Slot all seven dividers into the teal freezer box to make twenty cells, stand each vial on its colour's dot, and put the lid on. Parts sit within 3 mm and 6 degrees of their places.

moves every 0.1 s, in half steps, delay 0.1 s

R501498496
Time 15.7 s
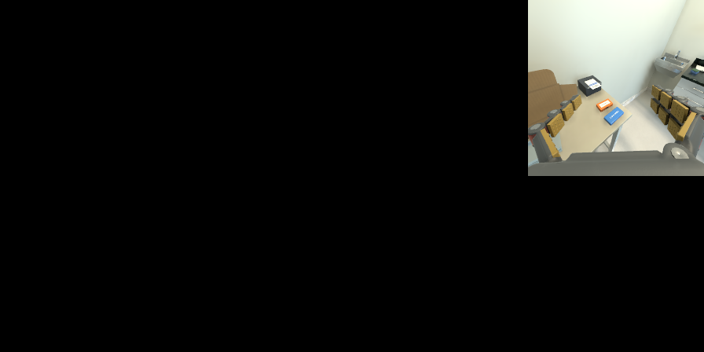C552 R564623298593533515522482404132e494502251

B500503500
B501509500
B501519500
R496496501 B502529500
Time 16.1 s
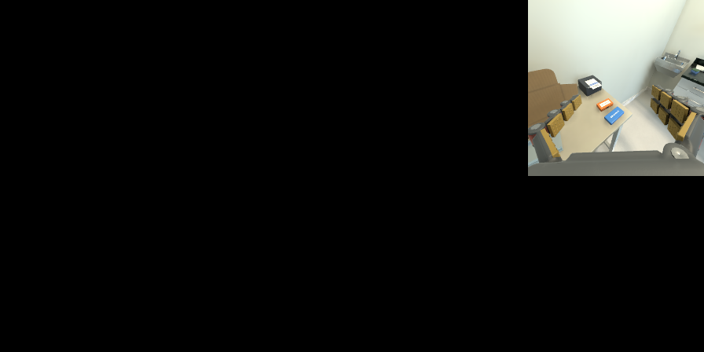C552 R562623300593533515522482404132e492502254

B502538499
B503545499
B503552499
B503557500
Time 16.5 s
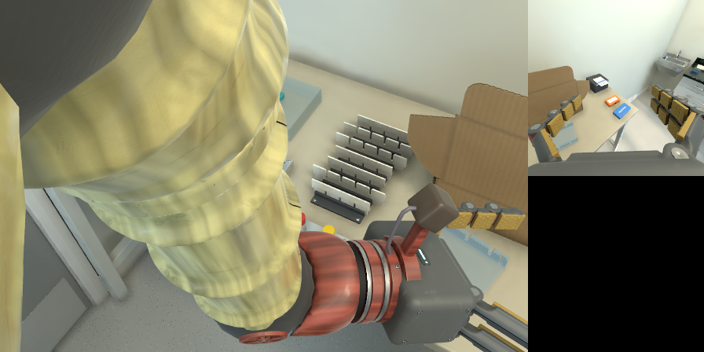C552 R548623311593533515521482404132e478502265

B503561499
B504562499
B504562499
B504560500
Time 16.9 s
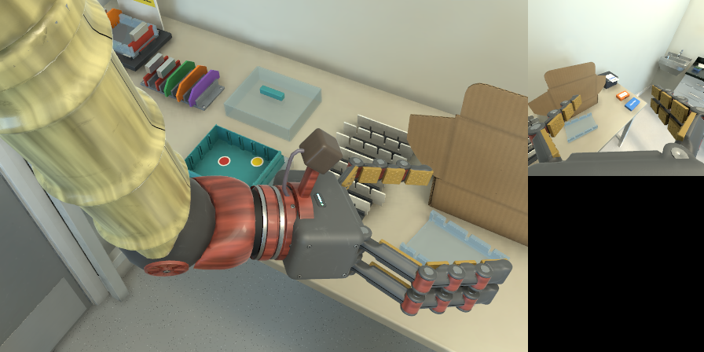C552 R528623327593533514521481404132e459502280

B503557499
B503552499
B502546499
B502538500
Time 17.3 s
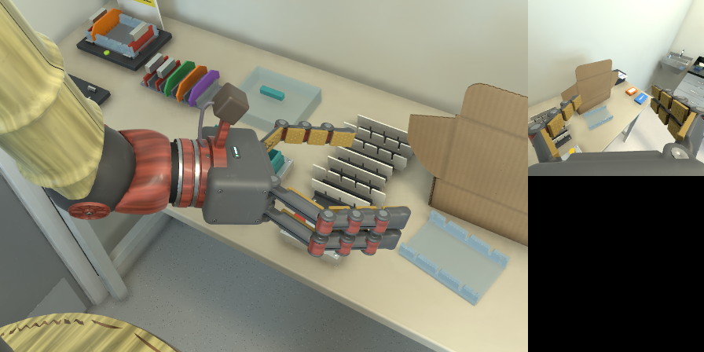C552 R512623341593533514521481404132e442502294

B502529500
B501519500
B500509500
hold
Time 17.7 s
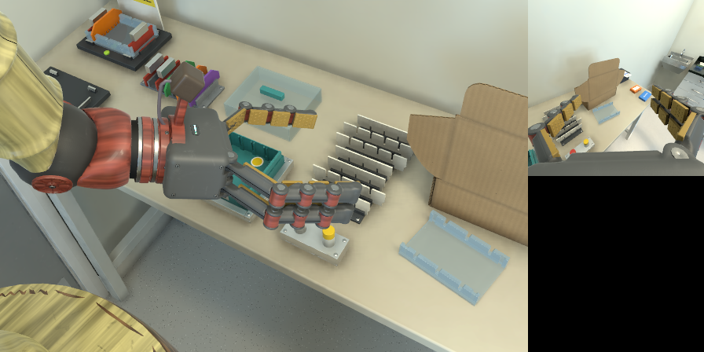C552 R505623346593533514521481404132e436502299

hold
hold
hold
hold
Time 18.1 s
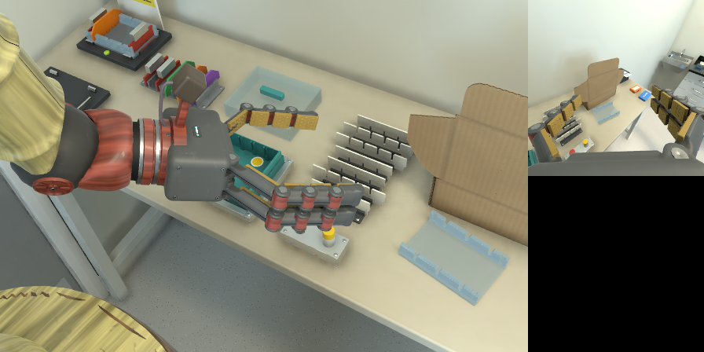C552 R505623345593533514521482404132e436502299

hold
hold
hold
hold
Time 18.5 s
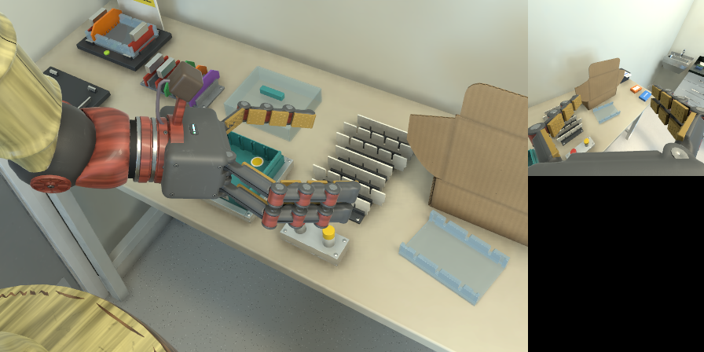C552 R505623346593533514521481404132e436502299

hold
R502508509503504505460
R505520522505508512460
R510538542512516519460
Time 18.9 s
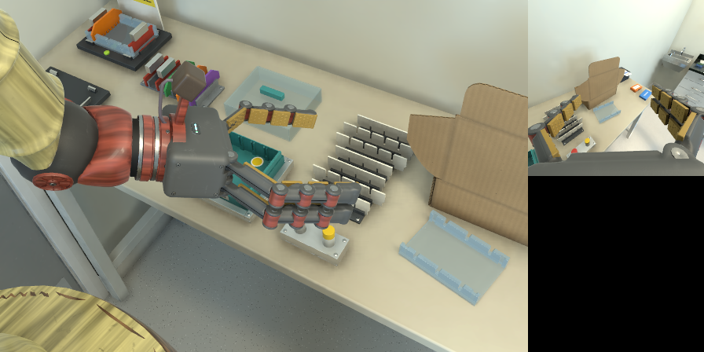C552 R505625348592536512519484403132e436503301

R512556559515526529500
R515574578518536534460
R517584589519540538460
R517584589518544536460
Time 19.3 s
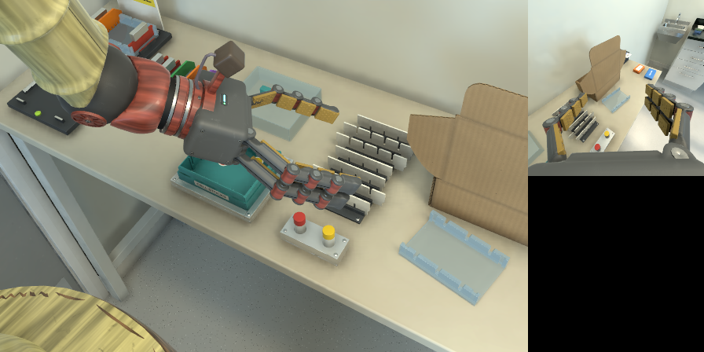C552 R508639363584554496497497400105e441509318

R516578584515544531460
R514574576512542526460
R513572571511540523460
R512570565508540518460
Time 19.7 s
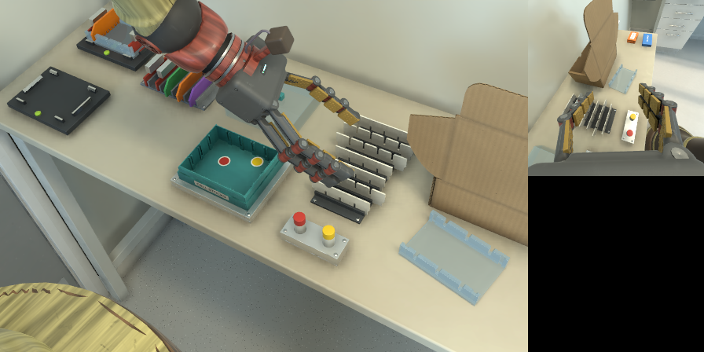C552 R511656380568570477466502406089e449520339

R512572559506536516460
R508570548503530511460
R505556528502518507460
R501538511503508503460
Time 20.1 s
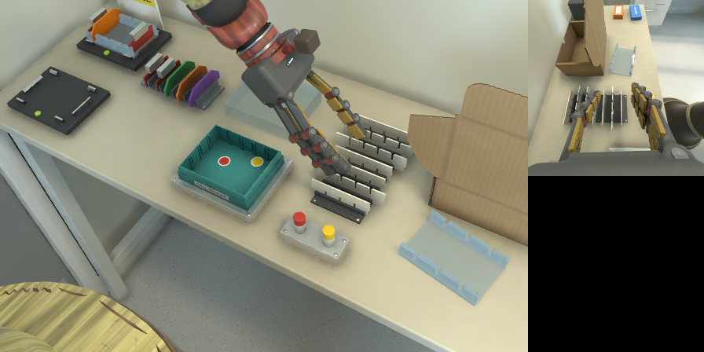C552 R513670391555575464446499416055e455535353

R500518498504500501460
R499504496502498500468
hold
hold
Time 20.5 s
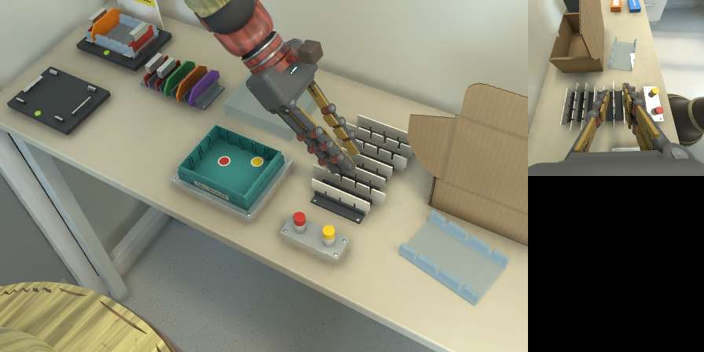C552 R513673391555576464445500416019e456537354

hold
hold
hold
hold
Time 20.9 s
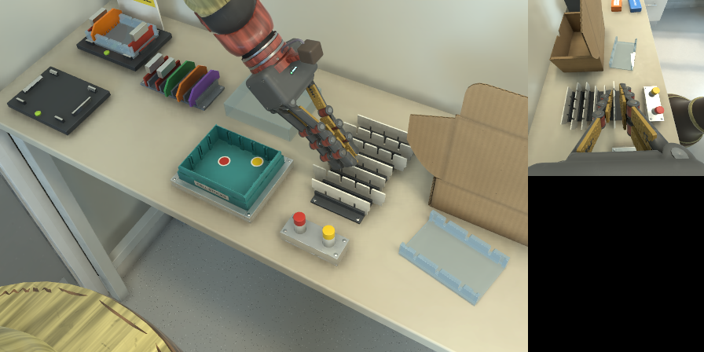C552 R513673391555576464446500416014e456537354

hold
R501496496
R501494494
hold
hold
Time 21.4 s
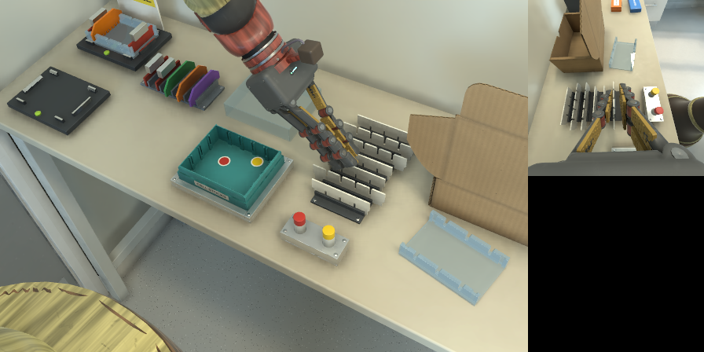C552 R513673391555576464446500416014e456537354

hold
R500508500
R501524502
R501544504
R502556507
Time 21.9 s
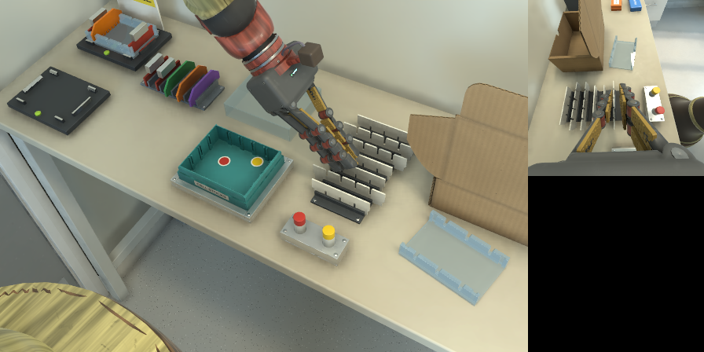C552 R513676391555576464446500416014e457541356

R501556504
R500546500500500498486
R499528498
R499512496502500500500
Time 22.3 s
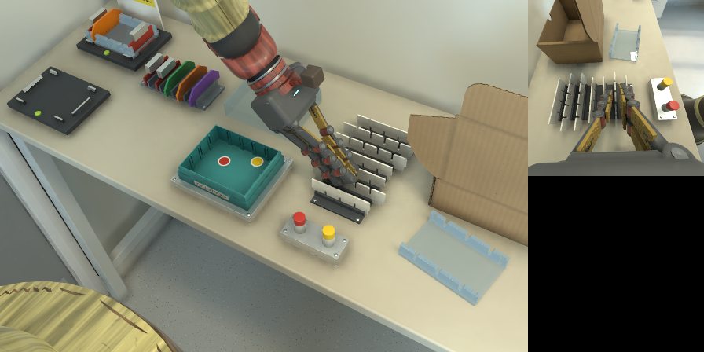C552 R513687393555575464445500416014e457549360

R501502496
hold
hold
hold
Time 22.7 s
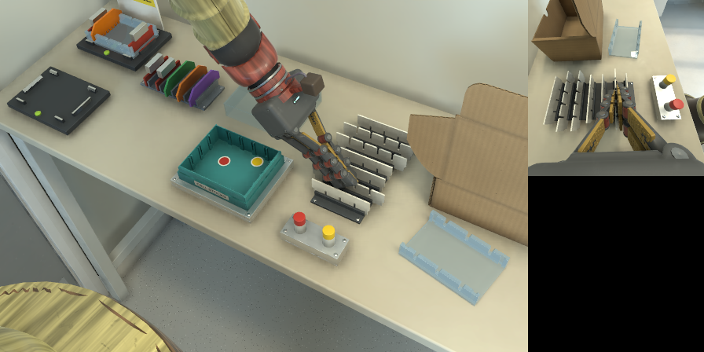C552 R513689393555576464445500416002e458550359

hold
hold
R499484496
R499468496
R499446498
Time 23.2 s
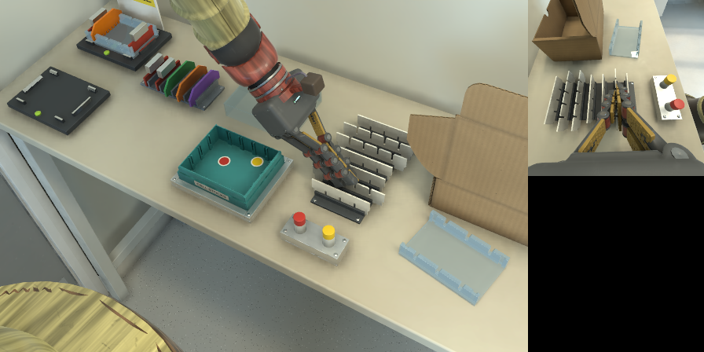C552 R513687393555576464445500416002e457547359

R494434499
R475436502
R451448506
R418466512501500502500
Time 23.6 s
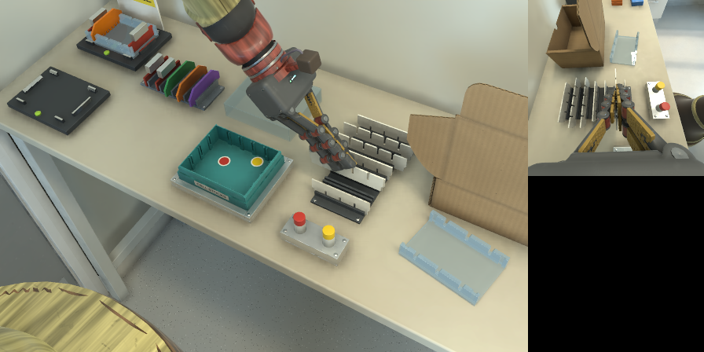C552 R510676393555576465446500416002e453538356

R395480516
R378490516503502505500
R376496516
R384498516502500507500
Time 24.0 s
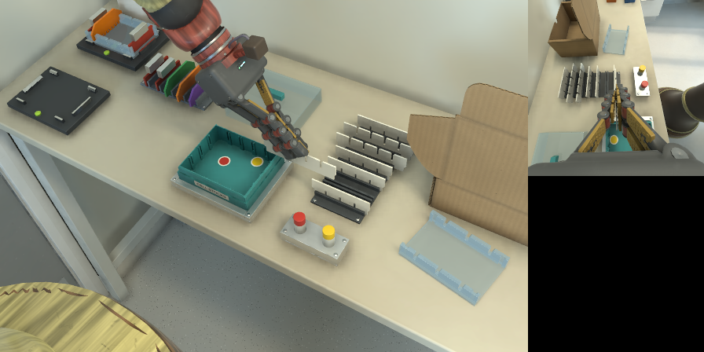C552 R488672396554577466445501416002e441535357

R398500513
R419502510503500505500
R436504508
R453506505501502504500
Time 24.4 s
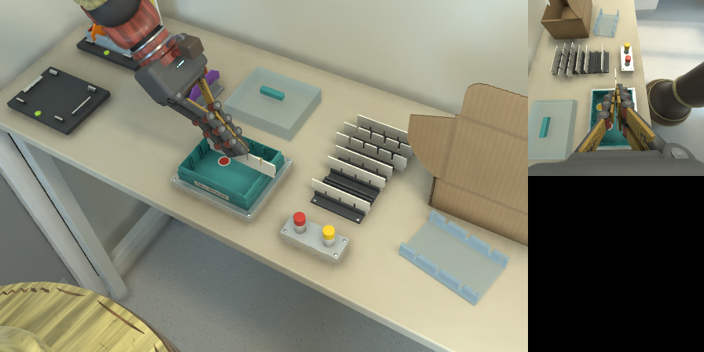C552 R469673399552579467446500416002e432535358

R466508504
R480510499
R490508499502500500500
hold
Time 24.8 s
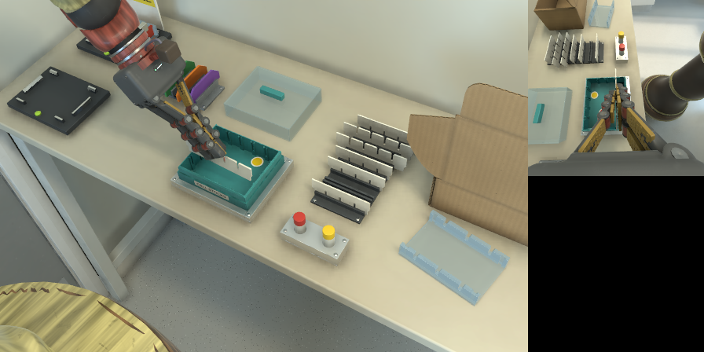C552 R462675400551579466445500416002e429536359

hold
R501498496
R501498496
hold
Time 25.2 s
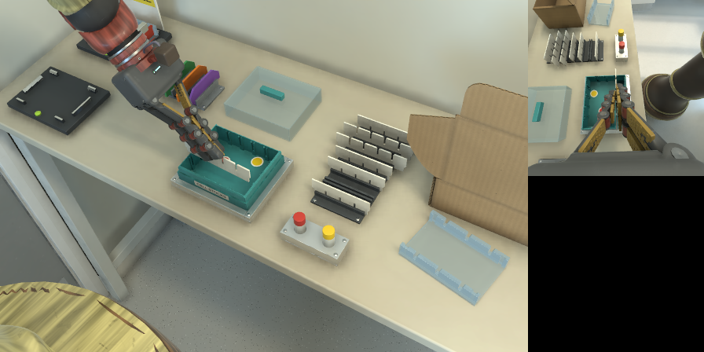C552 R462676400551580467445500416002e429537359

hold
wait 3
R502498499500498500500
R504500499
R502506499
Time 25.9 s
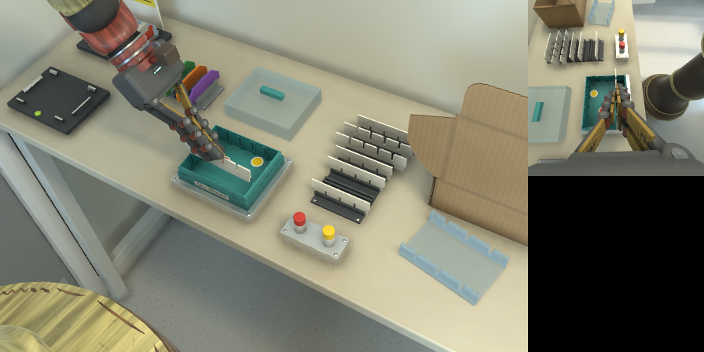C552 R462676400551580467446500416002e429537359

R500510498502500500500
R499516496
R501516496
R503512495
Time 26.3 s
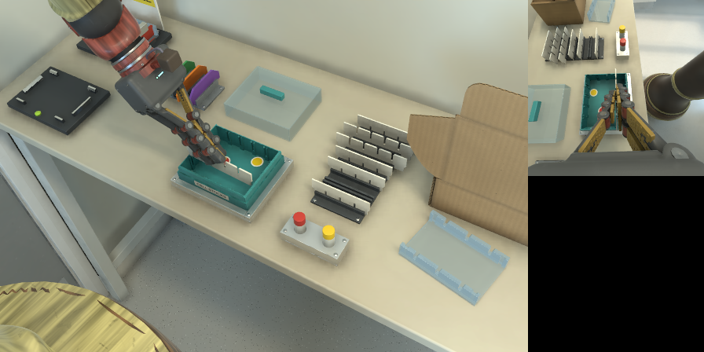C552 R462680400551580468446500416002e429539360

R505502497
R503500497498500500500
R501500496497500497500
R499504496496500493500
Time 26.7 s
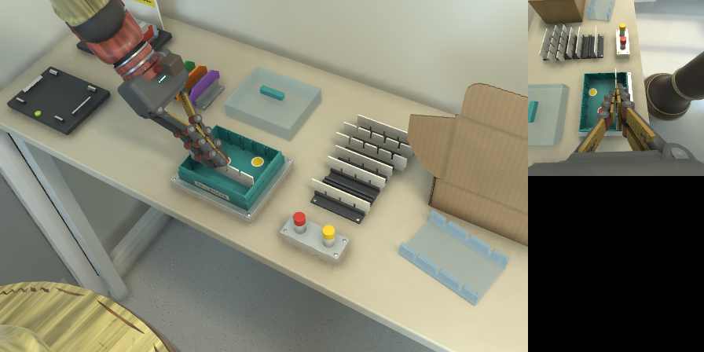C552 R463681401551579467446500416002e429541361

R499504498496500491500
R497504497
R499504498497500497500
R499508498
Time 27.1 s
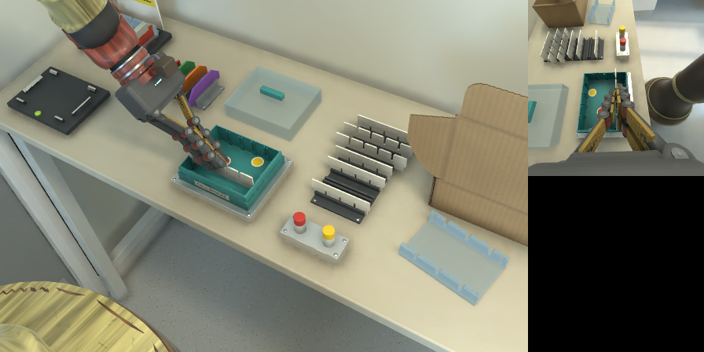C552 R462682401555576465446500416002e428544363

R500514498
R501518496
R500516498
R500508498
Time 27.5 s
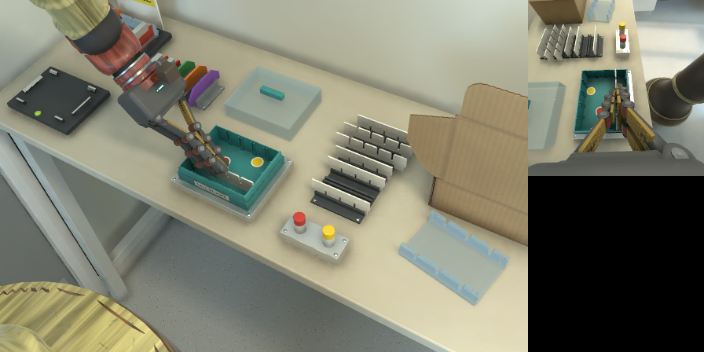C552 R462686401555576464446499416002e428547364

hold
R499496496
R499496496e497526487
R499496496500500498500
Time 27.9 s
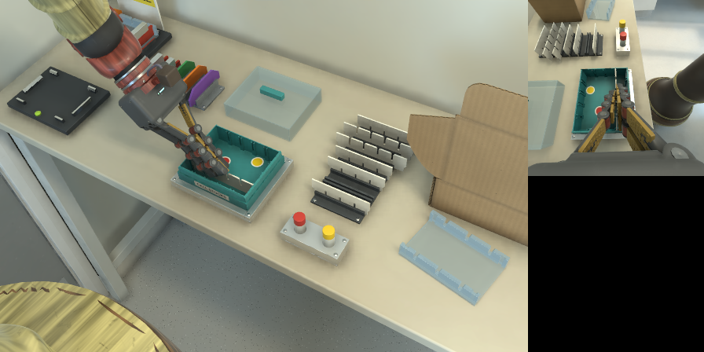C552 R462686401555576465446500416002e427548364

R500496498
hold
R500496498500500500510
R501496496500500500508
hold
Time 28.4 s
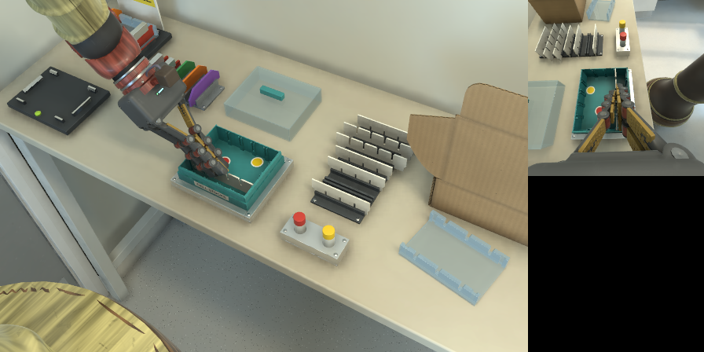C552 R462686401555575465446500416002e427549363

hold
hold
hold
hold
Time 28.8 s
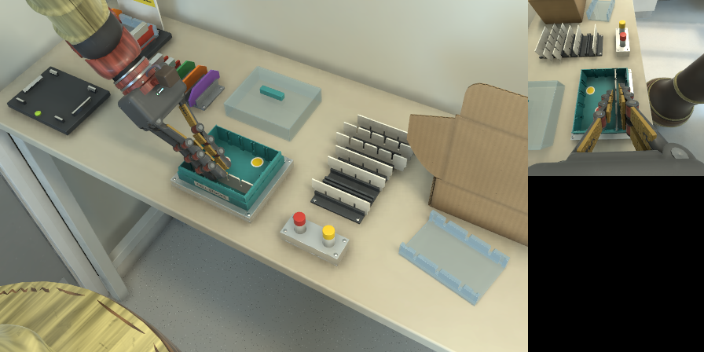C552 R462686401555575464446500416014e427549363

hold
R500490498
R500478498
R504462499
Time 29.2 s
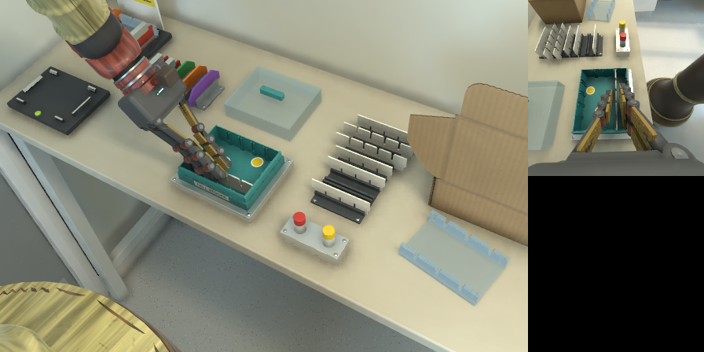C552 R462686401555575464446500416014e427548363

R513452499
R535454501
R566464507
R598478511
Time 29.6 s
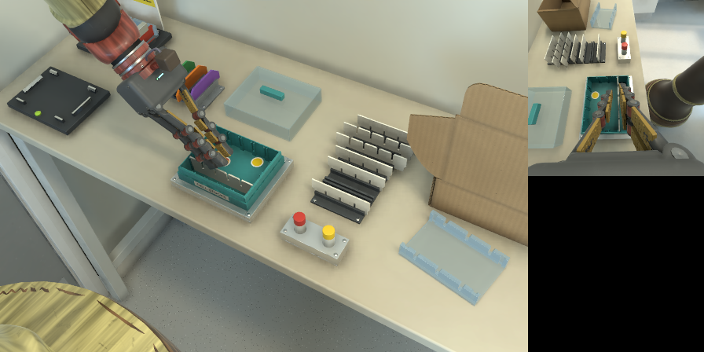C552 R467678401555575465446500416014e431541361

R618488516499500498500
R627496514
R628498514
R628498514500500498500
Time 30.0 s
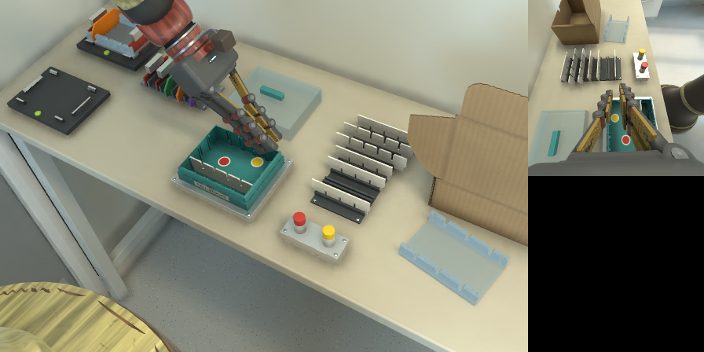C552 R490676405555575464446499416014e445544363

R628498514
R618504514499500496500
R602510512
R575518507
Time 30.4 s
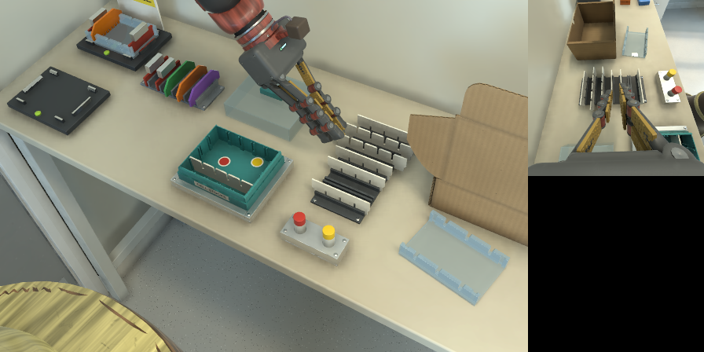C552 R515677409556574463445499417014e458550365

R547520504
R520520501
R507512498
hold
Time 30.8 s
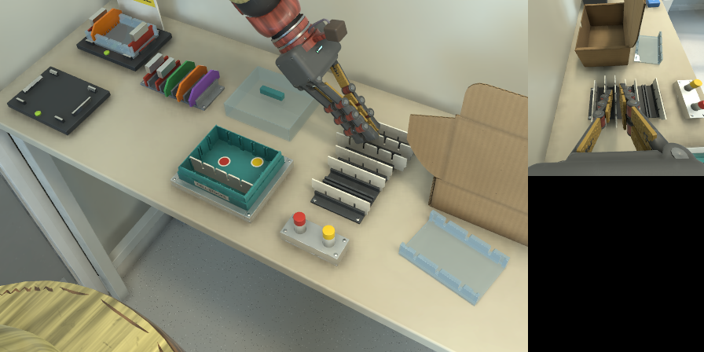C552 R524682410556574463445499416014e462555366

hold
hold
hold
R499498498
hold
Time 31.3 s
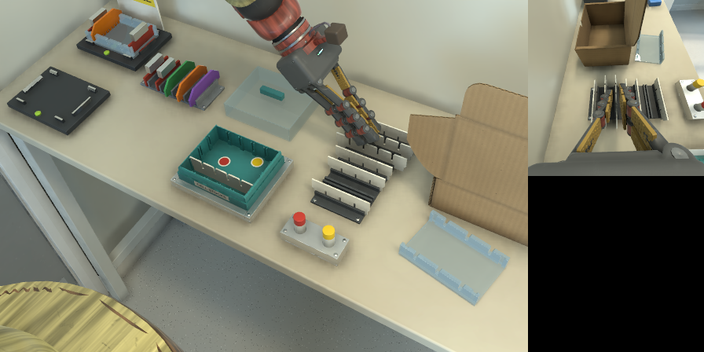C552 R524682410557574463445500416014e462555366

hold
hold
R501506496
R501518496
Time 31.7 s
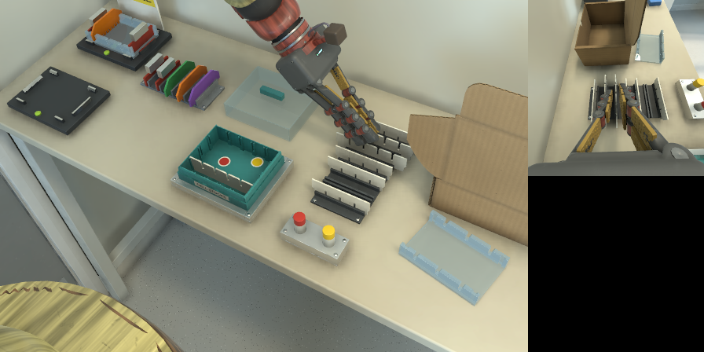C552 R524682410557574463446500416014e462555366

R501530496
R500530498500500500486
R499522496
R500508498
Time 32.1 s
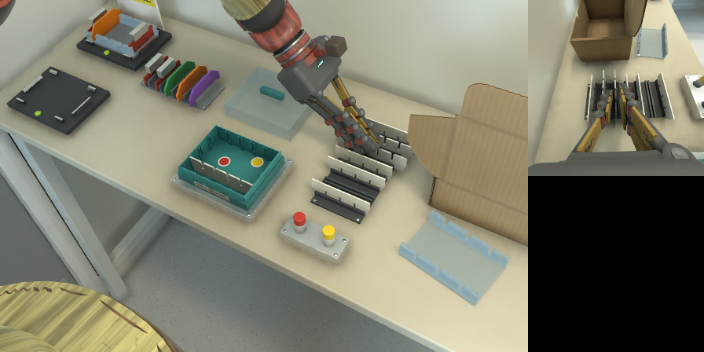C552 R524689410557573462445499416014e462560367

hold
hold
Re496522491
hold
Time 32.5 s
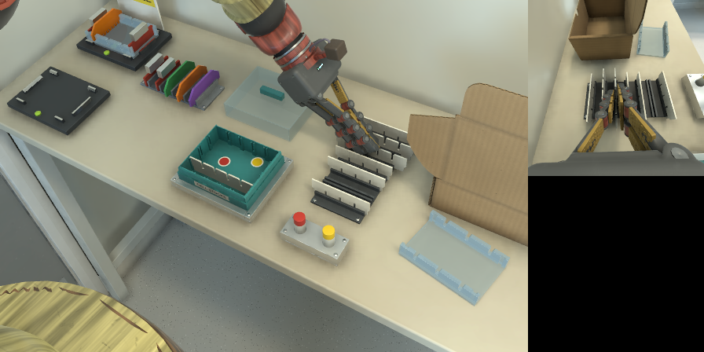C552 R524689410557574463445500416002e462561367

Re498520493
hold
hold
R499484496
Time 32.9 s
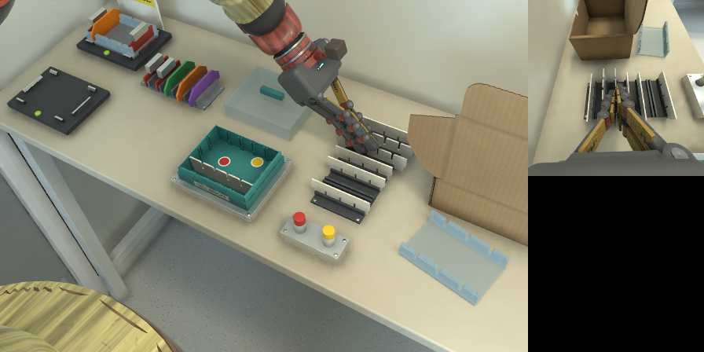C552 R524689410557574463445500416002e462562366

R499466496
R497444497
R493430496
R468434496502502500500
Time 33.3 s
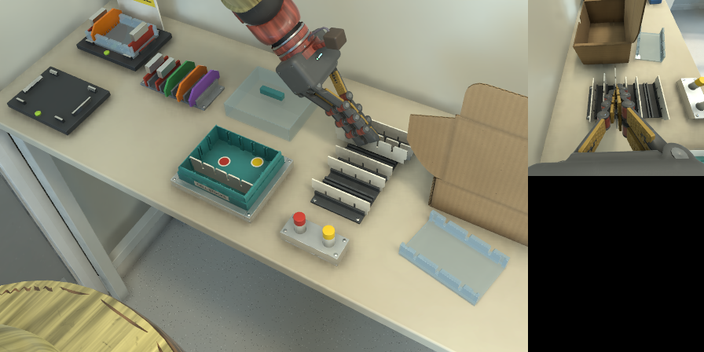C552 R523680410557574463446500416002e461554364

R437448494501502502500
R403468492e449474497
R380482492501500504500e439484497
R369494489
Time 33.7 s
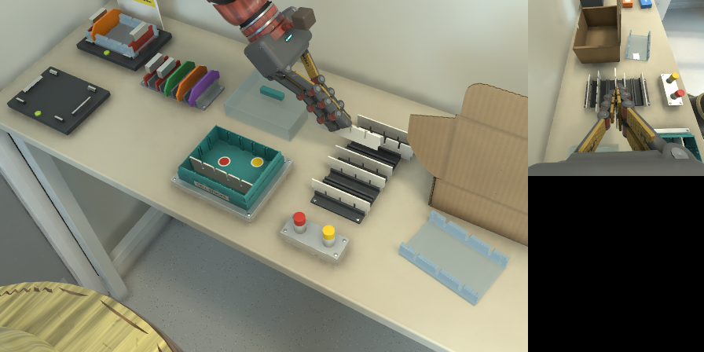C552 R506673409556575464446500416002e451545362

R367498489501502504500
R372500490503502505500
R383500491
R401502491501500504500
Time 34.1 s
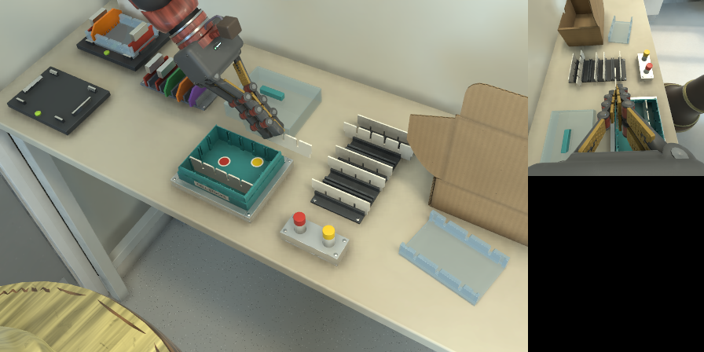C552 R480673407554576466445501416002e438541360

R420504492501502504500
R442506493501502504500
R462508496
R476508496
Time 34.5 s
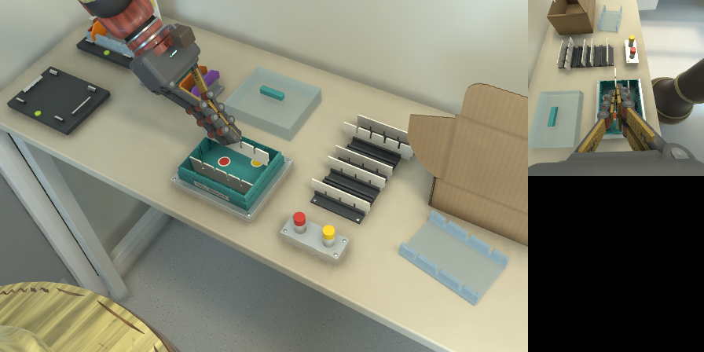C552 R467675406553578465445500416002e431541361

R488508497
R495504497
R499500498
hold
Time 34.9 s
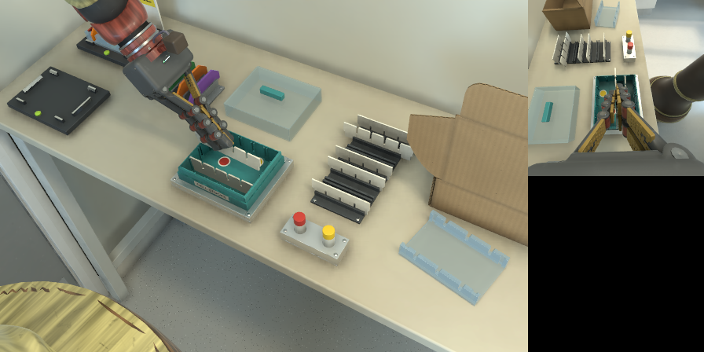C552 R465676406553578465445500417002e430542361

hold
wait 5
R501504496
R501514494501500502500
R501520494
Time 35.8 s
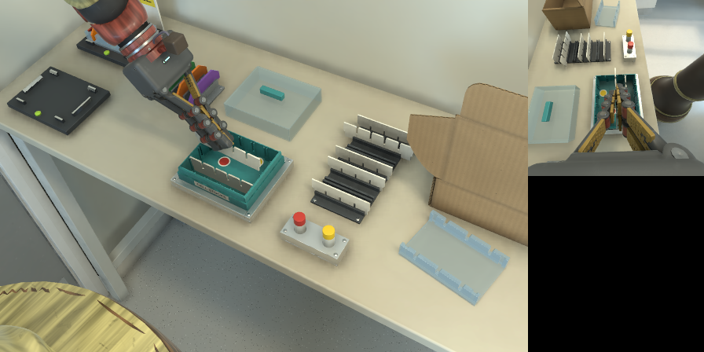C552 R465678406552578465445500417002e431543361

R501518496
R501512496
R503504495
R503500495499500498500
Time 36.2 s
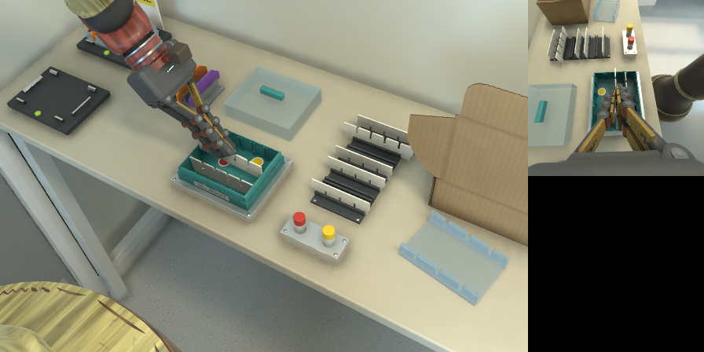C552 R466681406552578466445500417002e431545362

R501500496497500495500
R499502496496500493500
R499504498496500493500
R499504498496500493500
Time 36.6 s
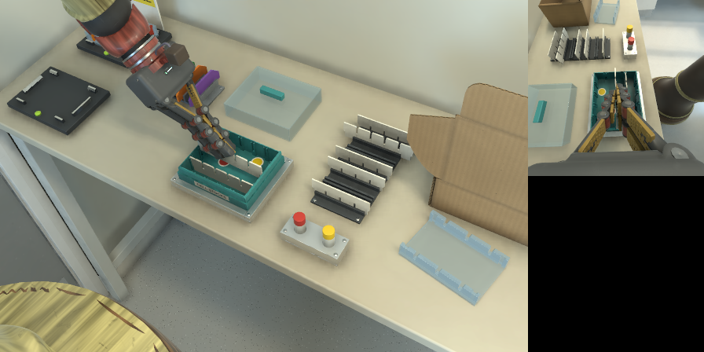C552 R465682406555575464445500417002e430548364

R499504498
R499508496
R501514496
R501518496
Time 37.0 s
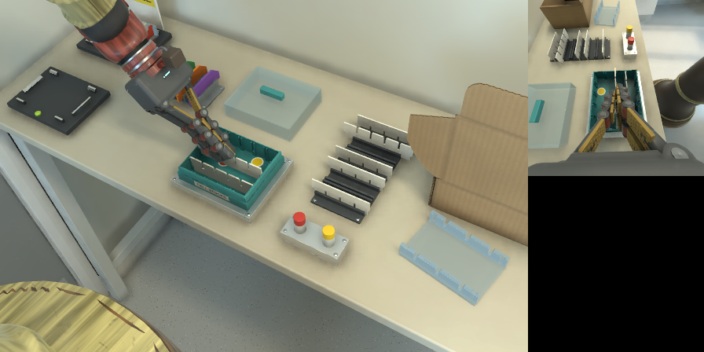C552 R465684406556574463445500417002e429551365

R501516496
R501508496
R501502496500500500500
hold
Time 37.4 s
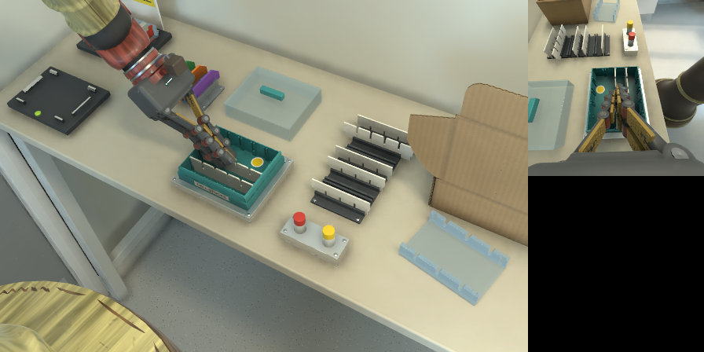C552 R465687406556574463445500417002e429553366

hold
hold
R499496496500500500510
R499496496500500500508
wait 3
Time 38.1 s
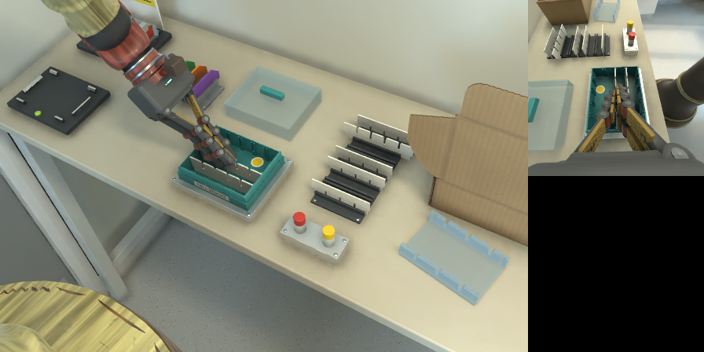C552 R465687406557574463445500416008e429554366

hold
hold
hold
R502488499
R500476498
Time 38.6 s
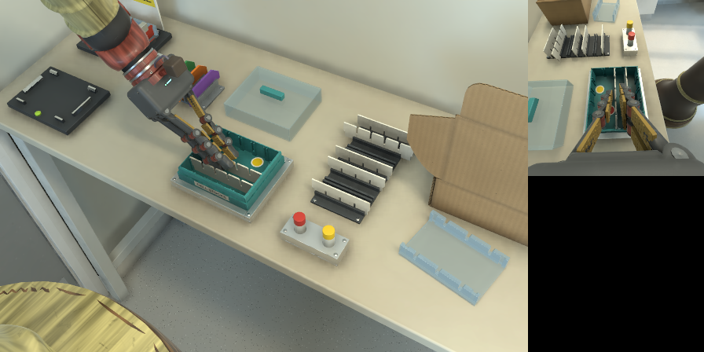C552 R465687406557574463445500416014e429553366

R505460497
R511450497
R534450503
R564462506
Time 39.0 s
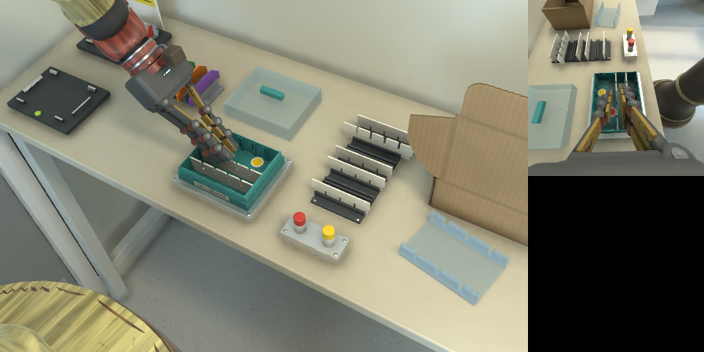C552 R467680406557574463445500416014e430547364

R596478512
R618488516
R628494514499500498500
R630496515
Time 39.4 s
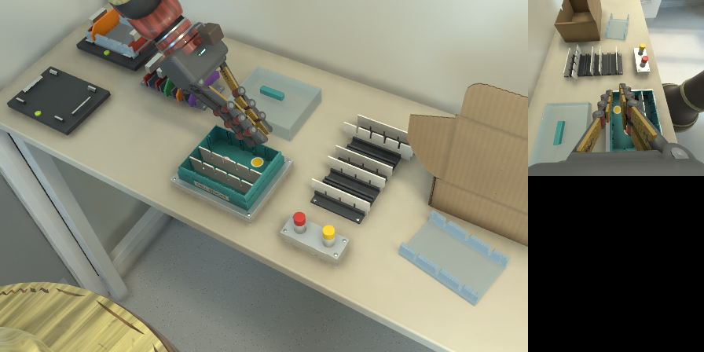C552 R487676410556574463445500417014e443547365

R628498514
R630498515
R621504512
R607510511
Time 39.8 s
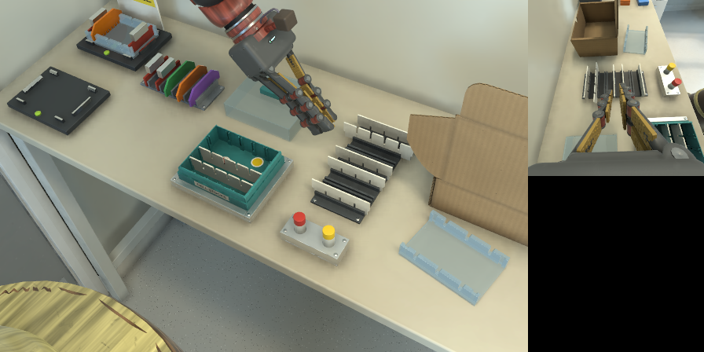C552 R513676413556573462444499417014e457552367

R579518508
R548522504
R522520502
R506510500
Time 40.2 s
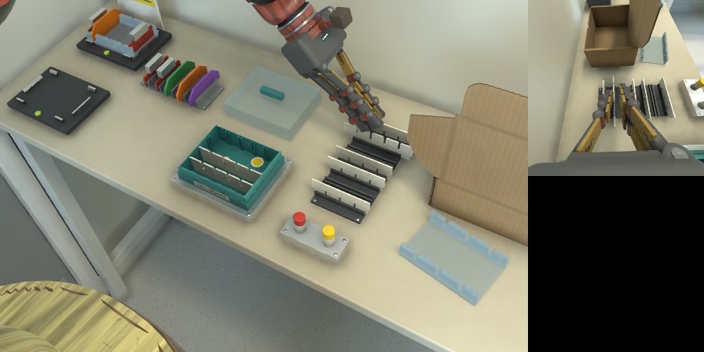C552 R528681415556573462444499417014e463559368

R499502498
hold
hold
Re500526500
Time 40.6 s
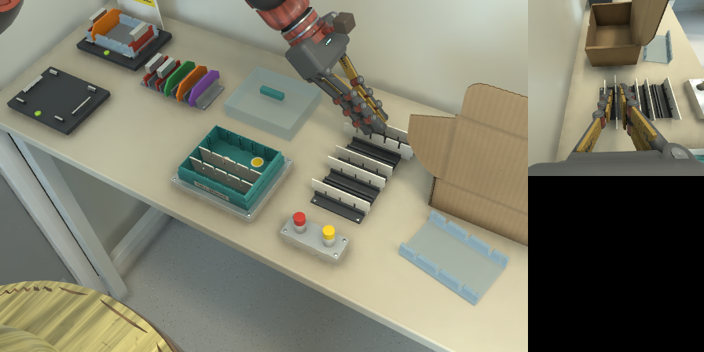C552 R528682416557573462445500417014e463559368

hold
hold
hold
hold
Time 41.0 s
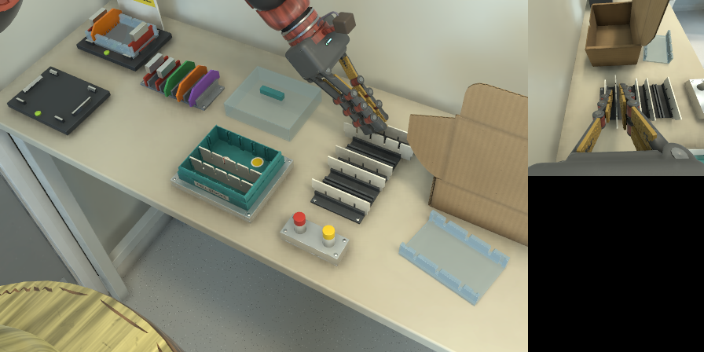C552 R528682416557573462445500417014e463560367

R501508496
R500518498
R500528498
R500530498500498500486
R501522496
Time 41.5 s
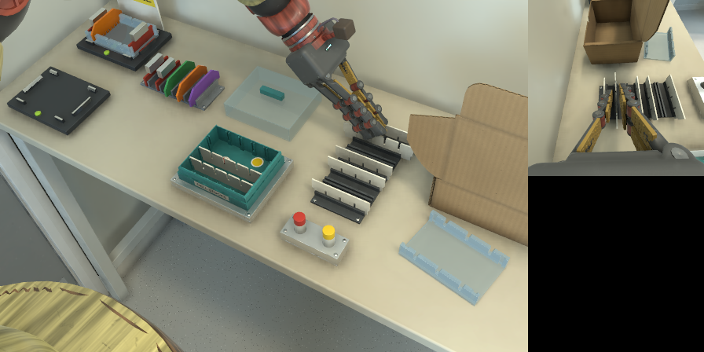C552 R528686416557573462445500417014e463564368

R501508496
R500498498
hold
hold
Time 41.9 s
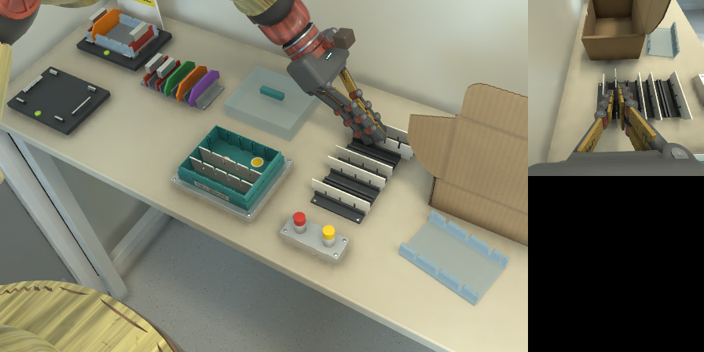C552 R528689416557573463446500416002e463566369

R500496498
hold
hold
hold
R500482498
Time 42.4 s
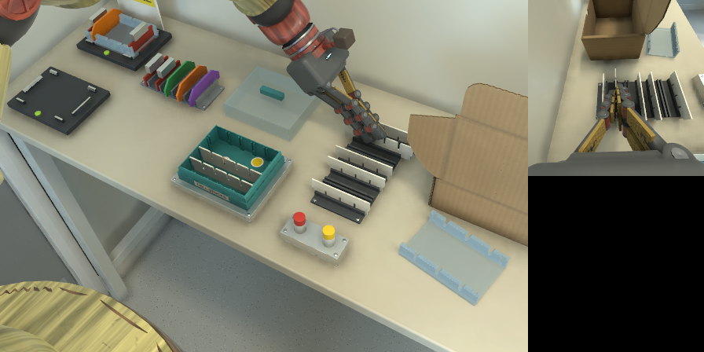C552 R528689416557573463446500416002e463566369

R500466498e499492498
R499442498e496478491
R491432496
R467434494
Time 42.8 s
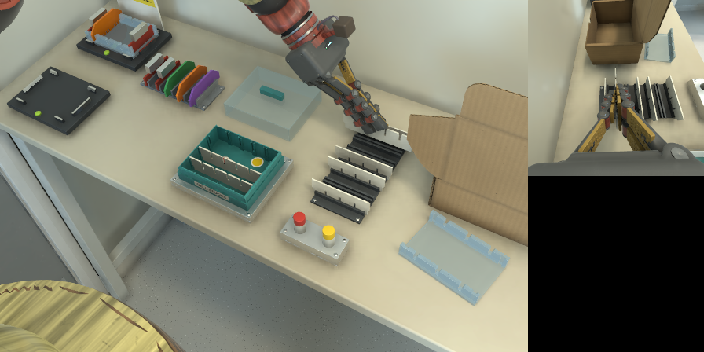C552 R527680416557573463446500416002e462559366

R437452490500502502500
R403468492501502502500
R380482492
R369492489501500504500
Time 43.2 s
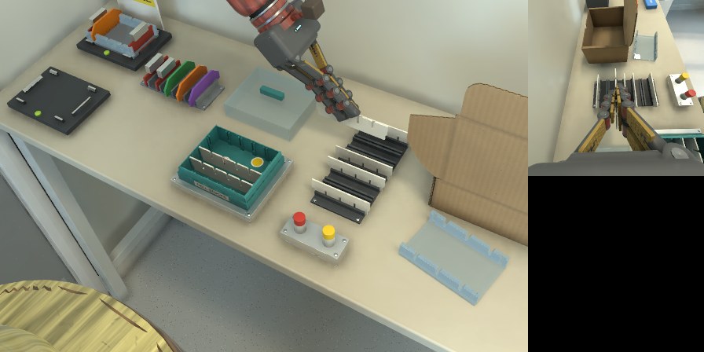C552 R510673415557574464446501416002e453549364

R367498489501500504500
R373498488503502505500
R383500489503502505500
R401502491
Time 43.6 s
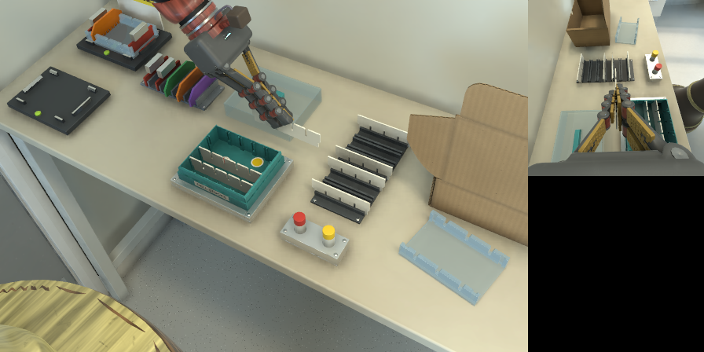C552 R484673413555576465446501416002e440544363

R420504492501502504500
R442508493
R460508494
R479510495500500502500
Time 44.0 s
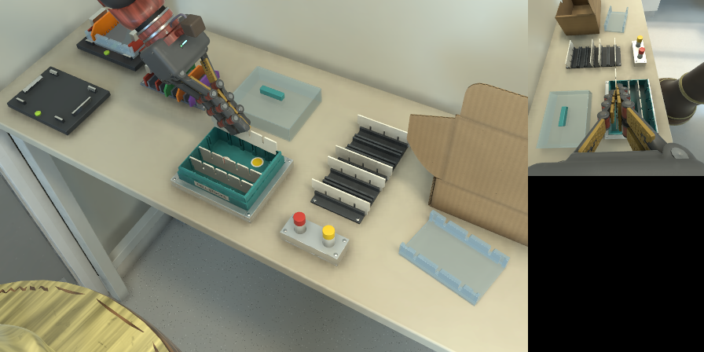C552 R471675412554577465445500416002e433544363

R488506497
R495504497
hold
hold
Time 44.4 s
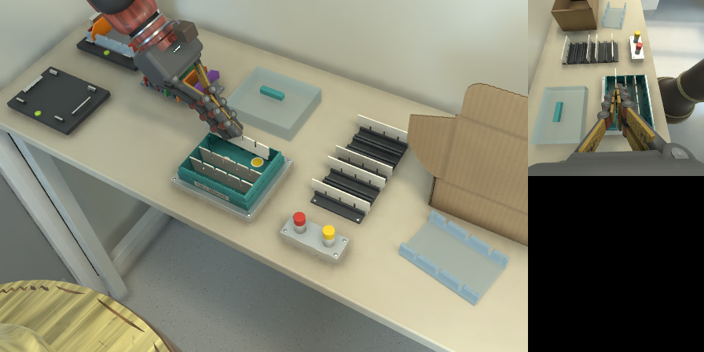C552 R469676412553577465445500416002e432545364

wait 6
R501504496
R501514496501500502500
R501520496
R500518498
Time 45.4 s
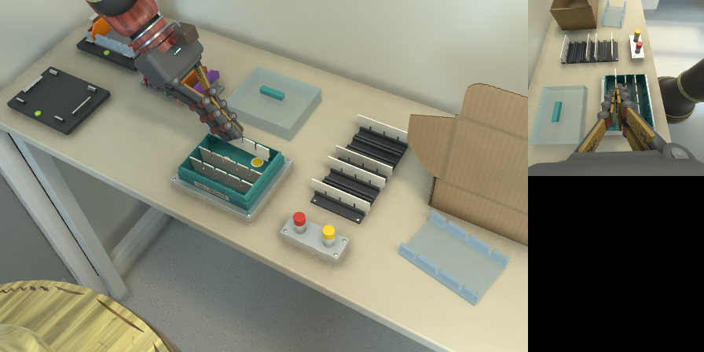C552 R469678412553578465445500416002e433547364

R501510496
R503502495
R503500495499498498500
R501502494497500495500
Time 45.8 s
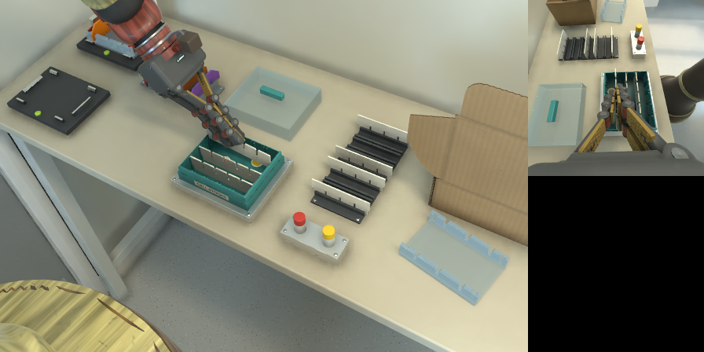C552 R470681412552578466445500416002e433548365

R499504496496500493500
R499504496496500493500
R499504498496500493500
R499504498
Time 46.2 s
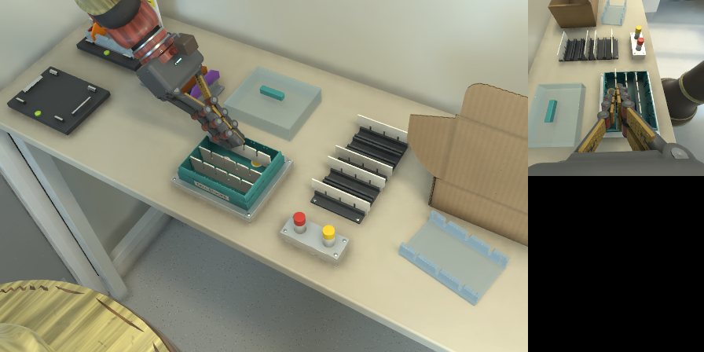C552 R469682412556574463446500416002e431552367

R500508498
R501512496
R501518496
R501518496
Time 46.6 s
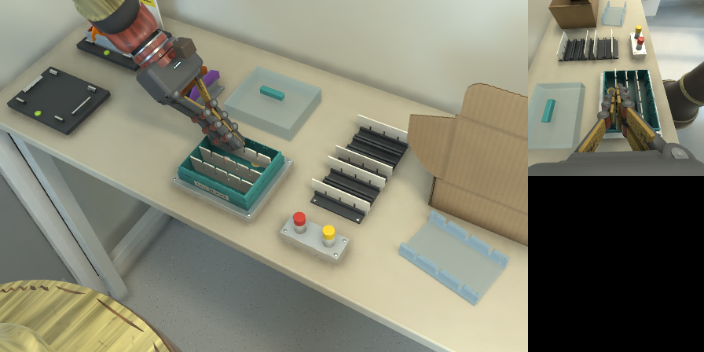C552 R469685412557573463445500416002e431555368

R501510496
hold
hold
hold
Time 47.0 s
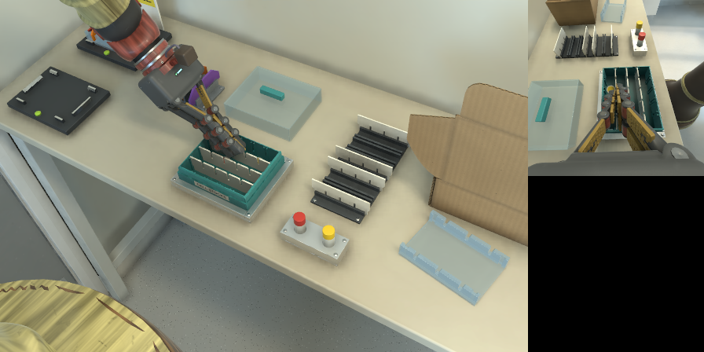C552 R469687412557573463445500416002e431556368

R501496496498500500510
R501496496499500498508
hold
hold
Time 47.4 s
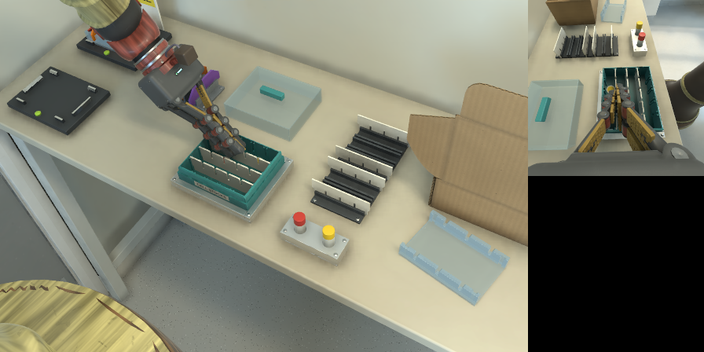C552 R469687412558573463446500416002e430557368

hold
hold
hold
hold
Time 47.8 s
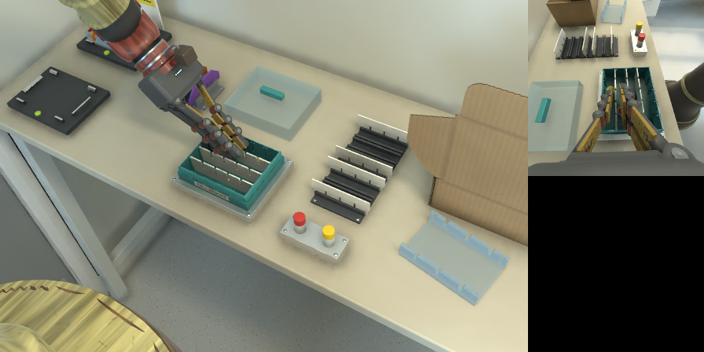C552 R469687412558573463445500416014e430557368

R499490498
R499476498
R503462497
R508452492501500502500e508476485
R528452480
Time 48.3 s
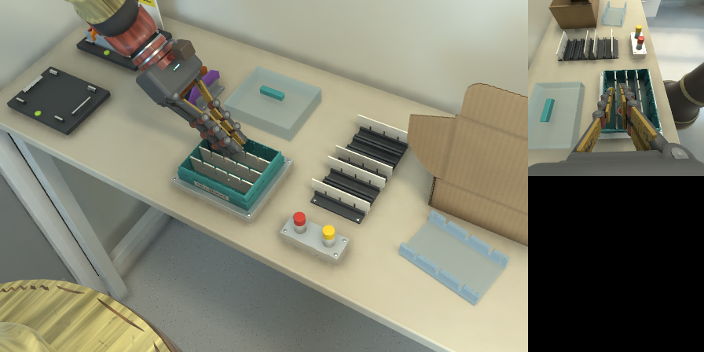C552 R469682412558573463446500416014e431552366

R553460464503500505500
R579474450504500507500
R598488440508500510500
R608496435508502510500
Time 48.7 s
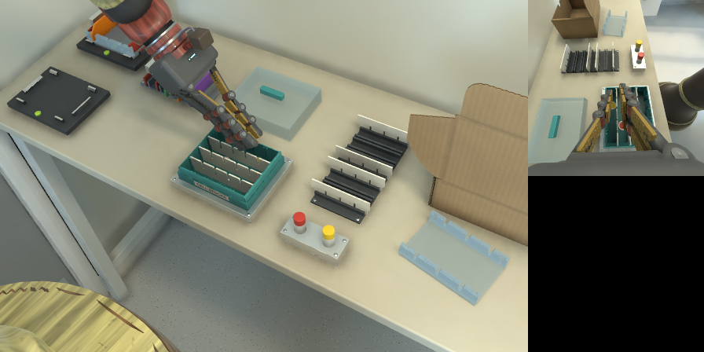C552 R481676405554576465446500416014e440542359

R609498431508502510500
R599502436506500510500
R584510445506500508500
R562516458503500505500
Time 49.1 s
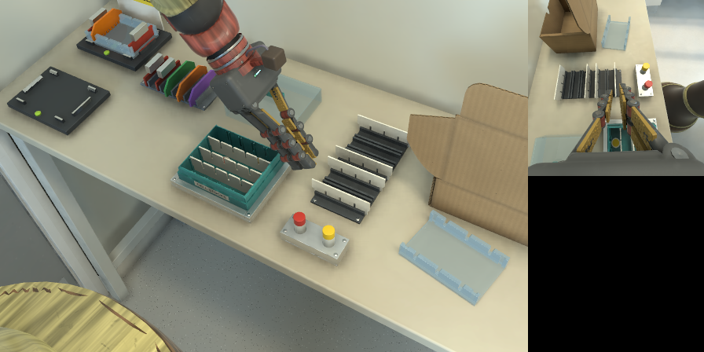C552 R502677392548582469445500416014e454536351

R538520473501500502500
R518518488
R505512495
hold
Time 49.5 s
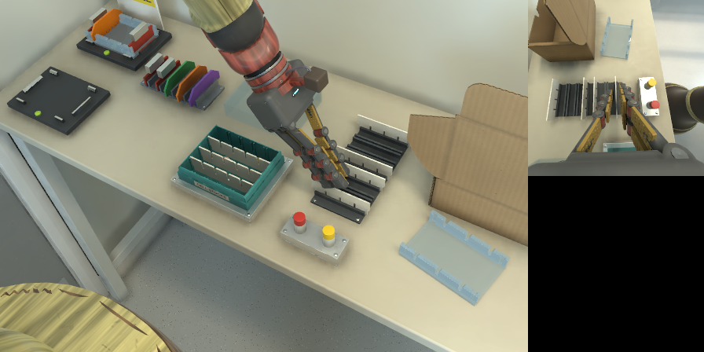C552 R509681387546583469445500416014e458538351

hold
hold
hold
R500498498
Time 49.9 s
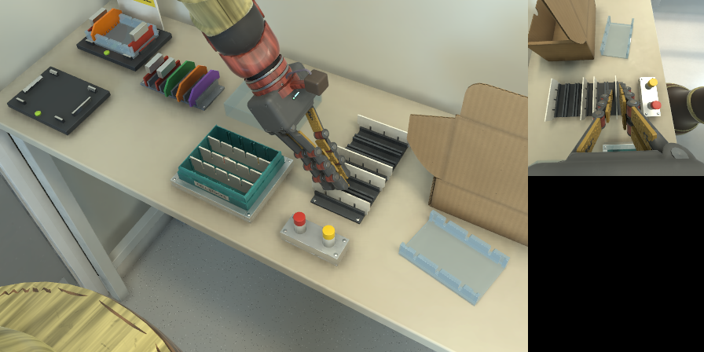C552 R509682387546583469445500416014e458538351

hold
hold
hold
R499506498
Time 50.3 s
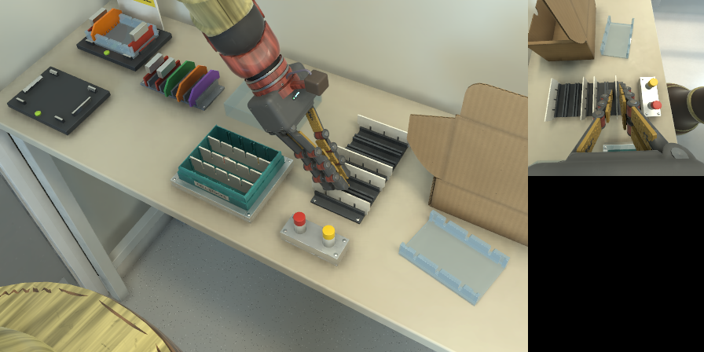C552 R509682388546583469445500416014e458538351

R499516498
R499528498
R500530498502500500486
R501520496
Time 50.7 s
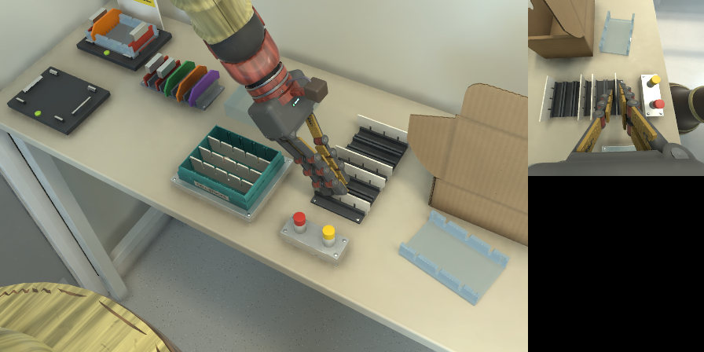C552 R509687388546583469445500417014e458542353

R501508496
hold
hold
hold
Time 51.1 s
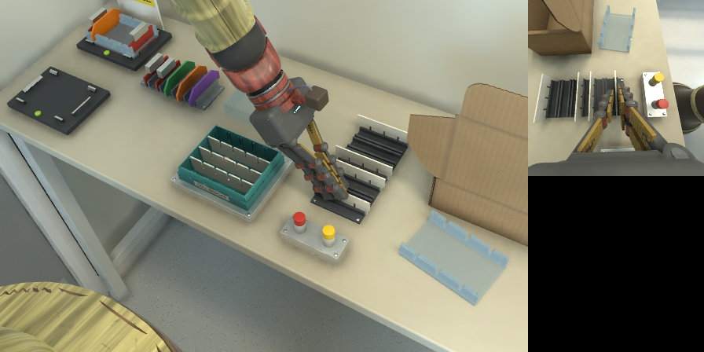C552 R509689388546584470445500416002e458543353

hold
hold
hold
R499482498
R499466498
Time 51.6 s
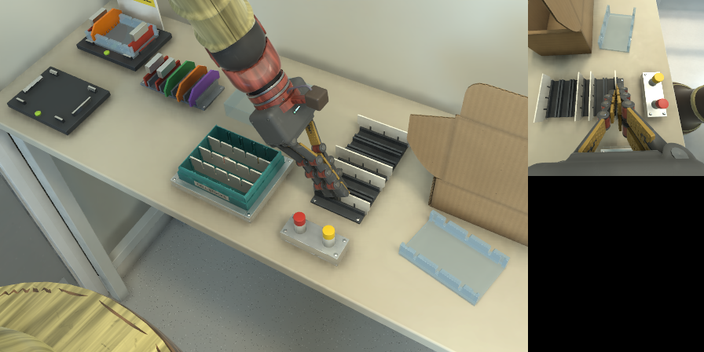C552 R509689388546584470445500416002e458542353

R498442500500498502500
R494428500499494504500e491456479
R476432506500480508500
R455452513500464515500
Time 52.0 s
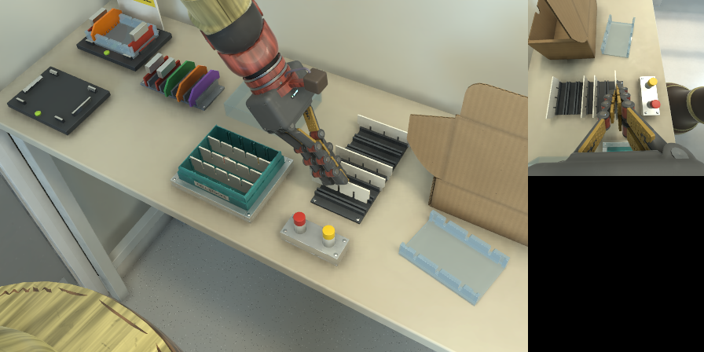C552 R508677388546584472448500415002e456532347

R433472526499444518500
R419486535500430523500
R410496539503420521500
R408498538504416517500
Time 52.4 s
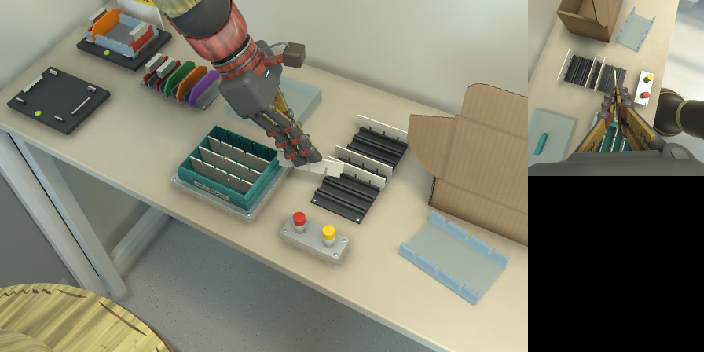C552 R494673394542590490487495401002e449523342

R406498536506416510500
R406496536509416506500
R411496535510418501500
R417498533509424496500
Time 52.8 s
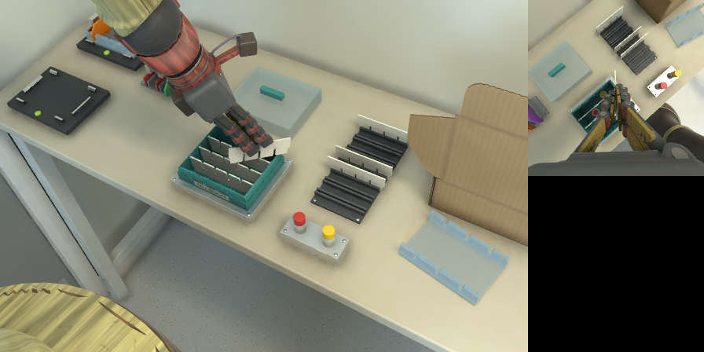C552 R475673402535592517545499411002e441519335

R429500527510436494500
R443502523508450492500
R459504516508462494500
R470508511505474495500e490522489
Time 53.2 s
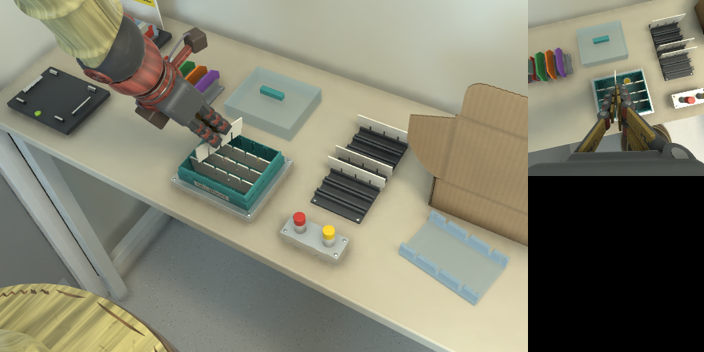C552 R461673407529589535577500436002e436523327

R482508506505484497500e495514503
R491508502502490499500
R498506500
hold
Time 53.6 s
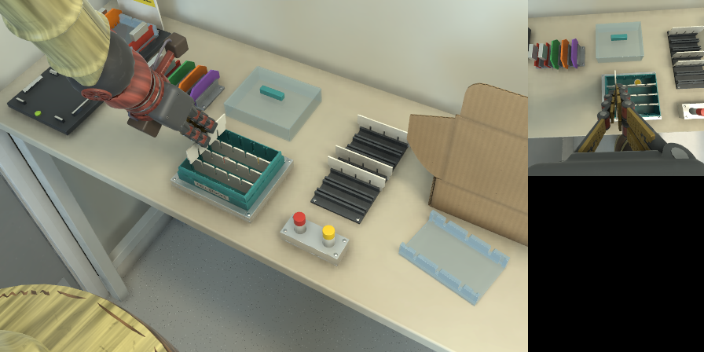C552 R458676409526588540584500445002e436525327

hold
hold
hold
hold
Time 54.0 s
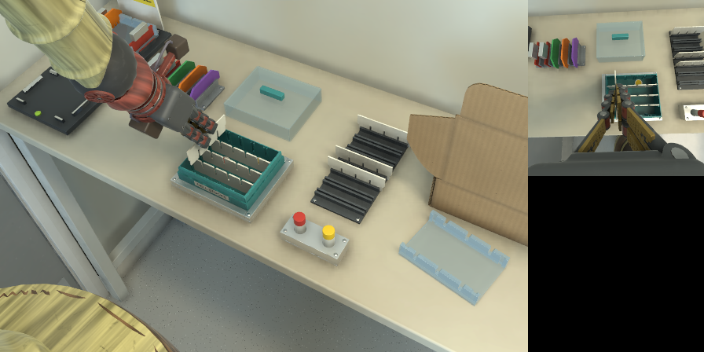C552 R458676409526588540584500445002e436525327

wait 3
R501500496
R503504495
R503508495
R503512497498500501500
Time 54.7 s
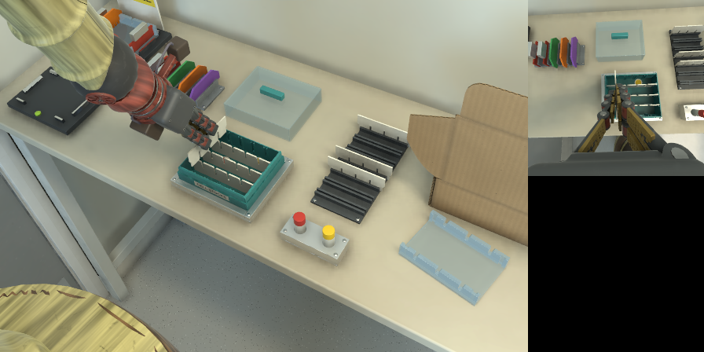C552 R458677409526588540584500445002e436527327

R500516498
R500516498
R500510498
R502502500502500499500
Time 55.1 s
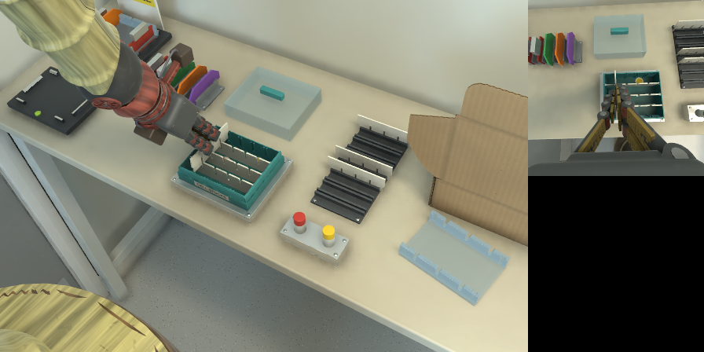C552 R458681409525589539584500445002e436529329

R502498499505500497500
R501500496507500496500
R501502496510500494500
R499504496510500494500
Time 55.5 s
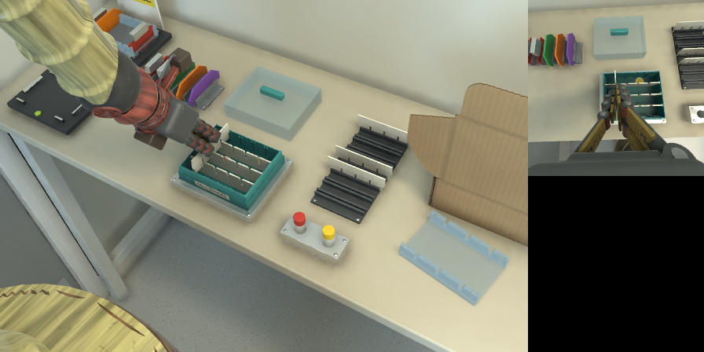C552 R458682409528586542584500445002e436532326

R497504495507500496500
R497504495505500497500
R499510496e499508520
R501516496e502510525
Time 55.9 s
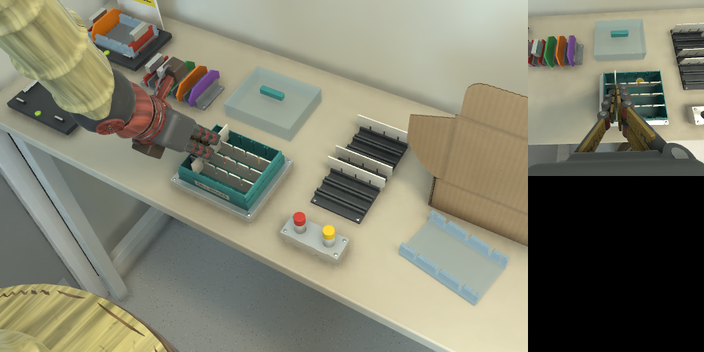C552 R458683409530584546584500445002e435533327

R501512496
hold
hold
hold
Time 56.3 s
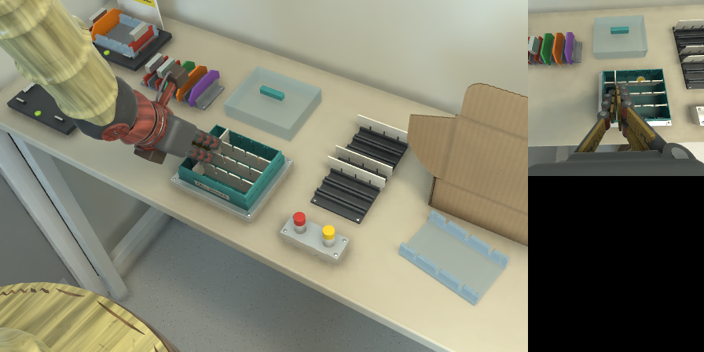C552 R458685409530584545584500445002e435534329

hold
R500498498500500500510
R500498498500500500508
hold
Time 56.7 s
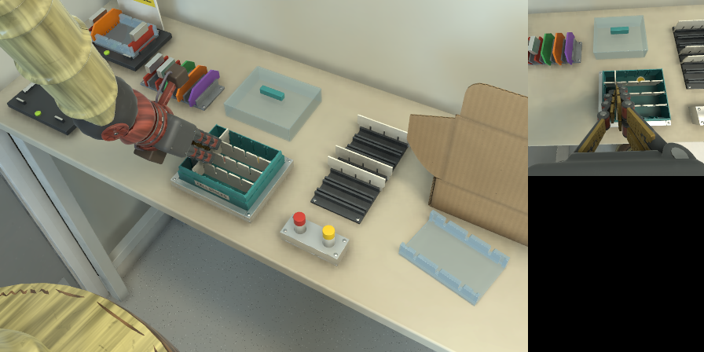C552 R458686409530584545584500445002e435534329

hold
hold
hold
R500490498
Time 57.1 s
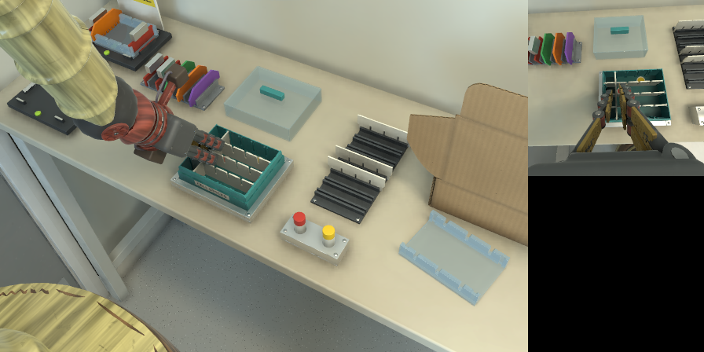C552 R458685409530584545584500445014e435534329

R500478498
R507464496500504502500
R518456494497512503500
R537460491494528509500
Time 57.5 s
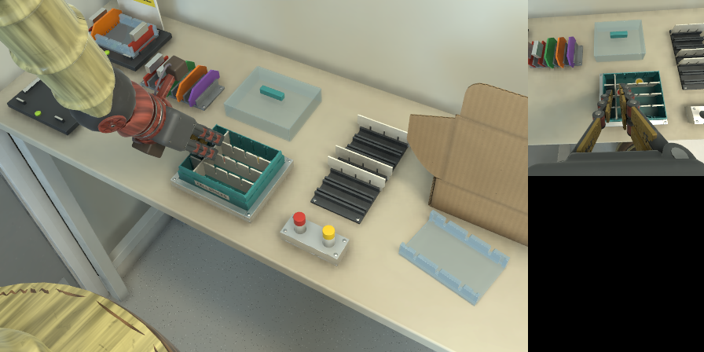C552 R459680408530585544582501443014e436528329

R559472488493544513500
R578488485490558514500
R593496483488570514500
R600498480489576510500
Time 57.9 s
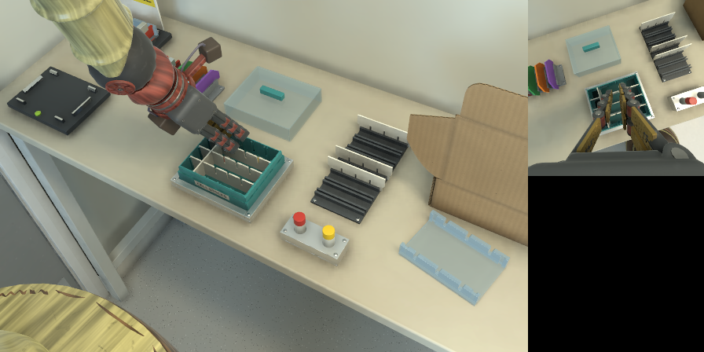C552 R473676406535590526555503417014e442520342

R601500478491580504500
R599498476492580500500
R597498475493580494500
R597498475493578488500
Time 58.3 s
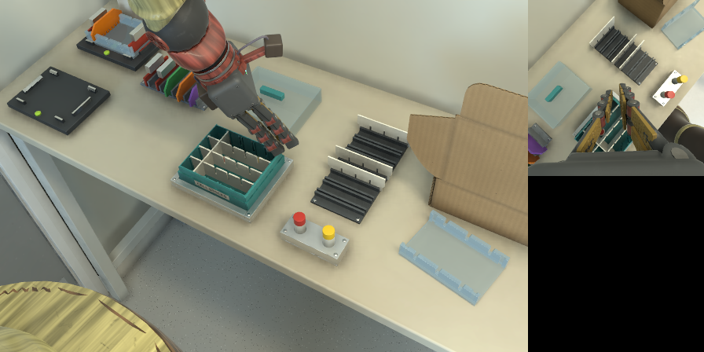C552 R494676403541591500503498400014e453520355

R597500477494578482500
R589504482497570481500
R577510482497558479500
R555518485498542483500
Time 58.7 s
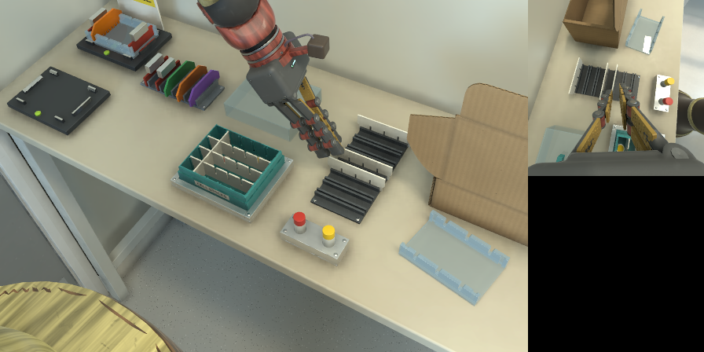C552 R512678400546585475456497410014e461531361

R534520490499526487500
R516518494500512492500
R505510495501504496500
Re505510520
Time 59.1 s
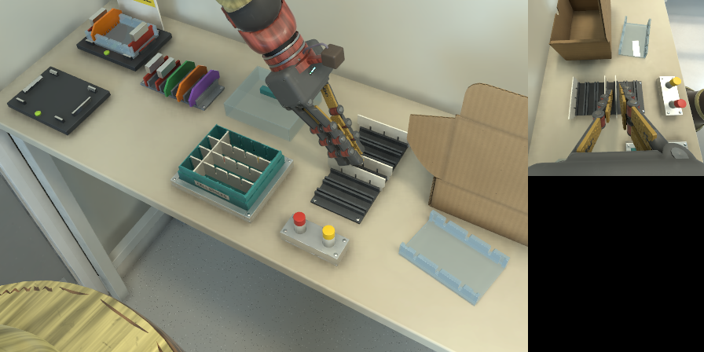C552 R516682399547582469445500416014e463537364

hold
hold
R500498498
hold
hold
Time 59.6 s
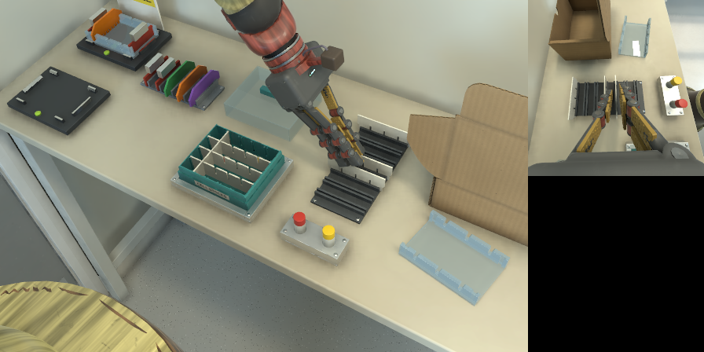C552 R516682399547582469445500416014e464537365

R501506496
R501518496
R501528496
R502528499500500500486
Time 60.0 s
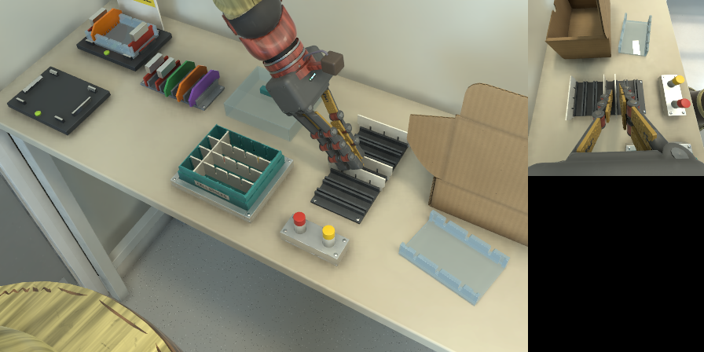C552 R516686399547582469445500416014e464540366

R500520498
hold
R500498498
hold
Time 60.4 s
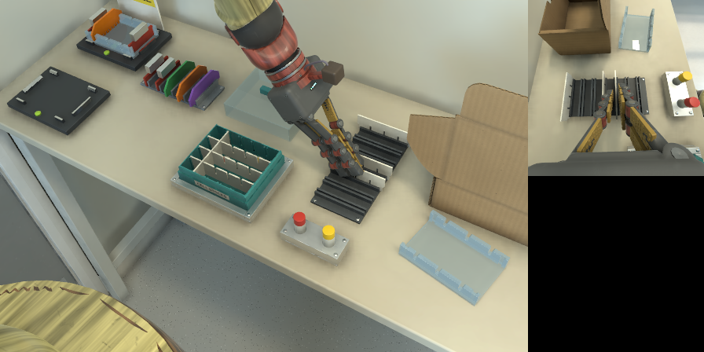C552 R516689399547582469445500416004e464542367

hold
hold
hold
hold
R499484496
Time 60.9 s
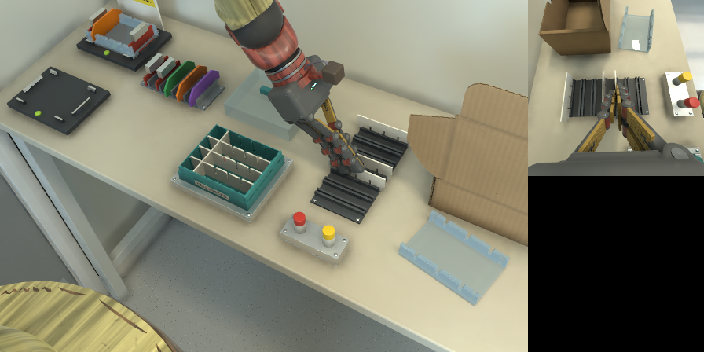C552 R516689399547582469445500416002e464542367

R499466496
R499442498502498500500
R492428498499494504500
R475434502499480510500
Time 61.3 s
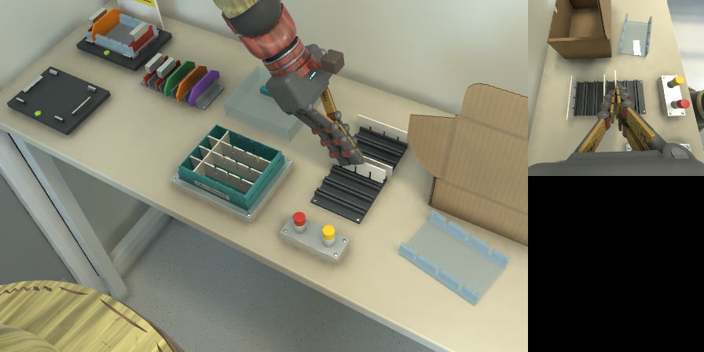C552 R516679399547583471447500415002e463534364

R454452503500464516500
R431474505501444519500
R415486509501430521500
R405494509501420519500
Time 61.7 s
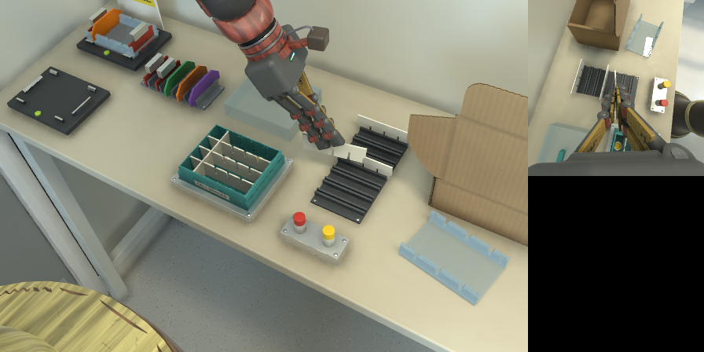C552 R503673401545589487480496402002e456521357

R404496511504416517500
R404498511505416512500
R404498511507416506500
R407498507508420500500
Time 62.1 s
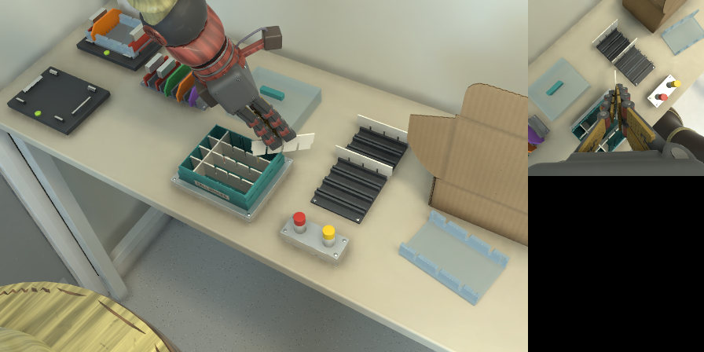C552 R483673403537592514538498408002e448515349

R414496507511424497500
R426498506510436494500
R441502504508450492500
R457506506508464494500
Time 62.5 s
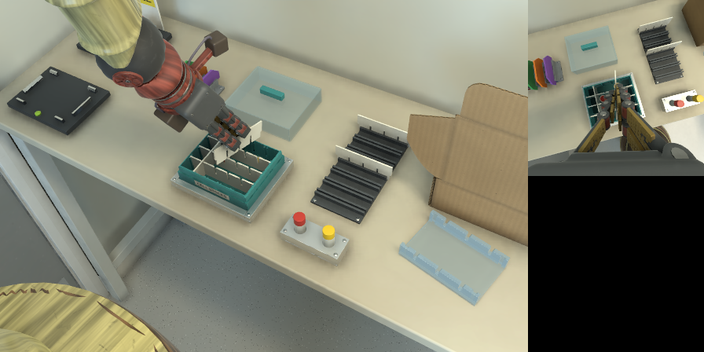C552 R468673404530589534575500434002e441518334

R470508505505472495500
R481508501505482497500
R490508499
R497504497502498499500
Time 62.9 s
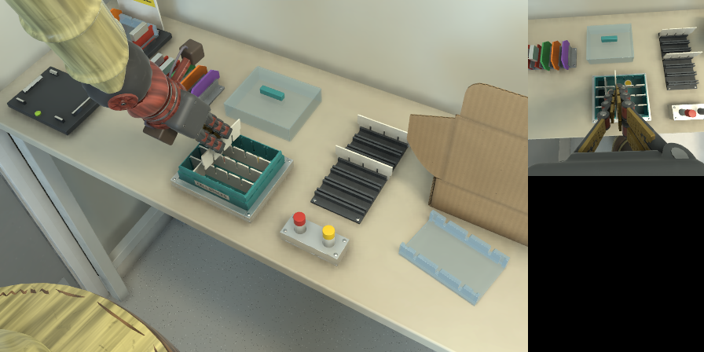C552 R463676405527587541583500445002e439523328

hold
R501498496
hold
hold
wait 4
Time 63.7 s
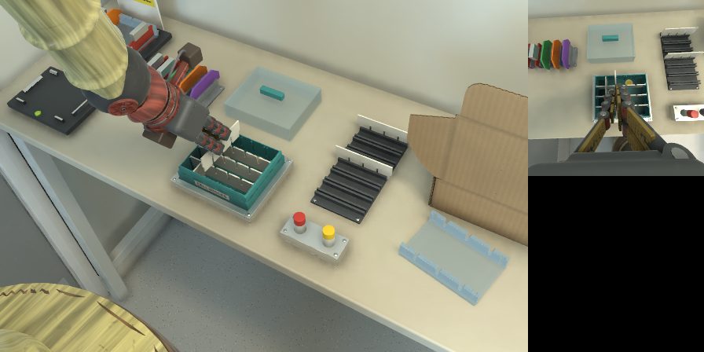C552 R463676405527587541583500445002e438523327

R500504498500500502500
R502512499498500501500
R503518497
R501518496e504516517
R501512496e504512516
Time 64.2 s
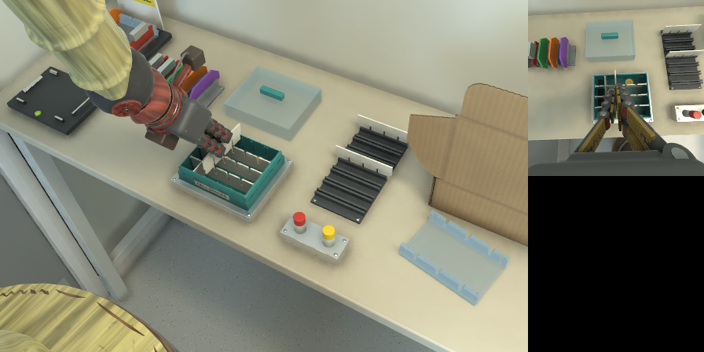C552 R464679405527588540583500445002e439526330

Re505506514
R500498498504500499500e500508506
R499500498507500498500e496510501
R499504496510498494500
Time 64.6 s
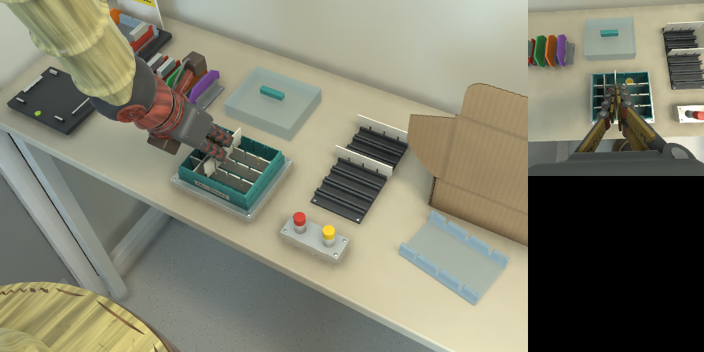C552 R464681405527587541583500445002e439527330

R499502496510498494500
R499502496507500496500e493516496
R497504495505500497500
R499512496e499512518
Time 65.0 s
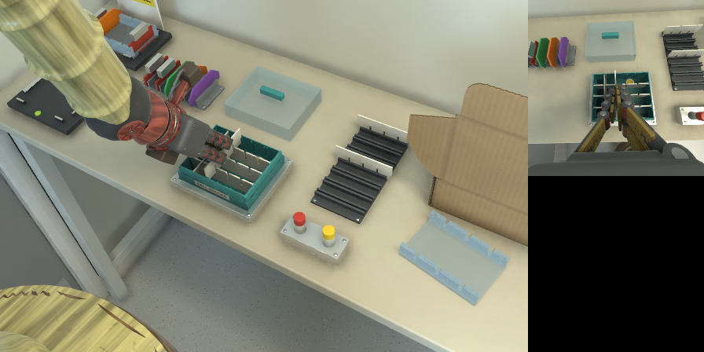C552 R463682405530583546584500445002e438530327

R501518496e501518521
R501512496e502512517
hold
hold
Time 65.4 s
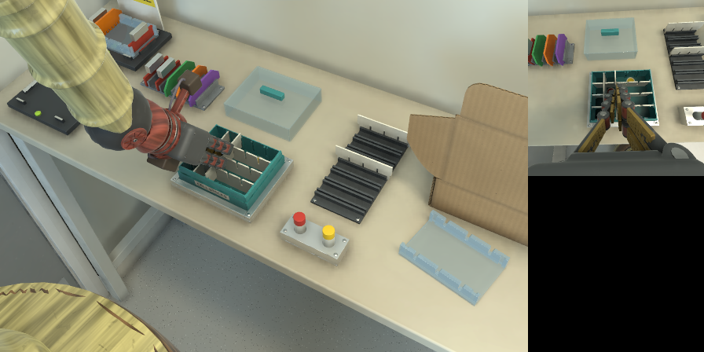C552 R463685405530583547584500445002e438532329

hold
hold
R500498498500500500510
R500498498500500500508
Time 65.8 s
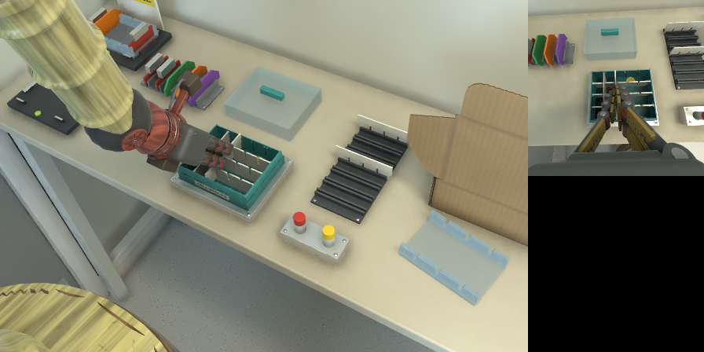C552 R463685405530583547584500445002e438532329

hold
hold
hold
hold
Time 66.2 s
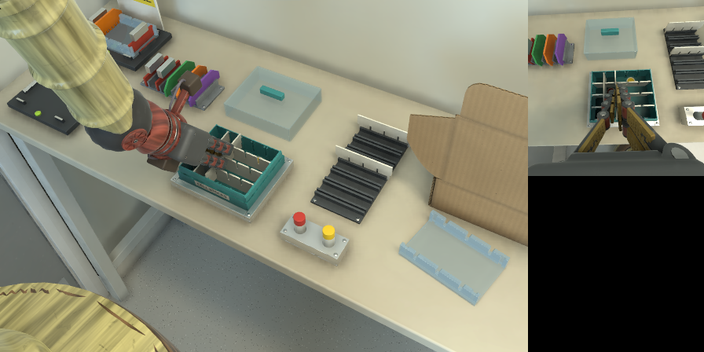C552 R463685405530583547584500445008e438532329

hold
hold
R500490498
R500478498
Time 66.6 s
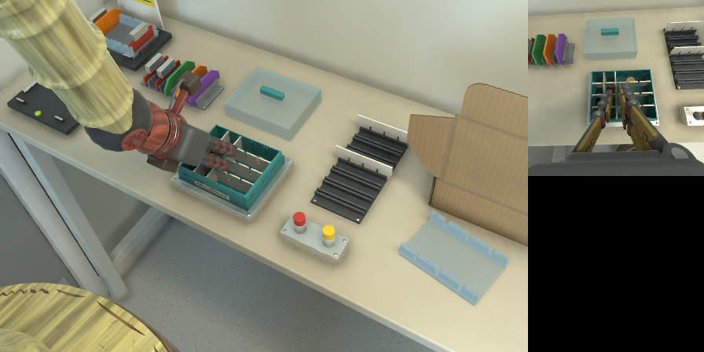C552 R463685405530583547584500445014e438532329

R507464498500506502500
R518456494497514503500
R536460495496526509500
R557474496493542513500
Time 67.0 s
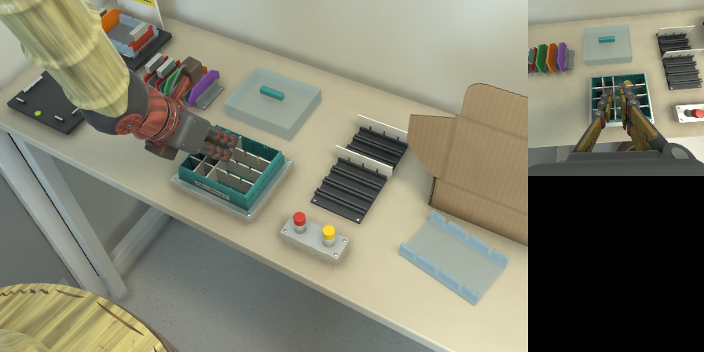C552 R466677405532585543579502438014e439524331

R575488498490556514500
R583496498488564514500
R587500498489568512500
R591500492490574506500
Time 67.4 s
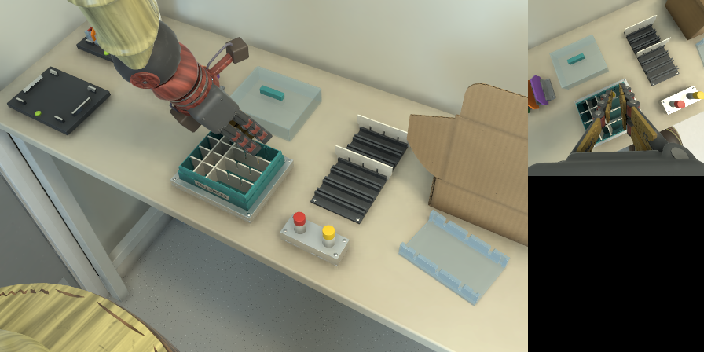C552 R482676405537590522546503411014e448518348

R593498491492578500500
R596498489493580496500
R597498492494578492500
R595500493493576486500
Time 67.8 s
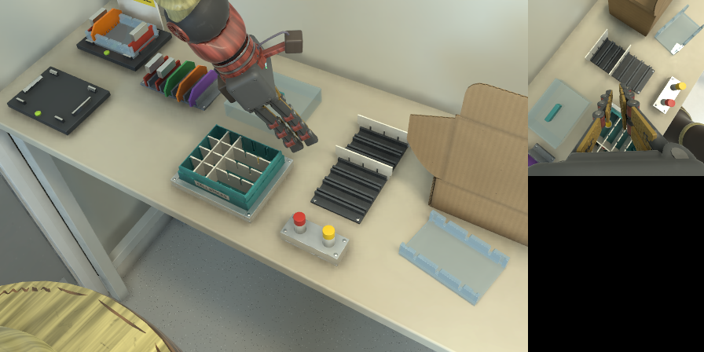C552 R501676405543590495494498400014e457521360

R588502494495572480500
R578510495497564479500
R561516495499550481500
R540520496500530485500
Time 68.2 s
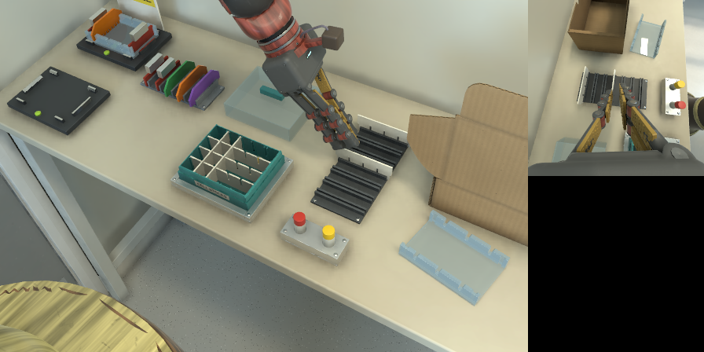C552 R517679405547584472451498413014e465533367

R522520495500516492500
R507512496499506496500
R501504496
hold
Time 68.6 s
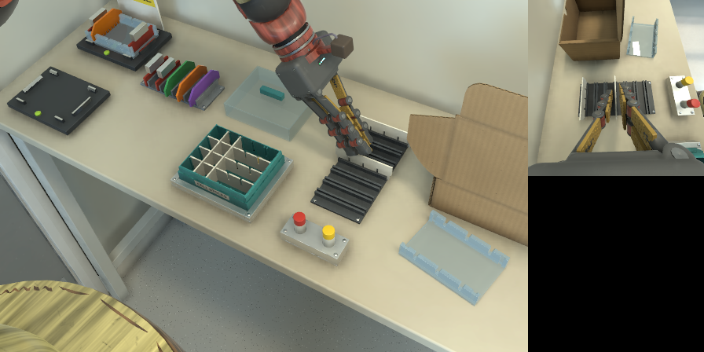C552 R520682404548582468445499417014e466539369

R500498498
hold
hold
hold
R500506498
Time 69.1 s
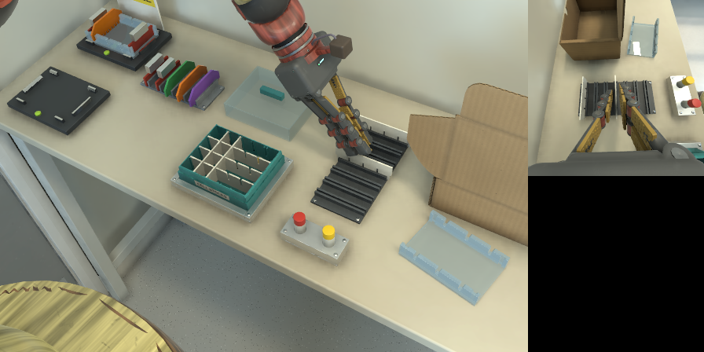C552 R520682405548582468445500416014e466539369

R500516498
R501526496
R501528496500500500486
R501522496
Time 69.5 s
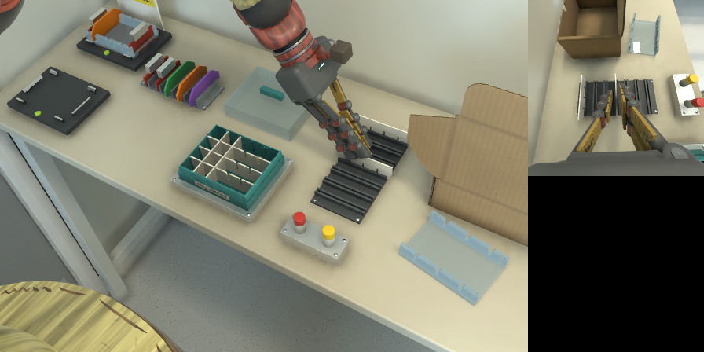C552 R520686405548582468445499416014e466543370

R500508498
R500500498
hold
hold
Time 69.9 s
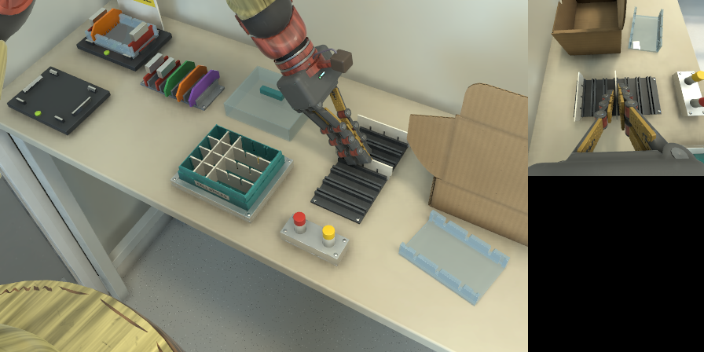C552 R520689405548582468445500416002e467545371

hold
hold
hold
R499482496
R499466496
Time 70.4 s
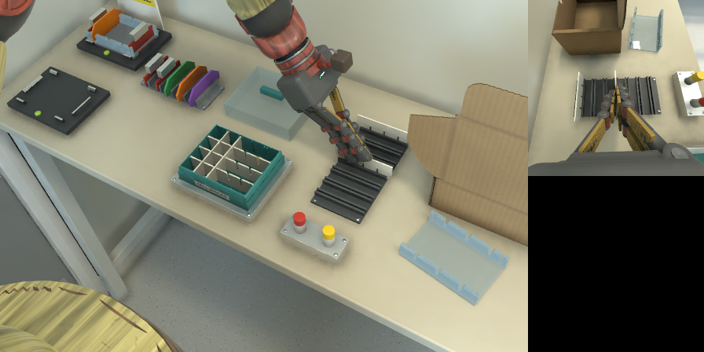C552 R520688405548582468445499416002e467544370

R497440497502498500500
R493428496501494502500
R476432496500480508500
R454452492498464516500
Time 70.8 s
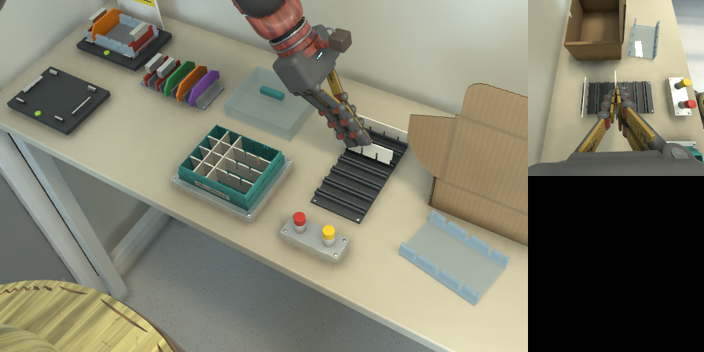C552 R518676405548583472451499413002e464532366

R434474493501444521500
R419486496502430523500
R409494493503420521500
R407496493504418517500
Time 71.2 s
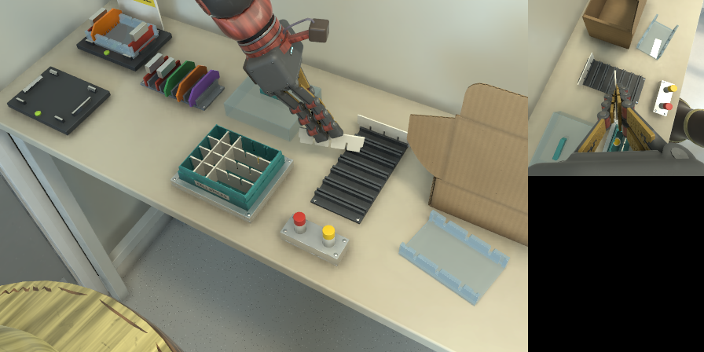C552 R503673404543590494495496400002e457518358

R407498493506416510500e468466465
R409498493507416504500
R413500492508422500500
R421498492509430498500
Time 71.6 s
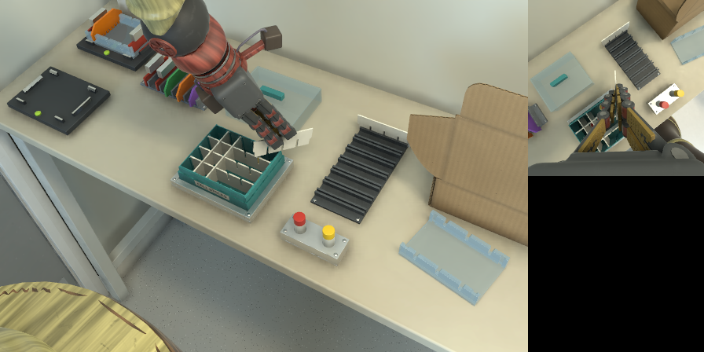C552 R484673403536591521550500413002e449513347

R432498493508440494500
R442500493508450492500
R455504497508460492500
R468508498508470494500
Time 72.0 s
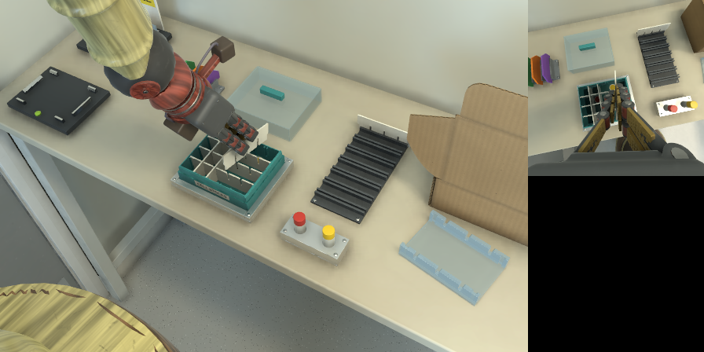C552 R472674401530588537578500437002e443518332

R480508499505480497500e493524478
R488508497502490499500e497516497
R496504499e499508506
R499502498500498500500e500506506
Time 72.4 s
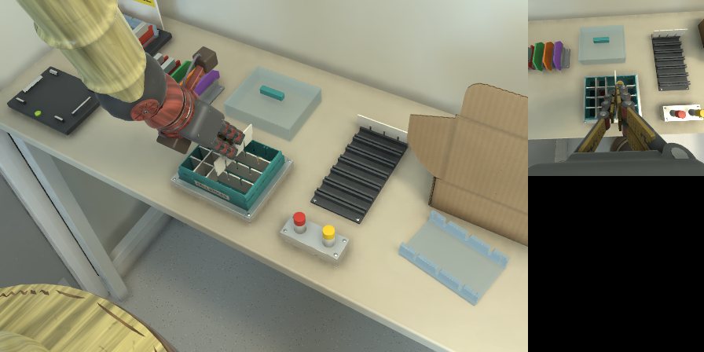C552 R469676401528587542583500445002e442521329

hold
hold
R501498496
hold
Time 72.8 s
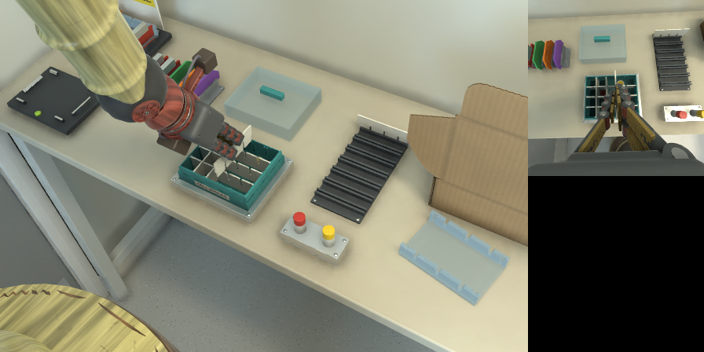C552 R468676401527587542584500445002e442521328

hold
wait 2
R501498496
R503502497
R503508497
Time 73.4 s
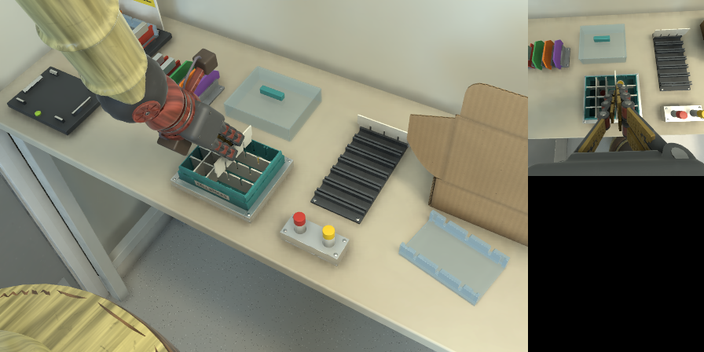C552 R469676401527587542584500445002e442522329

R502512499500500502500
R500516498
R501516496
R501512496
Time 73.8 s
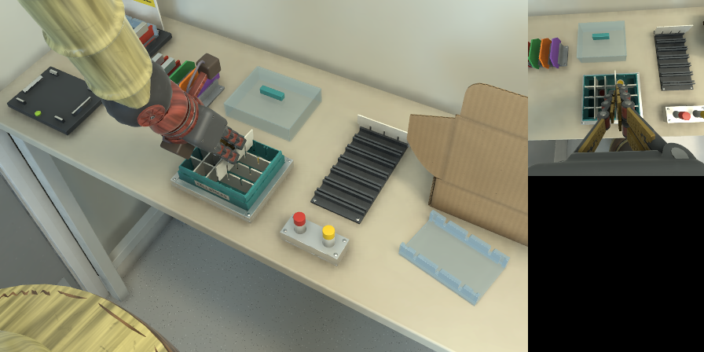C552 R469680402527587541584500445002e442525330

R502502499
R502500499503500497500
R500500498505500495500e496510507
R499504496508500494500
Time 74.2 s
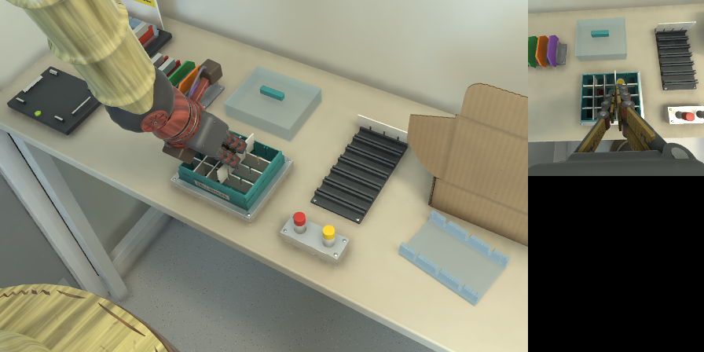C552 R469681402528586542584500445002e442526329

R499504496510500494500
R499504496507500496500e494516499
R497502495505500497500
R499510496502500499500
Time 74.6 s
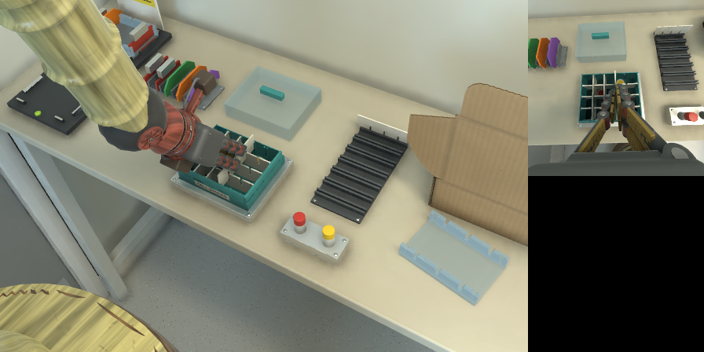C552 R469682401531583547584500445002e441529328

R499518496
R501512496
hold
hold
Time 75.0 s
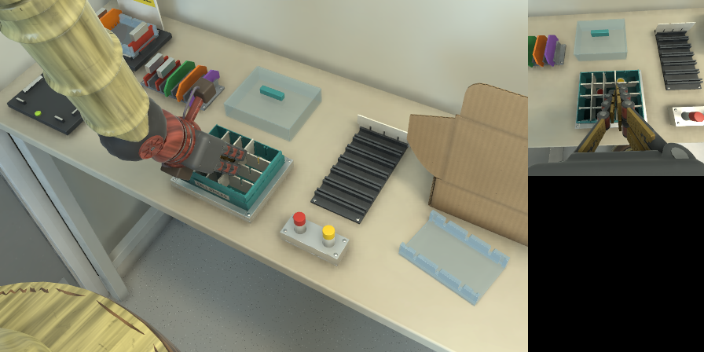C552 R469686401531582547584500445002e441531329

hold
R501498496500500500510
R501498496500500500508
hold
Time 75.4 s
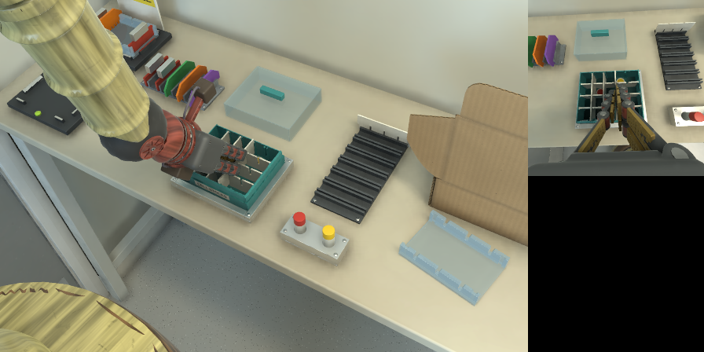C552 R469686401531582547584500445002e441532329

hold
hold
hold
R499494498
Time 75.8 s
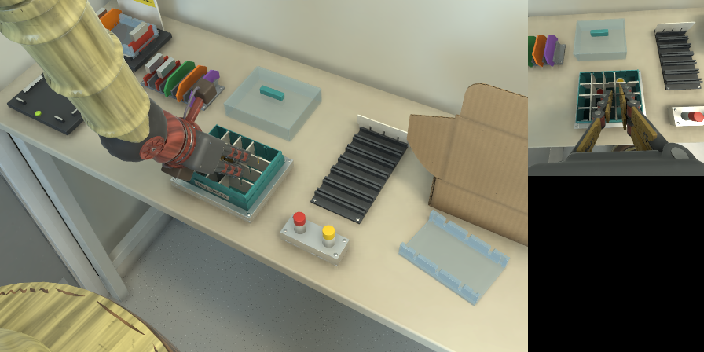C552 R469686401531582547584500445014e441532329

R499484498
R502472499
R512460501499508504500
R528456505496518507500
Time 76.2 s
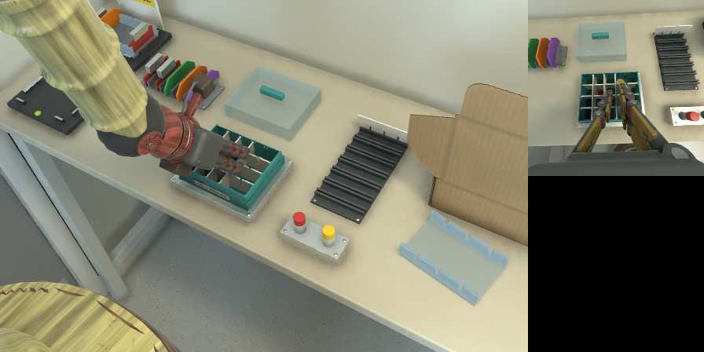C552 R469681401531583547583500444014e441528328

R548466512493534511500
R567480519491546512500
R580492525491554512500
R582496525491558510500
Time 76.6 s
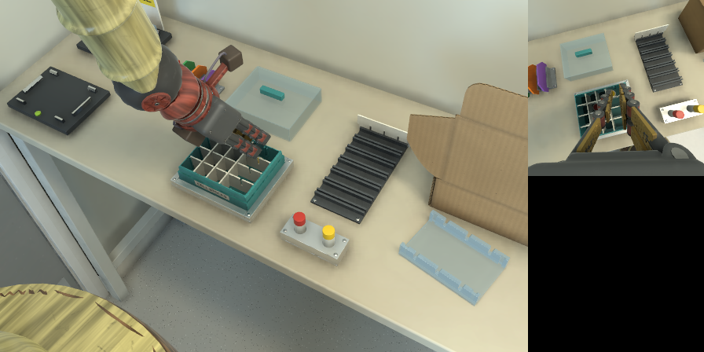C552 R481676406536588533563503423014e447520341

R583498521490560508500
R586498520491564504500
R592498521491568502500e546528572
R595498524493572496500
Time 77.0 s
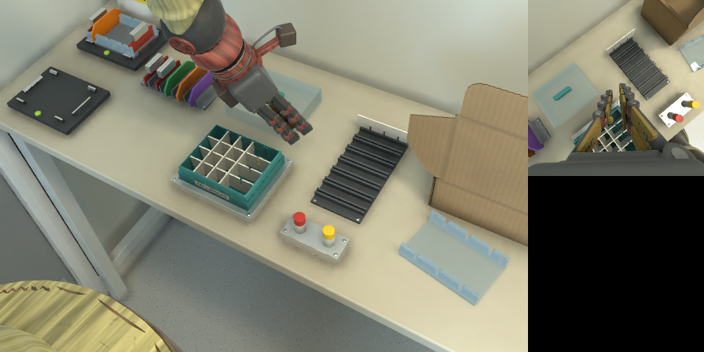C552 R499677411542590509524499403014e457520358

R600496528494576490500
R602498528496576484500
R602500528497574481500
R589506525497564479500
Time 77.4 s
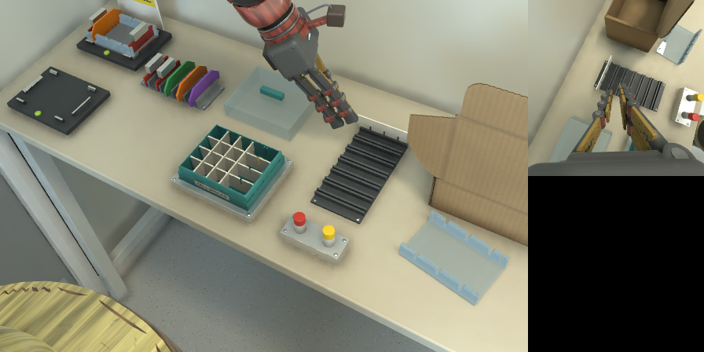C552 R519677418547586482472495404014e465534368

R576512519499554479500
R551516511501536482500
R530518505501520488500
R511514499
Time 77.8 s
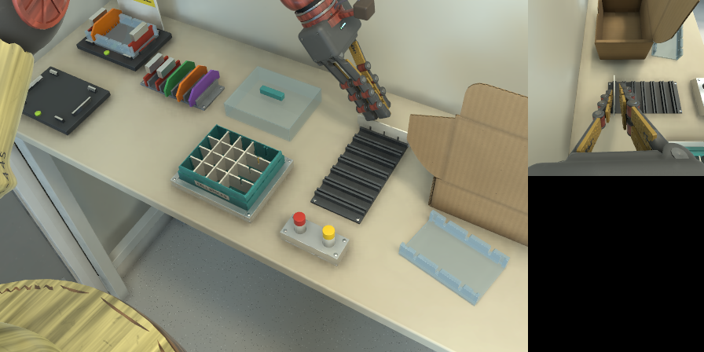C552 R531681422549581467446499416014e470549374

R503506497501502496500
R502500499
hold
hold
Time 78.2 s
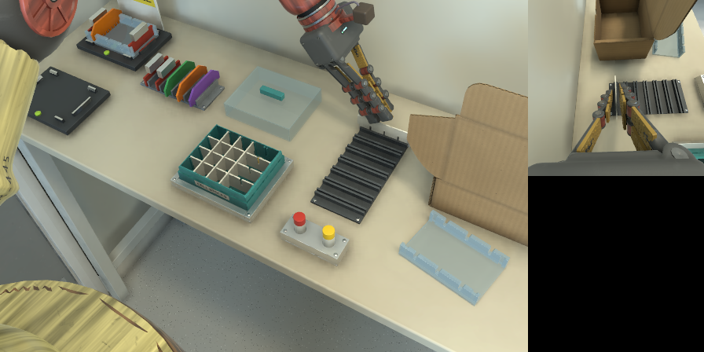C552 R531682422550580467445500417014e470551375

hold
R499496496
hold
hold
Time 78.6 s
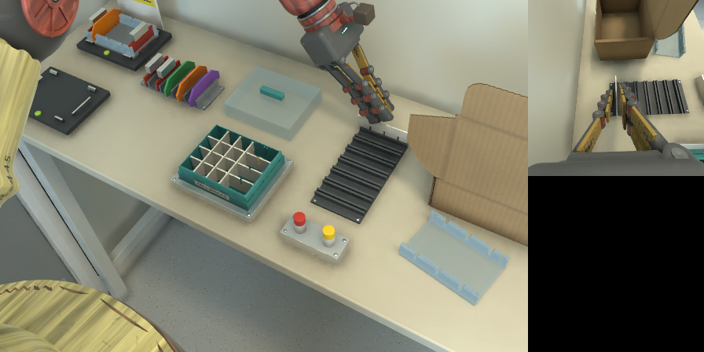C552 R531682422550580467445500416014e470551374

hold
R501506496
R499516496
R499526496
R499526498500500500486
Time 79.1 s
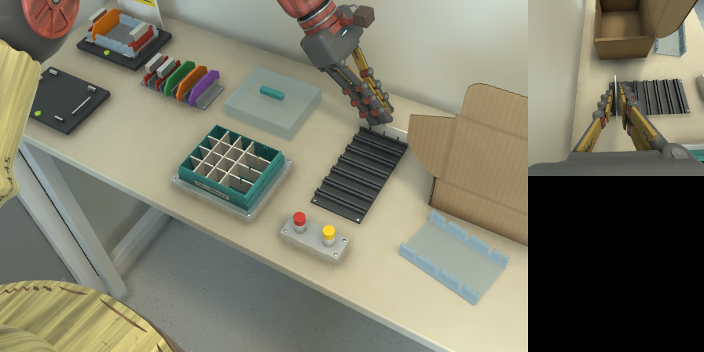C552 R531685421550580467445500416014e470554375

R501518496
R501506496
hold
R499496496
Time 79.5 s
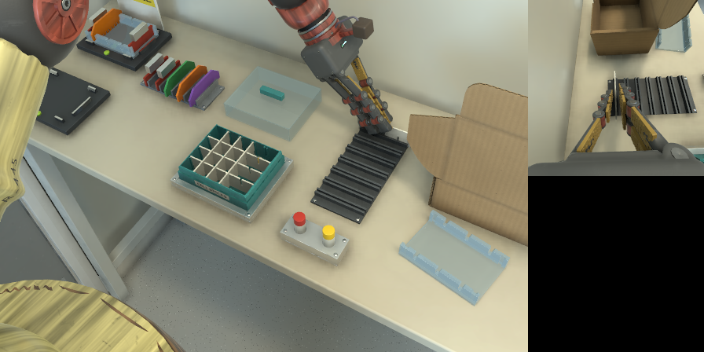C552 R531689422550580467445500416008e470556376

hold
hold
hold
hold
R499482496
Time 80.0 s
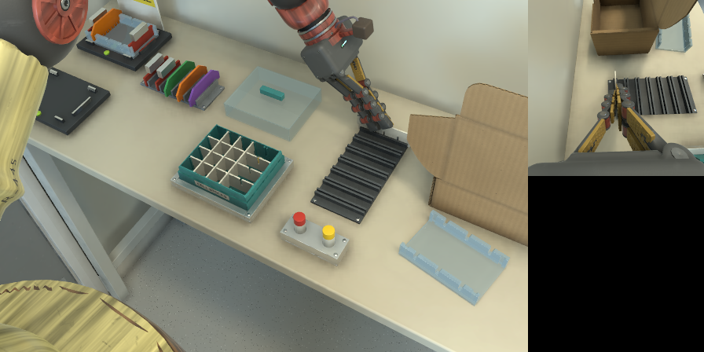C552 R531688421550580467445500416002e470556375

R499466496
R497442497500498502500
R493430494501494504500
R474434487501480511500
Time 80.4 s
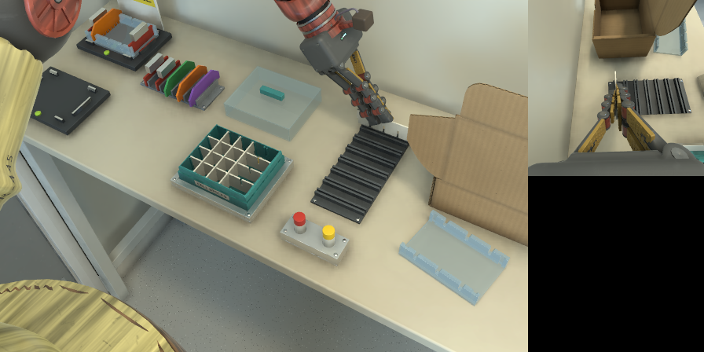C552 R531681421550580468446500416002e469547373

R451452475500462516500
R424472466501444521500
R407486462502430523500
R399494458503422521500
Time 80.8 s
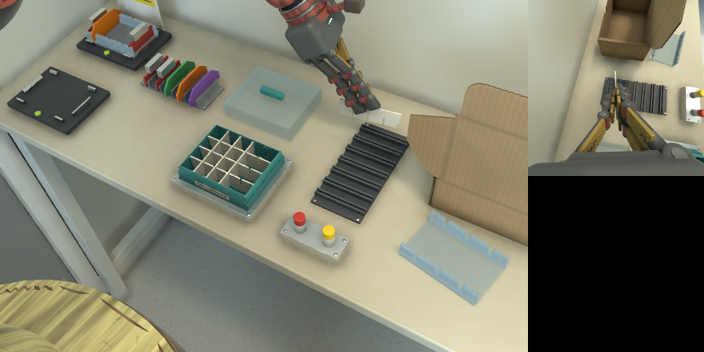C552 R519673417548586483474496404001e463527365

R400498456504418517500
R405498459503422511500
R413498461505428505500
R420498465506434501500
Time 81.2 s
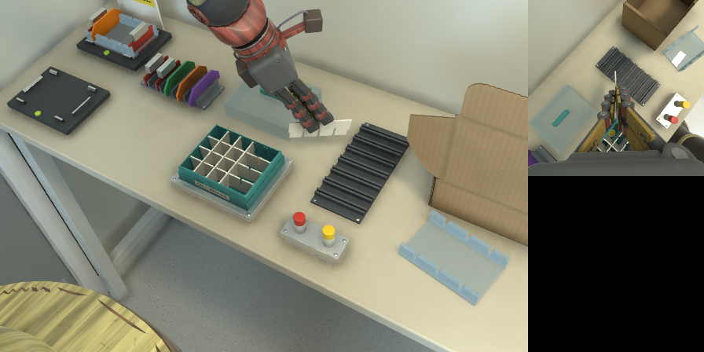C552 R499673408541591510529498404001e456516353

R426498467507440498500
R429496470509444496500
R435498471510450494500e470512430
R443500473508454492500
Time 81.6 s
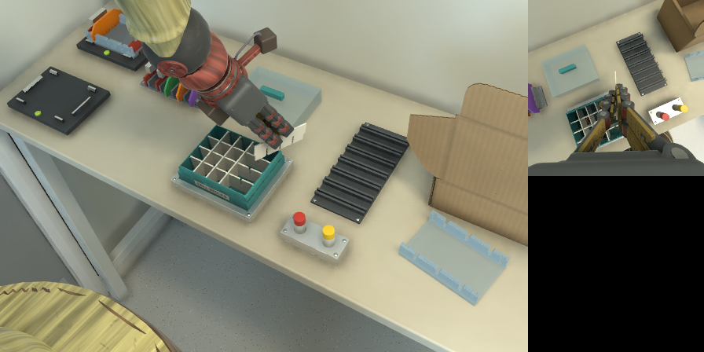C552 R484673402534589531566501424001e448517335

R454506480506462491500
R466508487506470493500
R478508490505482495500e492522475
R487508493503490497500e497514497
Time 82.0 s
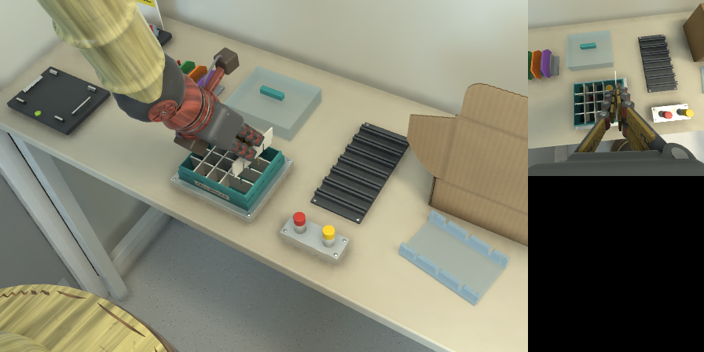C552 R475675398530586542582500443001e444521325

R495506497e501506511
R499502498500498500500e504504509
Re504502507
R501496496
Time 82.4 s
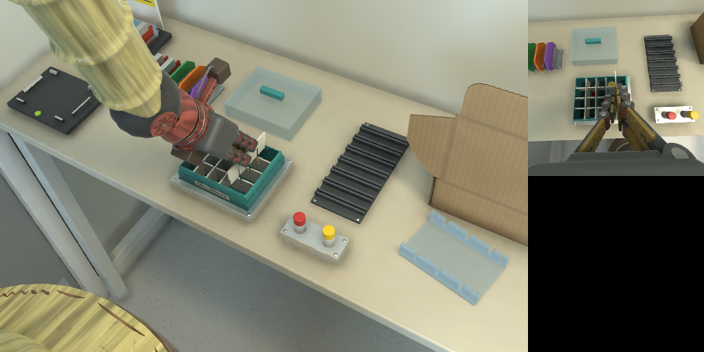C552 R474676398529585544584500445001e444521326

hold
hold
hold
hold
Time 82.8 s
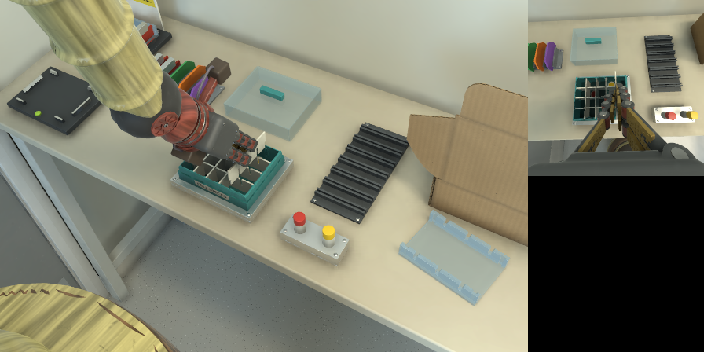C552 R474676398529585544584500445001e444522326

hold
R502504499500500502500
R502512499
R503518497498498501500
R501518496
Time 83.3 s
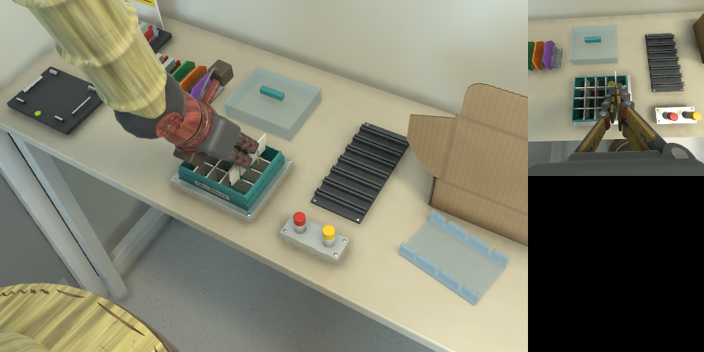C552 R474679398528586543584500446001e445523327

R501512496500500500500
R502502499
R502498499505500497500e500506506
R500500498507500496500e500510508
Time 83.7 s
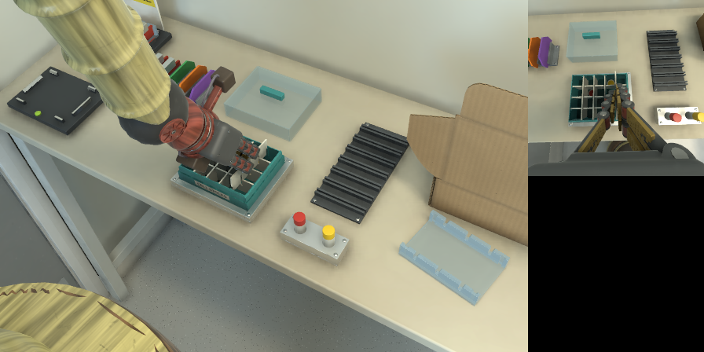C552 R474681398528585544584500446001e445525328

R499502498510500494500
R499504496510500494500e494514507
R499504496507500496500
R499504496505500497500
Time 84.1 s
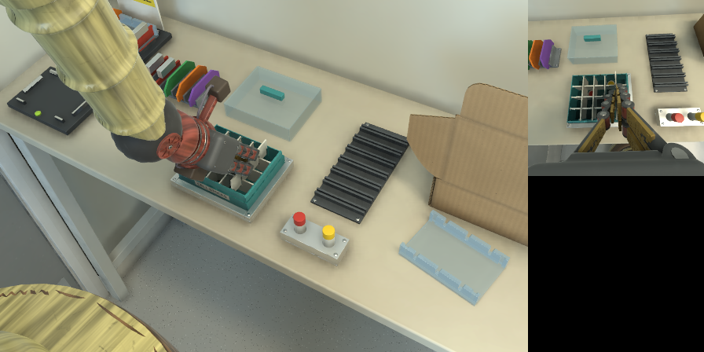C552 R474682398532581549584500446001e444528328

R499510496
R501518496
hold
R500504498
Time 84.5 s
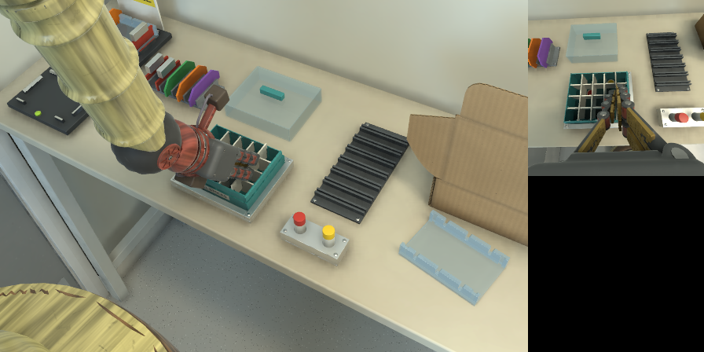C552 R474685398532581549584500446002e444531329

hold
hold
hold
R501496496500500500510
R501496496500500500508
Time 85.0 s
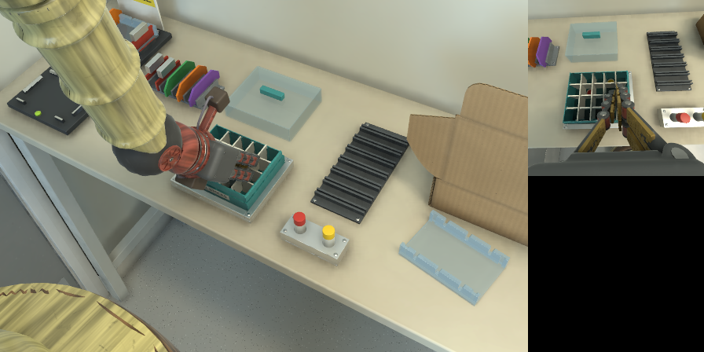C552 R474685398532581549584500446001e444531329

hold
hold
hold
R500496498
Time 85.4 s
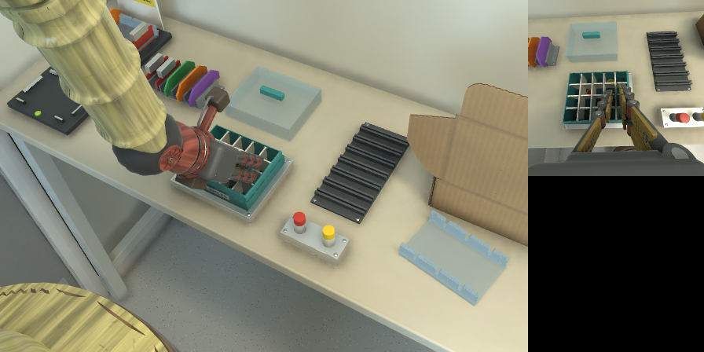C552 R474685397532581549584500446014e444531329

R500490498
R500480498
R503462495500502500519
R509446488500506502500
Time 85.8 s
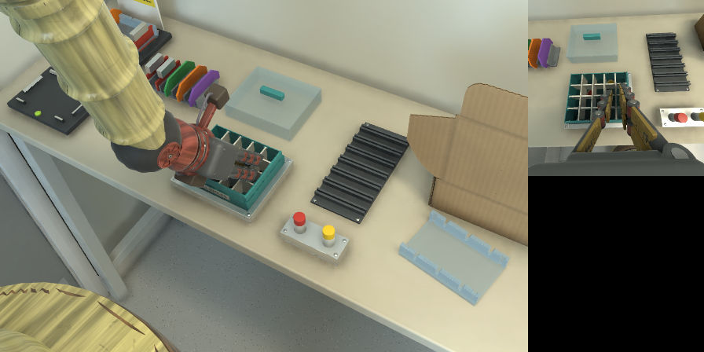C552 R474682397532581549584500445014e444528328

R524442471497516503500
R544448449497528505500
R561466429495540505500
R576482414495550505500
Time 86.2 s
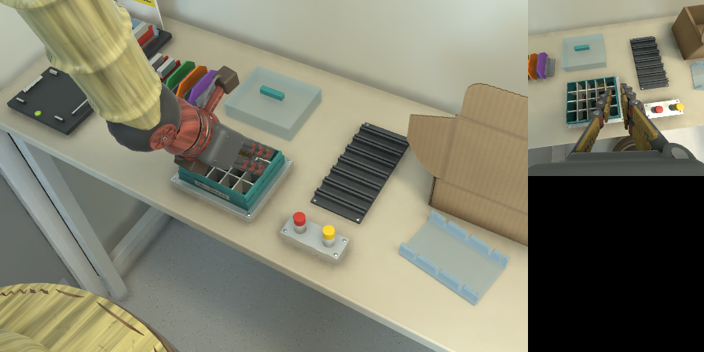C552 R482672389537583542573501432026e446517324

R581494407495556503500
R581500407498556500500
R572508413499552498500
R560514427499544496500
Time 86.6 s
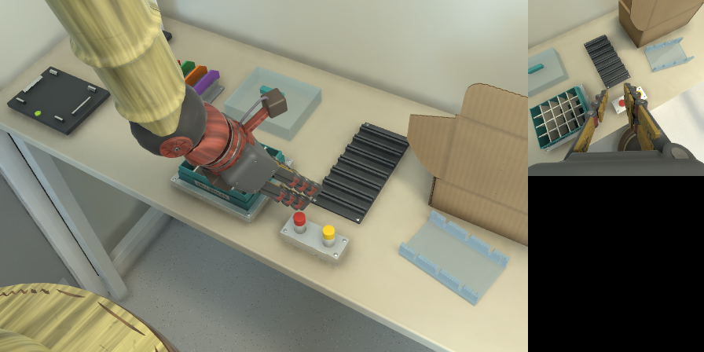C552 R497672372548584525544501410033e452514324

R543518445499532496500
R525522465499518496500
R513518481499510498500
R504510493500504498500
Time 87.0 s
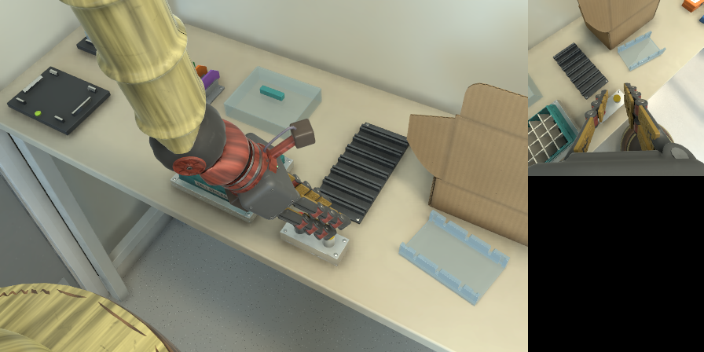C552 R504677364553583516529500404033e455518327

R502502499
hold
hold
hold
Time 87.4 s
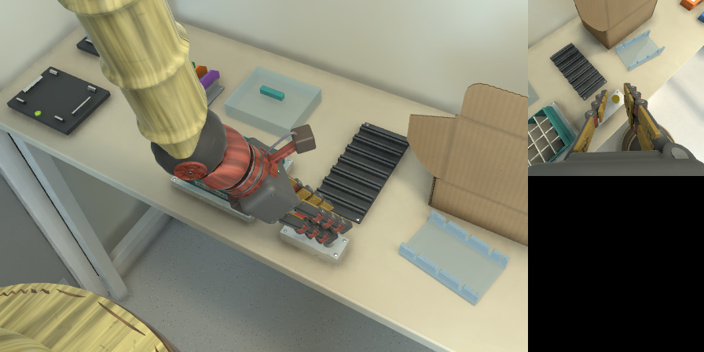C552 R504677364554583516529500404033e455519327

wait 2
R499506498
R497518497
R497528497
R499530498500500500479
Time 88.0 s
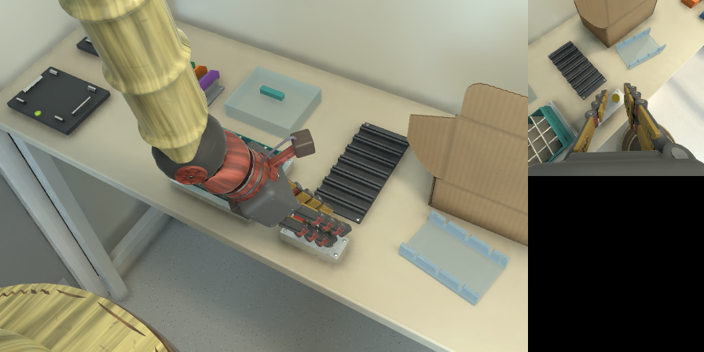C552 R503681364554583516529500404033e455522329

R500520498
R501510496
hold
hold
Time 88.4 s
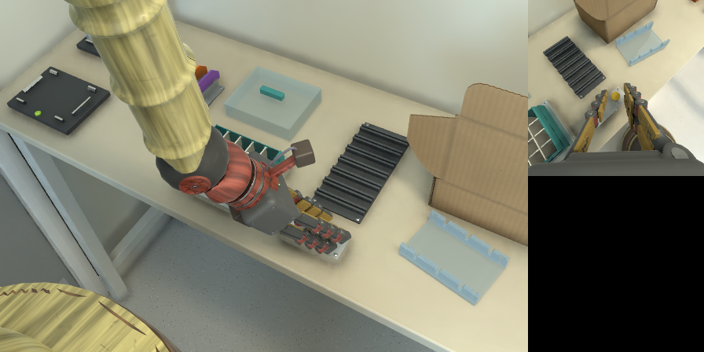C552 R504684365554583516529500404029e456525330

hold
hold
hold
hold
R499498496500500500493
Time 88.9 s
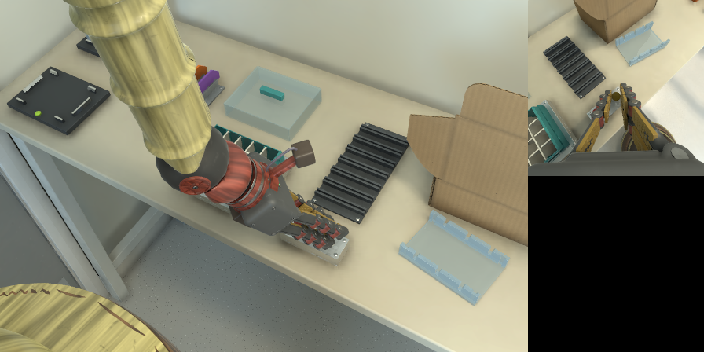C552 R504684365554583516529500404017e456525330

hold
hold
R500498498
R500496498
R500484498
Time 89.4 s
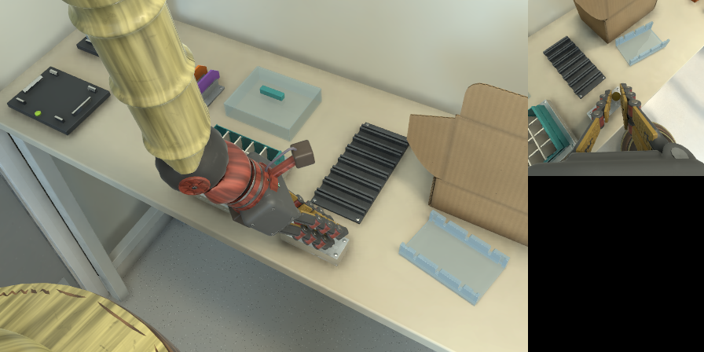C552 R503684365554583516529500404017e456525330

R500466498
R498444500
R492432506
R479436534
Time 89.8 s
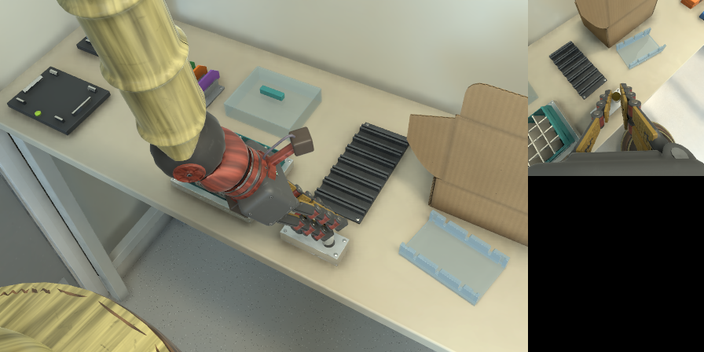C552 R503675365554583516529500404017e454517327

R463450563
R445472593
R435486609
R429496616
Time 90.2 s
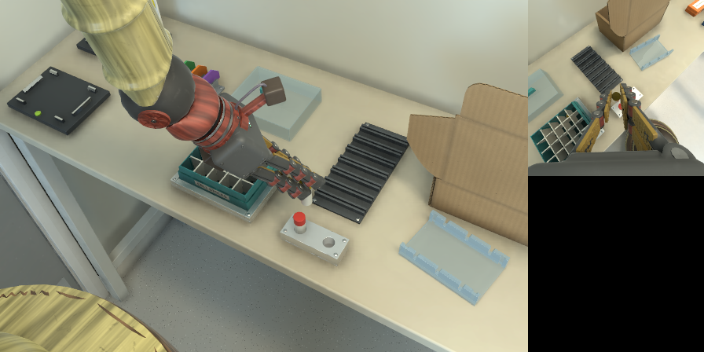C552 R493668382554583515528499404017e447512337

R430496614
R437500600
R448504584
R464508561
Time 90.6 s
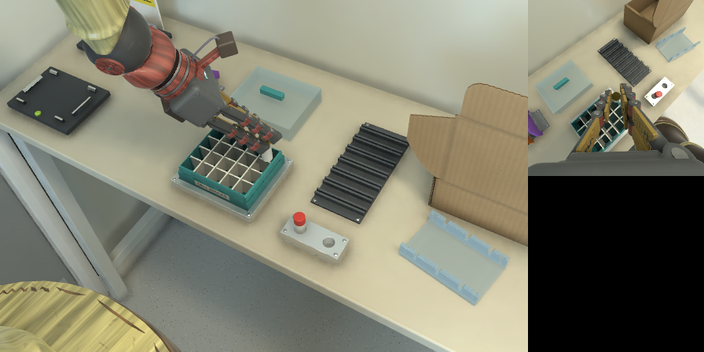C552 R480669403554583515528499404017e438516349

R476512539
R490510516
R498506501
hold
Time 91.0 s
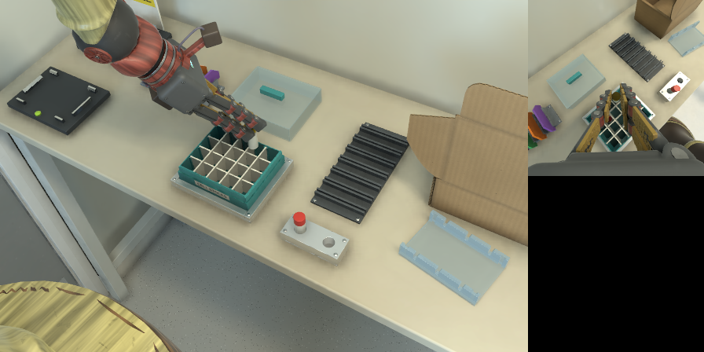C552 R476672409554583516529500404017e436519353

hold
R500496498
Re504498517
hold
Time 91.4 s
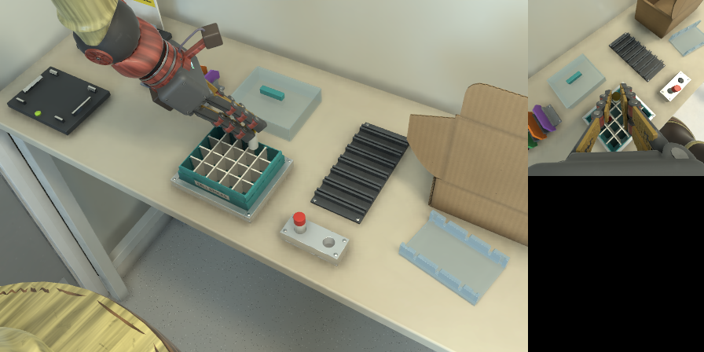C552 R476672409554583516529500404017e436519353

hold
hold
hold
R503504497
R507514498
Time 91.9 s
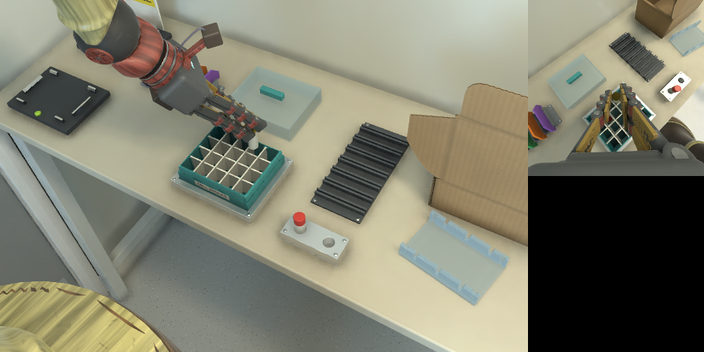C552 R476672409554583516529500404017e437519354

R506526500
R502532499
R500534498
R499530496
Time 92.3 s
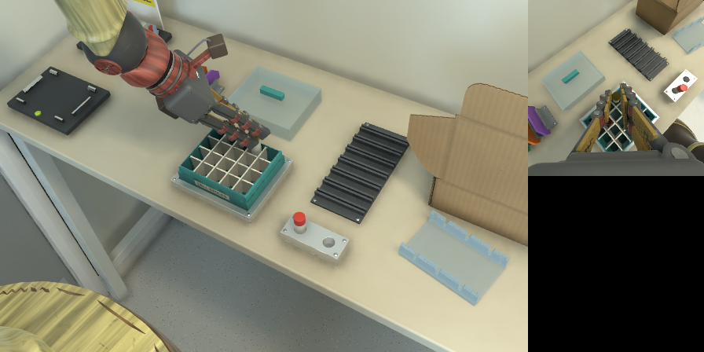C552 R477679409554583515528499404017e437525357

R499518498
R499508496
hold
R501498496
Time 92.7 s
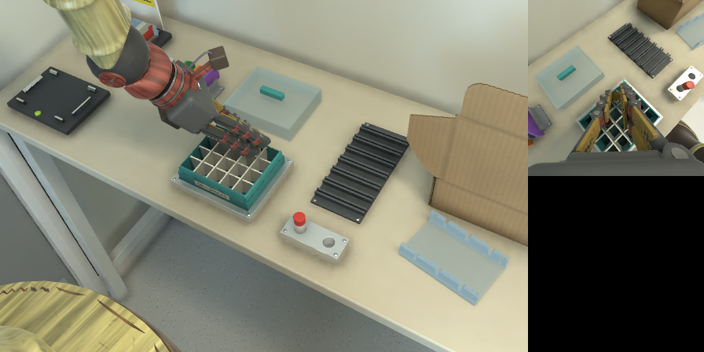C552 R477682409554583516529500404017e437527358

hold
hold
hold
R500496498500500500515
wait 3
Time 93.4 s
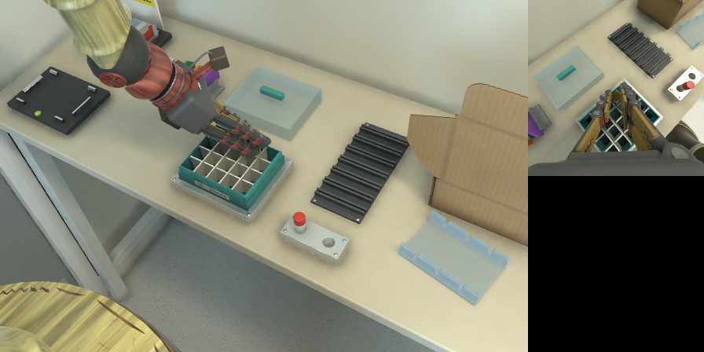C552 R477682409554583516529500404020e437527358

hold
hold
R501490496
R501476496
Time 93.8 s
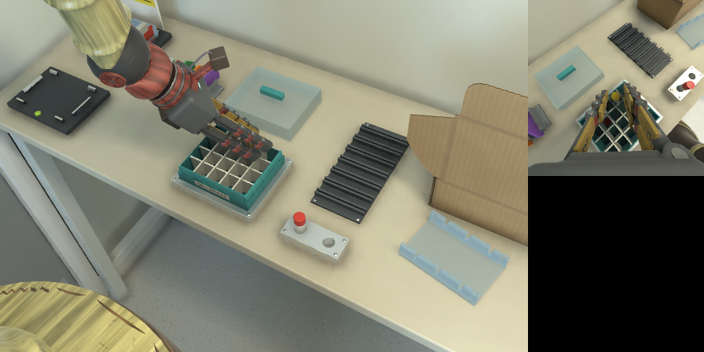C552 R477682409554583516529500404032e437527358

R502460490
R507452479
R518456455
R532468424
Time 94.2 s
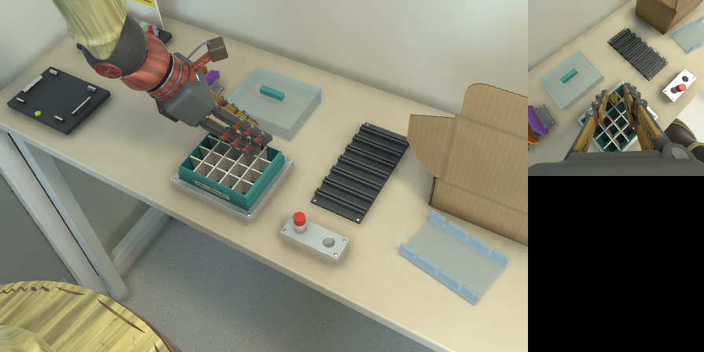C552 R478675407554583516529500404032e438520353

R541480395
R550490379
R547500380
R542510391e534500457
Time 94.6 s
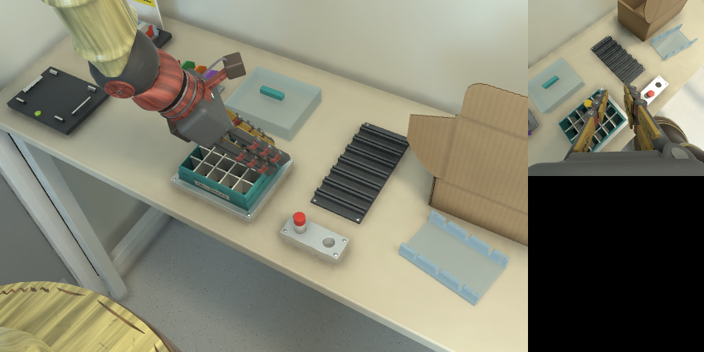C552 R487671386553583516529500404032e445515339

R533518418
R522524448
R511520474
R503512488
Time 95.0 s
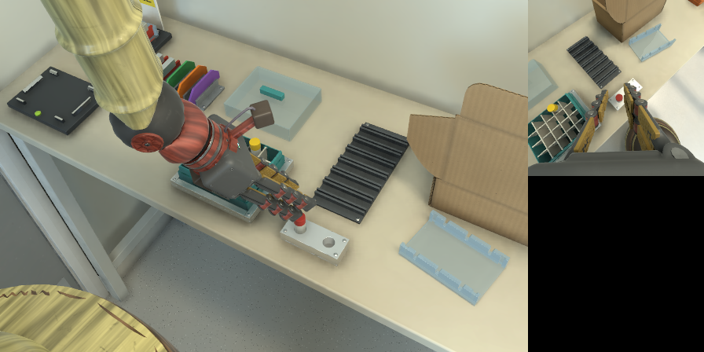C552 R493676372553583516529500404032e449517335

hold
hold
hold
hold
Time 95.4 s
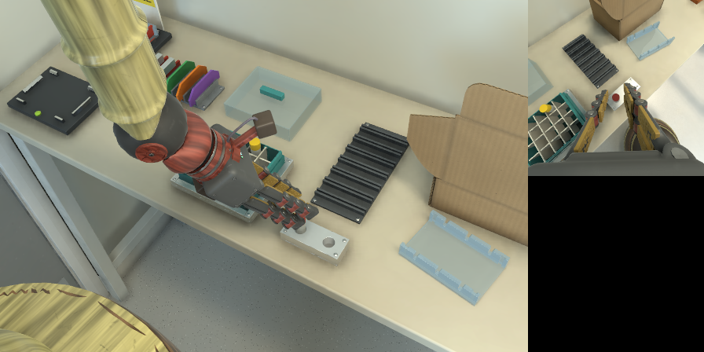C552 R493677371554583516529500404032e449518335

R500498498
hold
hold
hold
R502506499
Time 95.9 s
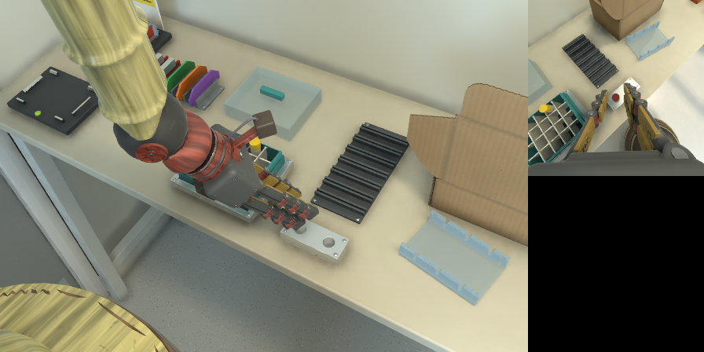C552 R493677371554583516529500404032e449518336

R502518499
R502530499
R501532496500500500480
R501522496
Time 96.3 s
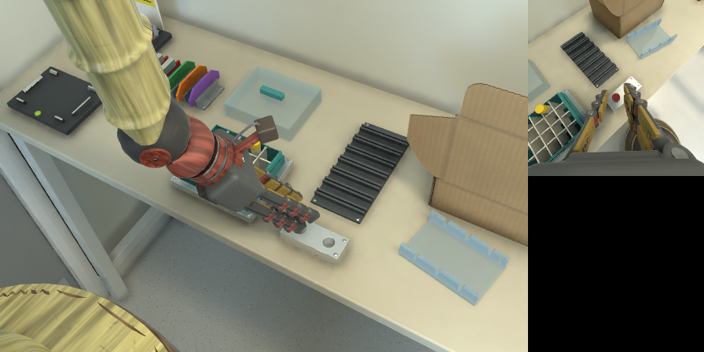C552 R493682372554583516528499404032e450523338

R500508498
R499500496
R499498496
hold
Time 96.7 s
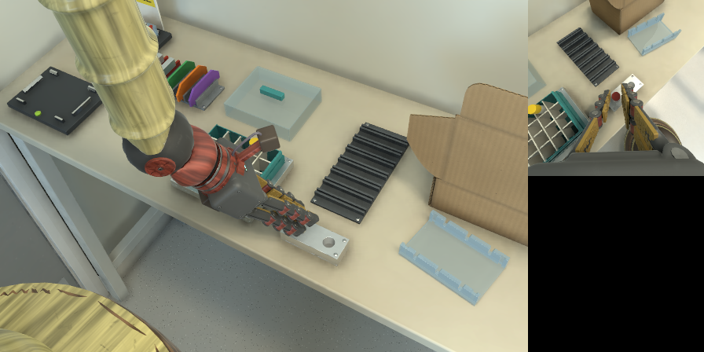C552 R493684371554583516528500404018e450525338

hold
R500498498502500500492
hold
hold
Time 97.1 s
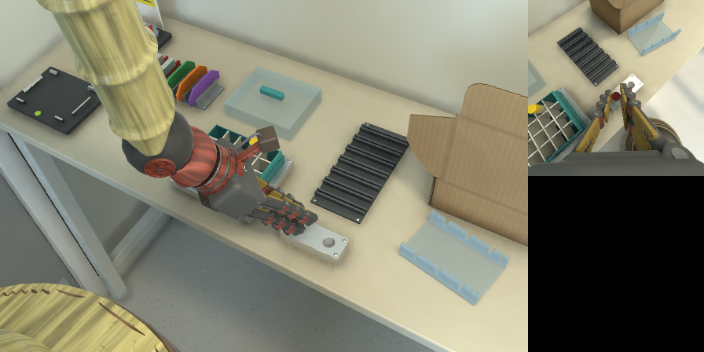C552 R493684371554583516529500404017e450525338

R500484498
R500466498
R498440501
R492424506
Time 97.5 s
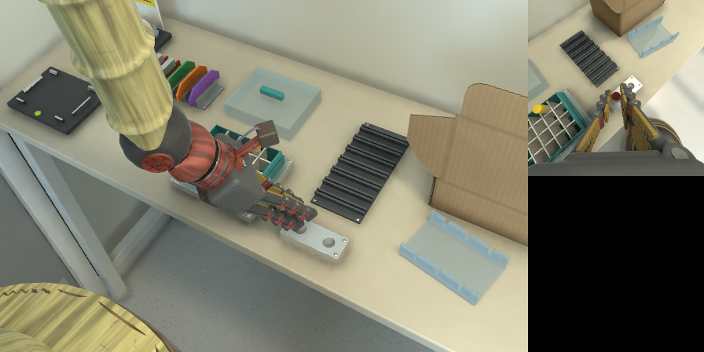C552 R493678372554583516529500404017e449519336

R476426529
R456442553498500500500
R436466583
R423484600
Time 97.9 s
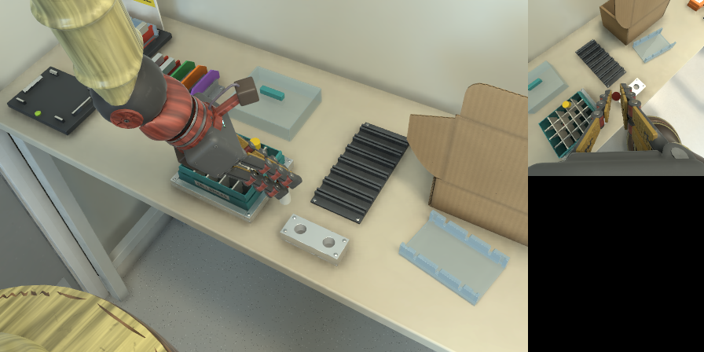C552 R485667382554583516529500404017e442510338

R417494607
R418498601
R426502588
R438510575
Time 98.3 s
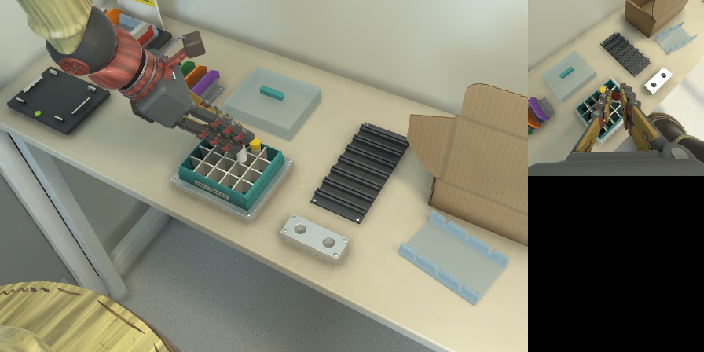C552 R468667403554583515528499404017e431513350

R458518551
R476522529
R491516510
R498506501
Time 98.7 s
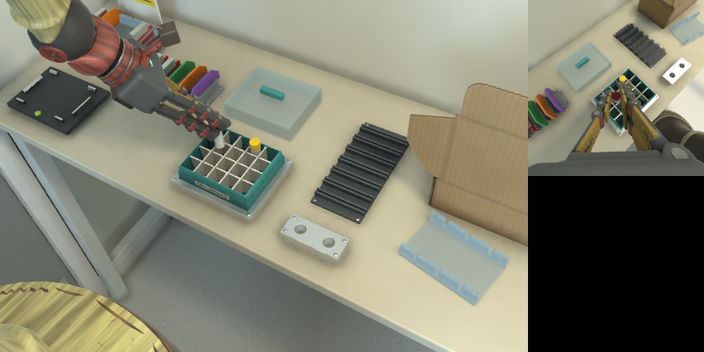C552 R462671411554583516529499404017e427518355

hold
hold
hold
hold
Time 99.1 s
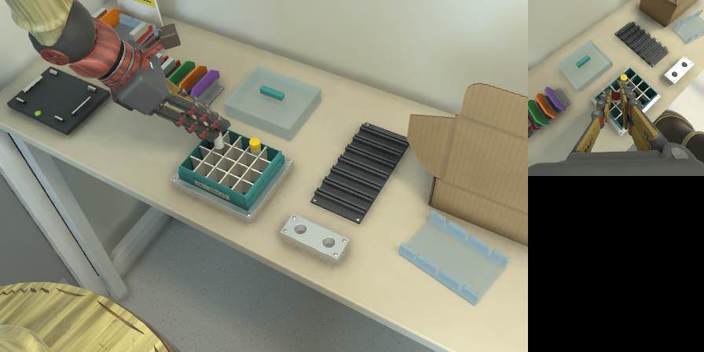C552 R462672411554583516529500404017e427519355

hold
R502506499
R504516499
R505526497
R502528499
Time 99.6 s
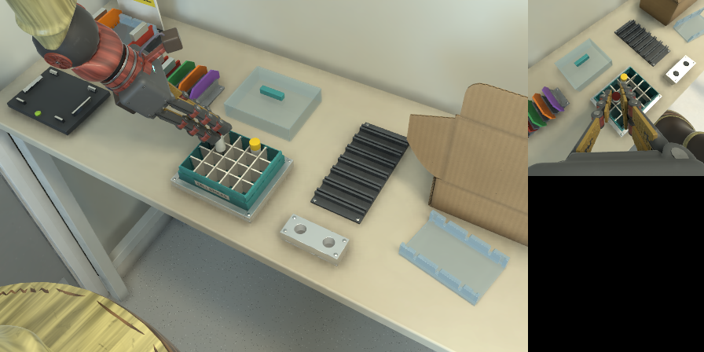C552 R462675411554583516529500404017e427522357

R501532496
R501528496
R499518496
R500508498
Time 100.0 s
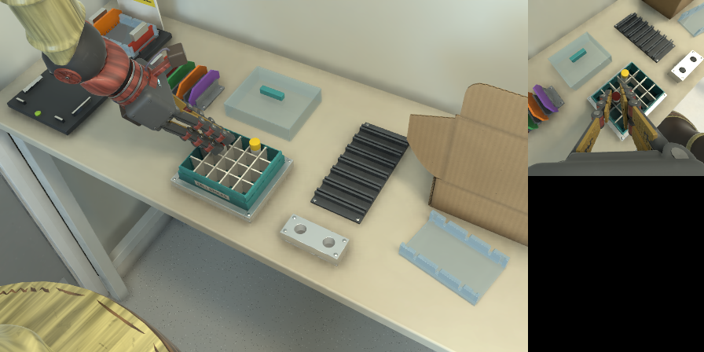C552 R462681411554583516529499404017e427527359

R500500498
hold
hold
hold
hold
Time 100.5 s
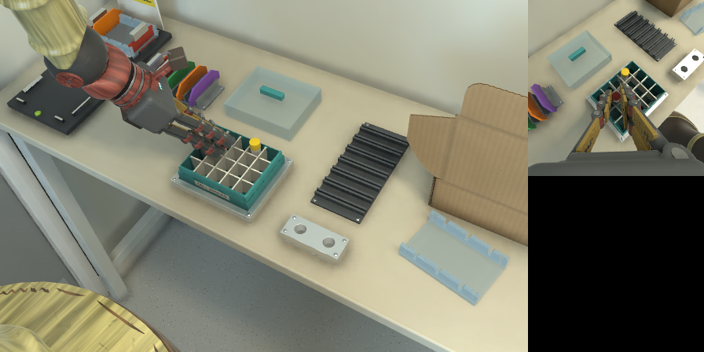C552 R462682411554583516529500404017e427527360

R500496498500500500515
hold
hold
hold
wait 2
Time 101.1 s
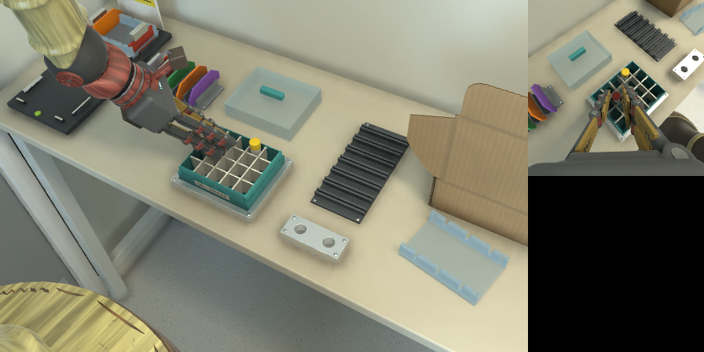C552 R463682411554583516529500404031e427527360

hold
hold
R499490496
R499480496
R502464500501502502500
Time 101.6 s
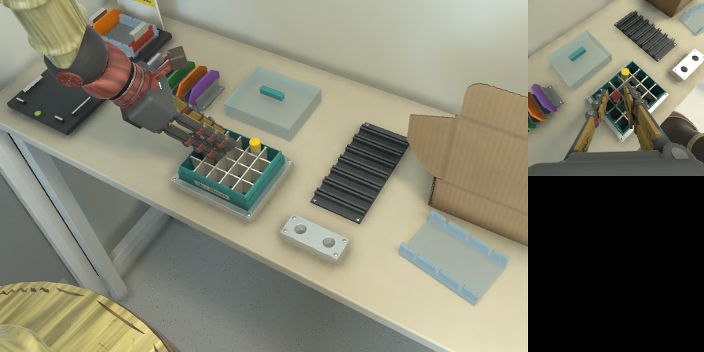C552 R462681411554583516529500404032e427526359

R507450506501506502500
R519446521499518504500
R534456544499536506500
R551472569499556506500
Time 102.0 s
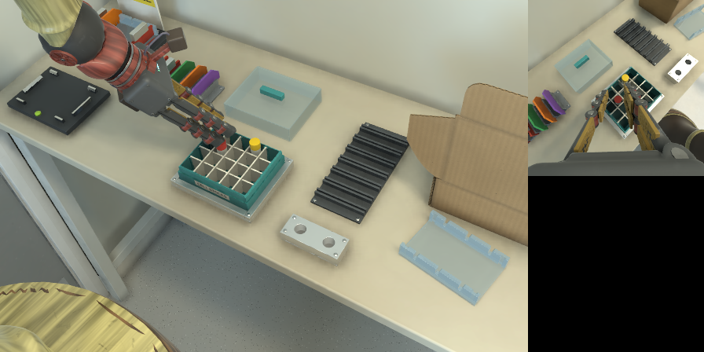C552 R465672414553584512521500402032e430520360

R561488586499568506500
R562496590498572501500
R555500582497568497500
R550504571498560493500
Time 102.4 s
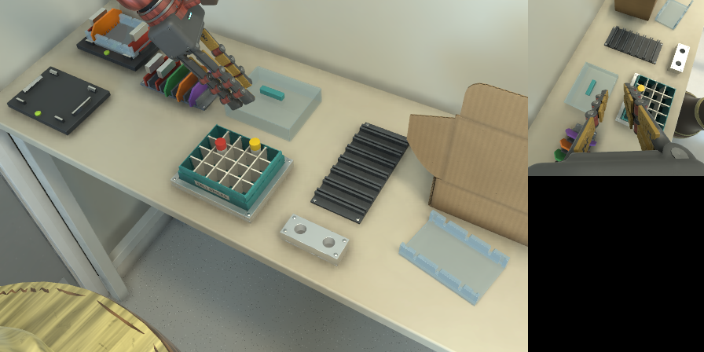C552 R476670432551585485474498403032e438534374

R543512558498550491500
R536522546501540490500
R522528526500524492500
R510524509501510496500
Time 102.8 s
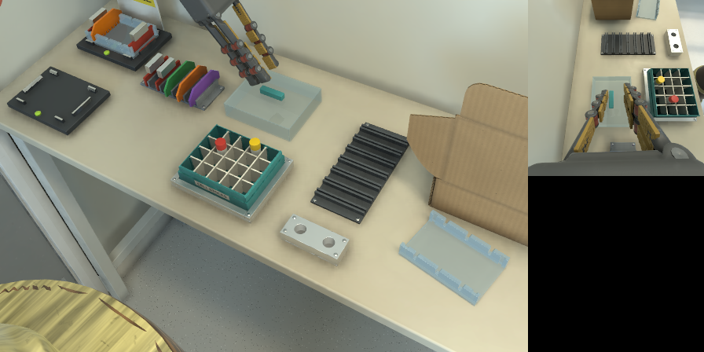C552 R484674445547582466443499418032e443556383

R502514499
R501502496502500499500
hold
hold
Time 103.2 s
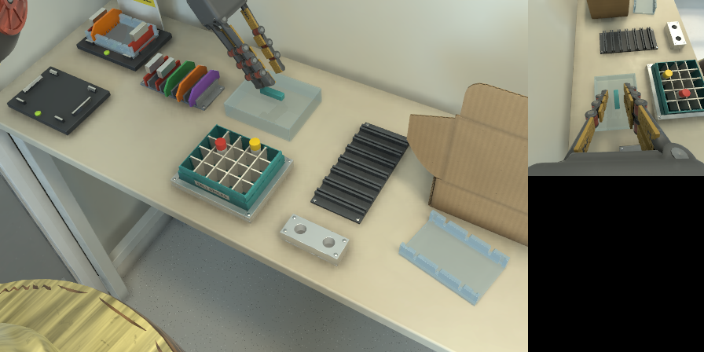C552 R485677445547581465441500419032e443558383

R500498498
hold
hold
hold
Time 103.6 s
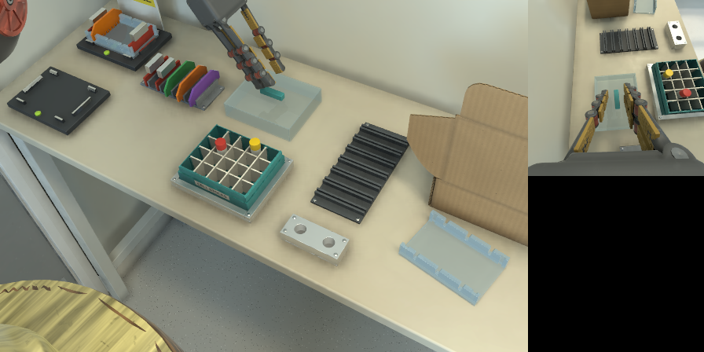C552 R485677446547581466441500419032e443559383

R499506496500494500500
R497520497500492500500
R497532497500492500500
R499532498502496500468
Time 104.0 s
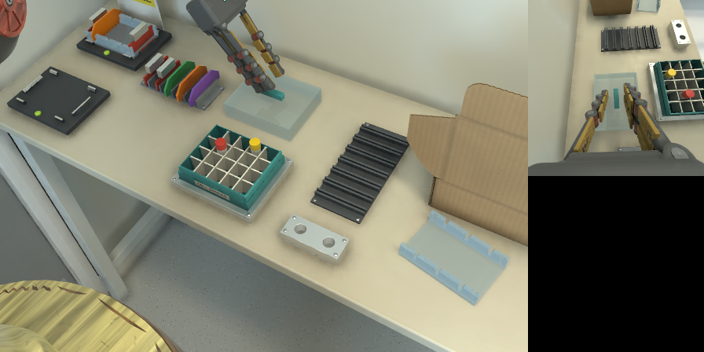C552 R485681446548581467445499417032e443561384

R499524496
R501510496
hold
R501498496500500498500
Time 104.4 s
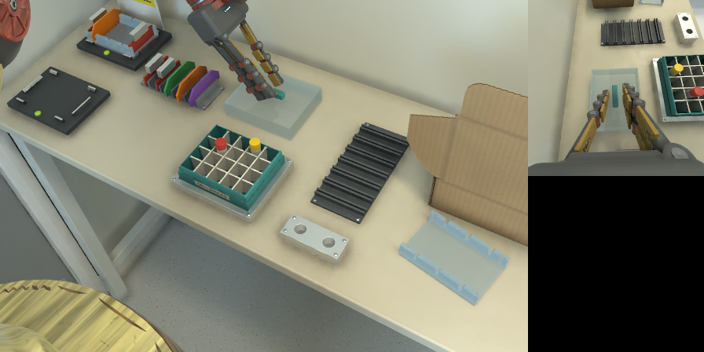C552 R485685445548582468445500416021e443563384

hold
hold
hold
hold
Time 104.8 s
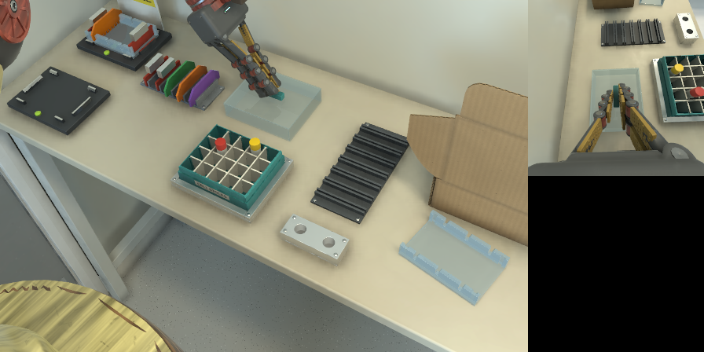C552 R485685446549581468445500416011e442564384

R501484496
R501466496
R501436496
R497416489
R489412472
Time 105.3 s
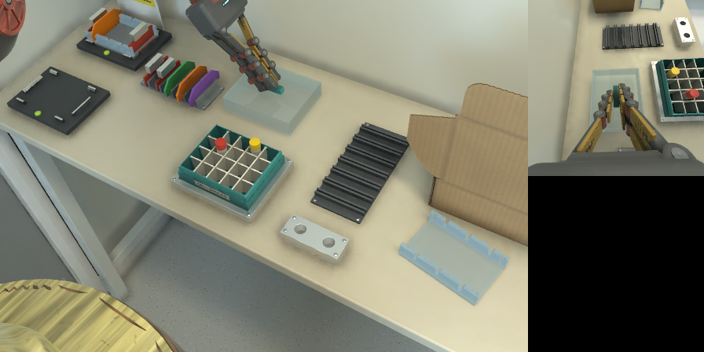C552 R485678446549581469445501416011e442554382

R476424448
R463448420
R452470397
R445488383
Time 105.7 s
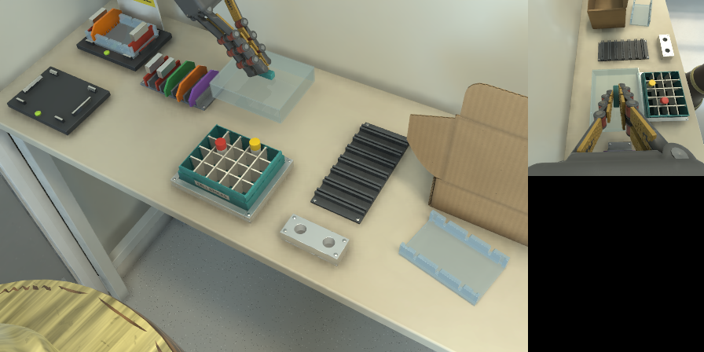C552 R479665434549581469446501416011e438535375

R443496382
R451510394498502501500
R458522413
R476530442
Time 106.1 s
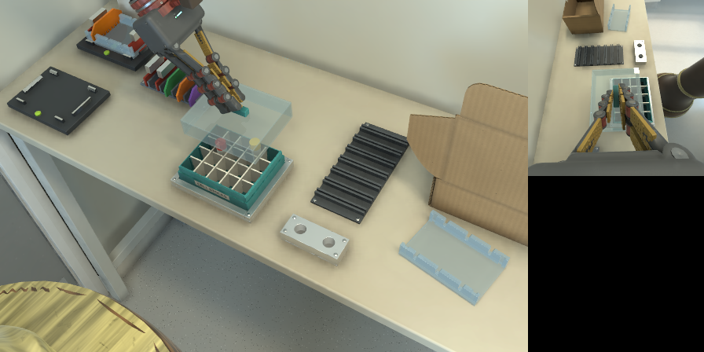C552 R469665412549581469446501416011e433526368

R487530470
R497520489
R500510494
hold
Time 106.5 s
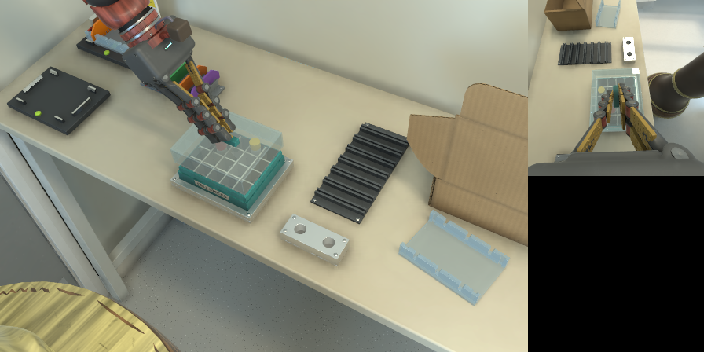C552 R466671406549581468445500416011e432528369

hold
hold
hold
hold
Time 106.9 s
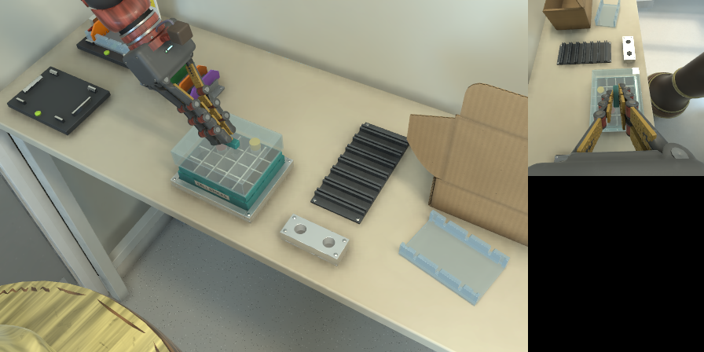C552 R466671406549581468445500416011e432528368

hold
hold
R500504498
R500512500
R500520498
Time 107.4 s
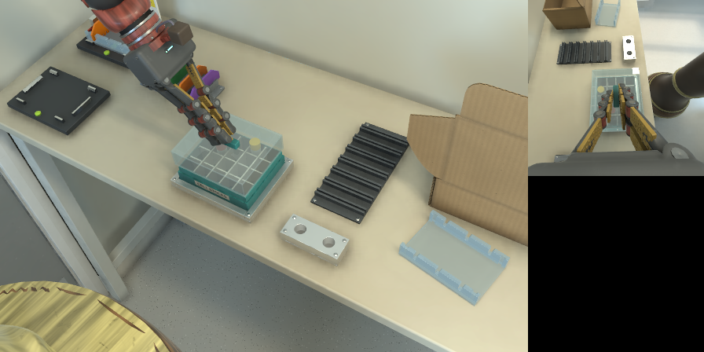C552 R466673406549581468445500416011e432529369

R500520498
R500514498
R500506498
hold
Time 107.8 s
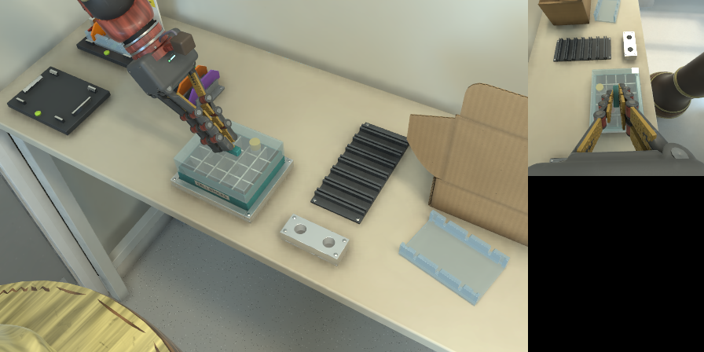C552 R466676406549581468445500416011e432532370

hold
R500500498500500500529
hold
hold
hold
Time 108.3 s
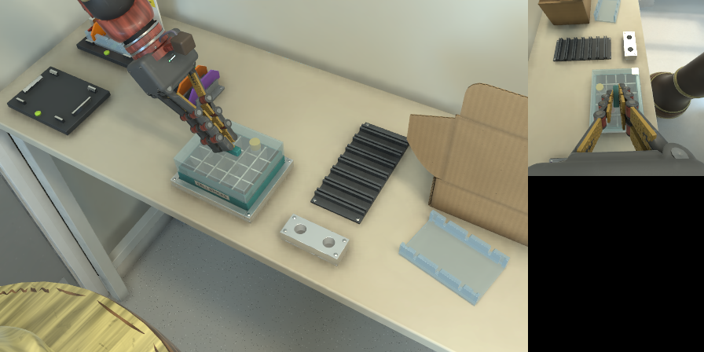C552 R466677407549581468445499416013e432532371

hold
hold
hold
R500498494
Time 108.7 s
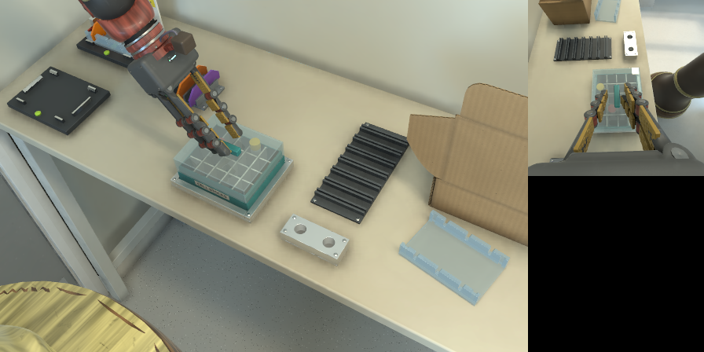C552 R466677407549581468445499416039e432532371

R500492494
R499480496
R497462495
R492440492
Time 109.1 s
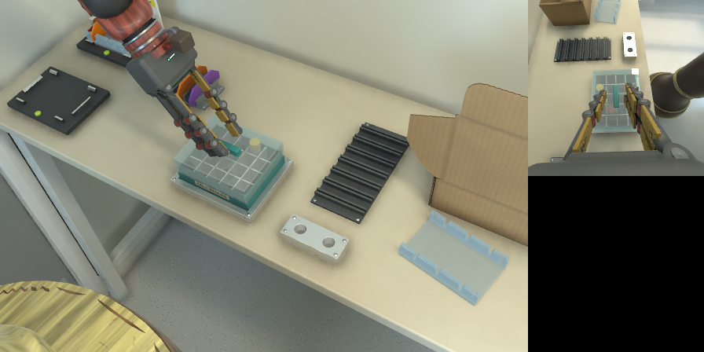C552 R466674406549581468445500416040e432530369

R481424487
R465418477
R457422475500500500500
R457430475
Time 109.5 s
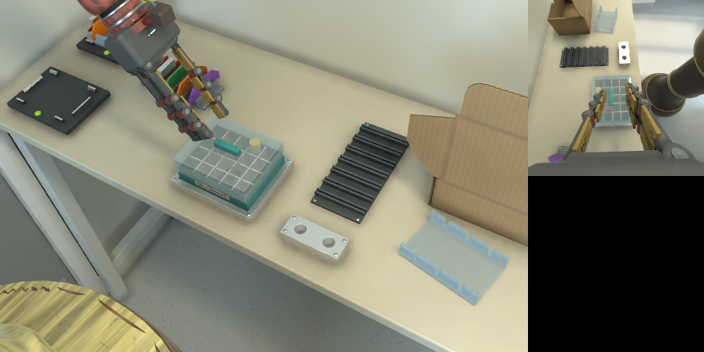C552 R460659403549581469446500416041e428517362

R468446479
R479464486
R488478491
R496486493
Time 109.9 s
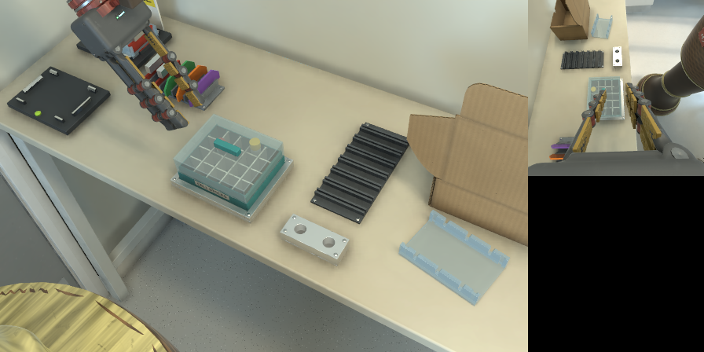C552 R455651400549581468446500416041e426511358

R497492495
R499496496
hold
hold
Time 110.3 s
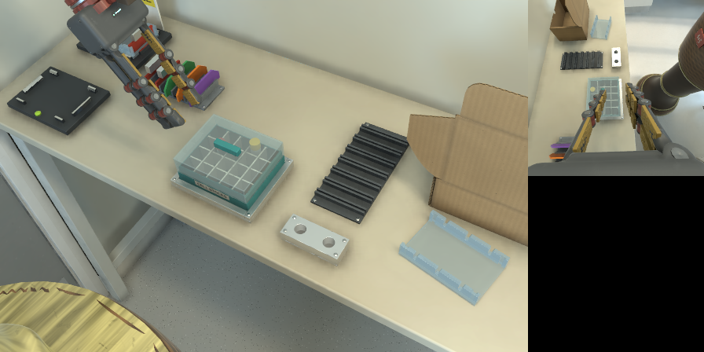C552 R454650400549581468445500416041e426510357

hold
hold
hold
hold
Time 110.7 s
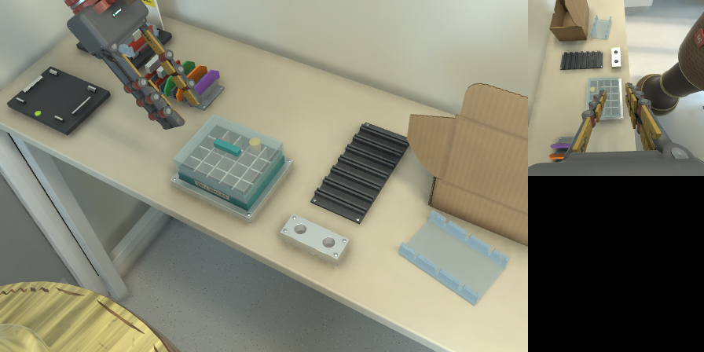C552 R454650400549581468445500416041e426510357

hold
hold
hold
hold
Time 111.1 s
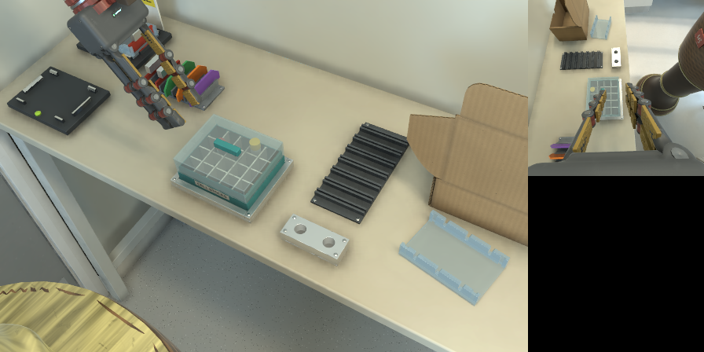C552 R454650400549581468445500416041e426510357

done
